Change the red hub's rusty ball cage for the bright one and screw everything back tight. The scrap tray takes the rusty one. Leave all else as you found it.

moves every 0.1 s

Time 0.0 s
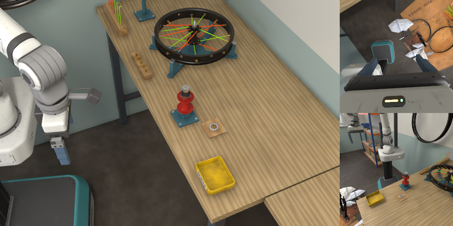C550 R441684384500600500511500401110e370609442

hold
B504500500
B514500500
B526500500
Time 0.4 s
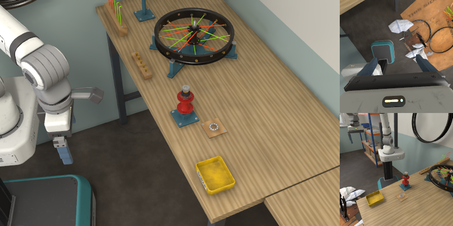C550 R444684385500600500511500401110e372609442

B532500500
B531500500
B523500500
B512500500
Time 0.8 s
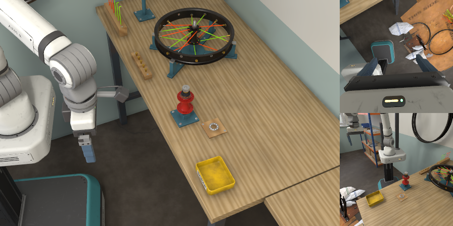C550 R455684386500600500511500401110e383609444

hold
hold
hold
hold
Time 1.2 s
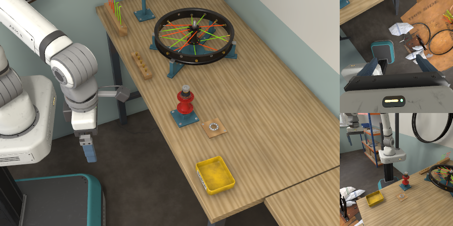C550 R456684386500600500511500401110e384609444

hold
R500500501500500500460
R504501506500500500460
R510502514500501500460
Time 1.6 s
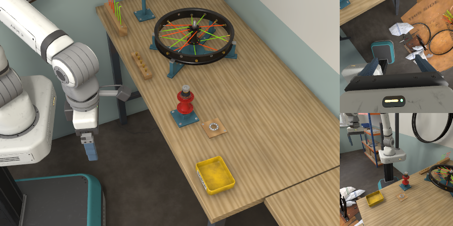C550 R456685387500600500511500401101e384609444

R517503525500505500460
R523505535500509500460
R528506541500516500460
R530507544500522500466
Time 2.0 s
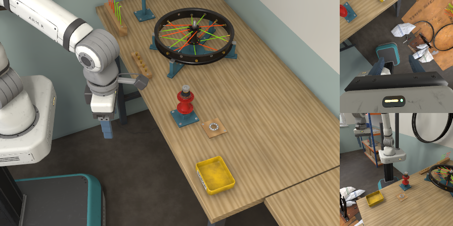C550 R466687402500600500494500400065e386609446

R531507545500527499500
R530507545500529499500
R530506545501530499500
R531507545501531500500
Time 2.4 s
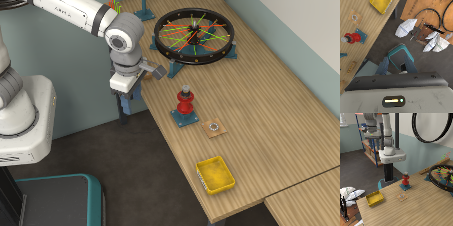C550 R477689418500600500460500408044e391610448

R531507545501531500500
R530508545500530500500
R530508545500530499500
R530509545500531499500
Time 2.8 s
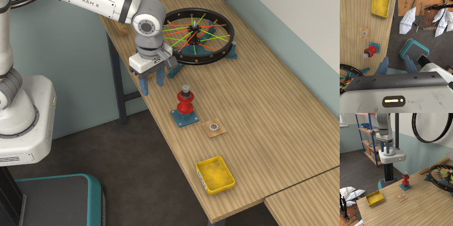C550 R491693439500600499422499437044e400612451

R530510545501531499500
R530511544501530499500
R530513544501530499500
R530515543501529500500
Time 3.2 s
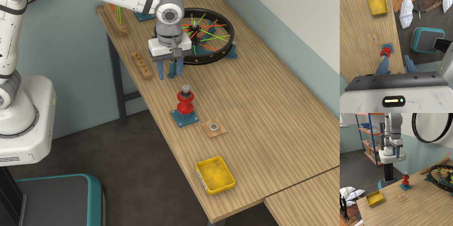C550 R503698457500600500403500475044e411616455

R528517542500525500500
R526519538500520500500
R520521531500513499500
R515521522501507499500
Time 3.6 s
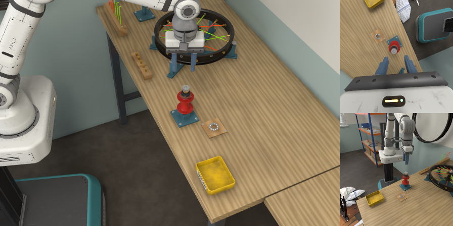C550 R512705470500600499400499499044e423622461

R508517512501503499500
R504511505
R500506501
R500503500500500500500
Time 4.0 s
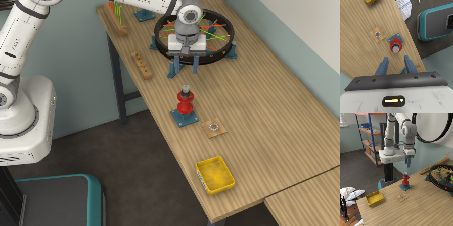C550 R514710474500600500400500502044e426624462

hold
hold
hold
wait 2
R500506499500500500493
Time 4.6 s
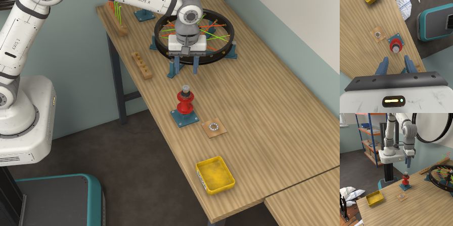C550 R514710474500600500400500502044e426625462

R500512497
R500521496
R500526496
R500527498
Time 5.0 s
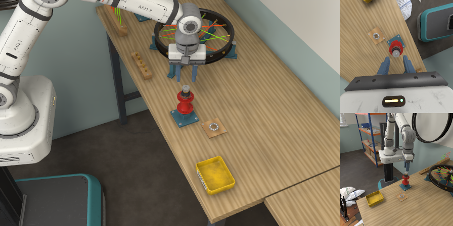C550 R514719472500600500400500502037e428626462

R500523499
R500517500
R499512500
R499509500
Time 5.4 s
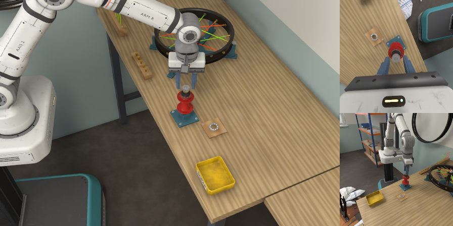C550 R514726472500600500400500502037e430628462

R500507500
R500504500
hold
hold
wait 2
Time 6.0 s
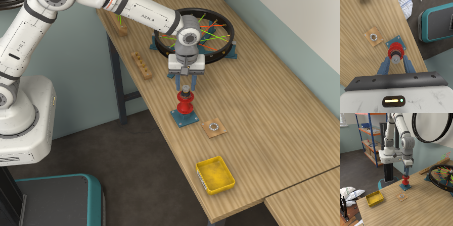C550 R514728472500600500400500502037e431628462

R500500500500500500462
hold
hold
hold
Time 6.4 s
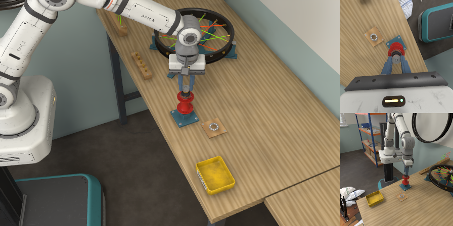C550 R515728472500600500400500502022e431628462

hold
hold
R499500500500497500500
R499500499500492500500
R499500499500478500500
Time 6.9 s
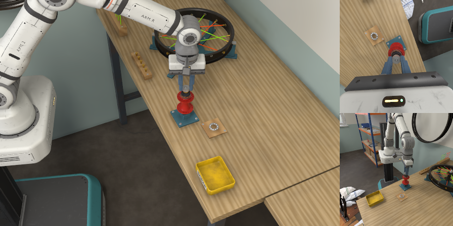C550 R515728472500600500400500494022e431628462

R499500500500460500500
R499500500500446500500
R499500500500441500500
R499500500499441500500
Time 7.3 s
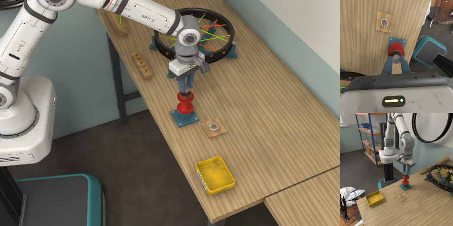C550 R515728472500600500430501428022e431628462

R499500500499442500500
R499500500500441500500
R499500500500441501500
R499500500499441501500
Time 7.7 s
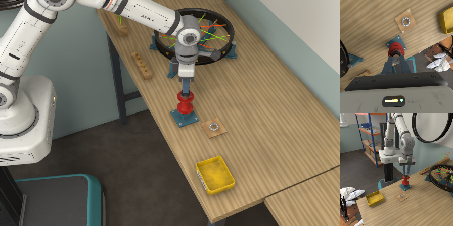C550 R515728472500600500505500400022e431628462

R499500500499442500500
R499500500500442500500
R499500500500441500500
R499500500499441500500
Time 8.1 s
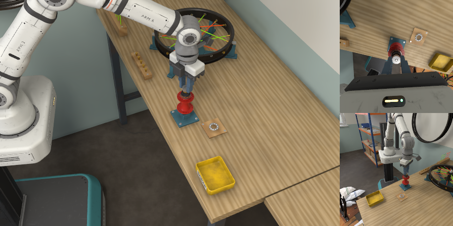C550 R515728472501600501577500436022e431628462

R499500500499441500500
R499500500499441500500
R499500500499441500500
R499500500499442500500
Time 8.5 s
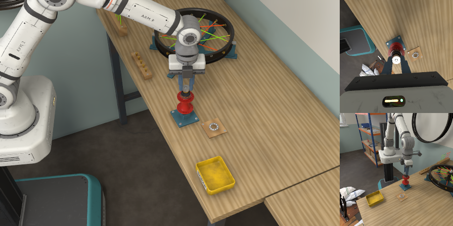C550 R515727472500600500599500513022e431628462

R499500500499442500500
R499500500500441500500
R499500500500441500500
R499500500500441500500
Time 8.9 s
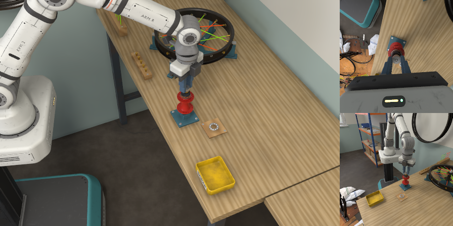C550 R515727472500600500566499575022e431628462

R499500500499442500500
R499500500499454500500
R499500500500475500500
hold
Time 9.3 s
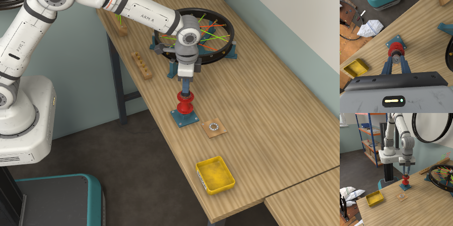C550 R515727472501600500509500600022e431628462

hold
hold
R499500500500506501511
R499500500500515501500
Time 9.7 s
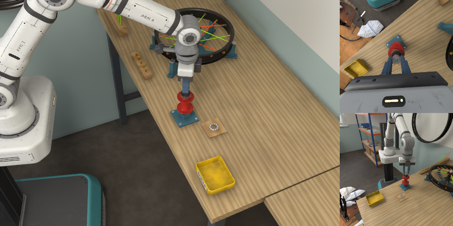C550 R514728472500600500514500599026e431628462

R499500500500532500500
R500499500500548500500
R500499500500557500500
R500500499500559500500
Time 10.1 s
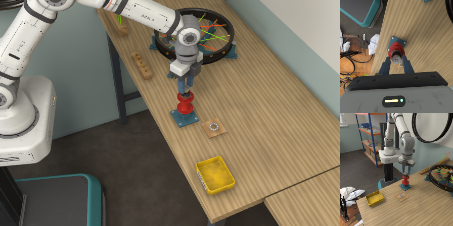C550 R514727472500600500572500569033e431628462

R500500500500559500500
R500500500500558500500
R500500500500558500500
R500500500500559500500
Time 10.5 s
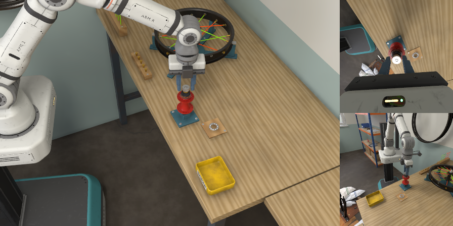C550 R514728472500600500600500494033e431628462

R500499500500559500500
R500499500500558500500
R500500500500558500500
R500500500500559500500
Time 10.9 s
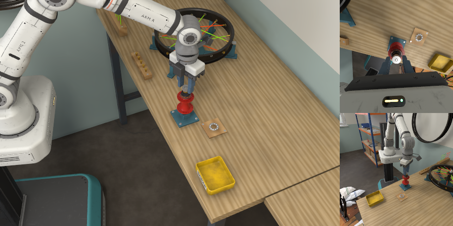C550 R514728472500600500564500423033e431628462

R500500500500559500500
R500499500500559499500
R500500500500558499500
R500500500500558500500
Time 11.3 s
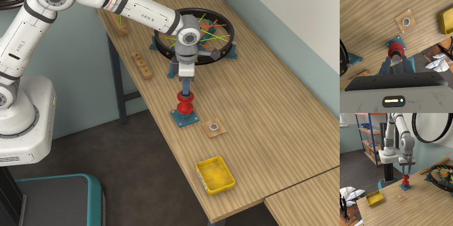C550 R514727472500600500487500401033e431628462

R500500500501558500500
R500500500501559500500
R499499500500559500500
R499499500500559500500
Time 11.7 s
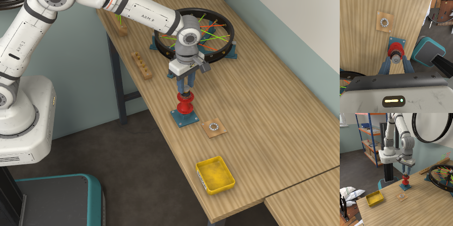C550 R514727472500600500418500443033e431628462

R500500500500558500500
R500500500500558500500
R500500500500559500500
R500500500500559500500
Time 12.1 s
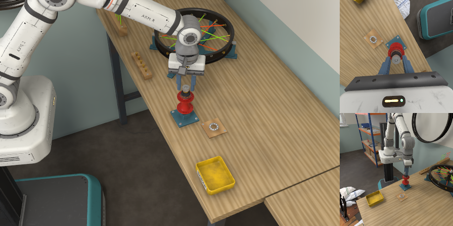C550 R514728472500600500402500521033e431629462

R500499500500558499500
R500499500500558499500
R500500500500559500500
R500500500500555500500
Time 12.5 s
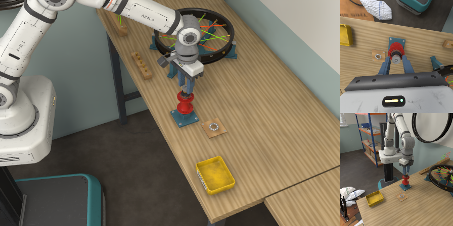C550 R514728472500600500449500586033e431628462

R500500500500536500500
hold
hold
R500500499500500500500
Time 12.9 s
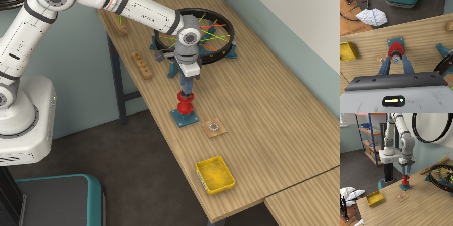C550 R514727472500600500469500595033e431628462

R500500500500499500467
R499500500500494500500
R499500501500486500500
R500499500500469500500
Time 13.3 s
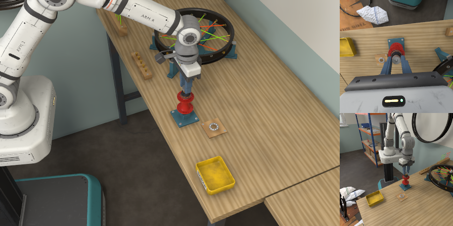C550 R514728472500600500456500590024e431628462

R500499500500452500500
R500499501500443500500
R500499501500442500500
R499499501500442500500
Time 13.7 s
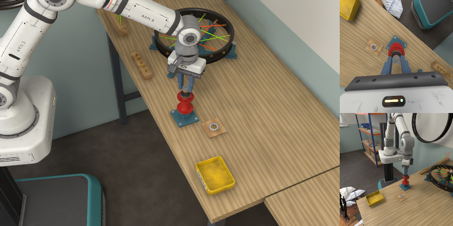C550 R514728472500600500406500533023e431628462

R499499501500441500500
R499499501500441500500
R499499501500441500500
R499499501500441500500
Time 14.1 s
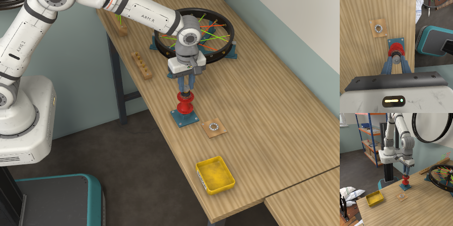C550 R515727472501600500412500453023e431628462

R498499501500441501500
R498499501500442501500
R498499501500442500500
R498499501499441500500
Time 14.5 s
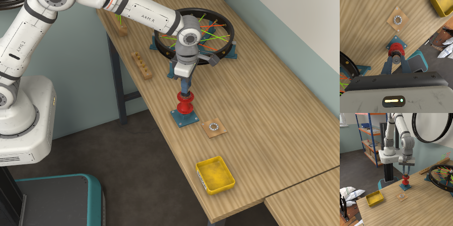C550 R515727472501600500474501403023e431628462

R498499500499441501500
R497499500499441501500
R498499500500442501500
R498499500500442501500
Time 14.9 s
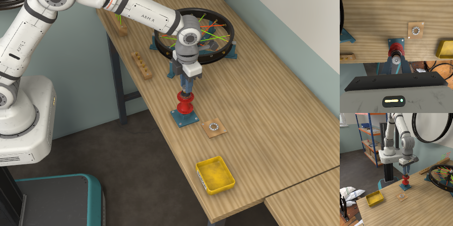C550 R515727472501600500545500411023e431628462

R498499500499441501500
R498499499499441500500
R498499499500441500500
R498499499500442500500
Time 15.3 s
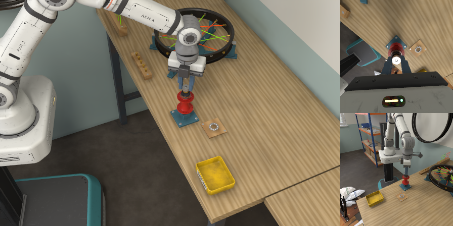C550 R515727472500600501598500482023e431628462

R498499499499442500500
R499499499499441500500
R499499499499441500500
R499499499500441500500
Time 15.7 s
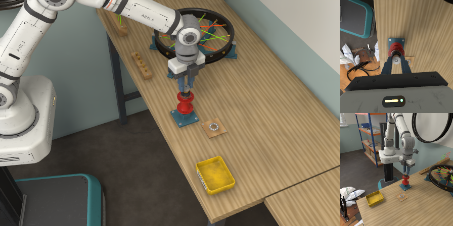C550 R514727472500600500586500552023e431628462

R499499499500441500500
R499499499500442500500
R500499499500446500500
R500499500500464500500
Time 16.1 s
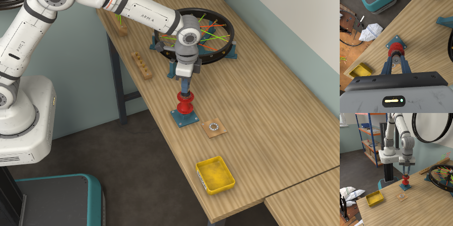C550 R514727472500600500515500599023e431628462

hold
R500499500500497500500
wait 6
R500498500
hold
hold
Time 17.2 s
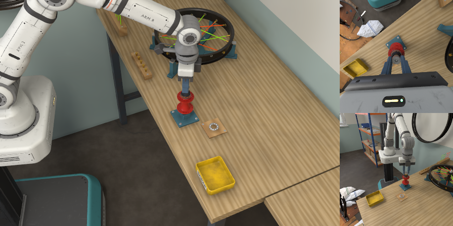C550 R514727472500600501509499600023e431628462

R500498500500506500510
R500498500500515500500
R500498500499532500500
R500499500500547500500
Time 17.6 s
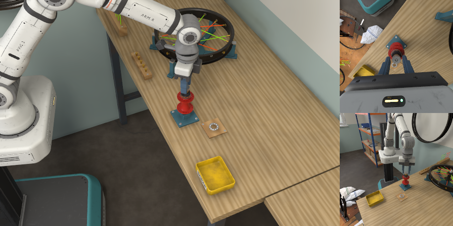C550 R514727472500600500539500592033e431628462

R500500500500556500500
R500501500500559500500
R499500500500559500500
R499500500500559500500
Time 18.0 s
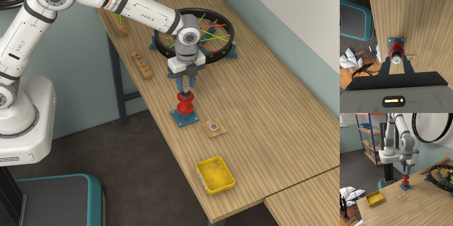C550 R514727472500600500594500535033e431628462

R500499500500558500500
R500500500500558500500
R500500500500559500500
R500500500500559500500
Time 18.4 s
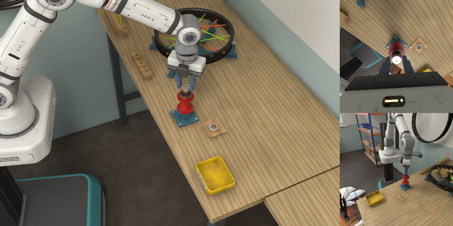C550 R514727472500600500589500455033e431628462

R500500500500559500500
R500500500500558500500
R499499500500558500500
R499499500500559500500
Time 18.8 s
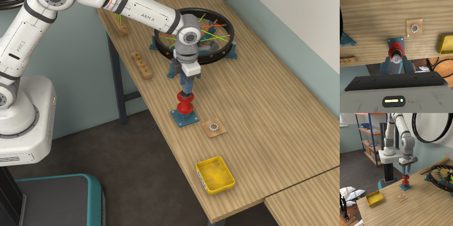C550 R514727472500600500537500407033e431628462

R500500500500559500500
R500500500500558500500
R500500500500558499500
R500499500500559499500
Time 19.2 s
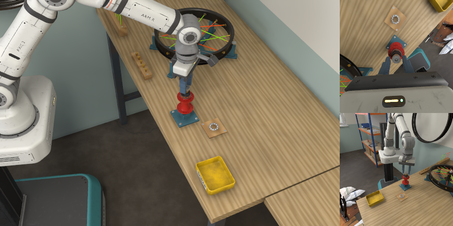C550 R514727472500600500448500414033e431628462

R500499500501559500500
R500500500501559500500
R500500499500558500500
R499500500500558500500
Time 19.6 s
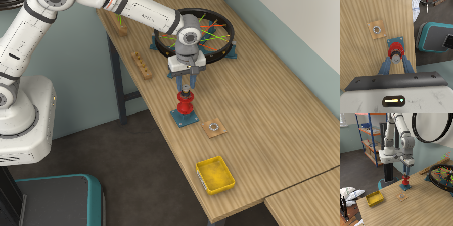C550 R514727472500600500405500470033e431628462

R500500500500559500500
R500500500500559500500
R500499500500558500500
R500499500500558499500
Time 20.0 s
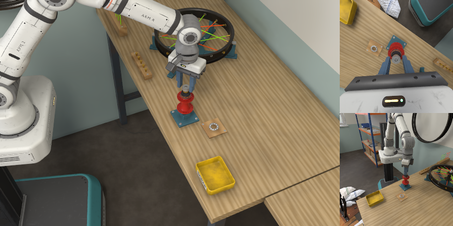C550 R514727472500600500419500558033e431628462

R500500500500559499500
R500500500500555500500
R500500500500536500500
hold
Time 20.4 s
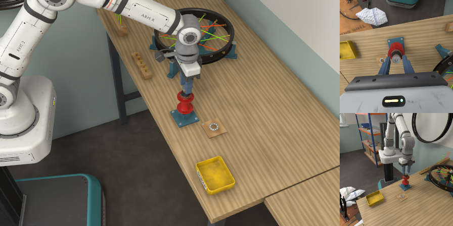C550 R514727472500600500467500594033e431628462

hold
R499499500500500500500
hold
R500500500500499500467
R500500500500494500500
R500500500500486500500
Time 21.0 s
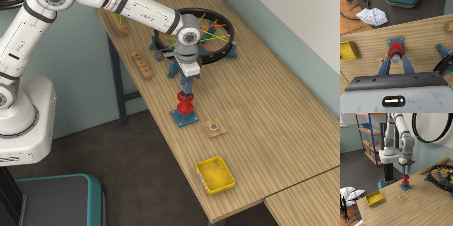C550 R514727472500600500466500594030e431628462

R500500500500469500500
R500500500500452500500
R500500500500443500500
R500500500500442500500
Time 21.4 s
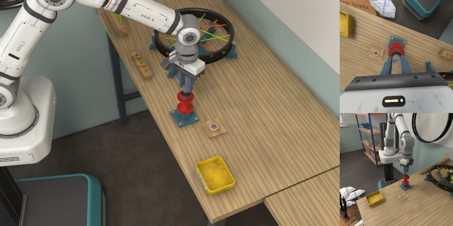C550 R514727472500600500426500568023e431628462

R500500501500442500500
R499500501500441500500
R499500501499441500500
R499500501499441500500
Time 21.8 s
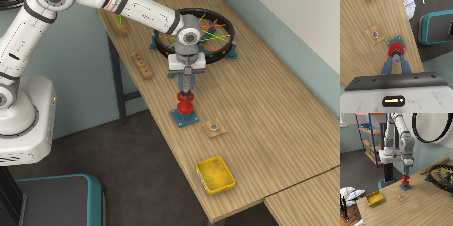C550 R515727472500600500402500482023e431628462

R499500501500441500500
R499500501500441501500
R499500501500442501500
R499500500500442501500
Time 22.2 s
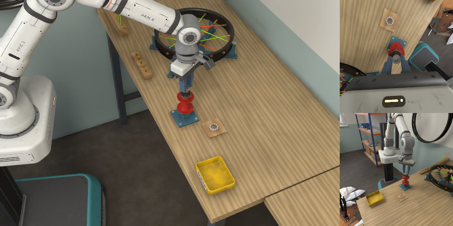C550 R515727472501600500446500416023e431628462

R499500500500441501500
R499500500500441500500
R499500500499441500500
R499500500499442500500
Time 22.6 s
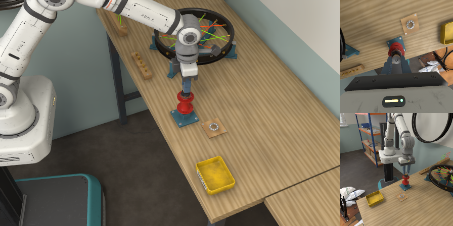C550 R515727472500600501526500403023e431628462

R499500500499442500500
R499500500499441500500
R499500500499441500500
R499500500499441500500
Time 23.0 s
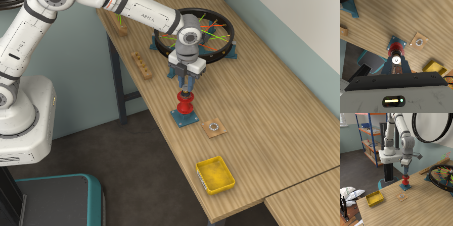C550 R515727472500600501583500444023e431628462

R499500500499441500500
R499500500500441500500
R499500500500442500500
R499500500500442500500
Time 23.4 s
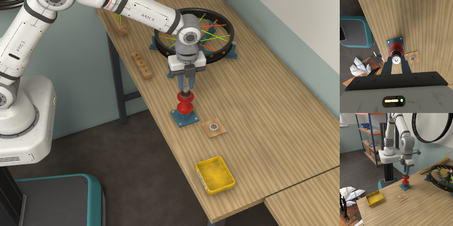C550 R514727472500600500594500533023e431628462

R499500500500441500500
R499500500500441500500
R500500500500441500500
R500500500500445500500
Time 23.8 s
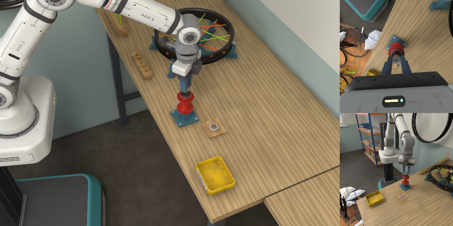C550 R514727472500600500540500592023e431628462

R500500500500464500500
hold
hold
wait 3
R500501500
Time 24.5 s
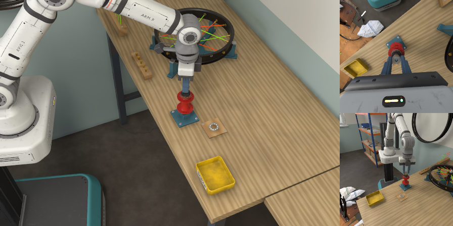C550 R514727472500600500509500600023e431628462

hold
hold
R500501500500506500510
R500501500500514500500
R500501500500532500500
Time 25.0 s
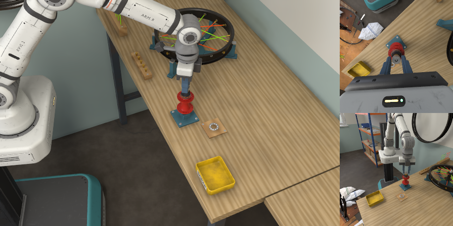C550 R514727472500600500518500598028e431628462

R500501500500548500500
R500500500500556500500
R500499500500558500500
R500499500500559500500
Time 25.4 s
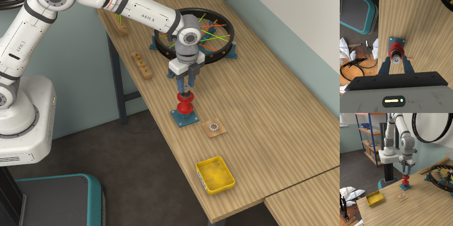C550 R514727472500600500585500553033e431628462

R500499500500559500500
R499500500500558500500
R500500500500558500500
R500500500500559500500
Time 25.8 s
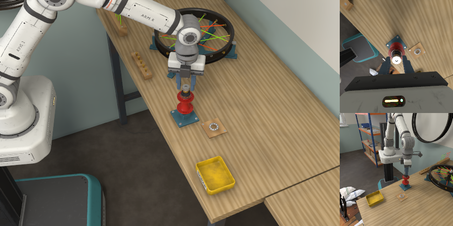C550 R514727472500600500597500474033e431628462

R500500500500559500500
R499500500500558500500
R500499500500558500500
R500499500500559500500
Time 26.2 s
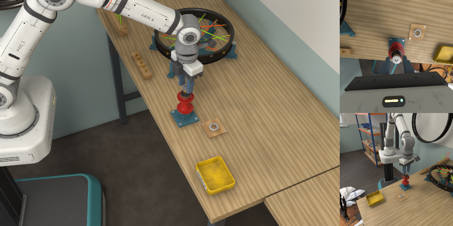C550 R514727472500600500547500412033e431628462

R500500500500559500500
R500500500500558500500
R500500500500558500500
R500500500500559500500
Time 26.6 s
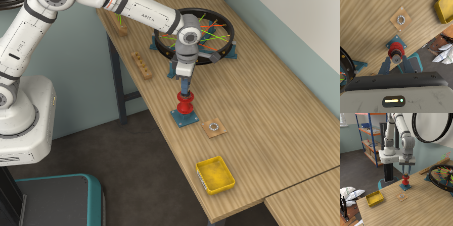C550 R514727472500600500467500406033e431628462

R499500500500559500500
R499499500500558499500
R500499500500558499500
R500500500501559500500
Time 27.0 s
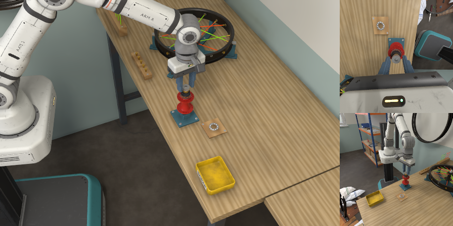C550 R514727472500600500413500451033e431628462

R500501500501559500500
R500500499500558500500
R500499500500558500500
R500499500500559500500
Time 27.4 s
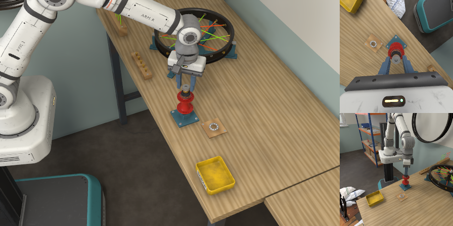C550 R514727472500600500408500540033e431628462

R500500500500559500500
R500500500500558500500
R500500500500554500500
R500500500500536500500
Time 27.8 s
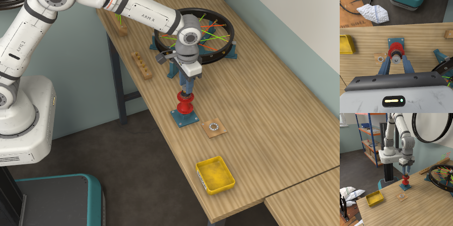C550 R514727472500600500456500590033e431628462

hold
hold
hold
R500499500500494499466
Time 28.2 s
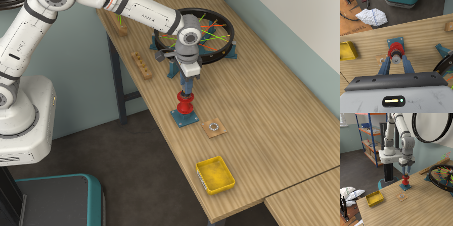C550 R514727472500600500468500595033e431628462

R500499500500486500500
R499500500500469500500
R500501500500452500500
R500500500500443500500
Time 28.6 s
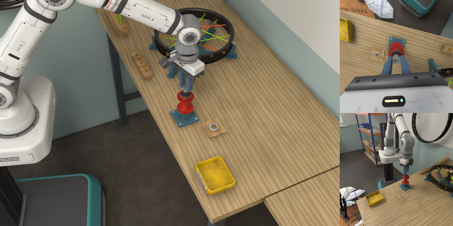C550 R514727472500600500426500567022e431628462

R500500500500442500500
R499500500500442500500
R499500500500441500500
R499500500500441500500
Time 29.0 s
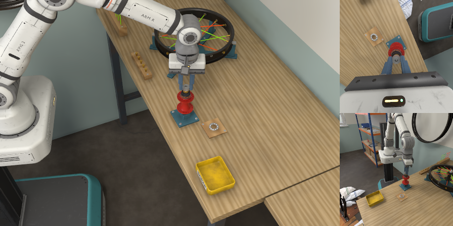C550 R515727472500600500400500502022e431628462

R499500500500441500500
R499500500500442500500
R499500500500442500500
R499500500500441500500
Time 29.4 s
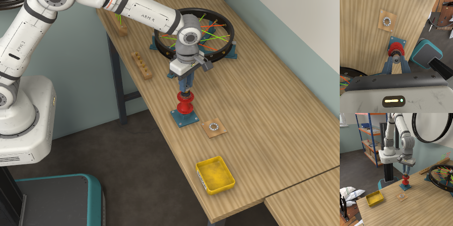C550 R515727472500600500438500422022e431628462

R499500500500441500500
R499500500500441500500
R499500500500442500500
R499500500500442500500
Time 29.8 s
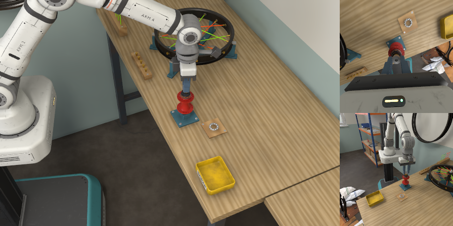C550 R515727472500600500505500400022e431628462

R499500500500441500500
R499500500500441500500
R499500500500441500500
R499500500500442500500
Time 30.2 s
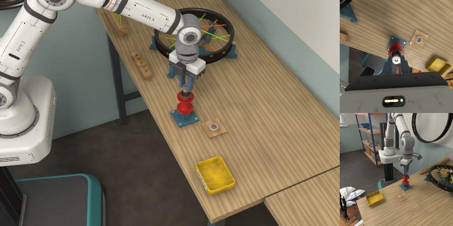C550 R515727472500600500583500444022e431628462

R499500500500442500500
R499500500500441500500
R499500500500441500500
R499500500500441500500
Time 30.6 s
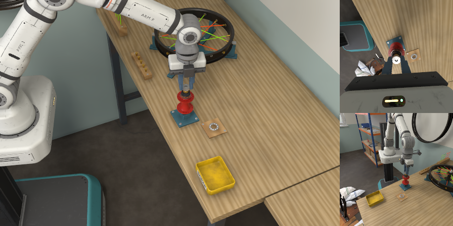C550 R515727472500600500599500513022e431628462

R499500500500442500500
R499500500500442500500
R499500500500442500500
R500500500500441500500
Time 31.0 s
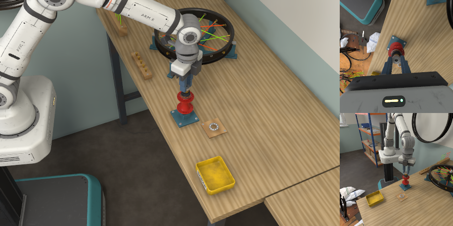C550 R514727472500600500558500581022e431628462

R500500500500445500500
R500501500500464500500
R500501500500485500500
hold
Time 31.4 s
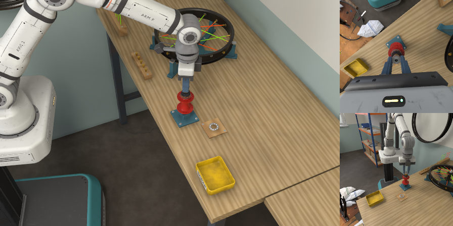C550 R514727472500600500509500600022e431628462

hold
R500501500500506500511
R500501500500515500500
R500501500500533500500
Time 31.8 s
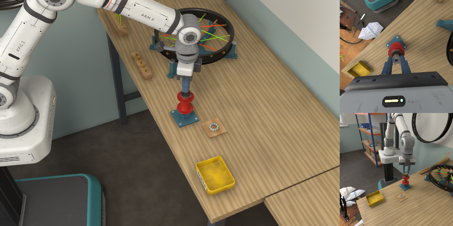C550 R514727472500600500522500598026e431628462

R500501500500549500500
R500499500500557500500
R499499500500558500500
R500499500500558500500
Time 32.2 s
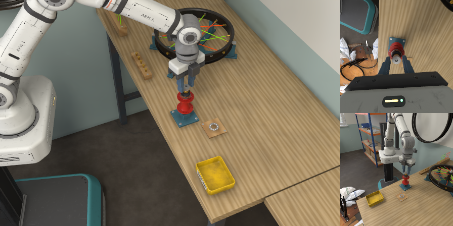C550 R514727472500600500579500562033e431628462

R500500500500559500500
R500500500500559500500
R500500500500559500500
R500499500500558500500
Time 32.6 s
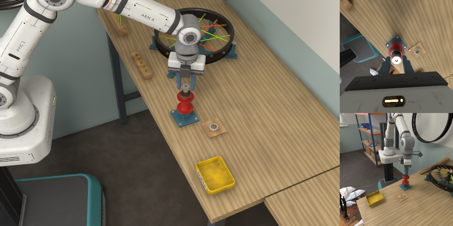C550 R514727472500600500599500484033e431628462

R500500500500558500500
R500500500500559500500
R499500500500559500500
R500499500500558500500
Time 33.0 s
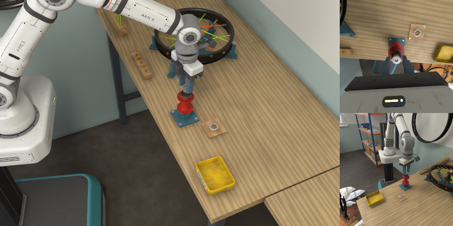C550 R514727472500600500546500411033e431628462

R500499500500558500500
R500500500500559500500
R500500500500559500500
R499500500500558500500
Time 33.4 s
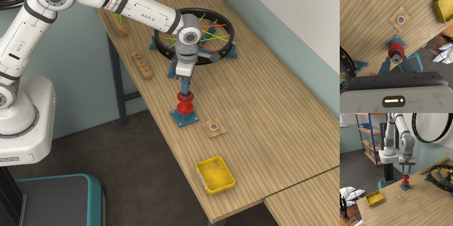C550 R515727472500600500466500406033e431628462

R500500500500558500500
R500500500500559499500
R500500500500559499500
R499499500500558500500
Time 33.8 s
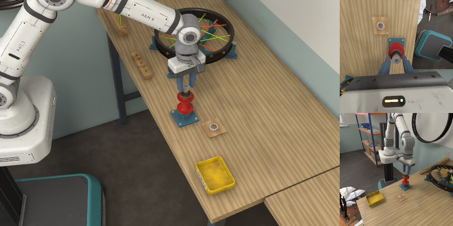C550 R514727472500600500408500461033e431628462

R500499500501558500500
R500500500501559500500
R500500500500559500500
R500500500500559500500
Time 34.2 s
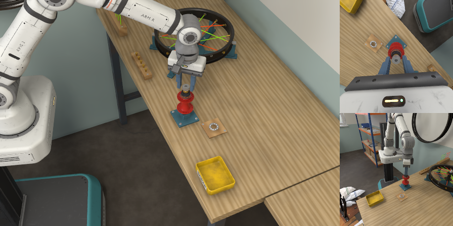C550 R514727472500600500409500541033e431628462

R500500500500558500500
R499500499500558500500
R499499500500555500500
R500499500500536500500
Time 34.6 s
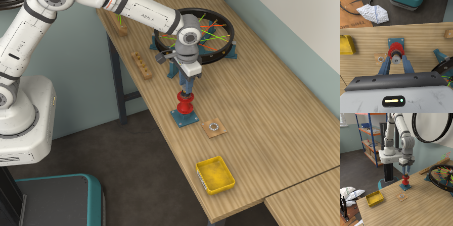C550 R514727472500600500464500593033e431628462

R500500500500515500500
R500500500
hold
hold
hold
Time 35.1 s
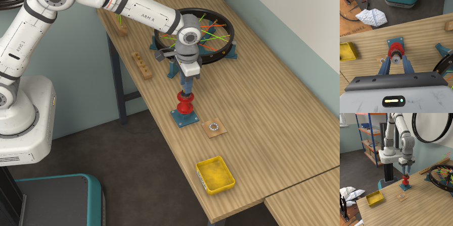C550 R514727472500600500469500595033e431628462

R500500500500494500467
R500500500500485500500
R500500500500469500500
R500500500500454500500
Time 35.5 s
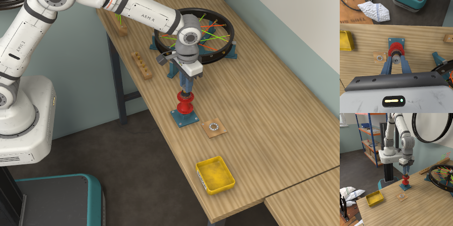C550 R514727472500600500442500582022e431628462

R500499500500446500500
R500499500500444500500
R500499500500443500500
R500499500500443500500
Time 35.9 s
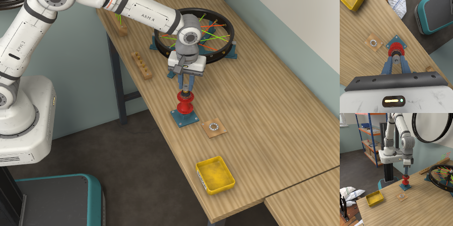C550 R515727472500600500401500516022e431628462

R500499500500444500500
R499499500500444500500
R499499500500444500500
R499499500500443500500
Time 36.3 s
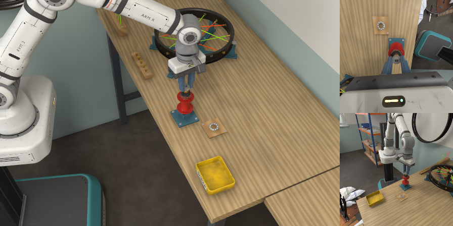C550 R515727472500600500419500441022e431628462

R499499500500443500500
R499499500500444500500
R499500500500444500500
R499500500500443500500
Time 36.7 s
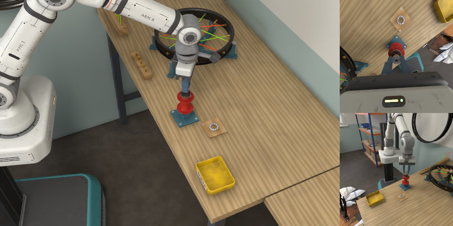C550 R515727472500600500485500401022e431628462

R499500500499443500500
R499500500499444500500
R499500500500444500500
R499500500500444500500
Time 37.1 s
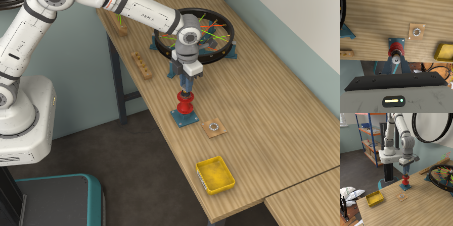C550 R515727472500600500552500414022e431628462

R499500500499443500500
R499500500499443500500
R500500500500444500500
R500500500500444500500
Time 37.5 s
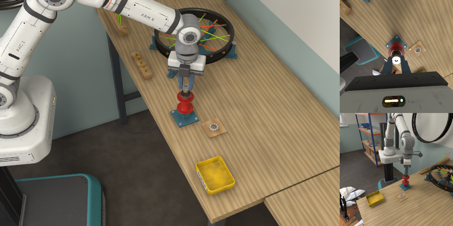C550 R514727472500600500597500477022e431628462

R500500500500444500500
R499499500499443500500
R500499500500443500500
R500499500500447500500
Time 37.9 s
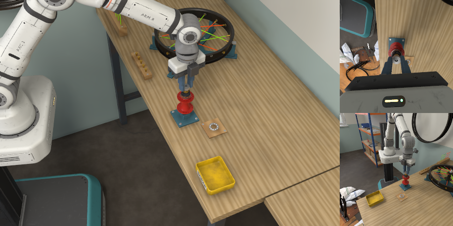C550 R514726472500600500579500561022e431628462

R500498500500466500500
R500497500
R500497500500498500500
hold
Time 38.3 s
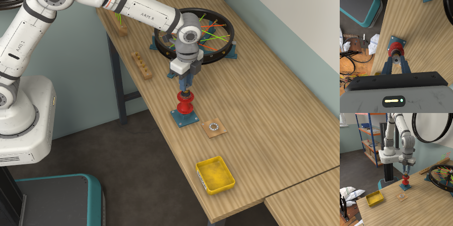C550 R515726472500600500565500576022e431628462

hold
hold
R499494501
R496488503500501500500
R489486511500509500500
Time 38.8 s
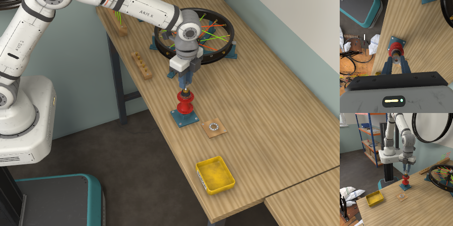C550 R514723473500600500565500576022e429627462

R481489520500518500500
R477494525500531500500
R476499526500541500500
R477505524500546500500
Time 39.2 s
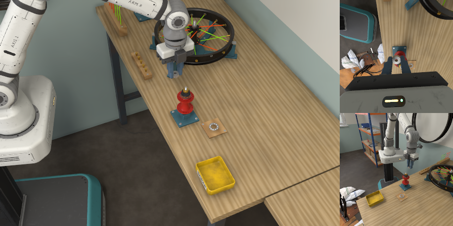C550 R504721483500600500593500537022e423623465

R478510523500547500500
R480516521501547500500
R483521518501547500500
R487525515501548500500
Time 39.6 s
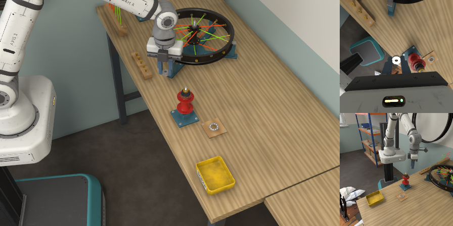C550 R497728491500600500596500472022e420622469

R489529512500548500500
R492531508500547500500
R494534505500546501500
R497538504501540500500
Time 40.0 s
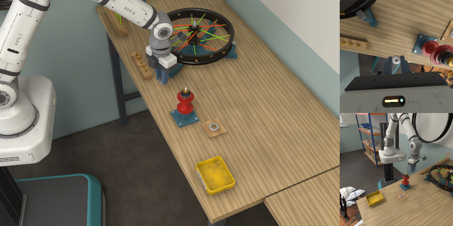C550 R494740494500600500565500424022e424625472

R498544502501531500500
R499542501500518500500
R499537500500507500500
R500528500
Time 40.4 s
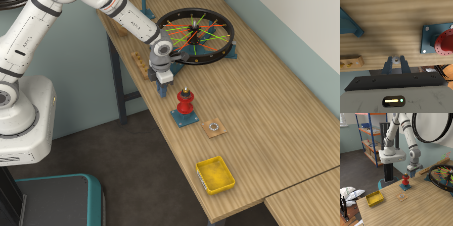C550 R494758495500600500540500408022e432631475

R500520500
R500512500
R500508500
hold
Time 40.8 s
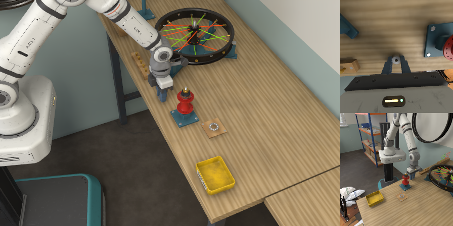C550 R494763495500600500540500409022e435634476

hold
R500501500500500500513
hold
hold
hold
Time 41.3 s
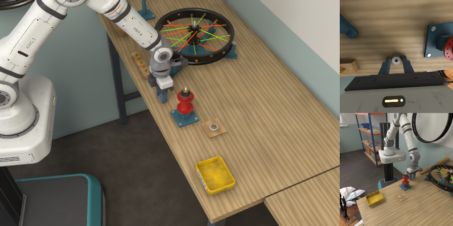C550 R494763495500600500540500408033e436635476

R500498500
R500491500
R500482500
R500468499
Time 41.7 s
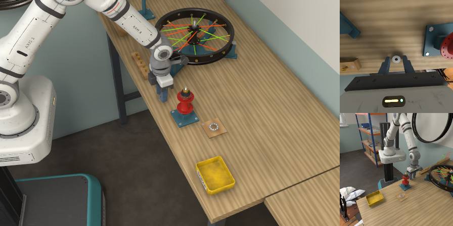C550 R494760495500600500540500409035e434633475

R500456499
R500447500
R501445499
R504445495
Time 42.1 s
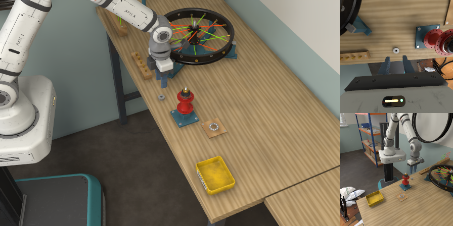C550 R494740495500600500540500409035e424625472

R510447489
R518457480
R527471471
R533486464
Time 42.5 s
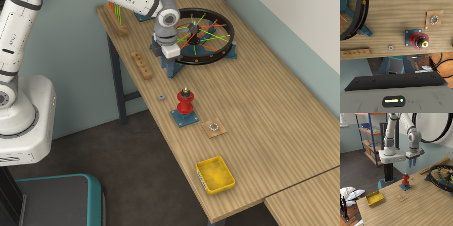C550 R500722487500600500540500409035e420622467

R535496462
R531505467
R524510474
R514515485
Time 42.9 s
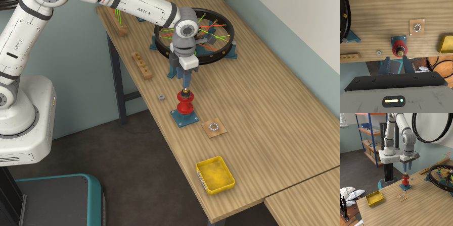C550 R513723474499600501541501409035e429627462

R505518494
R500516499
R500511500
R500505500
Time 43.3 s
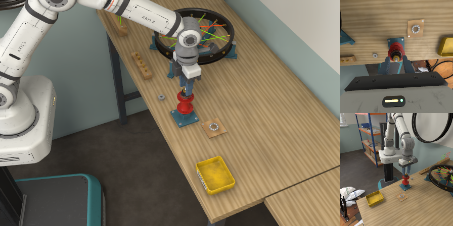C550 R514729472500600500540500409035e432629462

hold
hold
hold
R500500500500500500475
hold
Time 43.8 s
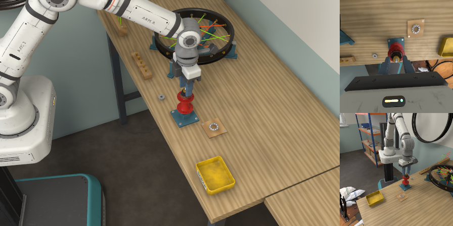C550 R514730472500600500540500409035e432629462

hold
hold
hold
hold
R500499500
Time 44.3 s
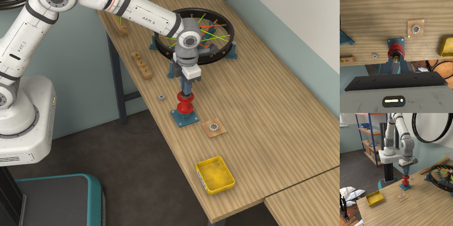C550 R514730472500600500540500409017e432629462

R500493500
R500485500
R500477499
R501474496
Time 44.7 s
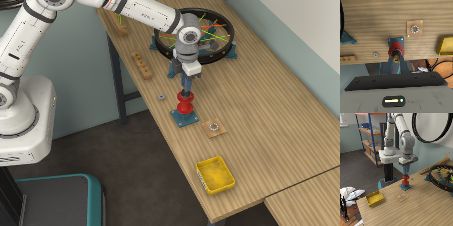C550 R514726472500600500540500409017e430628462

R506478485
R511486473
R517497461
R519508455
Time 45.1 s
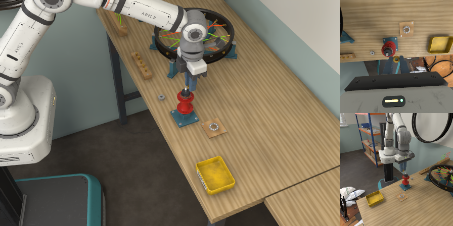C550 R519718462500600501540501409017e431628458

R518522457
R515534464
R510544475
R506550484
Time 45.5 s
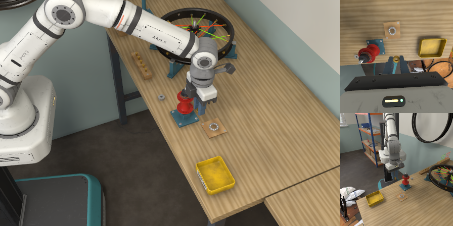C550 R525731448500600501540501409017e440636451

R503553493
R501553497
R500547499
R499540500
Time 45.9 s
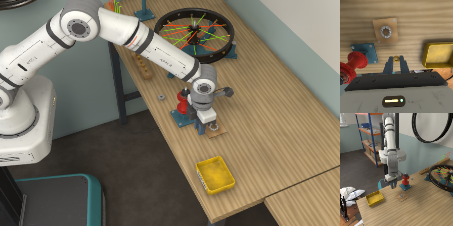C550 R526752445500600500540500409017e447644450

R499530500
R500521500
R500513500
R499508500
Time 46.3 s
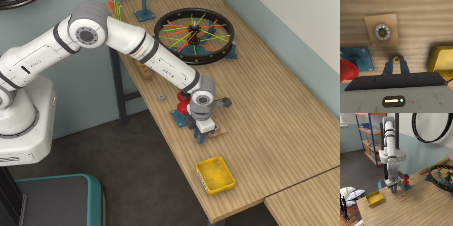C550 R526762445500600500540500409017e451648450

R500504500
hold
hold
R500500500
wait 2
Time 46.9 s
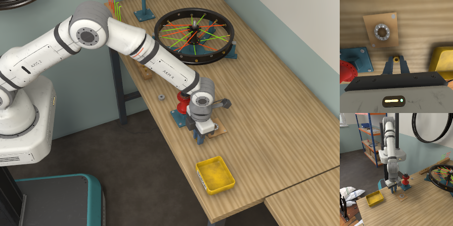C550 R526763445500600500540500409017e451649450

hold
R500500500500500500521
hold
hold
hold
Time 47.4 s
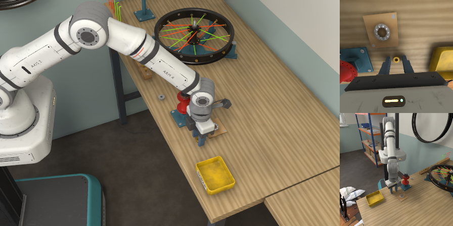C550 R526763445500600500540500409036e451649450

hold
hold
R500497500
R500490500
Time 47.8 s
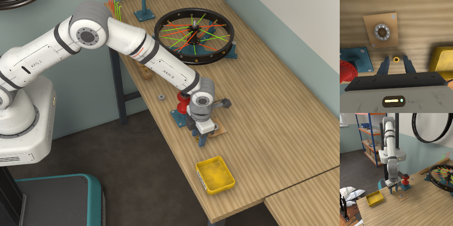C550 R526762445500600500540500409038e451649450

R500479500
R500466500
R500455500500505500500
R500448500500517500500
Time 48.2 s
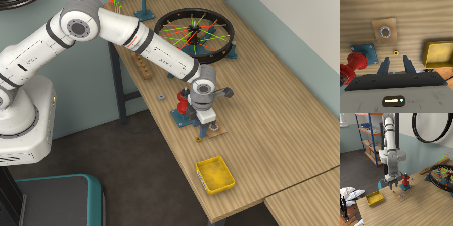C550 R526750446500600500538500408038e447643450

R499448502500529500500
R498451504500540500500
R496455510500547500500
R493461518500550500500
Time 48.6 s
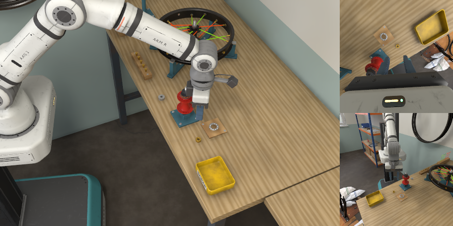C550 R525728448501600500479500402038e439635451

R489469527500550500500
R485481535500550500500
R483492539501549500500
R483499541501548500500
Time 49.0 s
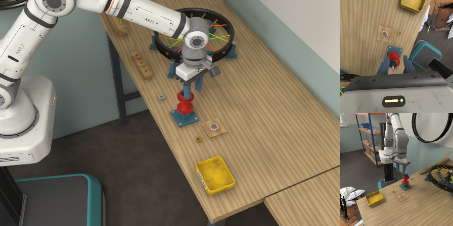C550 R519721462501600500421500438038e432629457

R485505536501544500500
R489512527500535500500
R493518515500525501500
R497521506501516500500
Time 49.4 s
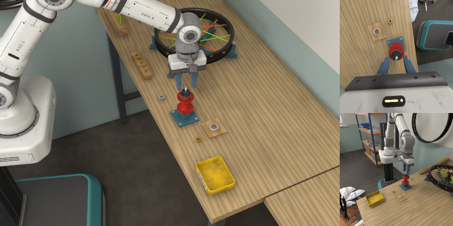C550 R515727472500600500402500479038e431628462

R499520502501509500500
R500515500500504500500
R500510500
hold
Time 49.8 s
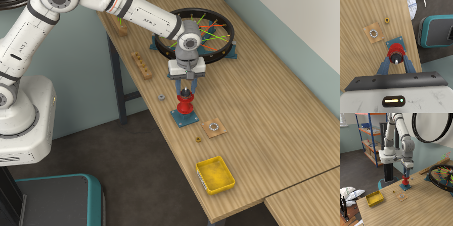C550 R515732472500600500401500485038e433630462

hold
hold
hold
R500500500500500500461
hold
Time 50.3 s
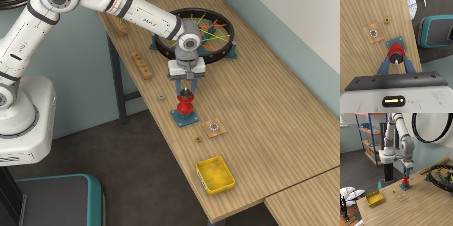C550 R514732472500600500401500485038e433630462

hold
hold
hold
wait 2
R500499500500495500500
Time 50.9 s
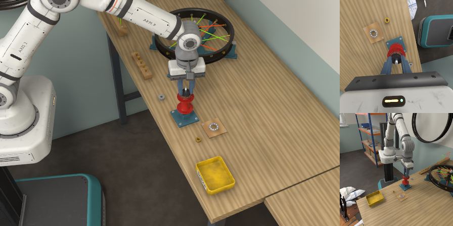C550 R515732472500600500401500485024e433630462

R500499500500489500500
R500499500500473500500
R500499500500456500500
R500499500500446500500
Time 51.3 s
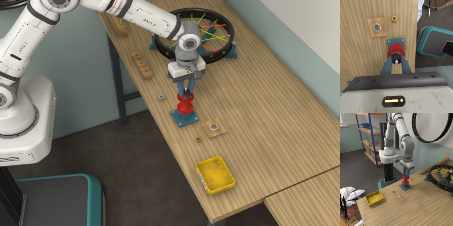C550 R515732472500600500408500460024e433630462

R500499500500443500500
R500499500500443500500
R500499500500444500500
R500499500500444500500
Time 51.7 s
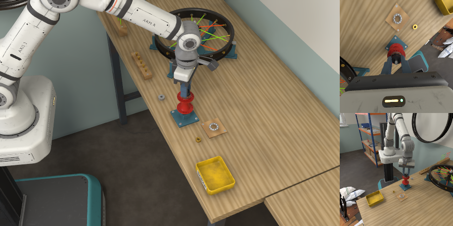C550 R515732472500600500464500407024e433630462

R500499500500444500500
R500499500500443500500
R500499500500443500500
R500499500500444500500
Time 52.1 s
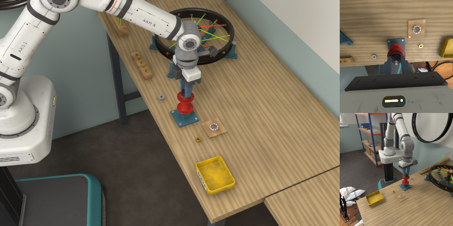C550 R515732472500600500550500413024e433630462

R500499500499444500500
R500499500499443500500
R500499500500443500500
R500499500500444500500
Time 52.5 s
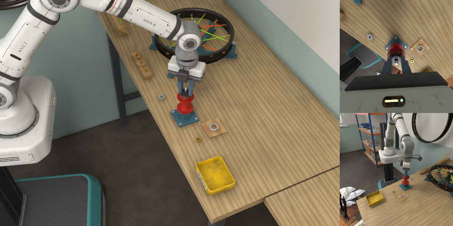C550 R515732472500600500597500475024e433630462

R500499500500444500500
R500499500500444500500
R500499500500443500500
R500499500500443500500
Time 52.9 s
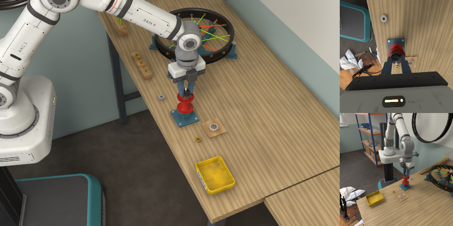C550 R515732472500600500591500542024e433630462

R500500500500444500500
R500500500500444500500
R500499500500445500500
R500500500500461500500
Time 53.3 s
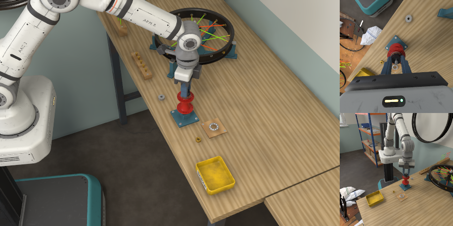C550 R515732472500600500525500597024e433630462

R500500500500482500500
hold
hold
R500500500500506500511
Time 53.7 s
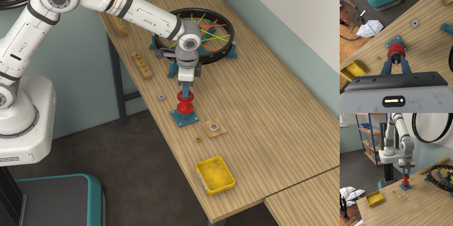C550 R515732472500600500509500600024e433630462

R500500500500515500500
R500500500500532500500
R499500500500548500500
R499499500500557500500
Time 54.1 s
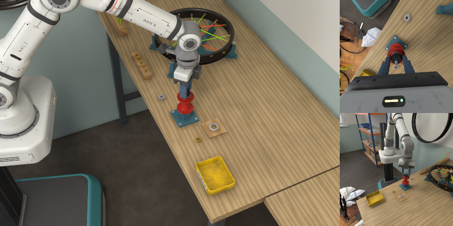C550 R515732472500600500539500592035e433630462

R500499500500558500500
R500500500500558500500
R500500500500558500500
R499500500500559500500
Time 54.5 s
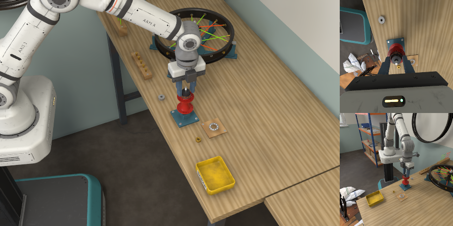C550 R515732472500600500597500525035e433630462

R500499500500559500500
R500500500500559500500
R500500500500558500500
R499500500500558500500
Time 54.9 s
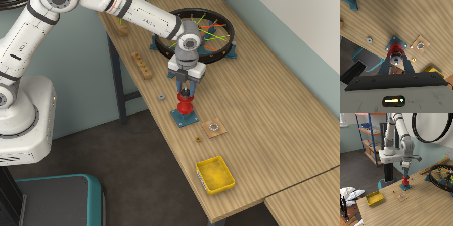C550 R515732472500600500584500446035e433630462

R500499500500559500500
R500499500500559500500
R500500500500559500500
R500500500500558500500
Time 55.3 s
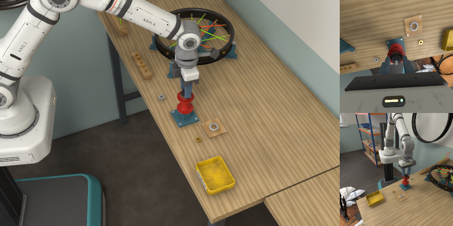C550 R515732472500600500517500401035e433630462

R500500500501558500500
R500500500501558500500
R499500500500559500500
R500500500500559500500
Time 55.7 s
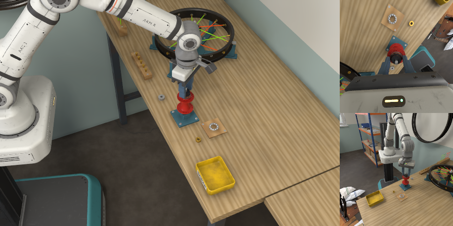C550 R515732472500600500440500420035e433630462

R500500500500559500500
R500500499500559500500
R500499500500558500500
R500499500500558499500
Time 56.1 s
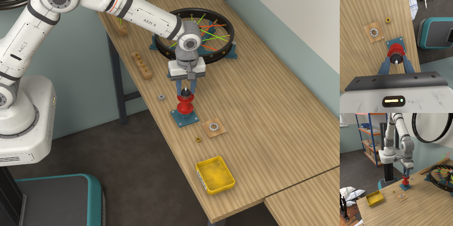C550 R515732472500600500400500490035e433630462

R500499500500558499500
R499500500500559500500
R499500500500559500500
R500500500500559500500
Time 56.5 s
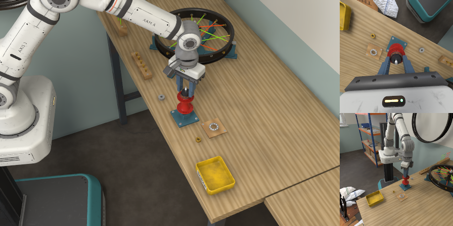C550 R514732472500600500419500559035e433630462

R500500500500555500500
R500500500500536500500
hold
hold
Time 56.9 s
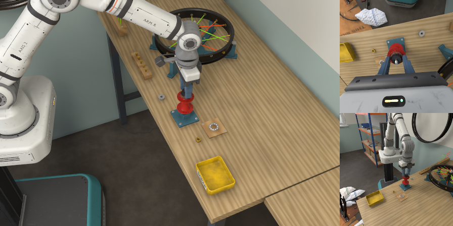C550 R515732472500600500469500595035e433630462

hold
hold
R500500500500494500465
R500499500500486500500
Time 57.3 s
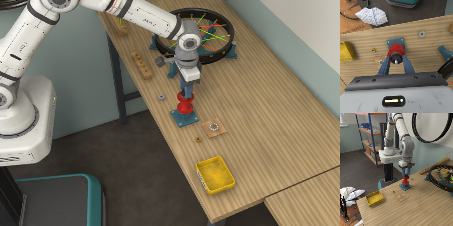C550 R515732472500600500466500594035e433630462

R500500500500468500500
R500500500500452500500
R500500500500443500500
R500500500500442500500
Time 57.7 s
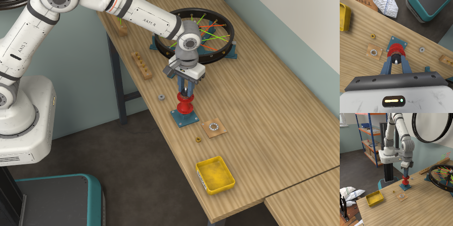C550 R515732472500600500414500551025e433630462

R500500500500442500500
R500500500500442500500
R500500500500441500500
R500500500500441500500
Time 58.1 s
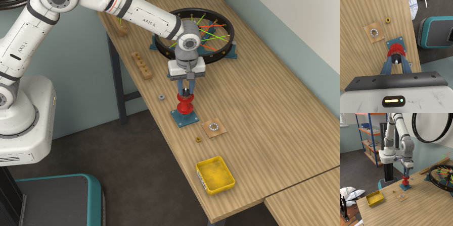C550 R515732472500600500404500472025e433630462

R500500500500441500500
R500500500500441500500
R500500500500441500500
R500500500499442500500
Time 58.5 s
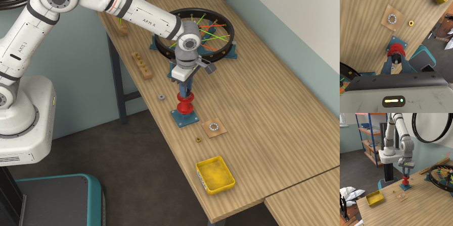C550 R515732472500600501456501410025e433630462

R500500500499442500500
R500500500500441500500
R500500500500441500500
R500500500499441500500
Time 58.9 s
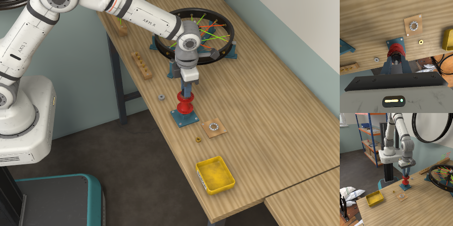C550 R515732472500600501526500403025e433630462

R500500500499442500500
R500500500500442500500
R500500500500441500500
R500500500499441500500
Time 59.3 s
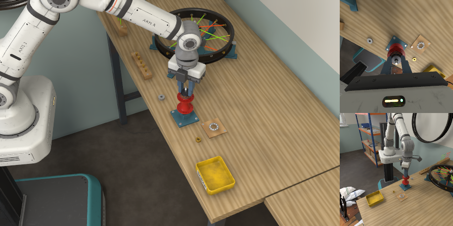C550 R515732472500600500593500463025e433630462

R500500500499441500500
R500500500500441500500
R500500500500441500500
R500500500500442500500
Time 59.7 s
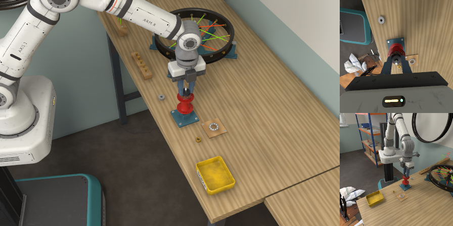C550 R515732472500600500590500543025e433630462

R500500500500442500500
R500500500500441500500
R500500500500441500500
R500500500500445500500
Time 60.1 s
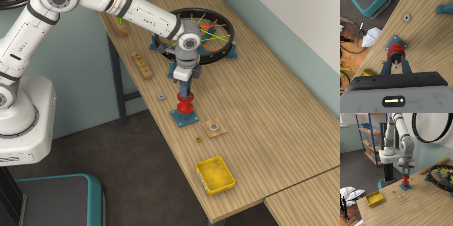C550 R515732472500600500530500595025e433630462

R500500500500464500500
hold
hold
hold
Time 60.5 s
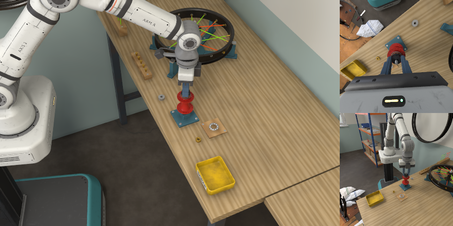C550 R515732472500600500509500600025e433630462

R500500500500506500510
R500500500500514500500
R500500500500532500500
R500499500500548500500
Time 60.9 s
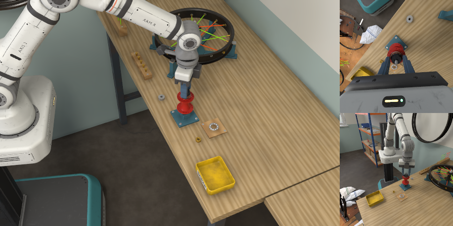C550 R515732472500600500539500592035e433630462

R499499500500556500500
R499500500500558500500
R500500500500559500500
R500500500500559500500
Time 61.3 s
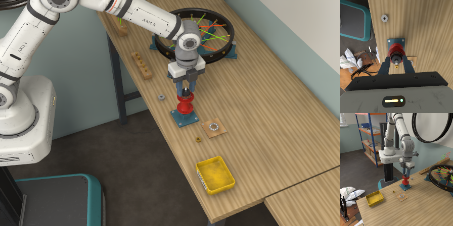C550 R515732472500600500594500535035e433630462

R500500500500558500500
R500500500500558500500
R500499500500559500500
R500500500500559500500
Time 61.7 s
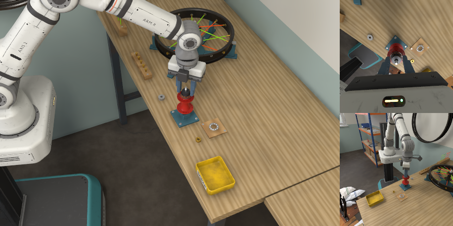C550 R515732472500600500593500464035e433630462

R500500500500558500500
R500500500500558500500
R500499500500559500500
R499499500500559500500
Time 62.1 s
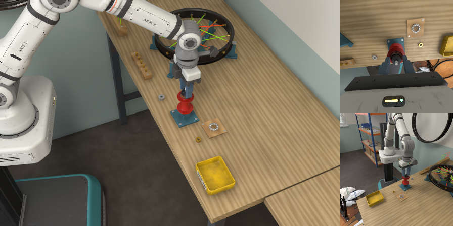C550 R515732472500600500527500404035e433630462

R499500500500558500500
R500500500500558500500
R500500500500559499500
R500500500500559499500
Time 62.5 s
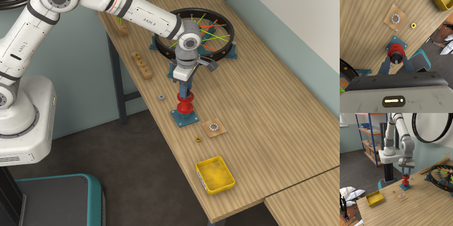C550 R515732472500600500448500415035e433630462

R499500500500558500500
R500500500501558500500
R500500500501559500500
R500499500500559500500
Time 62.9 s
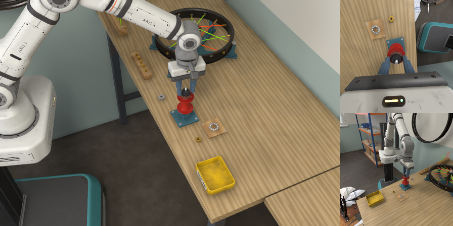C550 R514732472500600500402500480035e433630462

R500499500500559500500
R500500500500558500500
R500500500500558500500
R500500500500558500500
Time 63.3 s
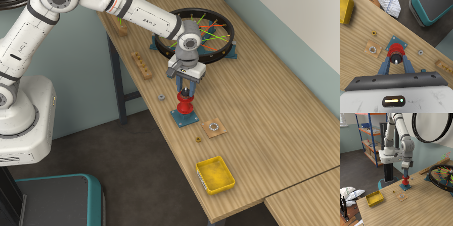C550 R515732472500600500418500558035e433630462

R500500500500559500500
R499500500500555500500
R499499500500536500500
R500499500
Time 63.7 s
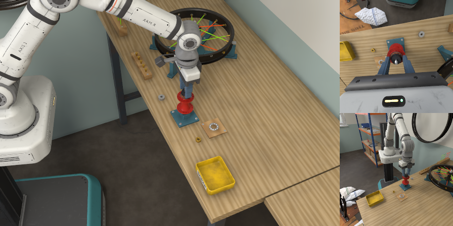C550 R514732472500600500466500594035e433630462

hold
hold
R500500500500494500465
R500500500500486500500
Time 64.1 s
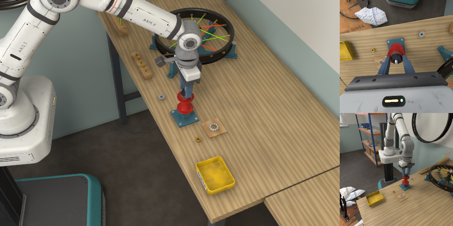C550 R515732472500600500463500593030e433630462

R500500500500469500500
R500500500500452500500
R500500500500443499500
R500500500500442500500
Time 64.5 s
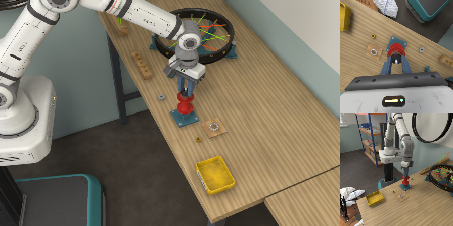C550 R515732472500600500420500559025e433630462

R500500500500442500500
R500500500500441500500
R500500500500441500500
R500500500500442500500
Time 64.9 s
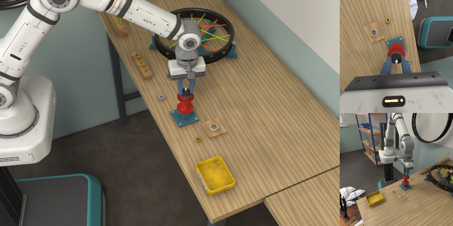C550 R515732472500600500404500472025e433630462

R500500500500442500500
R500500500500441500500
R500500500500441500500
R500500500500442500500
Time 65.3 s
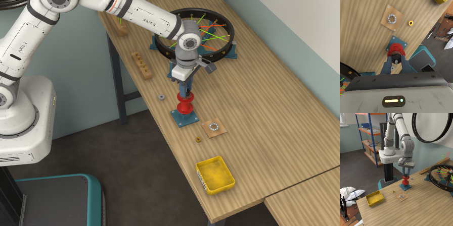C550 R515732472500600500456500410025e433630462

R500500500500442500500
R500500500500441500500
R500500500500441500500
R500500500500441500500
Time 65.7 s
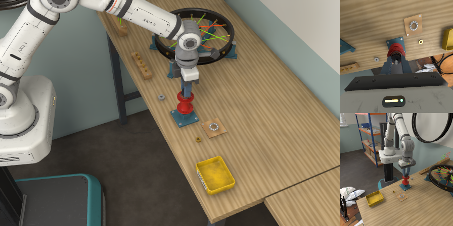C550 R515732472500600500526500403025e433630462

R500500500500442500500
R500500500500442500500
R500500500500442500500
R500500500500441500500
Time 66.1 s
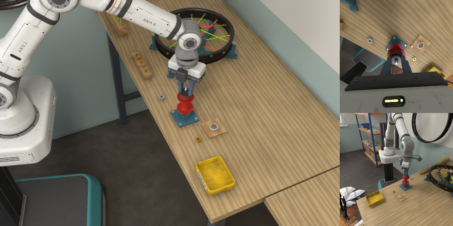C550 R515732472500600500592500462025e433630462

R500500500500441500500
R500500500500441500500
R500500500500442500500
R500500500500442500500
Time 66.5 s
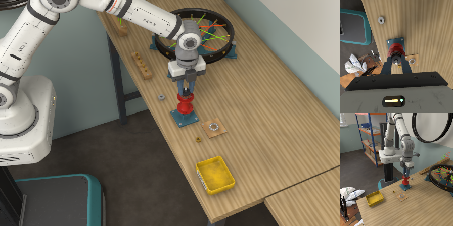C550 R515732472500600500595500533025e433630462

R500500500500441500500
R500500500500441500500
R500500500500441500500
R500500500500445500500
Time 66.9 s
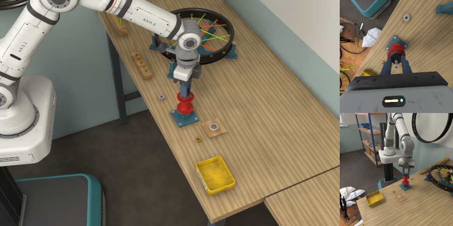C550 R515732472500600500540500592025e433630462

R500500500500464500500
hold
hold
hold
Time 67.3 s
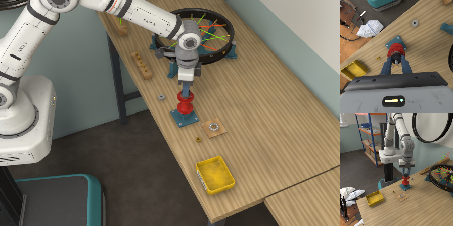C550 R515732472500600500510500600025e433630462

R500500500500506500510
R500500500500514500509
R500500500500532500500
R500500500500548500500
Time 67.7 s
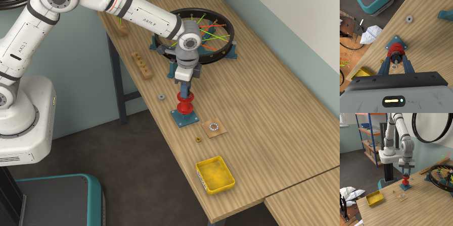C550 R515732472500600500539500592034e433630462

R499500500500556500500
R499500500500558500500
R500499500500559500500
R500499500500559500500
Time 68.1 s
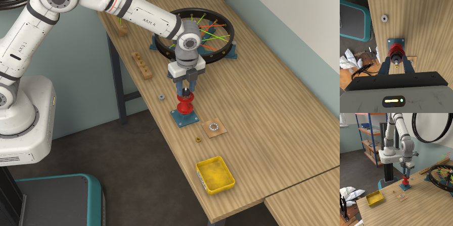C550 R515732472500600500594500534034e433630462

R500500500500558500500
R500500500500558500500
R500500500500558500500
R500500500500559500500
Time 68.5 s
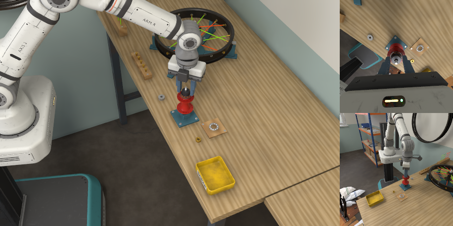C550 R515732472500600500589500455034e433630462

R499500500500559500500
R499499500500559500500
R500499500500558500500
R500500500500558500500
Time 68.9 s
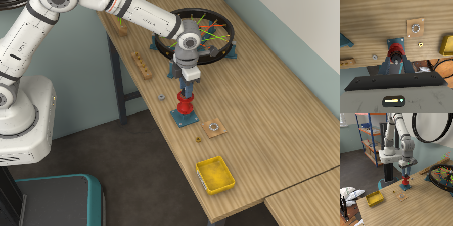C550 R515732472500600500527500404034e433630462

R500500500500558500500
R500500500500559500500
R500500500500559500500
R500500500500558500500
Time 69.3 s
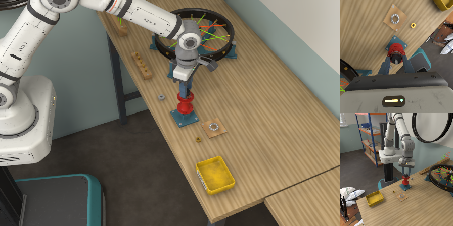C550 R515732472500600500457500410034e433630462

R500500500500558499500
R500499500500559499500
R499499500501559500500
R500500500501558500500
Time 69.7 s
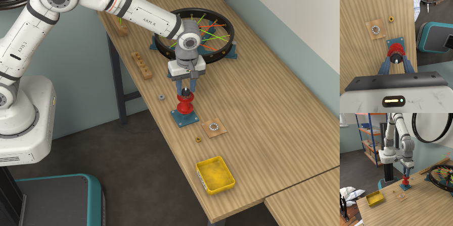C550 R514732472500600500402500480034e433630462

R500500500500558500500
R500500500500558500500
R500500500500559500500
R500500499500559500500
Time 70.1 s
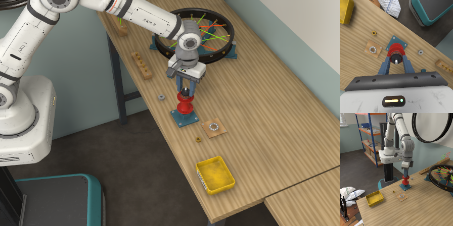C550 R515732472500600500419500558034e433630462

R500500500500559500500
R499499500500555499500
R499499500500535499500
R500499500500514500500
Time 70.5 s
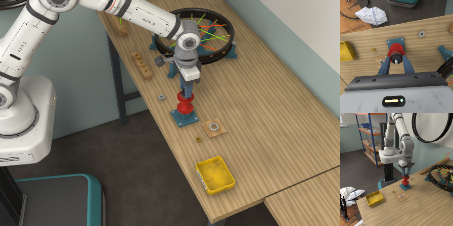C550 R514732472501600500468500595034e432629462

hold
hold
R499500500500494500465
R499500500500485500500
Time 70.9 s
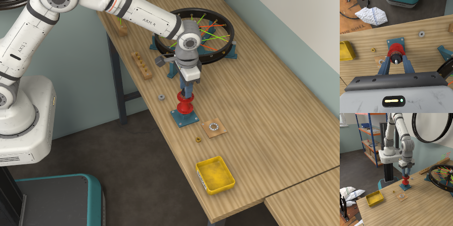C550 R514732472500600500463500593034e433630462

R500500500500468500500
R500500500500453500500
R500500500500444500500
R500500500500442500500
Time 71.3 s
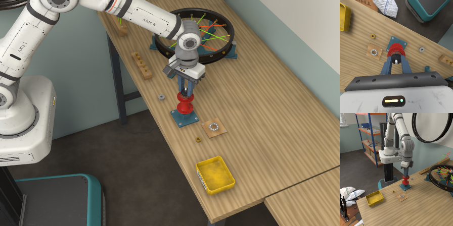C550 R515732472500600500420500560025e433630462

R500500500500441500500
R500500500500441500500
R500500500500441500500
R500500500500442500500
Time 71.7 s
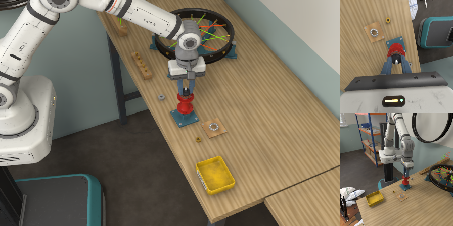C550 R515732472500600500404500472025e433630462

R500500500500442500500
R500500500500441500500
R500500500500441500500
R500500500500441500500
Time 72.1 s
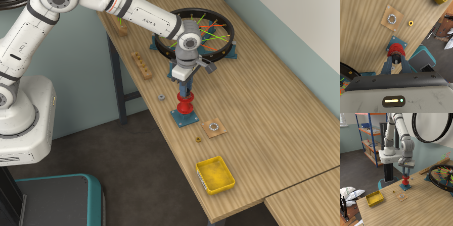C550 R515732472500600500456500410025e433630462

R500500500500442500500
R500500500500442500500
R500500500500441500500
R500500500500441500500
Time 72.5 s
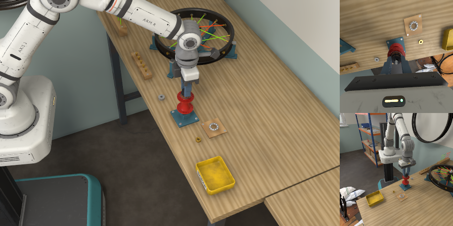C550 R515732472500600500526500403025e433630462

R500500500500441500500
R500500500500442500500
R500500500500442500500
R500500500500441500500
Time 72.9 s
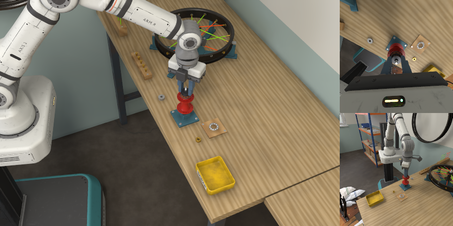C550 R515732472500600500593500462025e433630462

R500500500500441500500
R500500500500441500500
R500500500500442500500
R500500500500442500500
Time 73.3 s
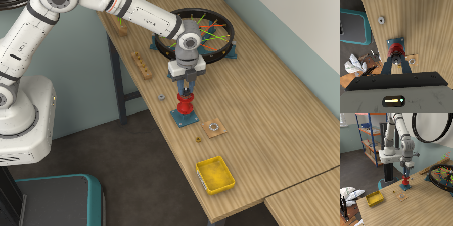C550 R515731472500600500591500542025e433630462

R500500500500441500500
R500500500500441500500
R500500500500441500500
R500500500500445500500
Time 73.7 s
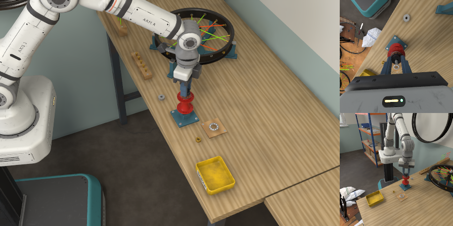C550 R515731472500600500530500595025e433630462

R500500500500464500500
hold
hold
hold
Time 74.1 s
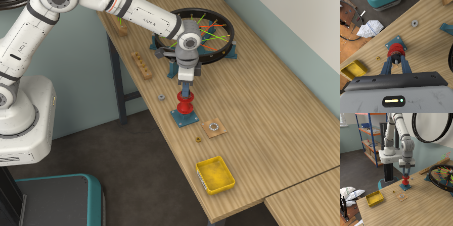C550 R515731472500600500509500600025e433630462

R500500500500506500510
R500500500500514500500
R500500500500531500500
R500499500500548500500
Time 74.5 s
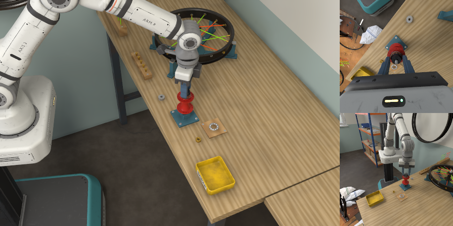C550 R515732472500600500539500592035e433630462

R500499500500557500500
R500500500500558500500
R500500500500558500500
R500500500500559500500
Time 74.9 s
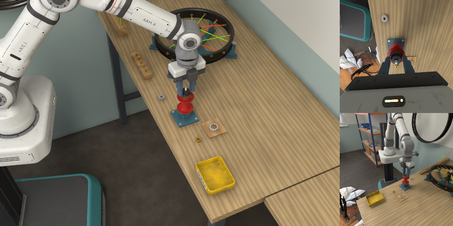C550 R515731472500600501594500535035e433630462

R499500500500559500500
R499500500500558500500
R500499500500558500500
R500499500500559500500
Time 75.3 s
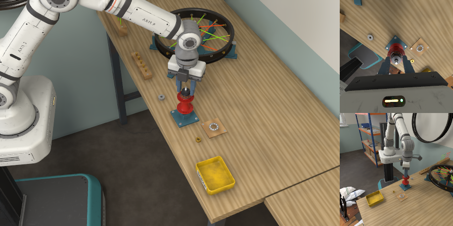C550 R515731472500600500589500455035e433630462

R500500500500559500500
R500500500500558500500
R500500500500558500500
R500500500500559500500
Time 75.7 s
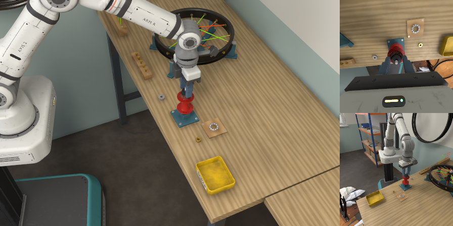C550 R515731472500600500528500404035e433630462

R499500500500559500500
R500500500501558500500
R500500500501558500500
R500500500500559500500
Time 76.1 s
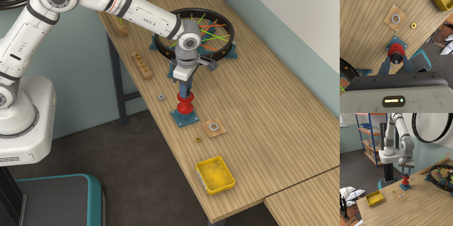C550 R515732472500600500448500414035e433630462

R499499500500559500500
R500499500500558500500
R500499499500558500500
R500500500500559500500
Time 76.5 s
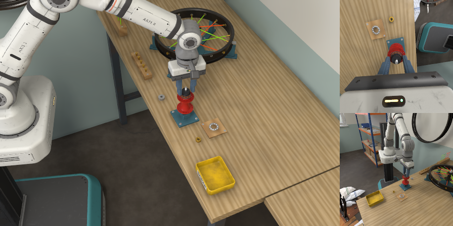C550 R515731472500600500402500480035e433630462

R500500500500559500500
R500500500500558499500
R500500500500558499500
R499500500500559500500
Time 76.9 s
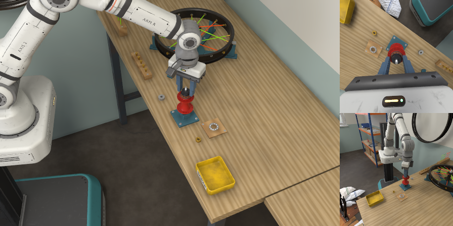C550 R515731472500600500419500558035e433630462

R499500500500559500500
R500500500500555500500
R500499500500535500500
R500499500500514500500
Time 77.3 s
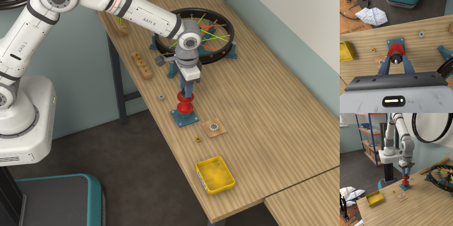C550 R515731472500600500466500594035e433630462

hold
hold
R500500500500494500465
R500500500500486500500
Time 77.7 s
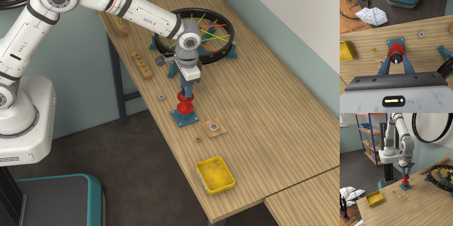C550 R515731472500600500463500593035e433630462

R500500500500469500500
R500500500500453500500
R500500500500444500500
R500500500500442500500
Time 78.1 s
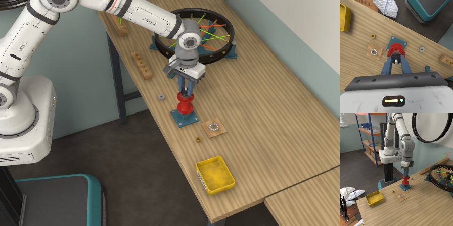C550 R515731472500600500414500552024e433630462

R500500500500441500500
R500500500500441500500
R500500500500442500500
R500500500500442500500
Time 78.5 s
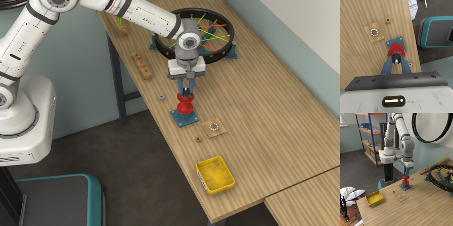C550 R515731472500600500404500473024e433630462

R500500500500441500500
R500500500500441500500
R500500500500442500500
R500500500500442500500
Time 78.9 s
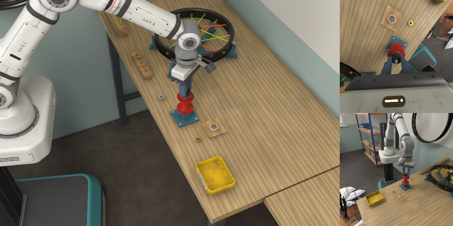C550 R514731472500600500446500416024e433630462

R500500500499442500500
R500500500499442500500
R500500500500441500500
R500500500500441500500
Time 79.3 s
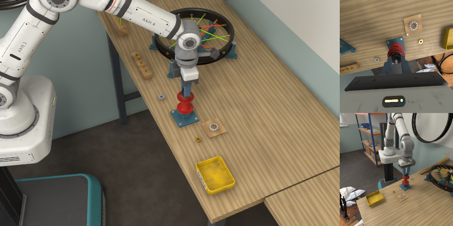C550 R514731472500600501535500406024e433630462

R500500500499441500500
R500500500499442500500
R500500500500442500500
R500500500500442500500
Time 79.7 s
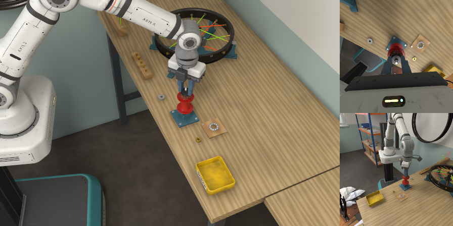C550 R515731472500600500592500461024e433630462

R500500500500442500500
R500500500500442500500
R500500500500441500500
R500500500500441500500
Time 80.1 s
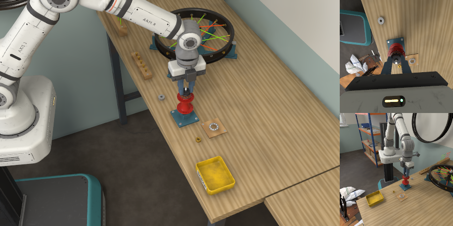C550 R515731472500600500591500541024e433630462

R500500500500442500500
R500499500500446500500
R500498500500464499500
R500497500
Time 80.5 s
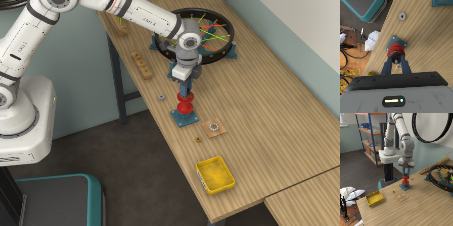C550 R515731472500600500550500586024e433630462

hold
hold
R500499500
hold
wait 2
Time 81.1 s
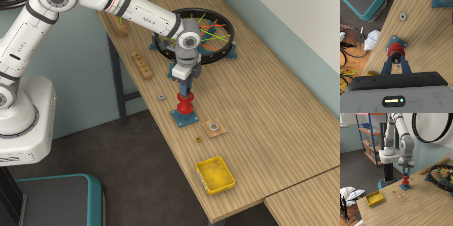C550 R515730472500600500550499586024e432629462

R500493500
R500485500500501500500
R500476500500505500500
R499472498500512500500
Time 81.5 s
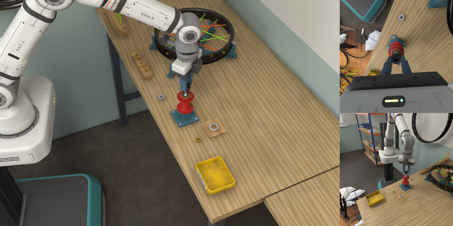C550 R515724472501600500554499584024e430628462

R500475489500522500500
R499483478500530501500
R500491469500538501500
R500497465500544500500
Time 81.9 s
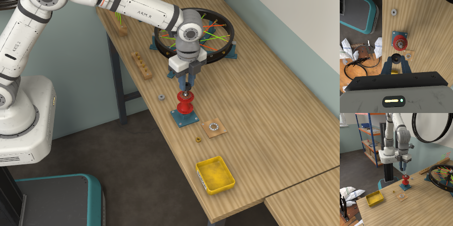C550 R515718465500600500581500558024e428626459

R499503464500547500500
R499508464500548500500
R499514467500548500500
R500520470499547500500
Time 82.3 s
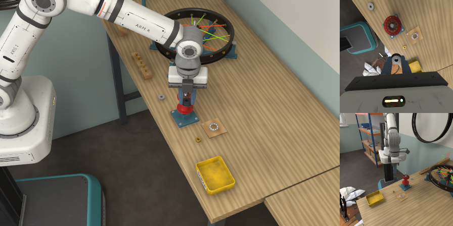C550 R514722449500600501599500486024e428626453

R499526476499547500500
R500530481500548500500
R499534487500548500500
R499537491500546500500
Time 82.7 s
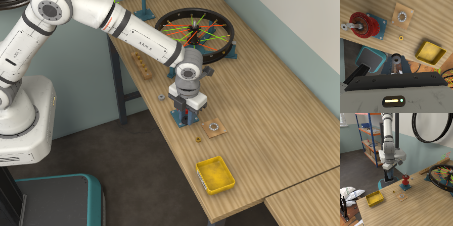C550 R514733442500600500575500434024e433630449

R500542495500538500500
R500546497500529500500
R499545499500516500500
R499539500
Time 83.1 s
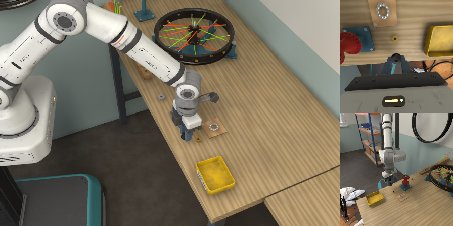C550 R514751440500600500541500409024e440636448

R500529500
R500520500
R500512500
R499508500
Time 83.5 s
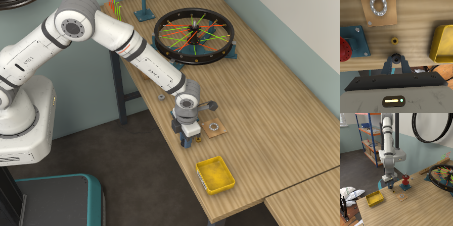C550 R514761440500600500541500409024e444641447

R500504500
R500501500
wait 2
R500501500500500500517
hold
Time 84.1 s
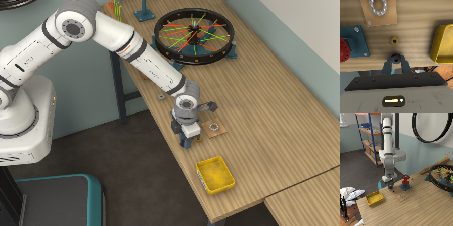C550 R514761440500600500541500409024e445641447

hold
hold
hold
hold
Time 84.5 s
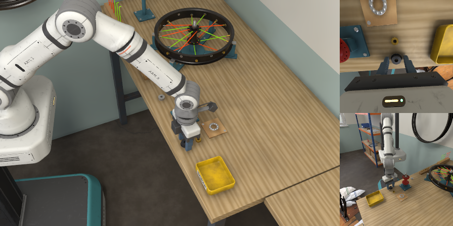C550 R514762440500600500541500409041e445641447

R500496500
R500489500
R500477500
R500466500
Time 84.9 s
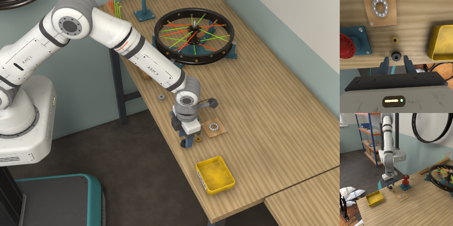C550 R514755440500600500541500409041e443639447

R500456501
R500450502
R500448507
R500449513
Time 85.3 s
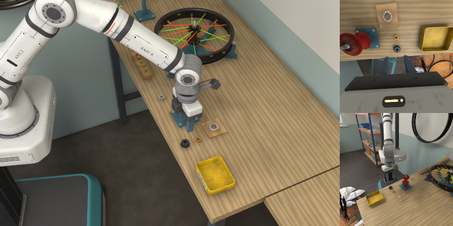C550 R514738442500600500541500409041e435631449

R500454523
R501462534
R501475543
R500488549
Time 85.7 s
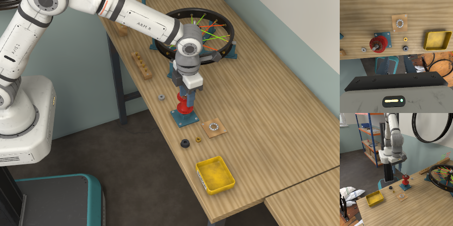C550 R514722454500600500541500409041e429627455

R500498547
R500504541
R500512528
R500520515
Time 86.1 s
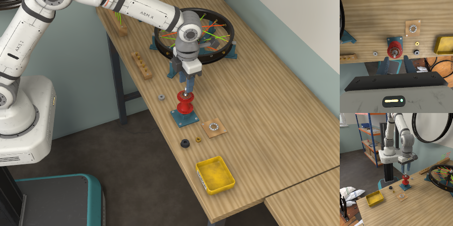C550 R514723471500600500541500409041e430627461

R500524505
R500523502
R500518501
R500513500
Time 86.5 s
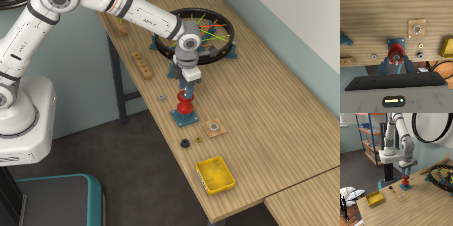C550 R515733472500600500541500409041e433630462

R500507499
R500503499
hold
hold
hold
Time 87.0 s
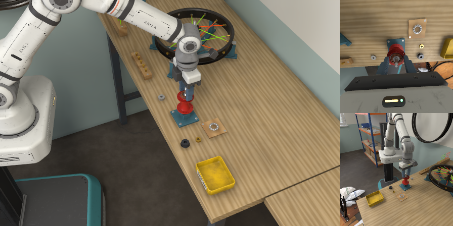C550 R515735472500600500541500409041e434631462

R500499500500500500486
hold
hold
hold
R499496500
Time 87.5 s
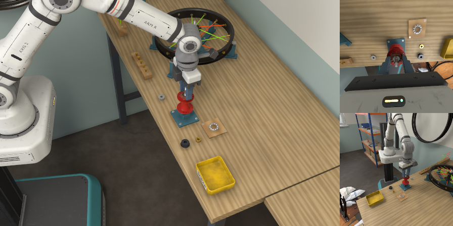C550 R515734472500600500541500409033e434631462

R500488500
R500478500500501500490
R500469500
R500467497500500500500
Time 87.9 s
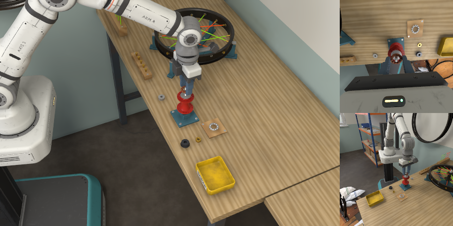C550 R515728472500600500540500408033e431628462

R503471491
R507481479
R513490465
R516496453
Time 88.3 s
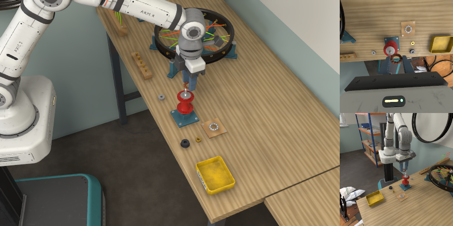C550 R517718464500600500540500409033e430627459

R517499448
R517500447
R518500447
R518500446
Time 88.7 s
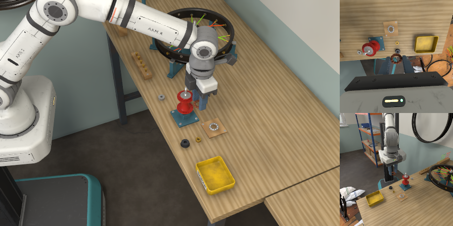C550 R524718446500600501540501409033e436632450

R518500446
R518503447
R518508448
R516519453
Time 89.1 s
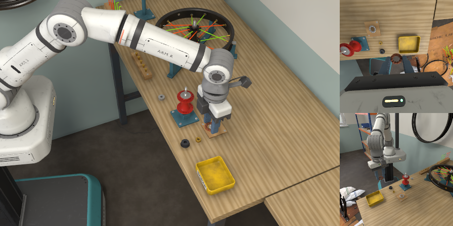C550 R532719421500600501540501409033e443641440

R513531461
R509543472
R506549484
R502549493
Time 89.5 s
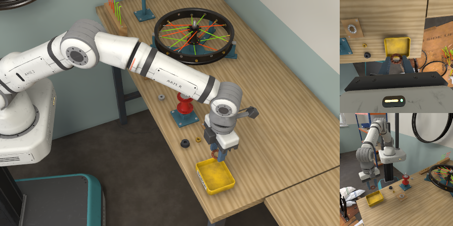C550 R536735409500600500540501409033e450651433

R500542499
R499532500
R500521500
R500512500
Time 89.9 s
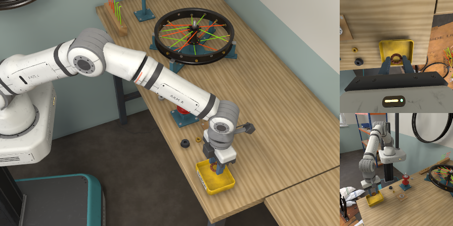C550 R536749408500600500540500409033e453656432

R500505500
hold
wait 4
R499498500
hold
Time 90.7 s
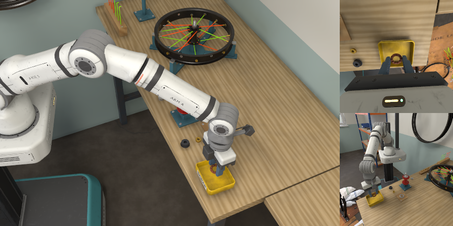C550 R536750408500600500540500409033e453657431

hold
R500500500
hold
R500501500
R500505500
R500511500
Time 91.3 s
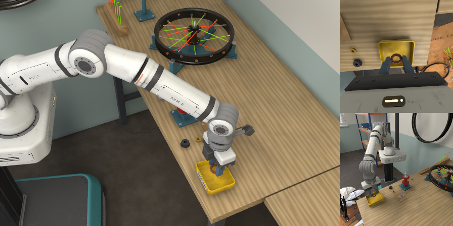C550 R536751408500600500540500409033e453657431

R500518500
R499522500
R499520500
R500514500
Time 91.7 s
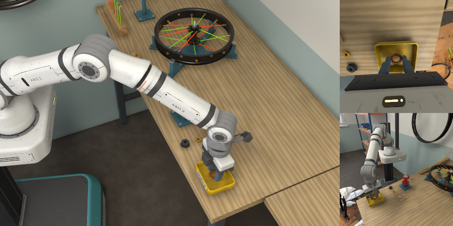C550 R536759408500600500540500409033e455660431

R500508500
R500506500
hold
hold
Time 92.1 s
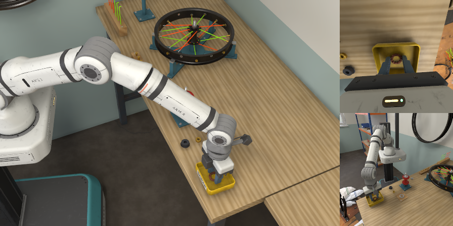C550 R536761408500600500540500408033e456662431

hold
R500501500500500500512
hold
hold
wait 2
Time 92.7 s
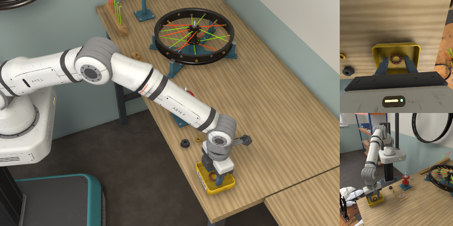C550 R536762408500600500540500408045e456662431

R499499500
R499495500
R500489500
R500485502
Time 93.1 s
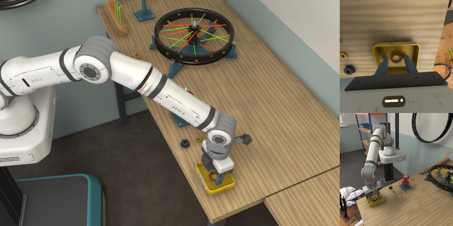C550 R536760408500600500540500409045e455661431

R500484505
R501487514
R502490527
R503495540
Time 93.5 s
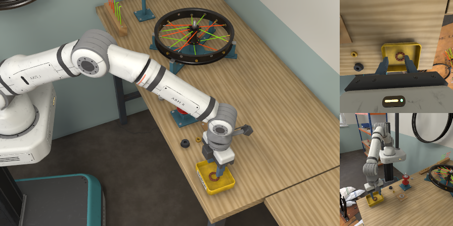C550 R537755414500600500540500409045e454657434

R503498548
R503500552
R503500553
R504500552
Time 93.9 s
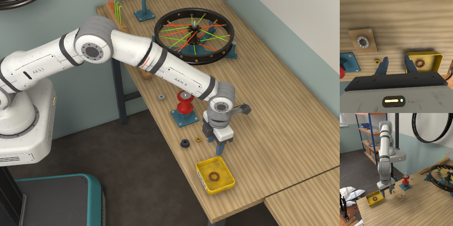C550 R538754434500600500540500409045e455655444

R504499550
R503499545
R502500538
R502500528
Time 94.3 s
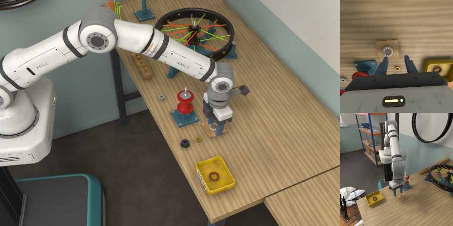C550 R539754451500600500540500409045e455655454

R501500519
R500500510
R500500505
hold
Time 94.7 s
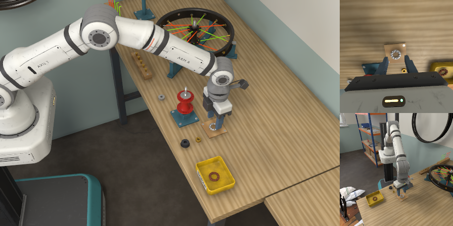C550 R540754458500600500540500408045e456655456

hold
hold
R500504500
R500510501
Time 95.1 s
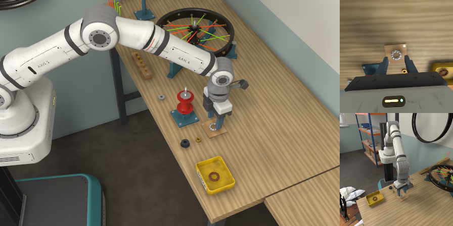C550 R540755459500600500540500408045e456656457

R500513502
R500513501
R500510500
R500508500
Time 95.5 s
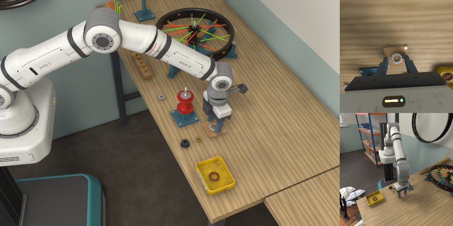C550 R540760459500600500540500408045e457658457

hold
hold
hold
R499500500500500500482
hold
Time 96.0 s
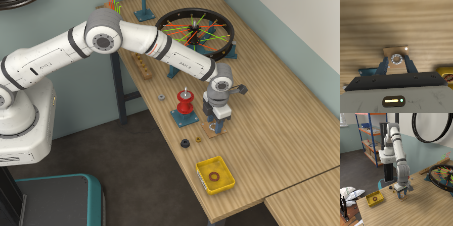C550 R540761459500600500540500408045e458659457

hold
hold
R500498500
R500491500
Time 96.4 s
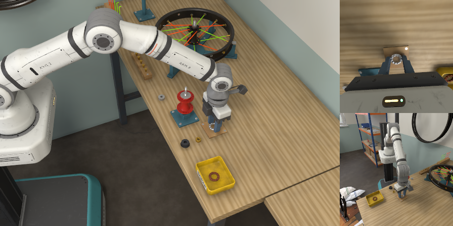C550 R540761459500600500540500408033e458659457

R500482500500500499490
R500468500
R499456500500500500500
R497447501
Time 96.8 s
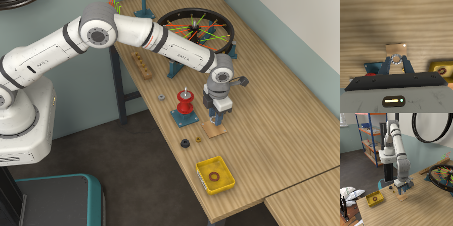C550 R540752459501600500540500409033e454653457

R493444503
R485446508
R476452512
R465467518
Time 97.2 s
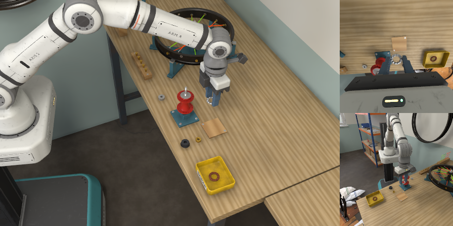C550 R534728462501600500540500409033e445641458

R459480521
R460492522
R466497518
R476500512
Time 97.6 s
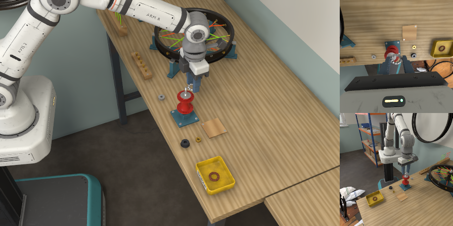C550 R520723469501600500540500409033e432629461

R485500507
R492500504
hold
hold
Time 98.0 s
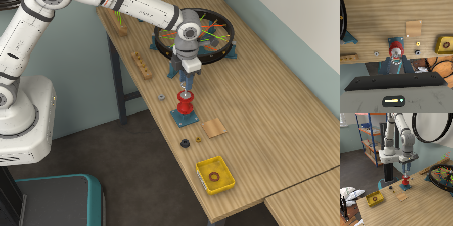C550 R514723472500600500540500409033e429627462

hold
hold
R500501500
R501503500
R500505500
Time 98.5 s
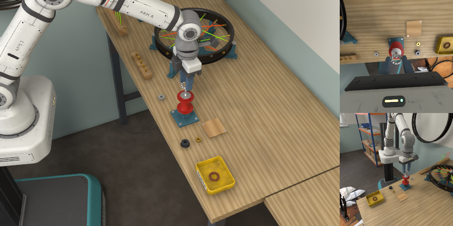C550 R514723472500600500540500409033e430627462

R500505500
R500505500
R500506500
R500506500
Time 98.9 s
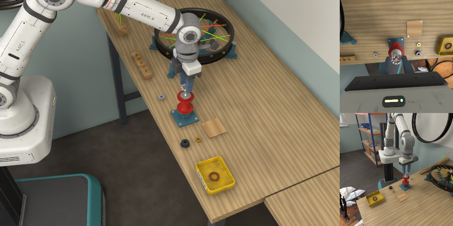C550 R515726472500600500540500409033e431628462

R500506500
R500505500
R500505500
R500505500
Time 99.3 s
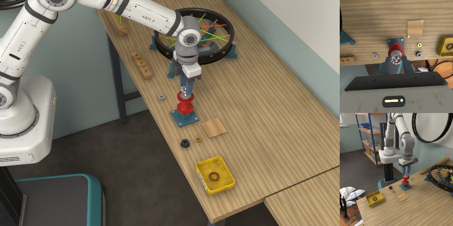C550 R515729472500600500540500409033e432629462

R499506500
R499506500
R500505500
R500505500
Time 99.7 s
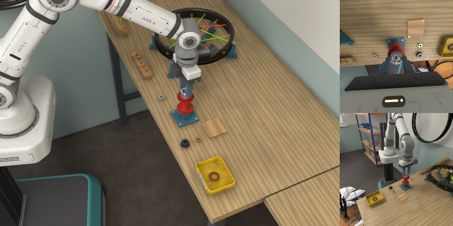C550 R515731472500600500540500408033e432629462

R500506499
R499506499
R500506500
R500506500
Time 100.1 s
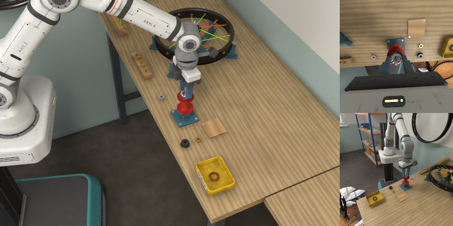C550 R514733472500600500540500408033e433630462

R500506500
R500505500
R500503500
R500500500
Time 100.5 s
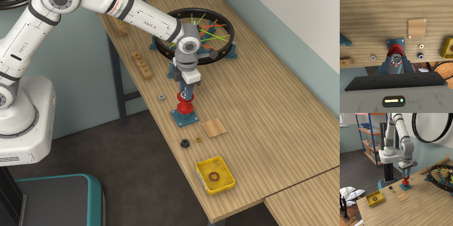C550 R515735472500600500540500408033e434631462

hold
hold
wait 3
R500500500500500500510
R500500500500500500509
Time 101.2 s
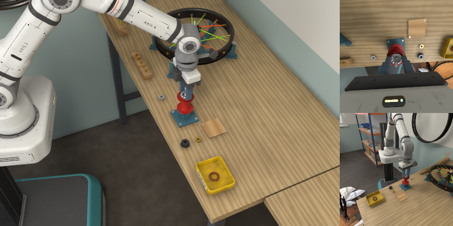C550 R515735472500600500540500408033e434631462

hold
hold
R500496500
R500488500
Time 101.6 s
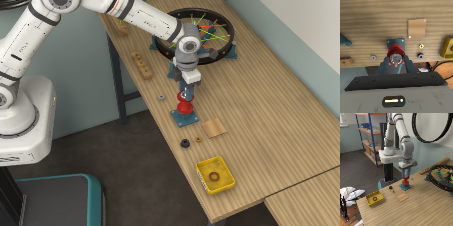C550 R515734472500600500540500408042e434630462

R500479500
R499473498
R499475490
R500482474
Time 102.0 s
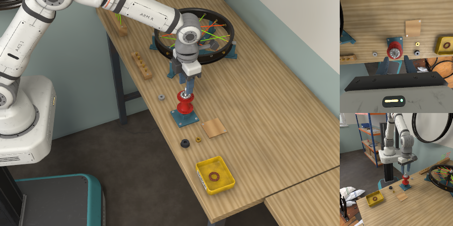C550 R514724470500600500540500409042e430628461

R500490459
R500496448
R499499447
R499502452
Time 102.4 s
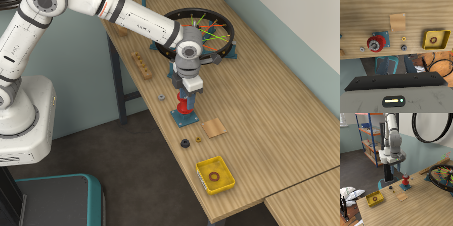C550 R514722449500600501540500409042e429627454

R499510463
R500524476
R500539488
R500550495
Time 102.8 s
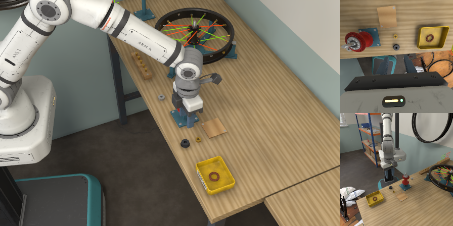C550 R514734440500600500540500408042e432629449

R499551499
R499546500
R500536501
R500524500
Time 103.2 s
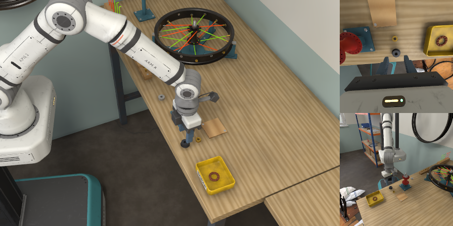C550 R514750440500600500540500408042e440636448

R500514500
hold
hold
hold
R499505500
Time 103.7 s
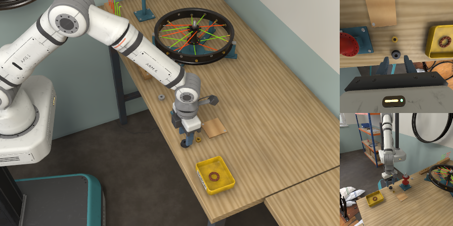C550 R514754440500600500540500408042e441638448

R499511500
R499515500
R500515500
R500511500
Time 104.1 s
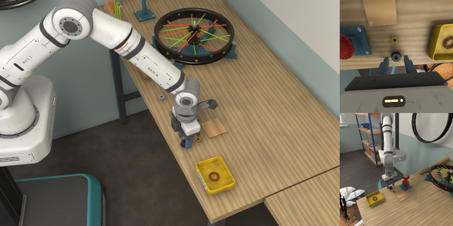C550 R514758440500600500540500408042e444640447

R500508500
hold
hold
hold
R500500500500500500460
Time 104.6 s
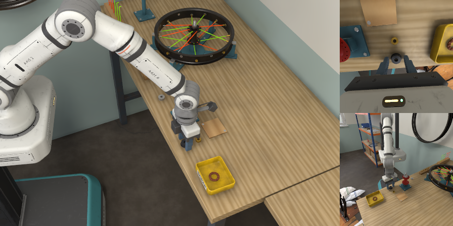C550 R514761440500600500540500408042e445641447

R500500500500500500460
R500500500500500500460
R500499500500500500460
hold
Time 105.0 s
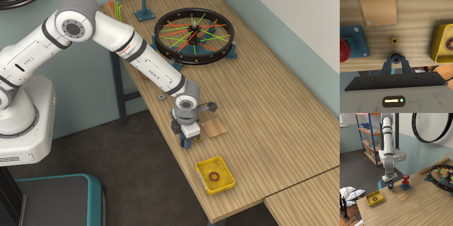C550 R514761440500600500540500408024e445641447

hold
R500499500
R500492500
R500483500
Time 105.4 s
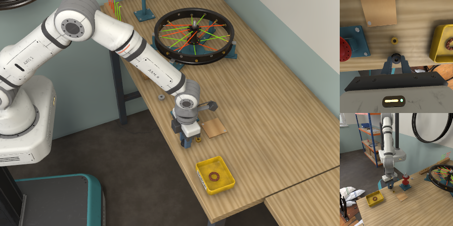C550 R514760440500600500540500408024e444641447

R499469500
R499458501500497500500
R500449502500484500500
R500448505500470500500
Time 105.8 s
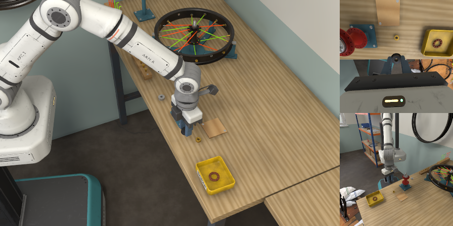C550 R514742441500600500553500415024e437634448

R500451510500459500500
R500456517499454500500
R500463526499451501500
R501471535500450501500
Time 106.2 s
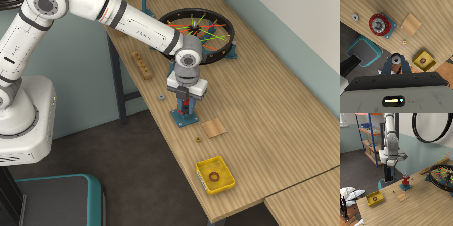C550 R514725449500600499594500465024e430627452

R501482541500450501500
R501491544500453500500
R500497542500462500500
R500499536501473500500
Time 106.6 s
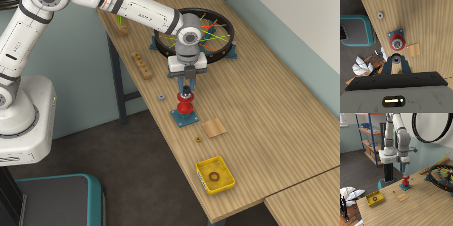C550 R514721466500600499597500524024e429627459

R500500526501486500500
R500500516500494500500
R500500508
hold
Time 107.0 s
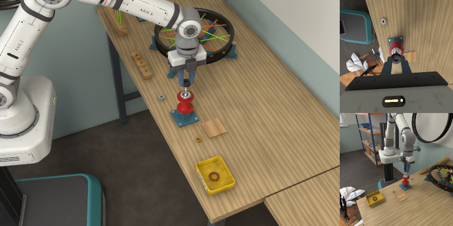C550 R514721472500600499595500533024e429627462

hold
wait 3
R500500499
R500501499
R500503499501500500500
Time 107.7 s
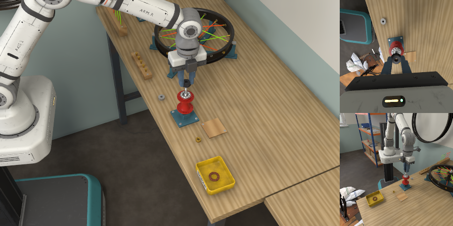C550 R515722472500600500595500532024e429627462

R500505499
R500506500
R500506500
R499505501
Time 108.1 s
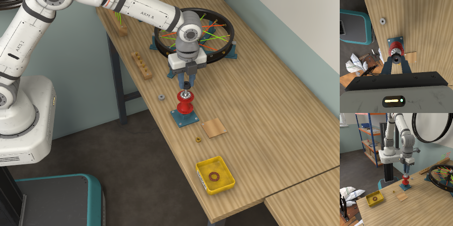C550 R515724472500600500595500532024e430628462

R499505500
R500505500
R500506500
R500505500
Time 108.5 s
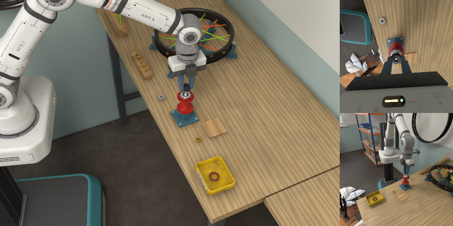C550 R515726472500600500595500532024e431628462

R500505500
R500505500
R500505500
R500505500
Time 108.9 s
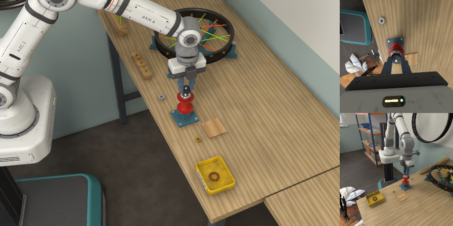C550 R515729472500600500595500532024e432629462

R499505500
R499506500
R500505500
R500505500
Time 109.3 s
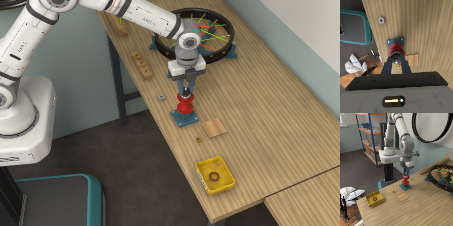C550 R515731472500600500595500532024e432629462

R500505500
R500499500
hold
hold
hold
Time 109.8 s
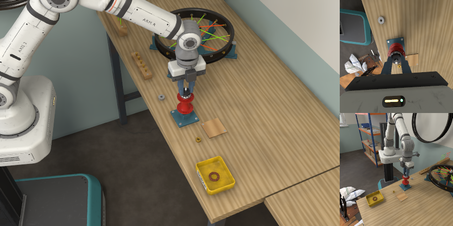C550 R515731472500600500595500532024e433630462

hold
hold
R499500500500506500500
R499500501500514500500
R499500501500530500500
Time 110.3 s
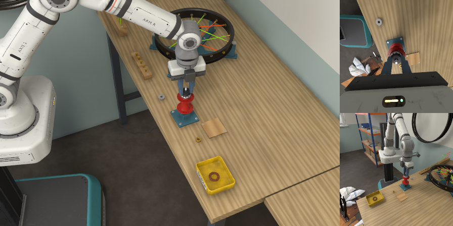C550 R515731472500600500597500524024e433630462

R499500501500545500500
R500500501500553500500
R500500501500555500500
R500500501500555500500
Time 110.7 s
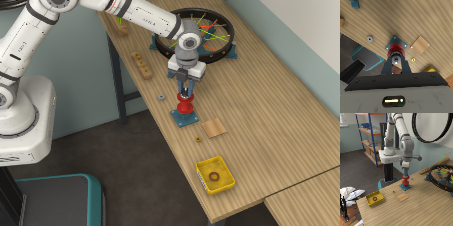C550 R514731472500600500586500449024e433630462

R500500501500555500500
R500500501500555500500
R500500501500555500500
R500500500500555500500
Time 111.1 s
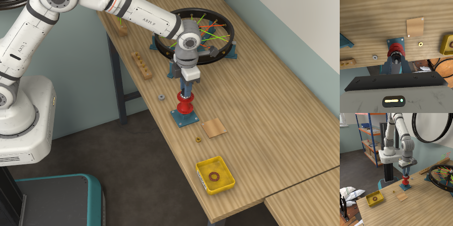C550 R514731472500600500536500407024e433630462

R500500500500555500500
R500500500500555500500
R500500500500555500500
R500500500500555500500
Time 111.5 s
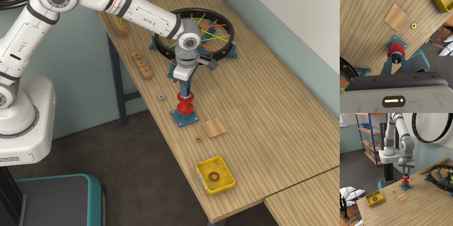C550 R514731472500600500452500412024e433630462

R500500500500555500500
R500500500500555500500
R500500499500554499500
R500500499500554499500
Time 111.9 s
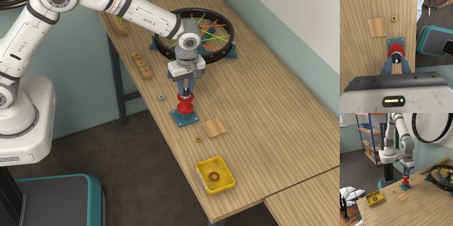C550 R514731472500600500405500470024e433630462

R500500499500555500500
R500500499500555500500
R500500499500555500500
R499500499500555500500
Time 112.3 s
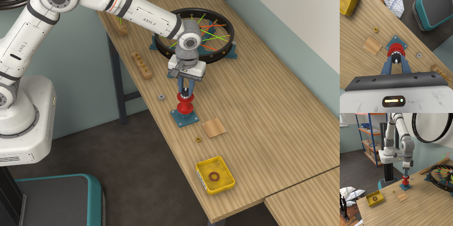C550 R515732472500600500411500546024e433630462

R499500499500555500500
R499500499500554500500
R499500499500551500500
R499500500500534500500
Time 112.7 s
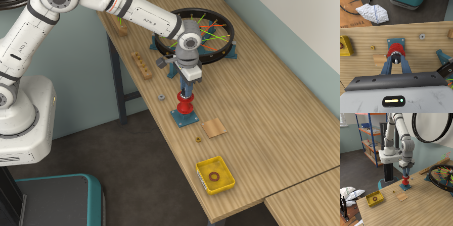C550 R515732472500600500464500593024e433630462

hold
hold
hold
R499500500500494500511
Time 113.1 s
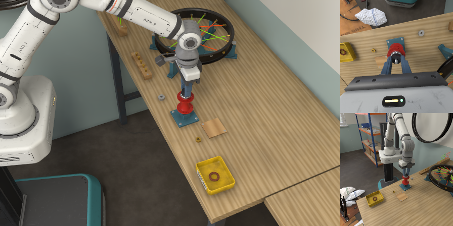C550 R515732472500600500468500595024e433630462

R499500500500485500500
R499500500500468500500
R500500500500452500500
R500500500500443500500
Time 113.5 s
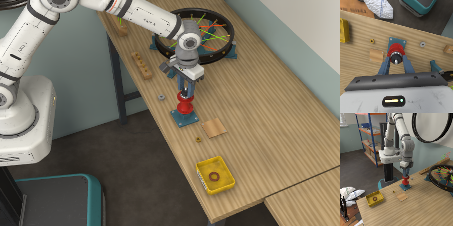C550 R515732472500600500426500568035e433630462

R500500500500441500500
R500500500500442500500
R500500500500442500500
R499500500500441500500
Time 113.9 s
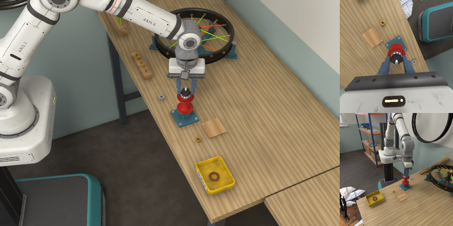C550 R515732472500600500400500492035e433630462

R499499500500441500500
R500499500500442500500
R500500500500442500500
R500500500500441500500
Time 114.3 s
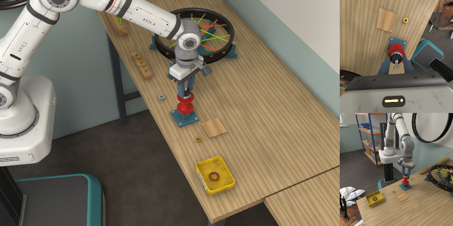C550 R514732472500600500438500422035e433630462

R500500500500441500500
R500499500500441500500
R500500500499442500500
R500500500499442500500
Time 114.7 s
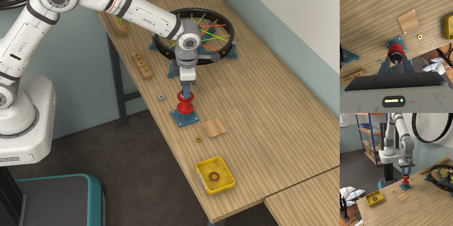C550 R515732472500600500505500400035e433630462

R499500500500441500500
R499500499500441501500
R500500499500442500500
R500500500500442500500
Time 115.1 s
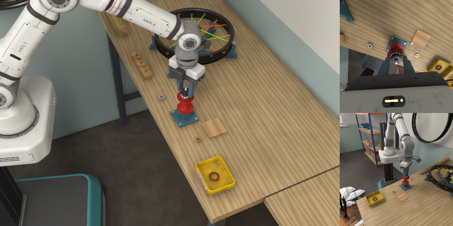C550 R515732472500600500583500444035e433630462

R500499500500441500500
R500499500499441500500
R500500500500441500500
R500500501500442500500
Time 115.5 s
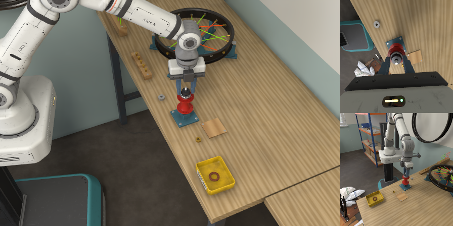C550 R514732472500600500597500524035e433630462

R500500500500442500500
R500500500500441500500
R500500500500441500500
R500500500500442500500
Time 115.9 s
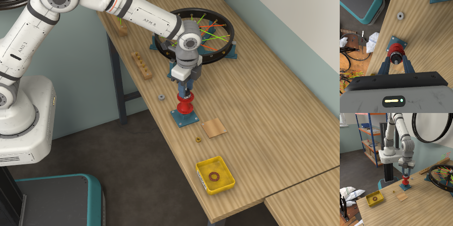C550 R515732472500600500558500582035e433630462

R499499500500446500500
R499499500500464500500
hold
hold
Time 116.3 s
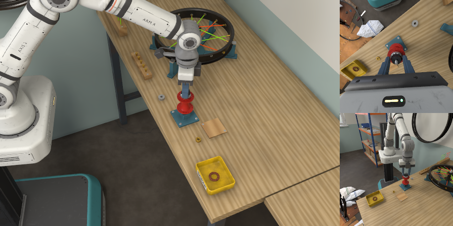C550 R514732472500600500509500600035e433630462

R500500500500500500500
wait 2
R500500500500506500465
R500500500500515500500
R500500500500532500500
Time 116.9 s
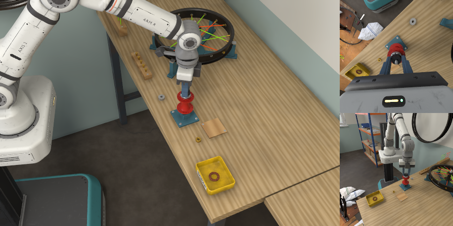C550 R514732472500600500523500597026e433630462

R500500500500547499500
R500500500500556499500
R500500500500558500500
R500500500501559500500
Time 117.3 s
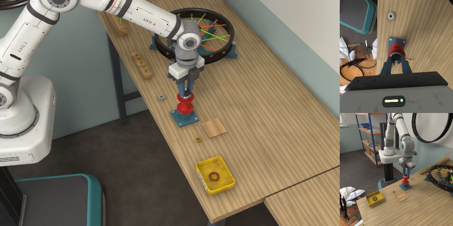C550 R515732472500600500584500554025e433630462

R500500500501559500500
R500500500500559500500
R500500500500558500500
R500500500500558500500
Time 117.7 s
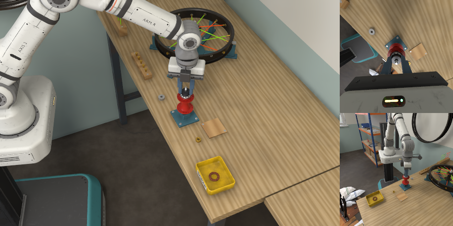C550 R515732472500600500597500475025e433630462

R500500500500559500500
R500500500500559500500
R499500500500559500500
R499500500500558500500
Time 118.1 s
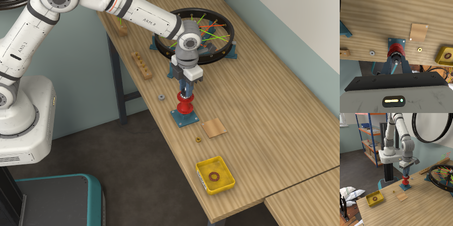C550 R515732472500600500547500411025e433630462

R499500500500558500500
R499500500500559500500
R499500500500559500500
R499500500500559500500
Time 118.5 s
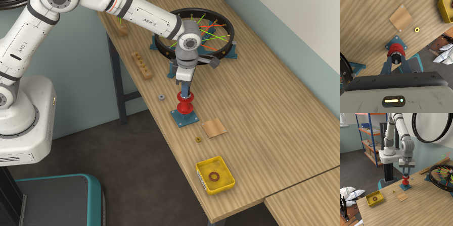C550 R515732472500600500467500406025e433630462

R499500500500558500500
R499500500500558500500
R499500500500559500500
R499500500500559500500
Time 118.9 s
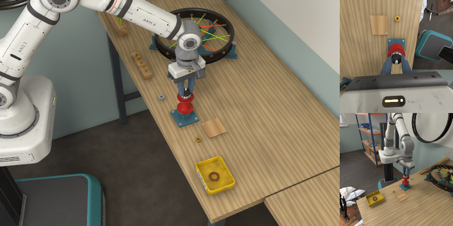C550 R515732472500600500408500460025e433630462

R500500500500559500500
R500500500500558500500
R500500500500558499500
R500500500500558499500
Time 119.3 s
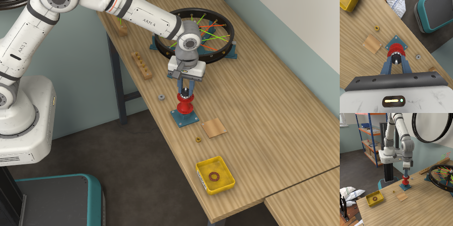C550 R515732472500600500408500540025e433630462

R500500500500559500500
R500500500500559500500
R500500500500555500500
R500500500500536500500
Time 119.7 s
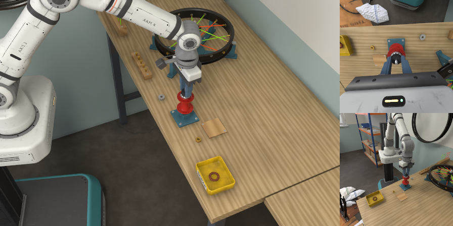C550 R515732472500600500463500593025e433630462

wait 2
R500500500500500500500
hold
R500500500500499500510
R500500500500494500500
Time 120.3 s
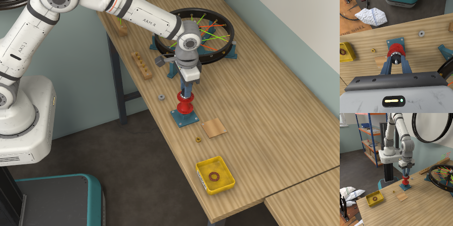C550 R515732472500600500468500595025e433630462

R500500500500486500500
R500499500500469500500
R500499500500453500500
R500499500500444500500
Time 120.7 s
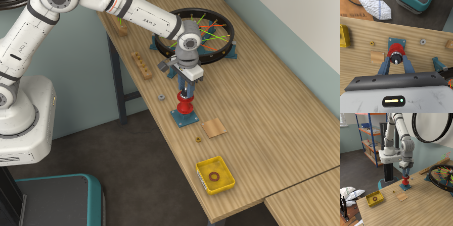C550 R515732472500600500441500581035e433630462

R499500500500442500500
R499500500500441500500
R500500500500441500500
R500500500500441500500
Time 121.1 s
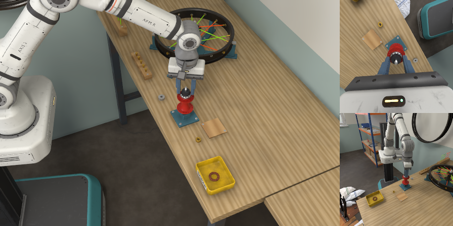C550 R514732472500600500400500502035e433630462

R500500500500442500500
R500500500500442500500
R500499500500442500500
R500500500500441500500
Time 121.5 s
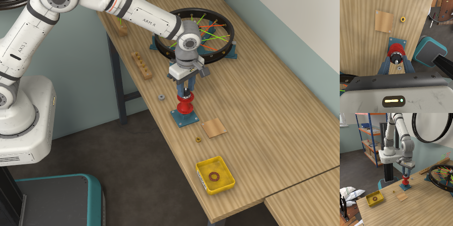C550 R515732472500600500430500428035e433630462

R499500500500441500500
R499500500499441500500
R500499500499442500500
R500499500500442500500
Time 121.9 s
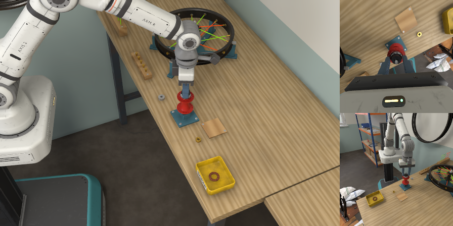C550 R514732472500600500506500400035e433630462

R500500500500442500500
R500500499500441500500
R500500500500441500500
R500500500500442500500
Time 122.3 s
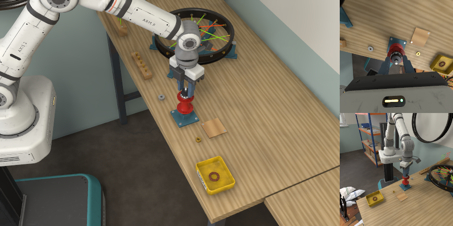C550 R515732472500600500570500429035e433630462

R500500500499442500500
R500500500499441500500
R499500500500441500500
R499500500500442500500
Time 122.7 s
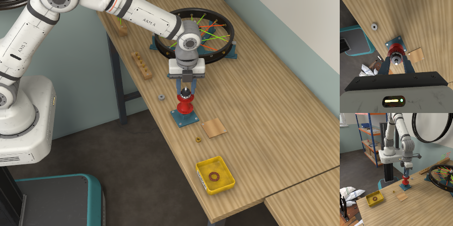C550 R515732472500600500600500503035e433630462

R500499500500442500500
R500499500500441500500
R500500500500441500500
R500500500500442500500
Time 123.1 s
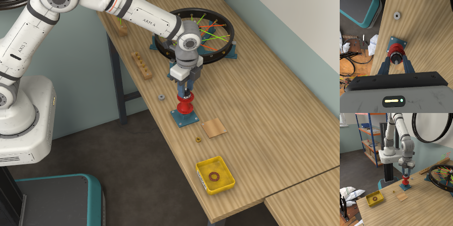C550 R514732472500600500558500582035e433630462

R500500500500446500500
R500500500500464500500
hold
hold
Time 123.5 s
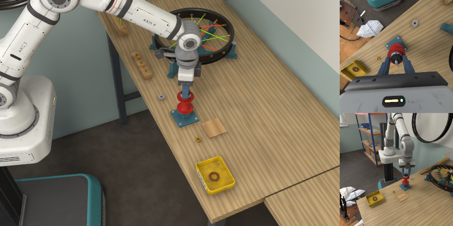C550 R515732472500600500509500600035e433630462

hold
R500499500500506500465
R500499500500514500500
R500500500500532500500
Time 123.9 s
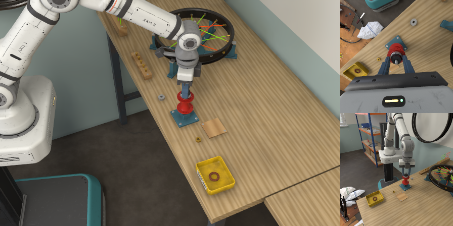C550 R515732472500600500515500599035e433630462

R500500500500548500500
R500500500500556500500
R500500500500558500500
R500500500500559500500
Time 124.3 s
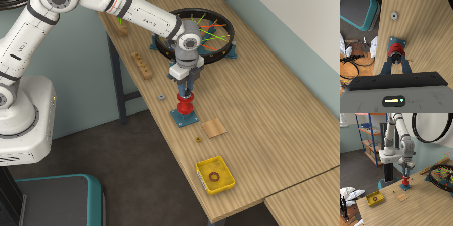C550 R515732472500600500579500562025e433630462

R500500500500559500500
R500500500500558500500
R500500500500558500500
R500500500500559500500
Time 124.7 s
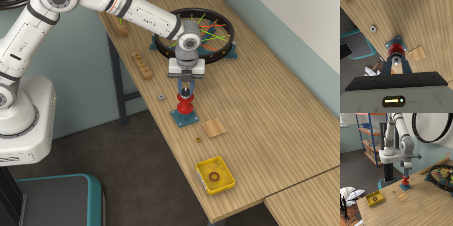C550 R515732472500600500599500484025e433630462

R500500500500559500500
R500500500500559500500
R500500500500558500500
R500500500500558500500
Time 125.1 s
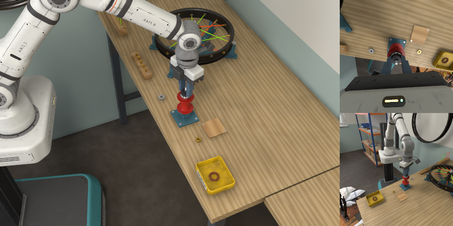C550 R515732472500600500555500417025e433630462

R500500500500559500500
R500500500500559500500
R500500500500559500500
R500500500500558500500
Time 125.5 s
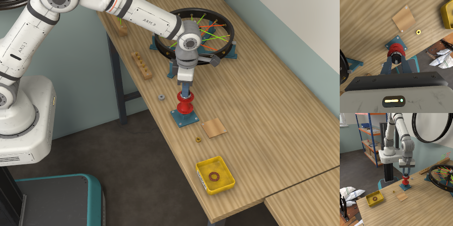C550 R515732472500600500476500403025e433630462

R500500500500558500500
R500500500500559500500
R500500500500559500500
R500500500500558500500
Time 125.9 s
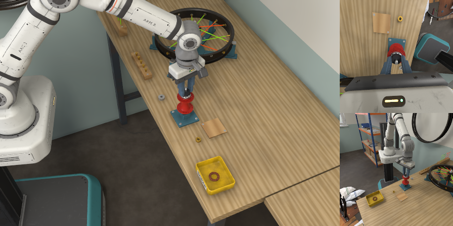C550 R515732472500600500413500451025e433630462

R500500500500558500500
R500500500500559500500
R500500500500559500500
R500500500500559500500
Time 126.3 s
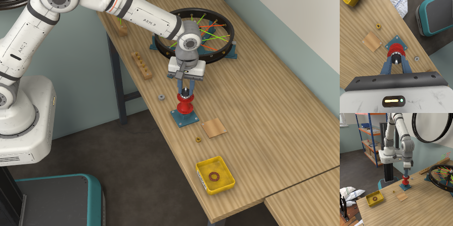C550 R515732472500600500405500531025e433630462

R500500500500558500500
R500500500500558500500
R500500500500555500500
R500500500500536500500
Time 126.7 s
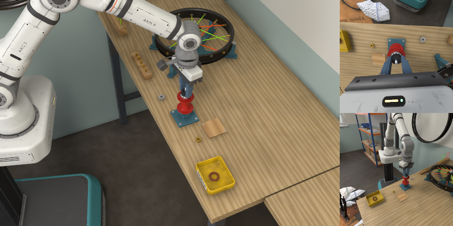C550 R515732472500600500448500586025e433630462

R500500500500515500500
hold
hold
R500500500500494500510
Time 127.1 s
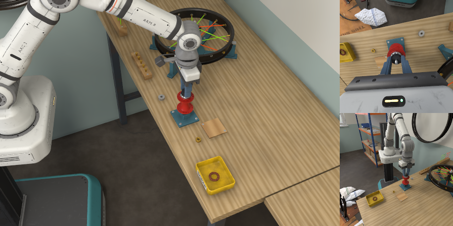C550 R515732472500600500469500595025e433630462

R500500500500485500509
R500500500500468500500
R500500500500452500500
R499500500500444500500
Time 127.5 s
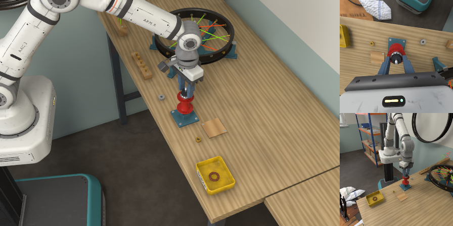C550 R515732472500600500433500574034e433630462

R499500500500442500500
R500500500500442500500
R500500500500441500500
R500500500500441500500
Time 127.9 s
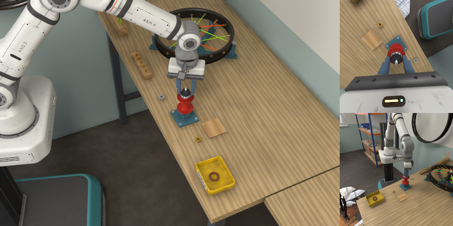C550 R515732472500600500401500513034e433630462

R500499500500441500500
R500499500500442500500
R500500500500442500500
R499500500500442500500
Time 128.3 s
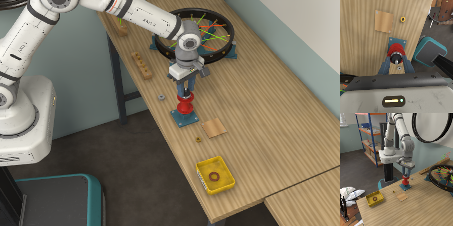C550 R515732472500600500430500428034e433630462

R499500500500441500500
R500499500500441500500
R500500500500441500500
R500500500499442500500
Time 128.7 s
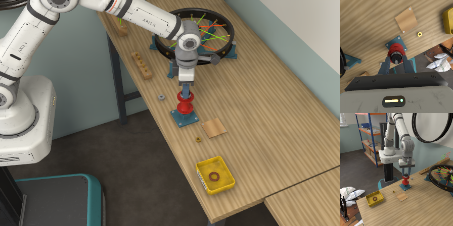C550 R515732472500600501506501400034e433630462

R500500500499442500500
R500499500500442500500
R500500499500441500500
R500500499500441500500
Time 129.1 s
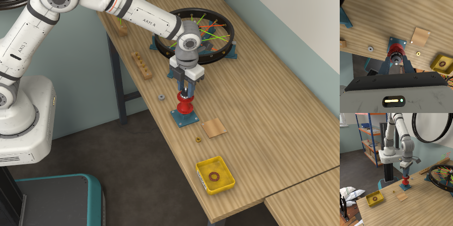C550 R515732472500600500570500428034e433630462

R500500500500441500500
R500500501500442500500
R499500500500442500500
R499499500499441500500
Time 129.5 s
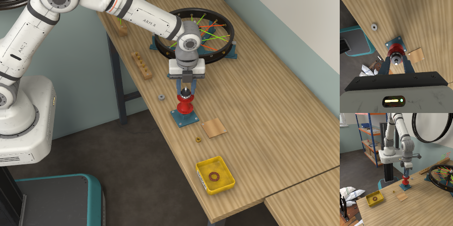C550 R515732472500600500599500513034e433630462

R500499500499441500500
R500500500500442500500
R500500500500442500500
R500500500500442500500
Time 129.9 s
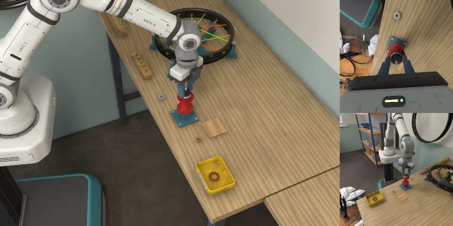C550 R514732472500600500558500581034e433630462

R500499500500445500500
R500500500500464500500
R500500499500485500500
hold
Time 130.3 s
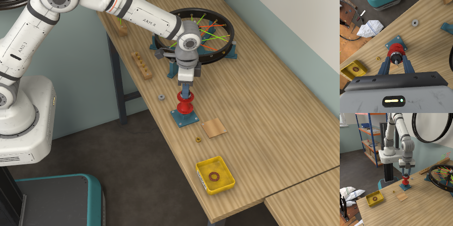C550 R515732472500600500509500600034e433630462

hold
R500500500500506500465
R500499500500515500500
R500499500500532500500
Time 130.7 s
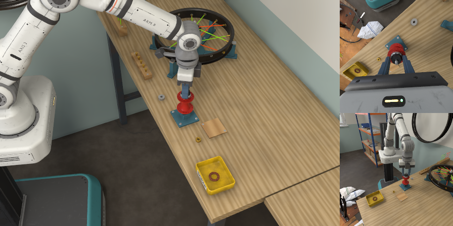C550 R515732472500600500518500598033e433630462

R499500500500548500500
R499500500500556500500
R499500500500558500500
R499500500500559500500
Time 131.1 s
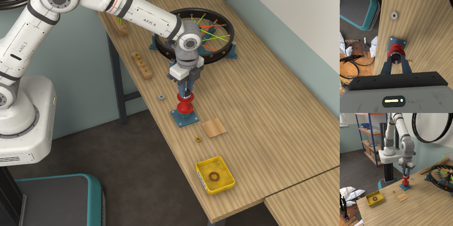C550 R515732472500600500572500570025e433630462

R499500500500559499500
R499500500500559499500
R500500500500558500500
R500500500501558500500
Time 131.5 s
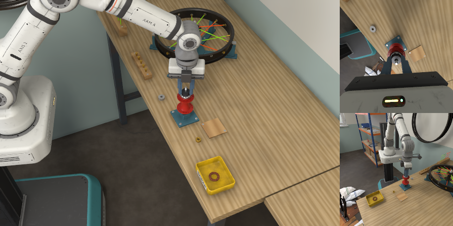C550 R515732472500600500599500484025e433630462

R500500500500559500500
R500500500500559500500
R500500500500558500500
R500500500500558499500
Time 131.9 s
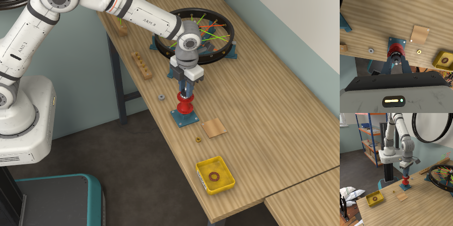C550 R514732472500600500556500417025e433630462

R500500500500559500500
R500500500500559500500
R500500500500559500500
R500500500500558499500
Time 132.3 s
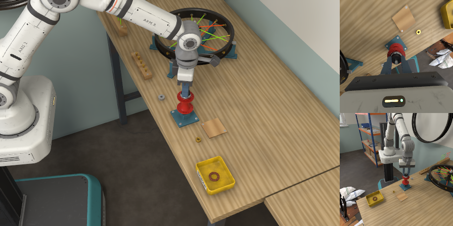C550 R514732472500600500477500403025e433630462

R500500500500558499500
R500500500500559500500
R500500500501559500500
R500500500501559499500
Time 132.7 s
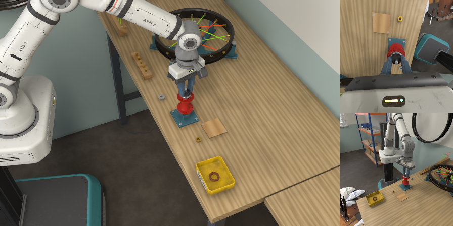C550 R515732472500600500413500451025e433630462

R500500500500558499500
R500500500500558500500
R500500500500559500500
R500500500500559500500
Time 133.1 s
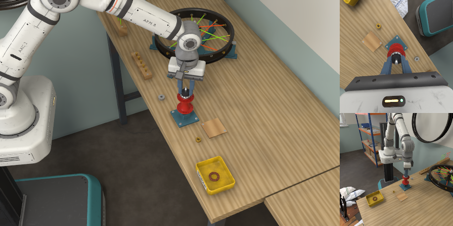C550 R515732472500600500405500531025e433630462

R500500500500559500500
R499500500500559500500
R499500500500555500500
R499500500500535500500
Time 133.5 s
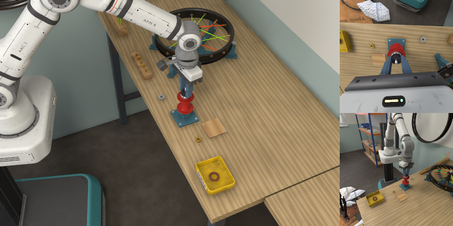C550 R515732472500600500457500590025e433630462

R499500500500514500500
hold
hold
R499500500500494500510
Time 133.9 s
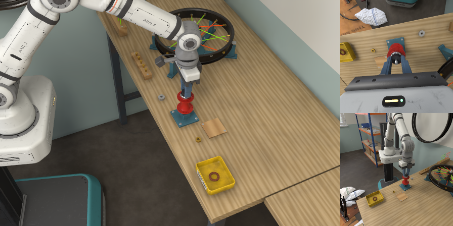C550 R515732472500600500468500595025e433630462

R499500500500486500500
R500500500500468500500
R500500500500452500500
R500500500500444500500
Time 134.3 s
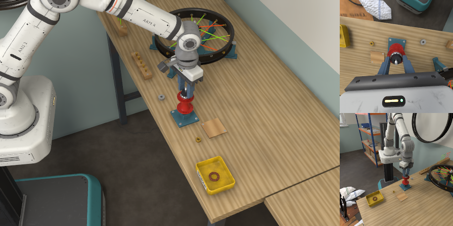C550 R514732472500600500433500574035e433630462

R500499500500442500500
R500499500500441500500
R500500500500441500500
R500500500500442500500
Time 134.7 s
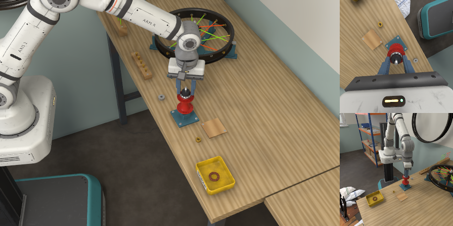C550 R514732472500600500400500502035e433630462

R500500500500442500500
R500500500500442500500
R500500500500441500500
R500499500500441500500
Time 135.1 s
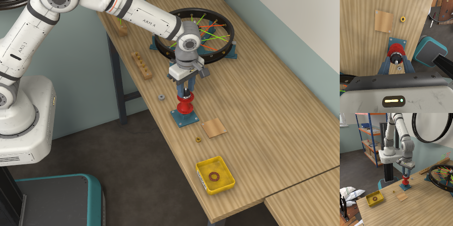C550 R515732472500600500430500428035e433630462

R500499500499441500500
R499500500499442500500
R499500500500442500500
R500500500500442500500
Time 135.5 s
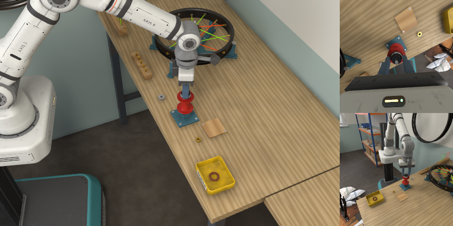C550 R514732472500600500505500400035e433630462

R500499499500441500500
R500500500500441500500
R500500500500442500500
R500500500499442500500
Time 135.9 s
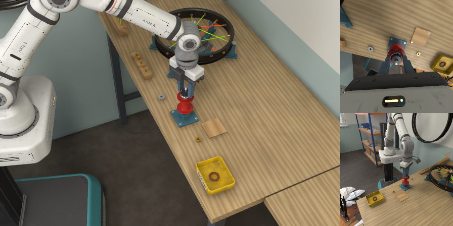C550 R514732472500600501570500429035e433630462

R500500500499441500500
R500500500500441500500
R500500500500442500500
R500499500500442500500
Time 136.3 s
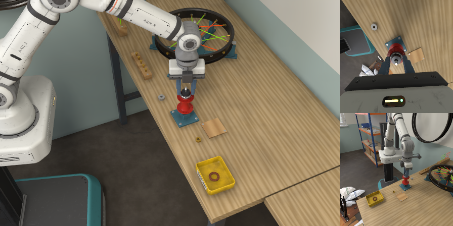C550 R515733472500600500599500513035e433630462

R499499500500441500500
R499500500500441500500
R500500500500442500500
R500500500500442500500
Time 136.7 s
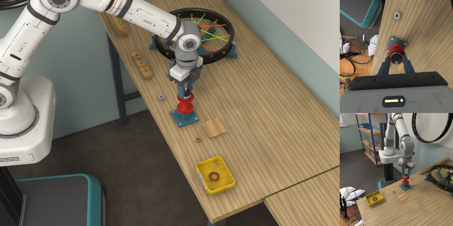C550 R514732472500600500566500575035e433630462

R500500500500445500500
R500500500500464500500
R500499500
R500499500500498500500
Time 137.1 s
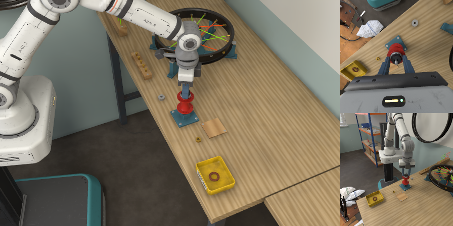C550 R515732472500600500510500600035e433630462

hold
R500500500500501500465
R500500500500506500500
R500500500500514500500
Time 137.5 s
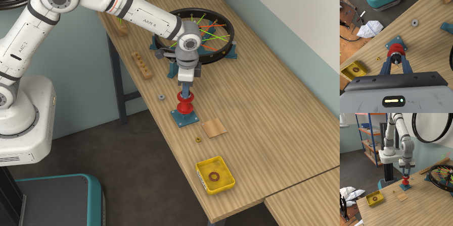C550 R515732472500600500513500599026e433630462

R499500500500531500500
R499500500500547500500
R499500500500557500500
R499500500500559500500
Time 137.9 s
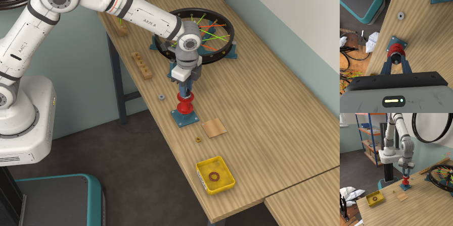C550 R515732472500600500556500583025e433630462

R500500500500559500500
R500500500500558500500
R500500500500559500500
R500500500500559500500
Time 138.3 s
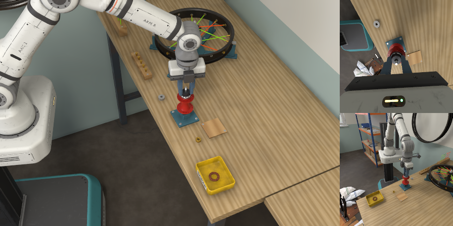C550 R515732472500600500599500515025e433630462

R500500500500559500500
R500500500500558500500
R500500500500559500500
R500500500500559500500
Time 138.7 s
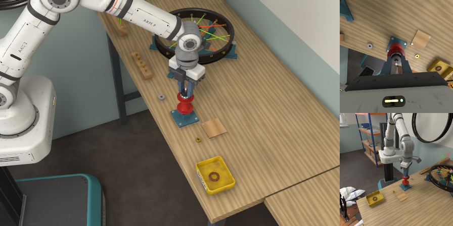C550 R515732472500600500571500429025e433630462

R500500500500559500500
R500500500500556500500
R500500500500544500500
R500500500500531500500
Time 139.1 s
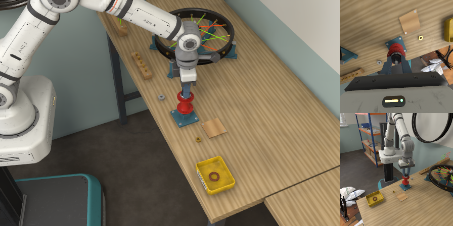C550 R515733472500600500509500400025e433630462

R500500500500524500500
R500500500500521500500
R500500500500516500500
R499500500500510500500
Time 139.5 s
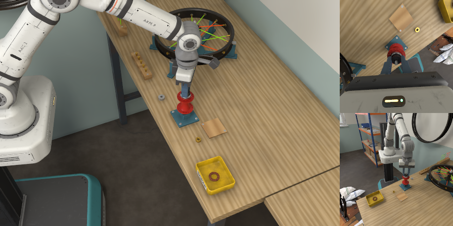C550 R515733472500600500474500403024e433630462

R499500500500507500500
R499500500500507500500
R500500500500507500500
R500500500500508500500
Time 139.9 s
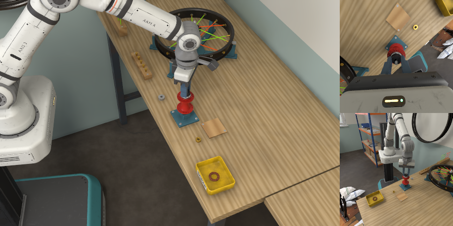C550 R514733472500600500465500406024e433630462

R500500500500513500500
R500500500500518500500
R500500500500516500500
R500500500500500500500
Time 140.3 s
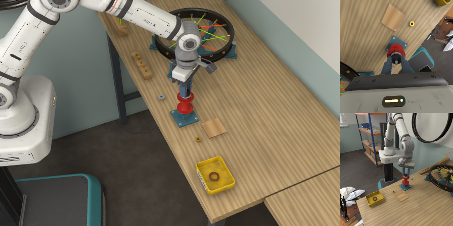C550 R514733472500600500450500413024e433630462

hold
hold
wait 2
R500500500500501500500
R500500500500506500500
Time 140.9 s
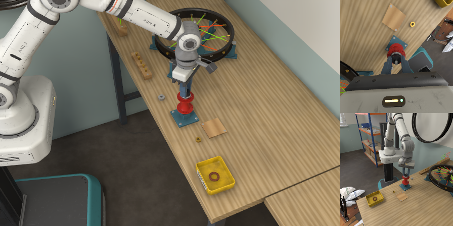C550 R514733472500600500452500412024e433630462

R500500500500510500500
R500500500500509500500
R500500500500506500500
hold
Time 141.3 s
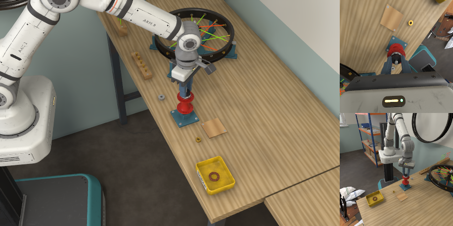C550 R515733472500600500446500416024e433630462

hold
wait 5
R500500500500502500510
hold
hold
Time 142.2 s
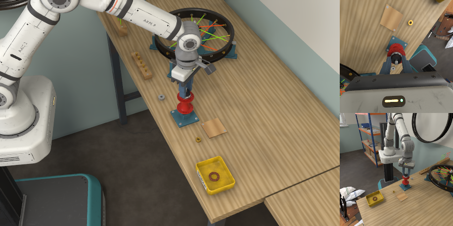C550 R515733472500600500444500417033e433630462

hold
R499496500
R500489500
R500482499500498500500
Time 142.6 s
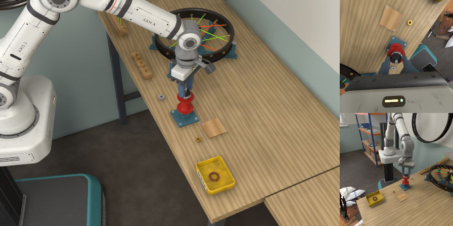C550 R514732472500600500444500417034e432629462

R502477496500495500500
R506479486500487500500
R512486472500477500500
R516498460500468500500
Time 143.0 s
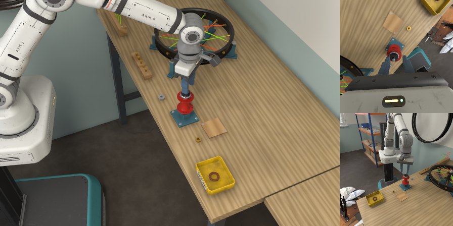C550 R517723467500600500459500409034e431628460

R519509454500463500500
R518521457500460500500
R514535465499459500500
R510545475499463500500
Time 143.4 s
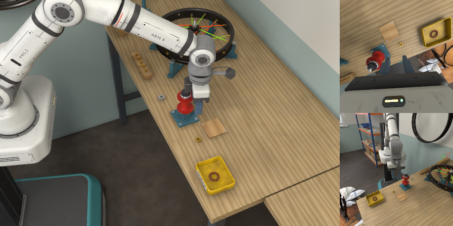C550 R524731450500600500512500401034e439635453

R506550485500471499500
R503547492500481499500
R500541497
R500531499
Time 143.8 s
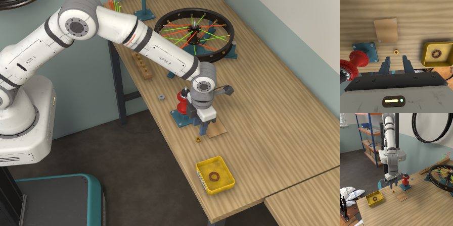C550 R526748445500600500541500409034e446643450

R500521500500500500500
R500512500
hold
hold
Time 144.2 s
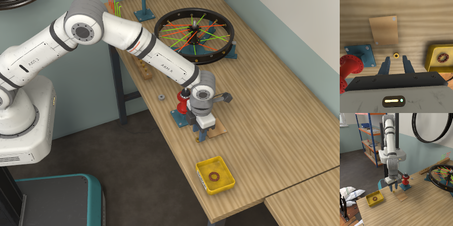C550 R526756445500600500541500409034e449645450

hold
hold
R500505500
R500510500
R500514500
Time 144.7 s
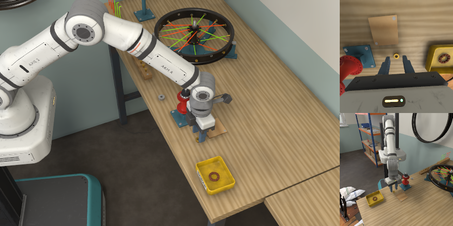C550 R526758445500600500541500409034e449646450

R500513500
R499510500
R499507500
R500504500
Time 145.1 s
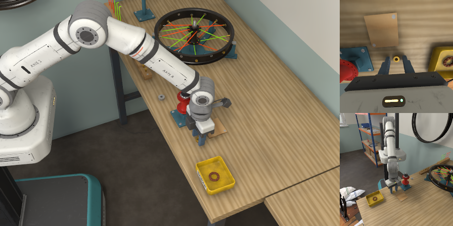C550 R526762445500600500541500409034e451648450

hold
hold
hold
R500499500500500500475
hold
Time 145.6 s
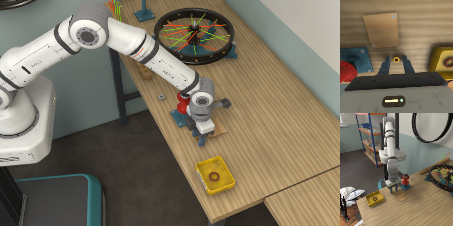C550 R526763446500600500541500409033e451649450

hold
hold
hold
hold
R499496500
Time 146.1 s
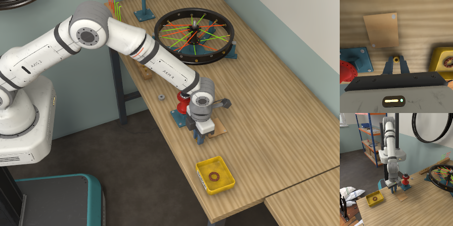C550 R526763446500600500541500409017e451649450

R499490500
R500480500
R500469500
R500458500
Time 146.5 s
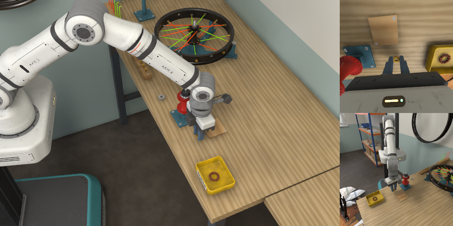C550 R526756446500600500541500409017e448645450

R499451501
R498450505
R496451510
R493455518
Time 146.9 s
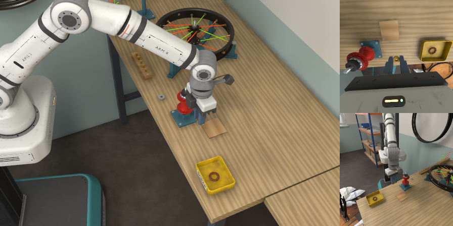C550 R525736447500600500541500409017e441637451

R489460527
R485472535
R483485540
R484494538
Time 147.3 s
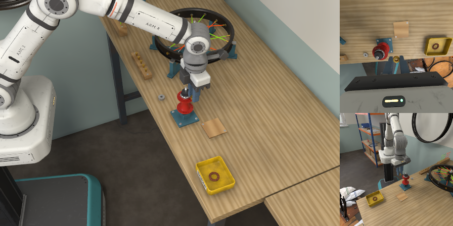C550 R519724460500600500541500409017e433630457

R487498533
R490500524
R493500517
R496500509
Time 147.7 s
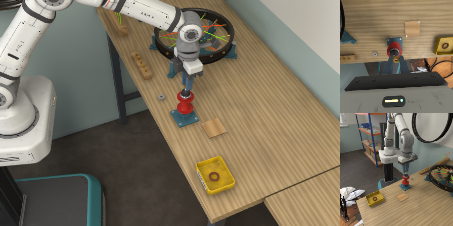C550 R515723471500600500541500409017e430628462

R498500504
hold
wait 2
R500501500
R500502500
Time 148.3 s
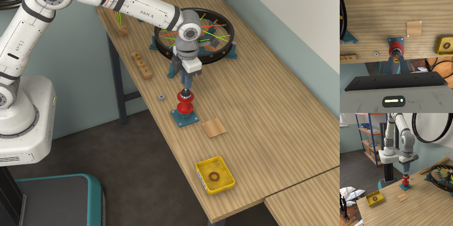C550 R514723472500600500541500409017e430627462

R500503500
R500504500
R500505499
R500505499
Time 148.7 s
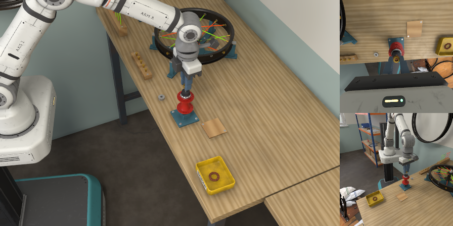C550 R515725472500600500541500409017e430628462

R500505500
R500505500
R500505500
R500505500
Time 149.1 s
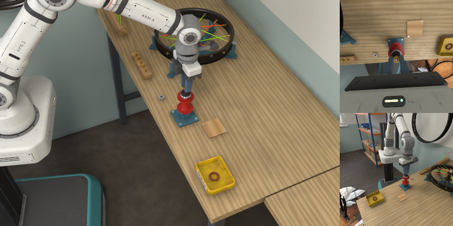C550 R515727472500600500541500409017e431629462

R500505500
R500505500
R499505500
R499505500
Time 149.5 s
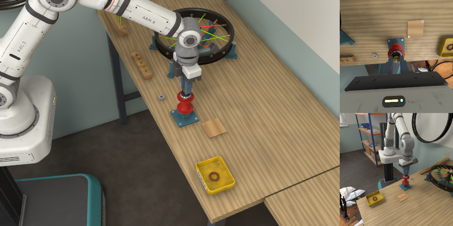C550 R515730472500600500541500409017e432629462

R500505500
R500505500
R500506500
R501500500
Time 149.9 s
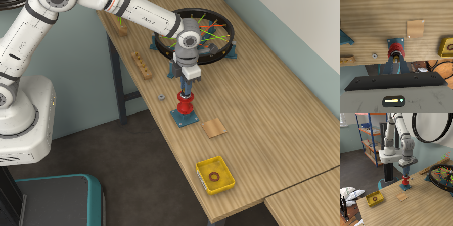C550 R515730472500600500541500409017e432629462

R500500500
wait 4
R500500500500500500520
hold
hold
hold
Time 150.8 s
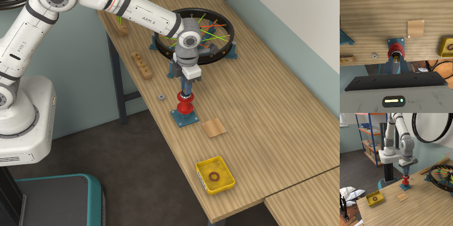C550 R515730472500600500541500409017e432629462

hold
hold
hold
hold
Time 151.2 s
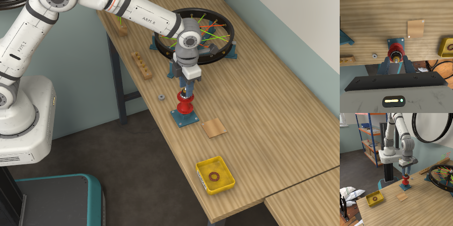C550 R515730472500600500541500409037e432629462

hold
R500495500
R500487500
R495482506
R488482513
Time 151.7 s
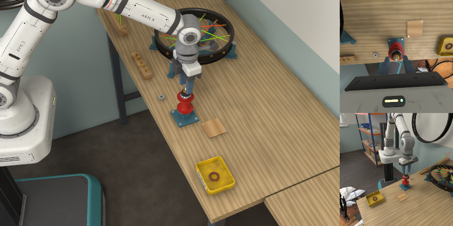C550 R514726473500600500541500409037e430628462

R477487525
R468494534
R464501539
R465506538
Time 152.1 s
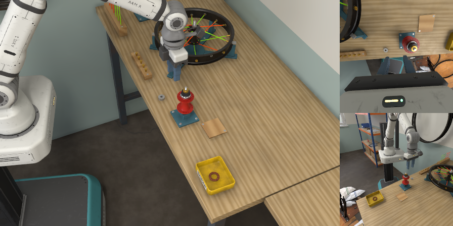C550 R503723485500600500541500409037e422622467

R472519530
R480534521
R490547511
R496553504
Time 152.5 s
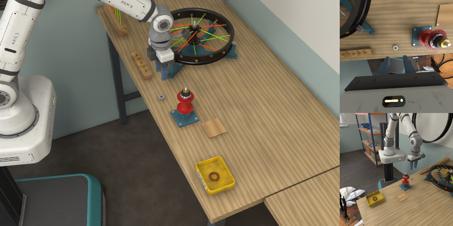C550 R494733494500600500541500409037e421623471

R499550501
R499543500
R500531500
R500521499
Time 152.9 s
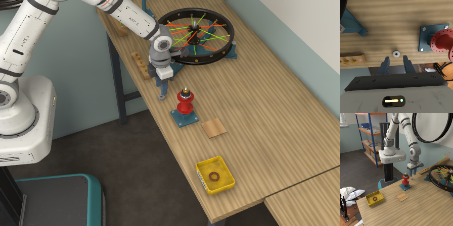C550 R494753495500600500541500409037e430630474

R500510499
hold
R500500500
hold
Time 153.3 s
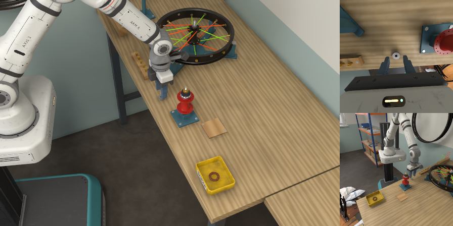C550 R494756495500600500541500409037e432631475

hold
R500503500
R500508501
R500513501
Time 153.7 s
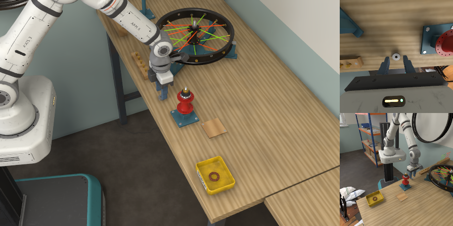C550 R494757495500600500541500409037e432632475

R500515500
R499513499
R500510500
R500506500
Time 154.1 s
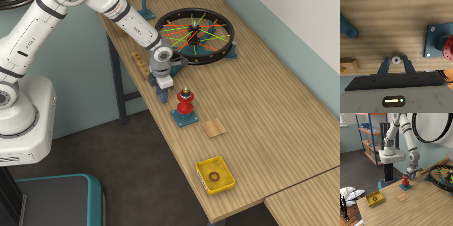C550 R494763495500600500541500409037e435634476

hold
hold
R500499500500500500462
hold
hold
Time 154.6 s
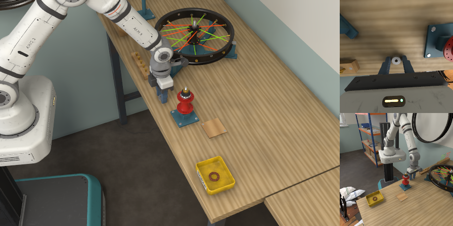C550 R494763495500600500541500409033e436635476

hold
hold
hold
R500498500
R500491500
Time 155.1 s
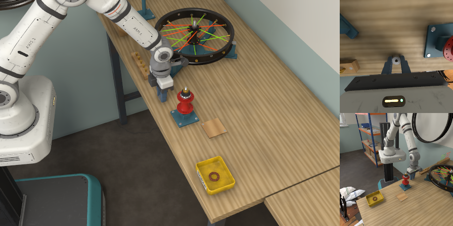C550 R494763495500600500541500409022e435634476

R500481500
R499467500
R500457500500496500500
R501450499499483500500
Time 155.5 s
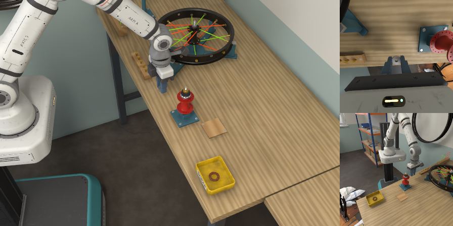C550 R494749495500600500545500411022e429629474

R503449496499470500500
R507452492500459500500
R512456487500454501500
R518464480500451501500
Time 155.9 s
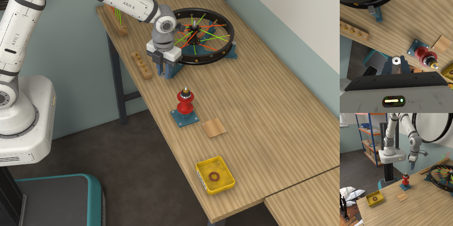C550 R497729491500600500586500450022e421623470

R524472474499451500500
R528483469500451500500
R529492468500455500500
R527498470500465500500
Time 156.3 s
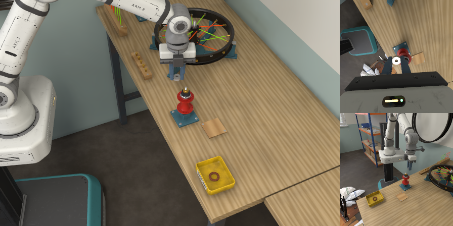C550 R508723479500600500599500512022e425624465

R523500476499476499500
R516499483499487499500
R510500490
R504499495500499500500
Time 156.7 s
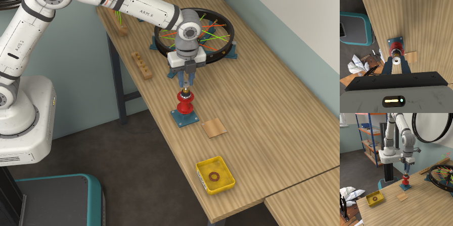C550 R514723473500600500596500529022e429627462

R501500498
hold
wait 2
R499501501
R499502501
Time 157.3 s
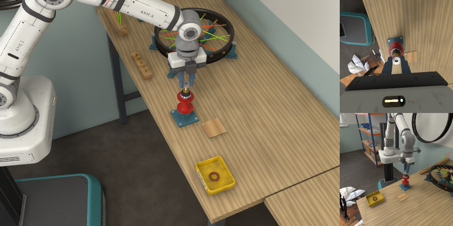C550 R514724472500600500596500529022e430627462

R499504501
R500505500
R500505500
R500505500
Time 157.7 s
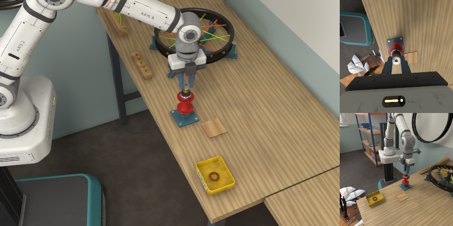C550 R515725473500600500596500529022e430628462

R499505500
R500505500
R500505500
R500505500
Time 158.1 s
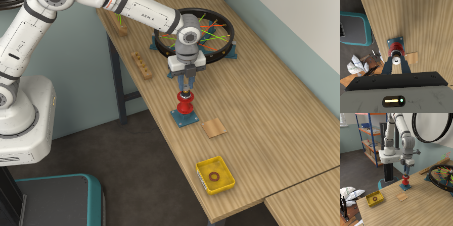C550 R514727472500600500596500529022e431628462

hold
R500500500
hold
hold
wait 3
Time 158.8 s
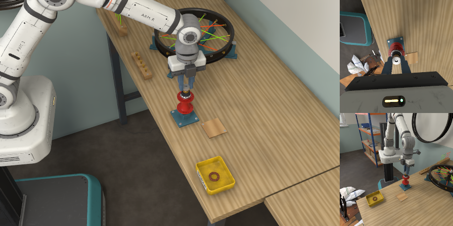C550 R514727472500600500596500529022e431628462

R500500500500506500500
R500500499500515500500
R500500499500532500500
R500500499500548500500
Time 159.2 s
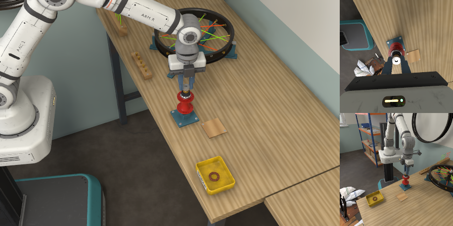C550 R515727472500600500600500507022e431628462

R500500499500557500500
R500500499500559500500
R499500499500559499500
R499500499500559499500
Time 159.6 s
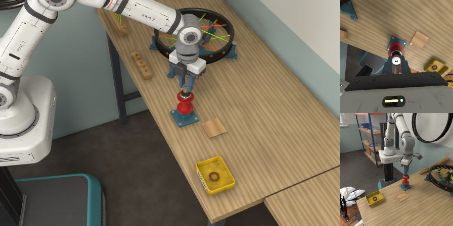C550 R515727472500600500574500433022e431628462

R499500500500559500500
R499500500500559500500
R499500500500559500500
R499500500500559500500
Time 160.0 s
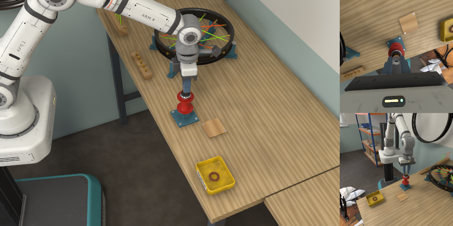C550 R515727472500600500500500400022e431628462

R499500500500559500500
R499500501500559500500
R499500501500559500500
R499500501500559499500
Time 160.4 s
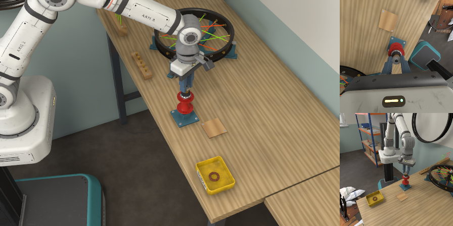C550 R515727472500600500426500432022e431629462

R499500501500559499500
R499500501500559500500
R499500501501559500500
R500500501501559499500
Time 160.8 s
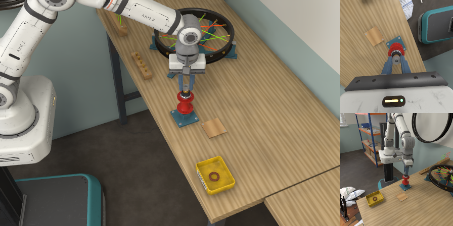C550 R515727472500600500400500509022e431628462

R500500501500559499500
R500500501500559499500
R500500501500559499500
R500500501500556499500
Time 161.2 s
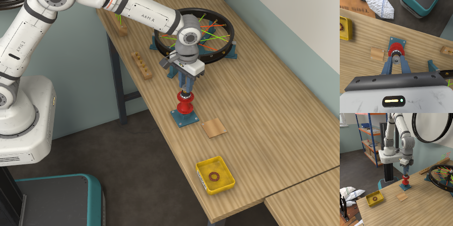C550 R514727472500600500439500579022e431628462

R501500501500536499500
R501500501500515499500
hold
hold
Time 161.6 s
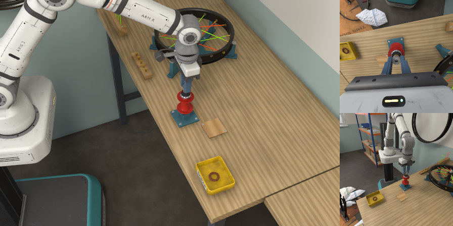C550 R514727472500600500468500595022e431628462

R501500501500494500511
R501500501500485500500
R501500501500467499500
R500500500500452499500
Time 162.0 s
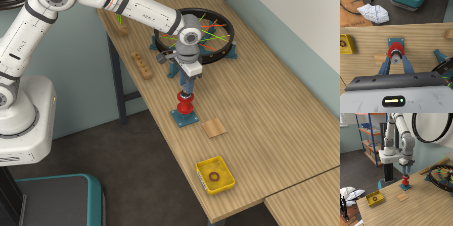C550 R515727472500600500448500586033e431629462

R499499499500443500500
R500500499500442500500
R500500500500442500500
R500500500500442500500
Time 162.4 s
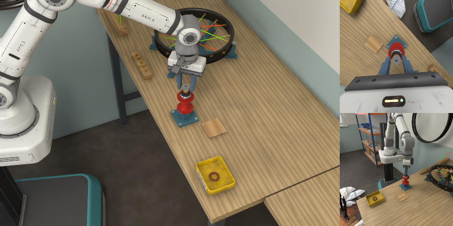C550 R515727472500600500405500532033e431628462

R500499500500441500500
R500500500500441500500
R500500500500441500500
R499500500499442501500
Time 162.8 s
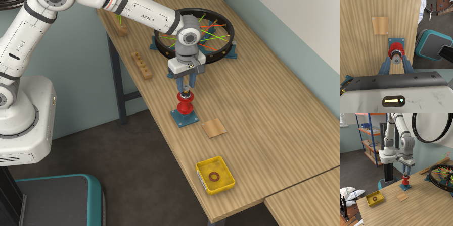C550 R515727472500600500412501452033e431628462

R500500500499442501500
R500500500500441500500
R500499500500441500500
R499499500500442500500
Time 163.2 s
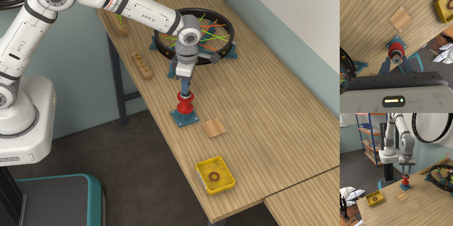C550 R515727472500600500486500401033e431628462

R500500500500442500500
R500500500500441500500
R500500500500441500500
R500499500500442500500
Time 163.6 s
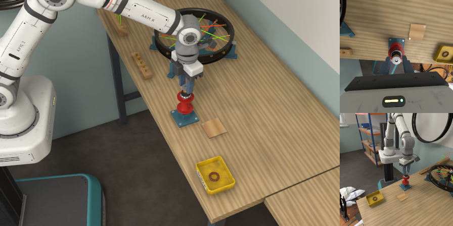C550 R515727472500600500563500422033e431628462

R500500500499442500500
R500500500499441500500
R499500500500441500500
R500499500500442501500
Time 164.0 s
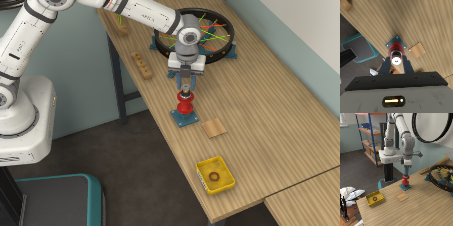C550 R515727472500600500599500483033e431628462

R500499499500442500500
R500500500500441500500
R499500500500441500500
R500500500500442500500
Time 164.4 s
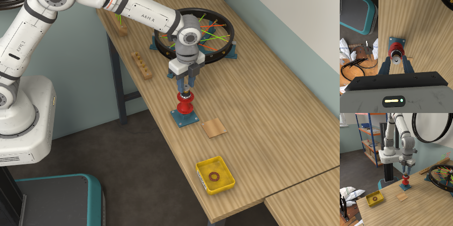C550 R514727472500600500579500561033e431628462

R500500500500442500500
R500500500500445500500
R500499500500464500500
hold
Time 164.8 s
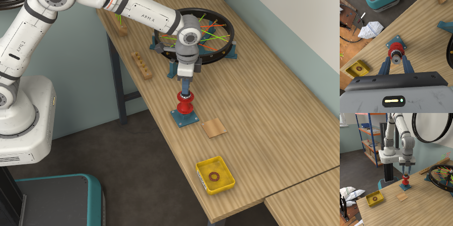C550 R515727472500600500511500599033e431628462

R500500500500498500500
hold
R499500500500501500467
R500500500500506500500
R500499500500514500500
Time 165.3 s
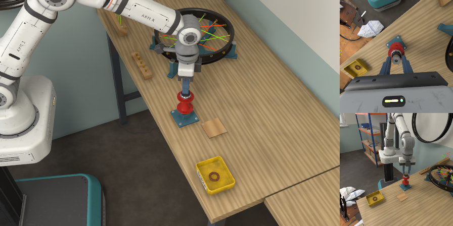C550 R514727472500600500510500600029e431628462

R500500500500531500500
R500500500500547500500
R500500500500556500500
R500500500500559500500
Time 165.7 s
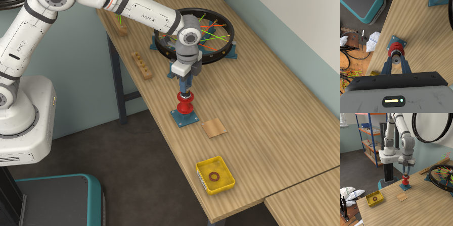C550 R514727472500600500556500583023e431629462

R500500500500559499500
R500500500500559499500
R500500500500558500500
R500500500500558500500
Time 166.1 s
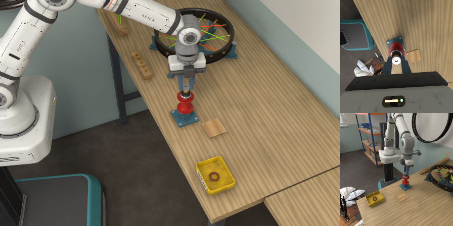C550 R515727472500600500600500505023e431629462

R500500500500559500500
R500500500500559499500
R500500500500559499500
R500500500500558500500
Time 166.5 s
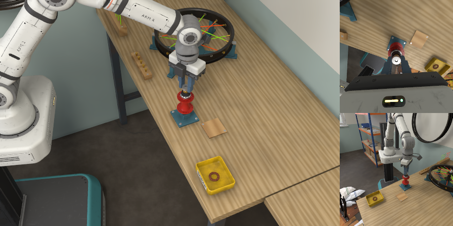C550 R515727472500600500578500438023e431629462

R500500500500559500500
R500500500500559499500
R500500500500559499500
R500500500500558500500
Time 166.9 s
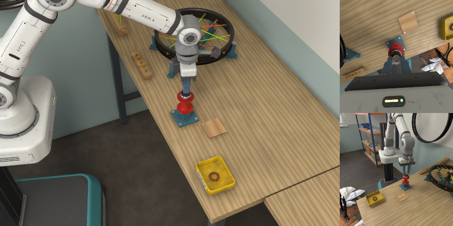C550 R515727472500600500497500400023e431629462

R500500500500558500500
R500500500500559500500
R500500500500559500500
R500500500500559499500
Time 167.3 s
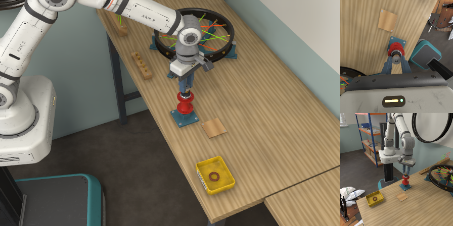C550 R515727472500600500425500434023e431629462

R500500501500558499500
R500500501500558500500
R500500501500558500500
R500500501500559499500
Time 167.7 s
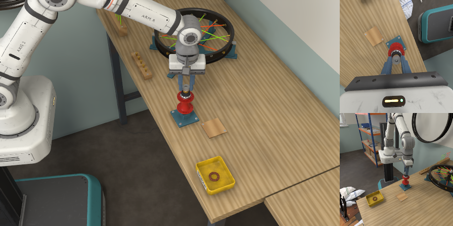C550 R515728472500600500400500499023e431629462

R500500501500559499500
R500500501500559499500
R500500501500558499500
R500500501500555499500
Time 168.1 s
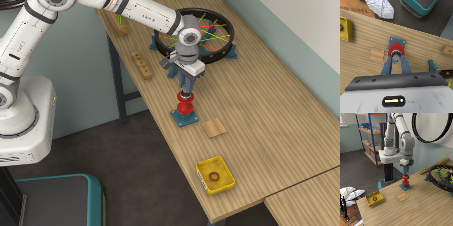C550 R514728472500600500432500573023e431629462

R500500500500536499500
hold
hold
R500499500500500500500
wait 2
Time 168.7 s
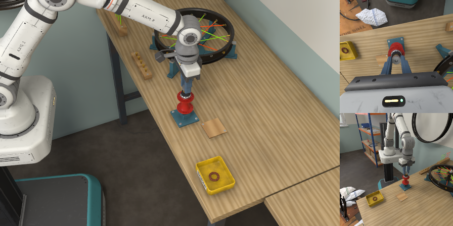C550 R514728472500600500468500595023e431629462

hold
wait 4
R500499500500494500510
R500499500500486500500
R500499500500469500500
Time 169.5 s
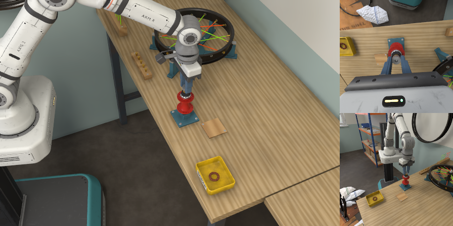C550 R515727472500600500455500589028e431629462

R500499500500453500500
R500499500500443500500
R500499500500441500500
R500500500500442500500
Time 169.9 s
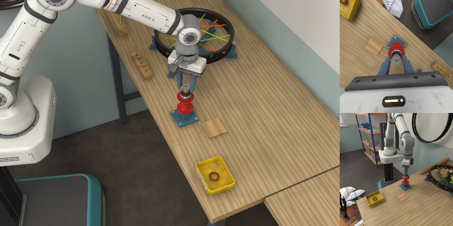C550 R515727472500600500405500532033e431628462

R499500500500442500500
R499500500500442500500
R500500500500441500500
R500500500500441500500
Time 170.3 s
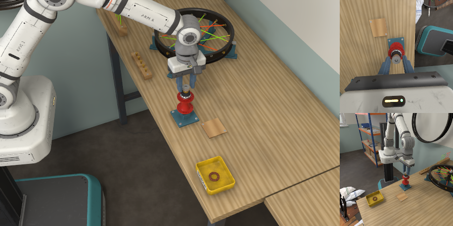C550 R515727472500600500412500452033e431628462

R500500500499442500500
R500499500499442500500
R499500500500441501500
R500500500500441501500
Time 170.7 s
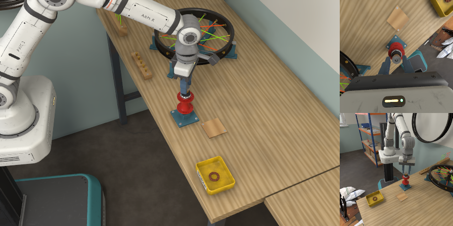C550 R514727472500600500475500403033e431628462

R500500500500442500500
R500499500500442500500
R499500500500442500500
R500500500500441500500
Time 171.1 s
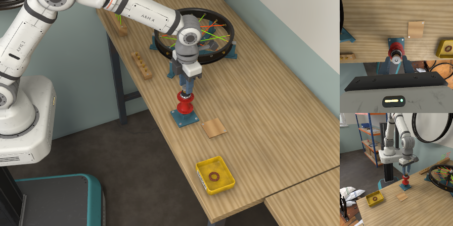C550 R514727472500600500554500416033e431628462

R500500500500441500500
R500499500499442500500
R500500500499442500500
R500500500500441500500
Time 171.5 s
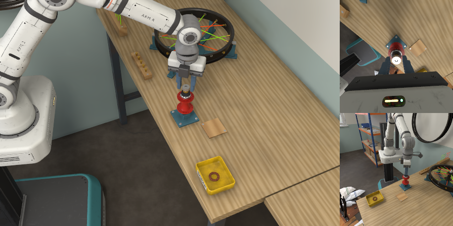C550 R515727472500600500598500482033e431628462

R500500500500441500500
R500499500500442500500
R500499500500442500500
R500500500500442500500
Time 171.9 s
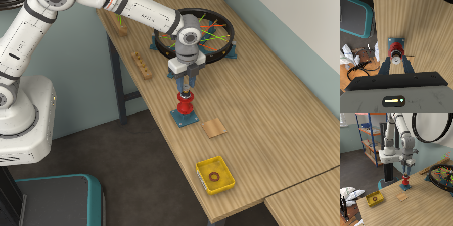C550 R515727472500600500580500560033e431628462

R500500499500441500500
R499500500500441500500
R499499500500445500500
R500500500500465500500
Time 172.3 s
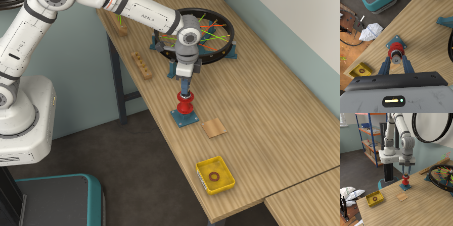C550 R514727472500600500515500599033e431628462

R500500500500486500500
hold
R500499500500500500500
R500499500500501500466
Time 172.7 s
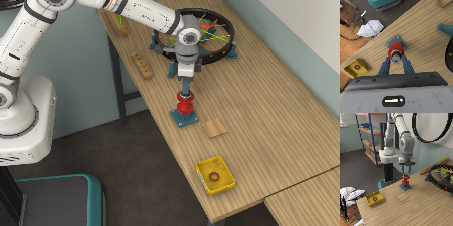C550 R515727472500600500509500600033e431628462

R500500500500506500500
R500500500500514500500
R500500500500531500500
R500500500500548500500
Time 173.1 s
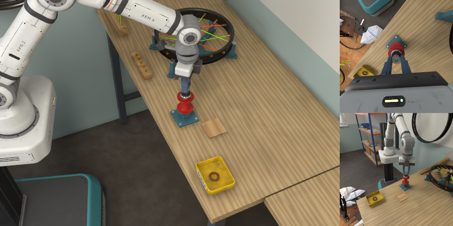C550 R515727472500600500530500595023e431628462

R500500500500557500500
R500500500500558500500
R500500500500558500500
R500500500500558500500
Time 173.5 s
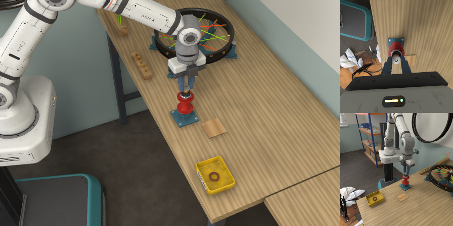C550 R515727472500600500594500535023e431629462

R500500500500559500500
R500500500500559500500
R500500500500559500500
R500500500500558500500
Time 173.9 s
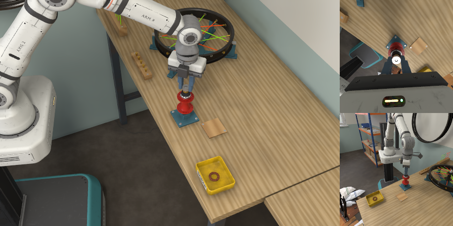C550 R515727472500600500589500455023e431629462

R500500500500558499500
R500500500500559499500
R500500500500559500500
R500500500500559500500
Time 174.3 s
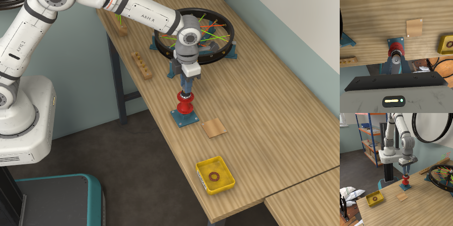C550 R515727472500600500527500404023e431628462

R500500500500558500500
R500500500500558500500
R500500500500559500500
R500500500500559500500
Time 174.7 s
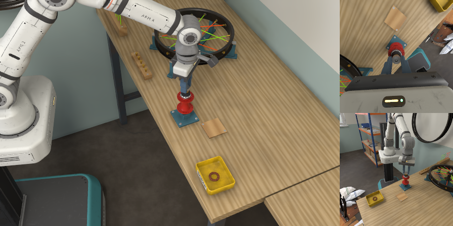C550 R515727472500600500448500415023e431629462

R500500500500558500500
R500500500500558500500
R500500500500559500500
R500500500500559500500
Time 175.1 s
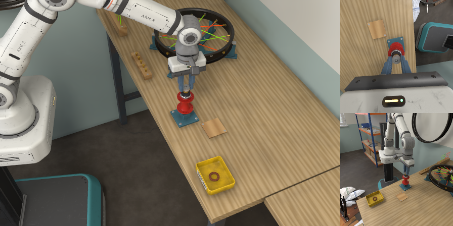C550 R515727472500600500402500480023e431629462

R500500500500559499500
R500500500500558499500
R500500500500558500500
R500500500500559500500
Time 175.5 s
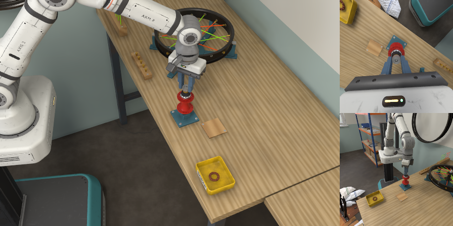C550 R515728472500600500418500558023e431629462

R500500500500559500500
R500500500500555500500
R500500500500536500500
hold
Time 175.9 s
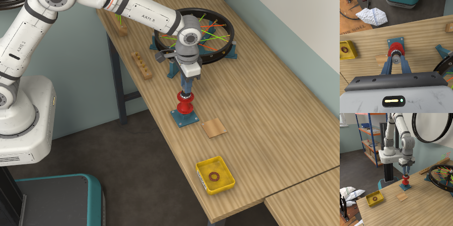C550 R515728472500600500468500595023e431629462

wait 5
R500501500
hold
hold
R500501500500494500510
R500501500500486500500
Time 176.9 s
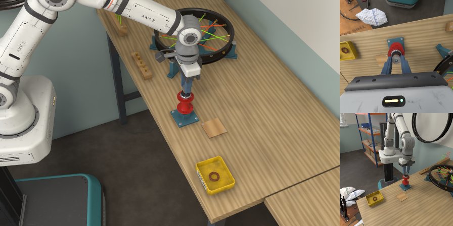C550 R515728472500600500465500594023e431629462

R500501500500469500500
R500500500500452500500
R499499500500443500500
R499499500500442500500
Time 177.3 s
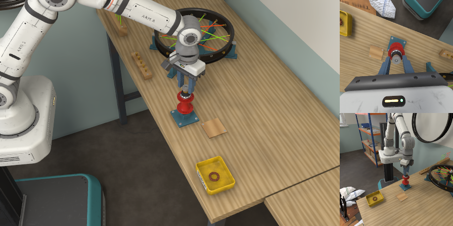C550 R515728472500600500420500559033e431629462

R500500500500442500500
R500500500500441500500
R500500500500441500500
R500500500500442500500
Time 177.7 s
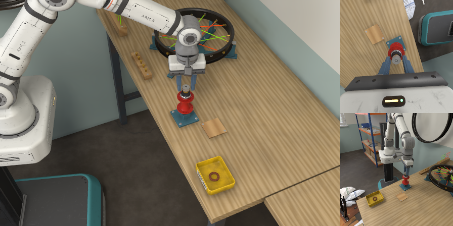C550 R515728472500600500402500481033e431629462

R500500500500442500500
R500500500500442500500
R499499500500441500500
R499499500500441500500
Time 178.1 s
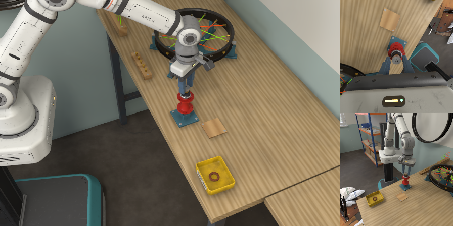C550 R515728472500600500447500415033e431628462

R500500500499441500500
R500500500499442500500
R500500500500442501500
R500499500500442501500
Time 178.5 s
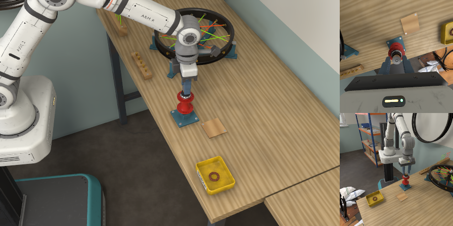C550 R514728472500600500526500403033e431629462

R500500500500441500500
R500500500500441500500
R499500500500442500500
R500500500500442500500
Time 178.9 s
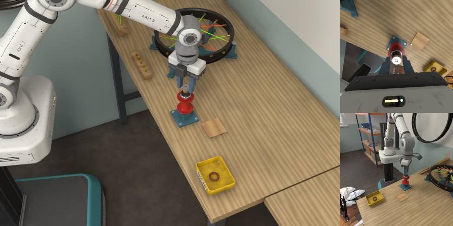C550 R514728472500600500588500453033e431629462

R500500500500442500500
R500499500500441500500
R500499500500441500500
R500499500500441500500
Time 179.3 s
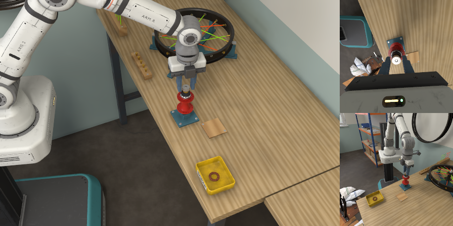C550 R514728472500600500597500523033e431629462

R500500500500442500500
R500500500500442500500
R500500500500442500500
R500500500500445500500
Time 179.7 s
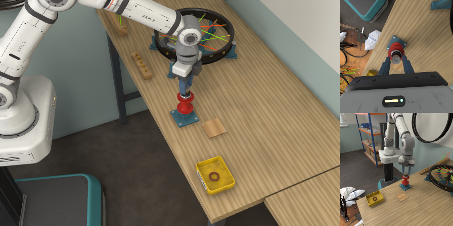C550 R515728472500600500550500587033e432629462

R500500500500464500500
hold
hold
R499499500500500499500
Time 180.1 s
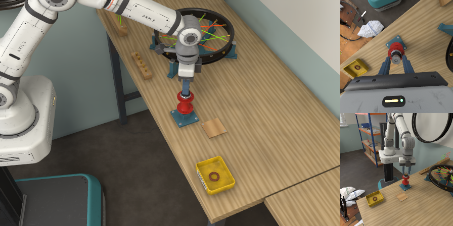C550 R515728472500600500510500600033e432629462

hold
R500500500500500500500
hold
hold
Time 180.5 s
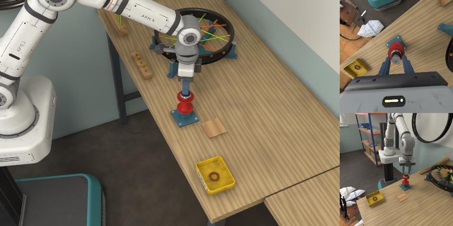C550 R515728472500600500509500600033e431629462

R499499500500506500467
R499499500500514500500
R500500500500532500500
R500500500500548500500
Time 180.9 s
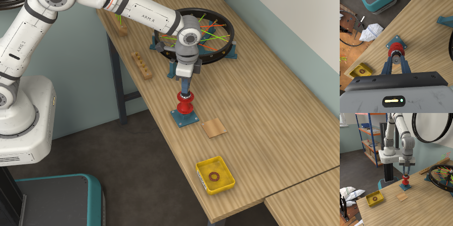C550 R514728472500600500531500595022e431629462

R500500500500556500500
R500500500500558499500
R500500500500559499500
R500500500500559500500
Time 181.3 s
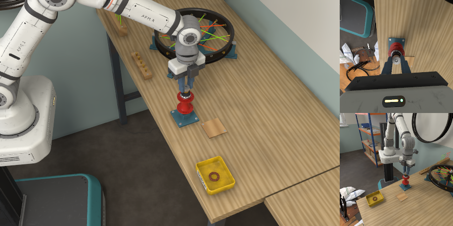C550 R514728472500600500585500553022e431629462

R500500500500558500500
R500500500500558500500
R500500500500558499500
R500500500500559499500
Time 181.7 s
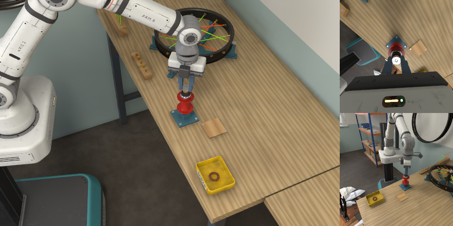C550 R515728472500600500593500464022e432629462

R500500500500559499500
R499500500500559499500
R499500500500558499500
R499500500500558500500
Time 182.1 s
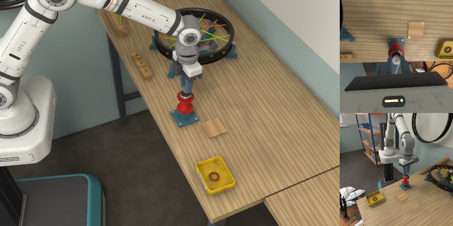C550 R515728472500600500537500407022e431629462

R499500500500558500500
R499500500500559500500
R499500500500559500500
R499500500500559499500
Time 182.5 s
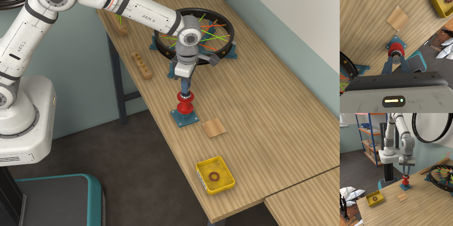C550 R515728472500600500467500406022e432629462

R499500501500558499500
R499500501500558500500
R499500501501558500500
R499500501501559500500
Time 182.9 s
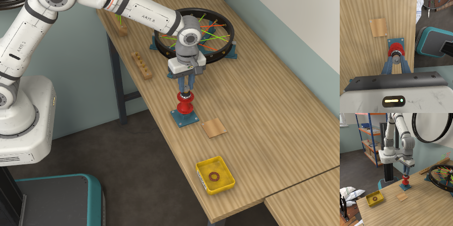C550 R515728472500600500405500469022e431629462

R500500501500559500500
R500500501500558499500
R500500501500558499500
R500500501500559499500
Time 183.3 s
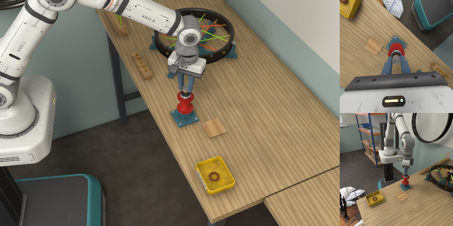C550 R514728472500600500413500549022e432629462

R500500501500559499500
R500500501500555499500
R500500501500535499500
R500500501500514499500
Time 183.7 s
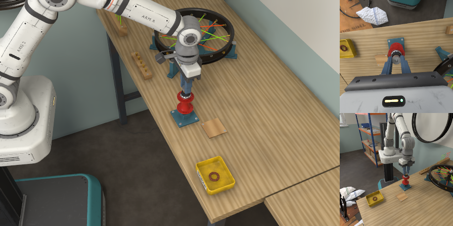C550 R514728472500600500466500594022e432629462

hold
hold
R500500501500494500511
R500500501500486500500
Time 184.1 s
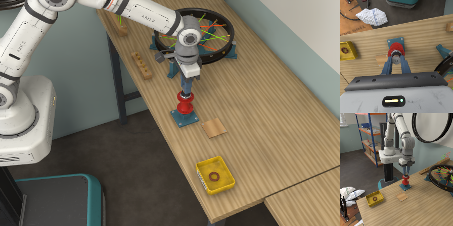C550 R514728472500600500465500594024e432629462

R500500500500468500500
R500499499500452500500
R500499499500443500500
R500499500500442500500
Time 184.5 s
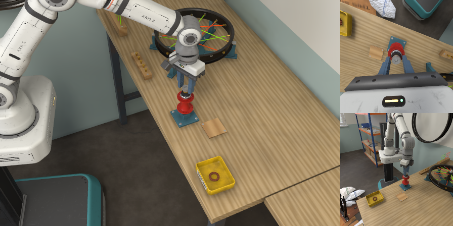C550 R514728472500600500419500559033e431629462

R500500500500442500500
R500500500500442500500
R500500500500441500500
R500500500500441500500
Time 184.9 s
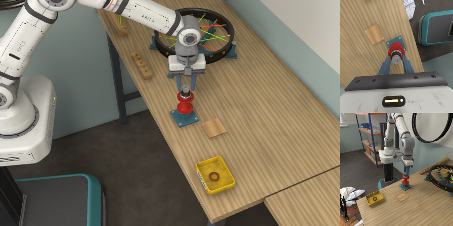C550 R515728472500600500402500481033e431629462

R500500500500441500500
R500500500500442501500
R499499500500442501500
R500500500500442500500
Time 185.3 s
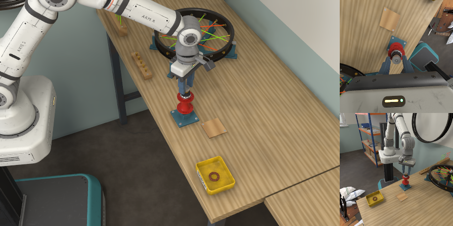C550 R515728472500600500447500415033e432629462

R500500500500441500500
R500500500500441500500
R500499500500441500500
R500499500500442500500
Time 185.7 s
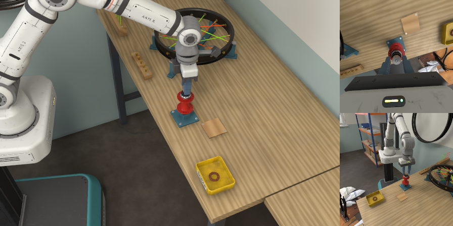C550 R515728472500600500526500404033e431629462

R499500500499442500500
R500500500499442500500
R500500500500441500500
R500499500500441500500
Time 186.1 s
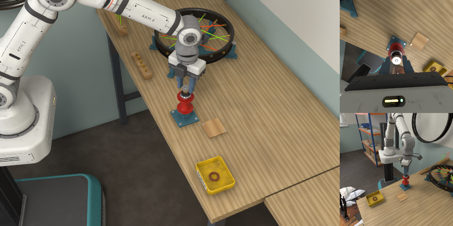C550 R515728472500600500583500444033e431629462

R500500500500442500500
R500500500500442500500
R499500500500441500500
R499500500500441500500
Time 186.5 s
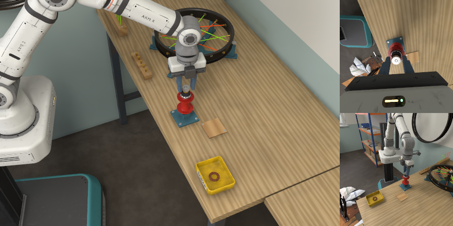C550 R515728472500600500594500533033e431629462

R500499500500442500500
R500500500499442500500
R500500500499441500500
R500500500500445500500
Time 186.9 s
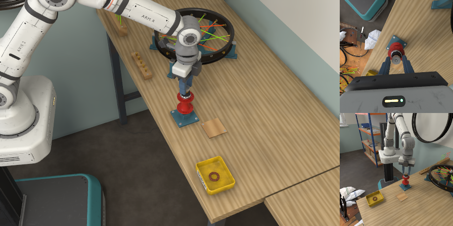C550 R515728472500600500540500592033e431629462

R500499500500464500500
hold
hold
hold
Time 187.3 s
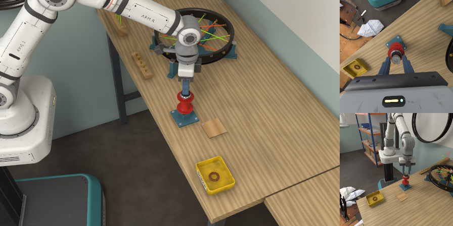C550 R515728472500600500509500600033e431629462

R500500499500506500467
R500500499500514500500
R500500500500530500500
R500500500500544500500
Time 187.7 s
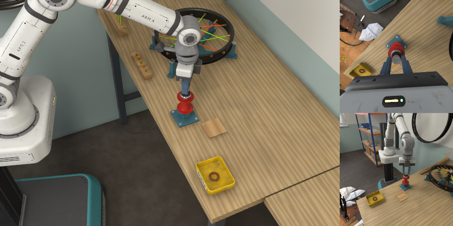C550 R515728472500600500522500598027e431629462

R499500500500552500500
R499500501501553500500
R500500501501553500500
R500500501500554500500
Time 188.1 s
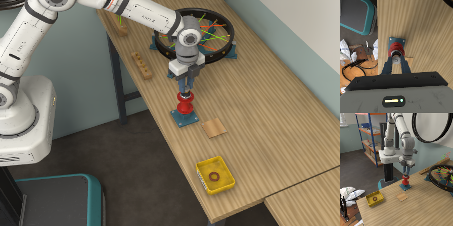C550 R515728472500600500586500551022e432629462

R500500501500554500500
R500500501500554500500
R500500501500554499500
R500500501500554499500
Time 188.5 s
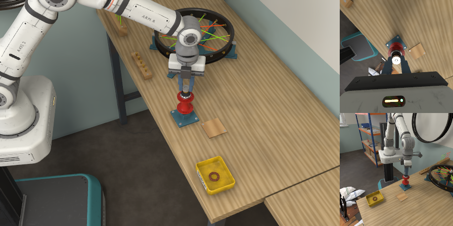C550 R515728472500600500598500478022e432629462

R500500501500553499500
R500500501500553500500
R500500501500554500500
R500500501500554499500
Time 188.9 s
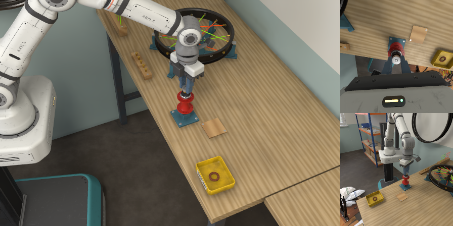C550 R514728472500600500556500417022e432629462

R500500500500554499500
R500500500500553499500
R500500500500553500500
R500500500500552500500
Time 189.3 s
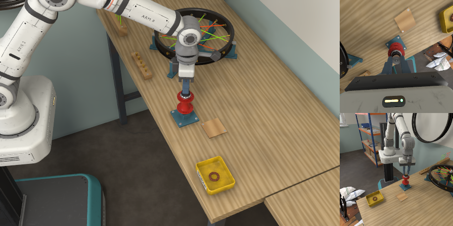C550 R514728472500600500485500401022e432629462

R500500500500541500500
R500500500500529500500
R500500500500523499500
R500499500500521499500
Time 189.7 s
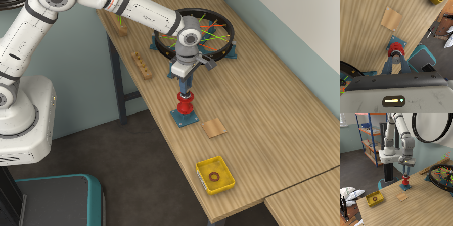C550 R514728472500600500441500419022e432629462

R500499500500516500500
R500499500500511500500
R500499500500508500500
R500500500500498500500
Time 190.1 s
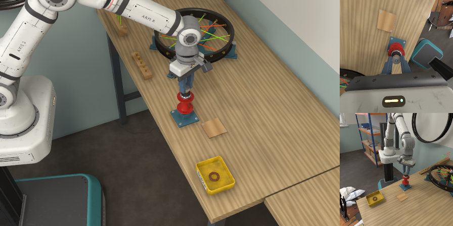C550 R514728472500600500428500430022e432629462

hold
hold
hold
hold
R500500500500505500500
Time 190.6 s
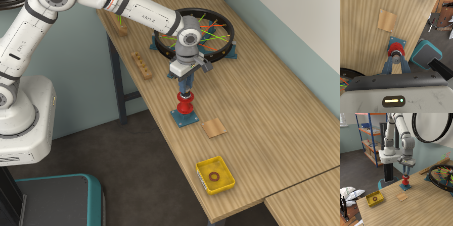C550 R515728472500600500431500428022e432629462

R500500500500512500500
R500500500500516500500
R500500500500517500500
R500500500500518500500
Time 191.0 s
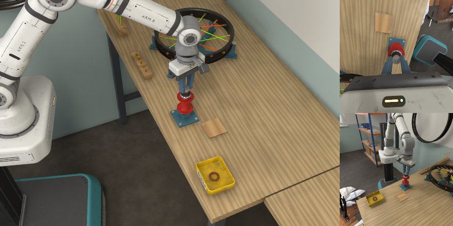C550 R515728472500600500419500441022e432629462

R500500500500517500500
R500500500500511500500
hold
hold
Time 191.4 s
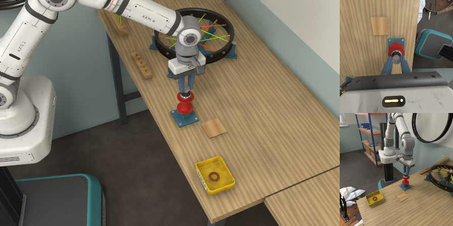C550 R515728472500600500411500454022e432629462

R500500500500502500538
hold
R500500500500501500500
hold
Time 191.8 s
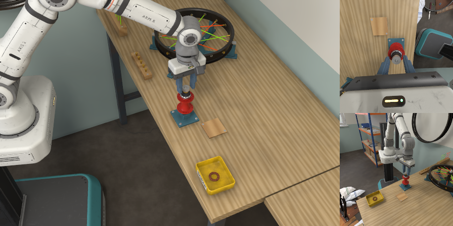C550 R515728472500600500411500455037e432629462

hold
hold
R500498500
R499493500
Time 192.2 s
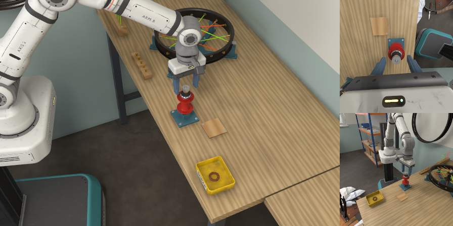C550 R515728472500600500411500455060e432629462

R499486500
R499474500
R496465500
R486460498
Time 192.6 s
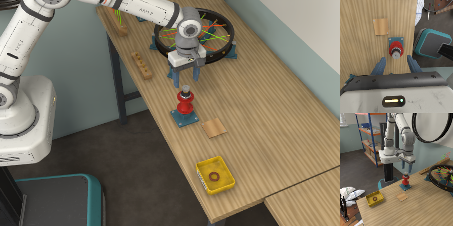C550 R514719472500600500411500455060e428626462

R476461497
R467467495
R462474495
R465481496
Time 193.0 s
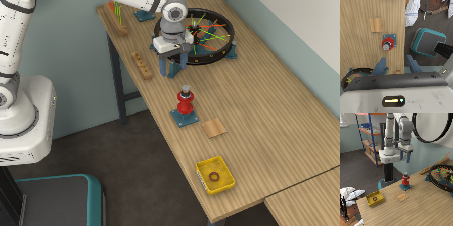C550 R502705471500600500411500455060e414618460

R471486497
R480492498
R487495498
R494497499
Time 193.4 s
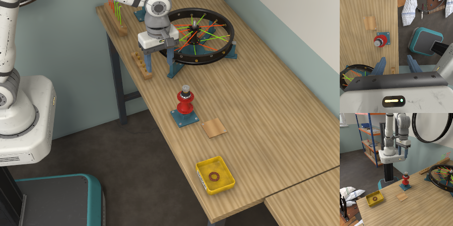C550 R493701470500600500411500455060e405614459

hold
hold
hold
hold
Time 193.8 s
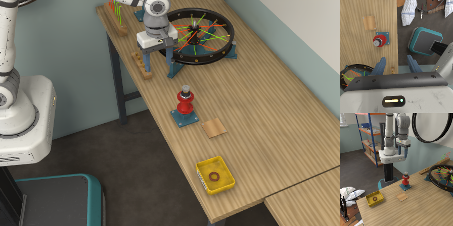C550 R492701469500600500411500455060e404614459

hold
hold
hold
hold
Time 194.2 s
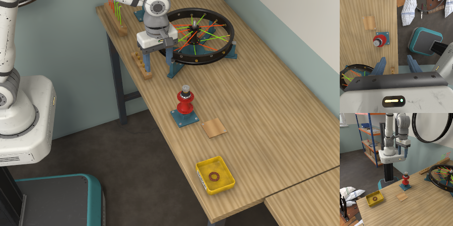C550 R492701469500600500411500455060e404614459

hold
hold
hold
hold
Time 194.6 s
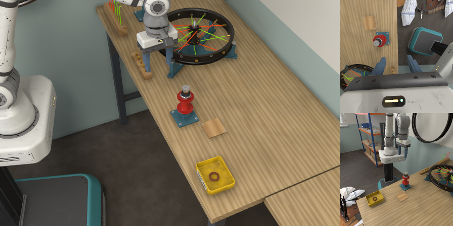C550 R492701469500600500411500455060e404614459

done
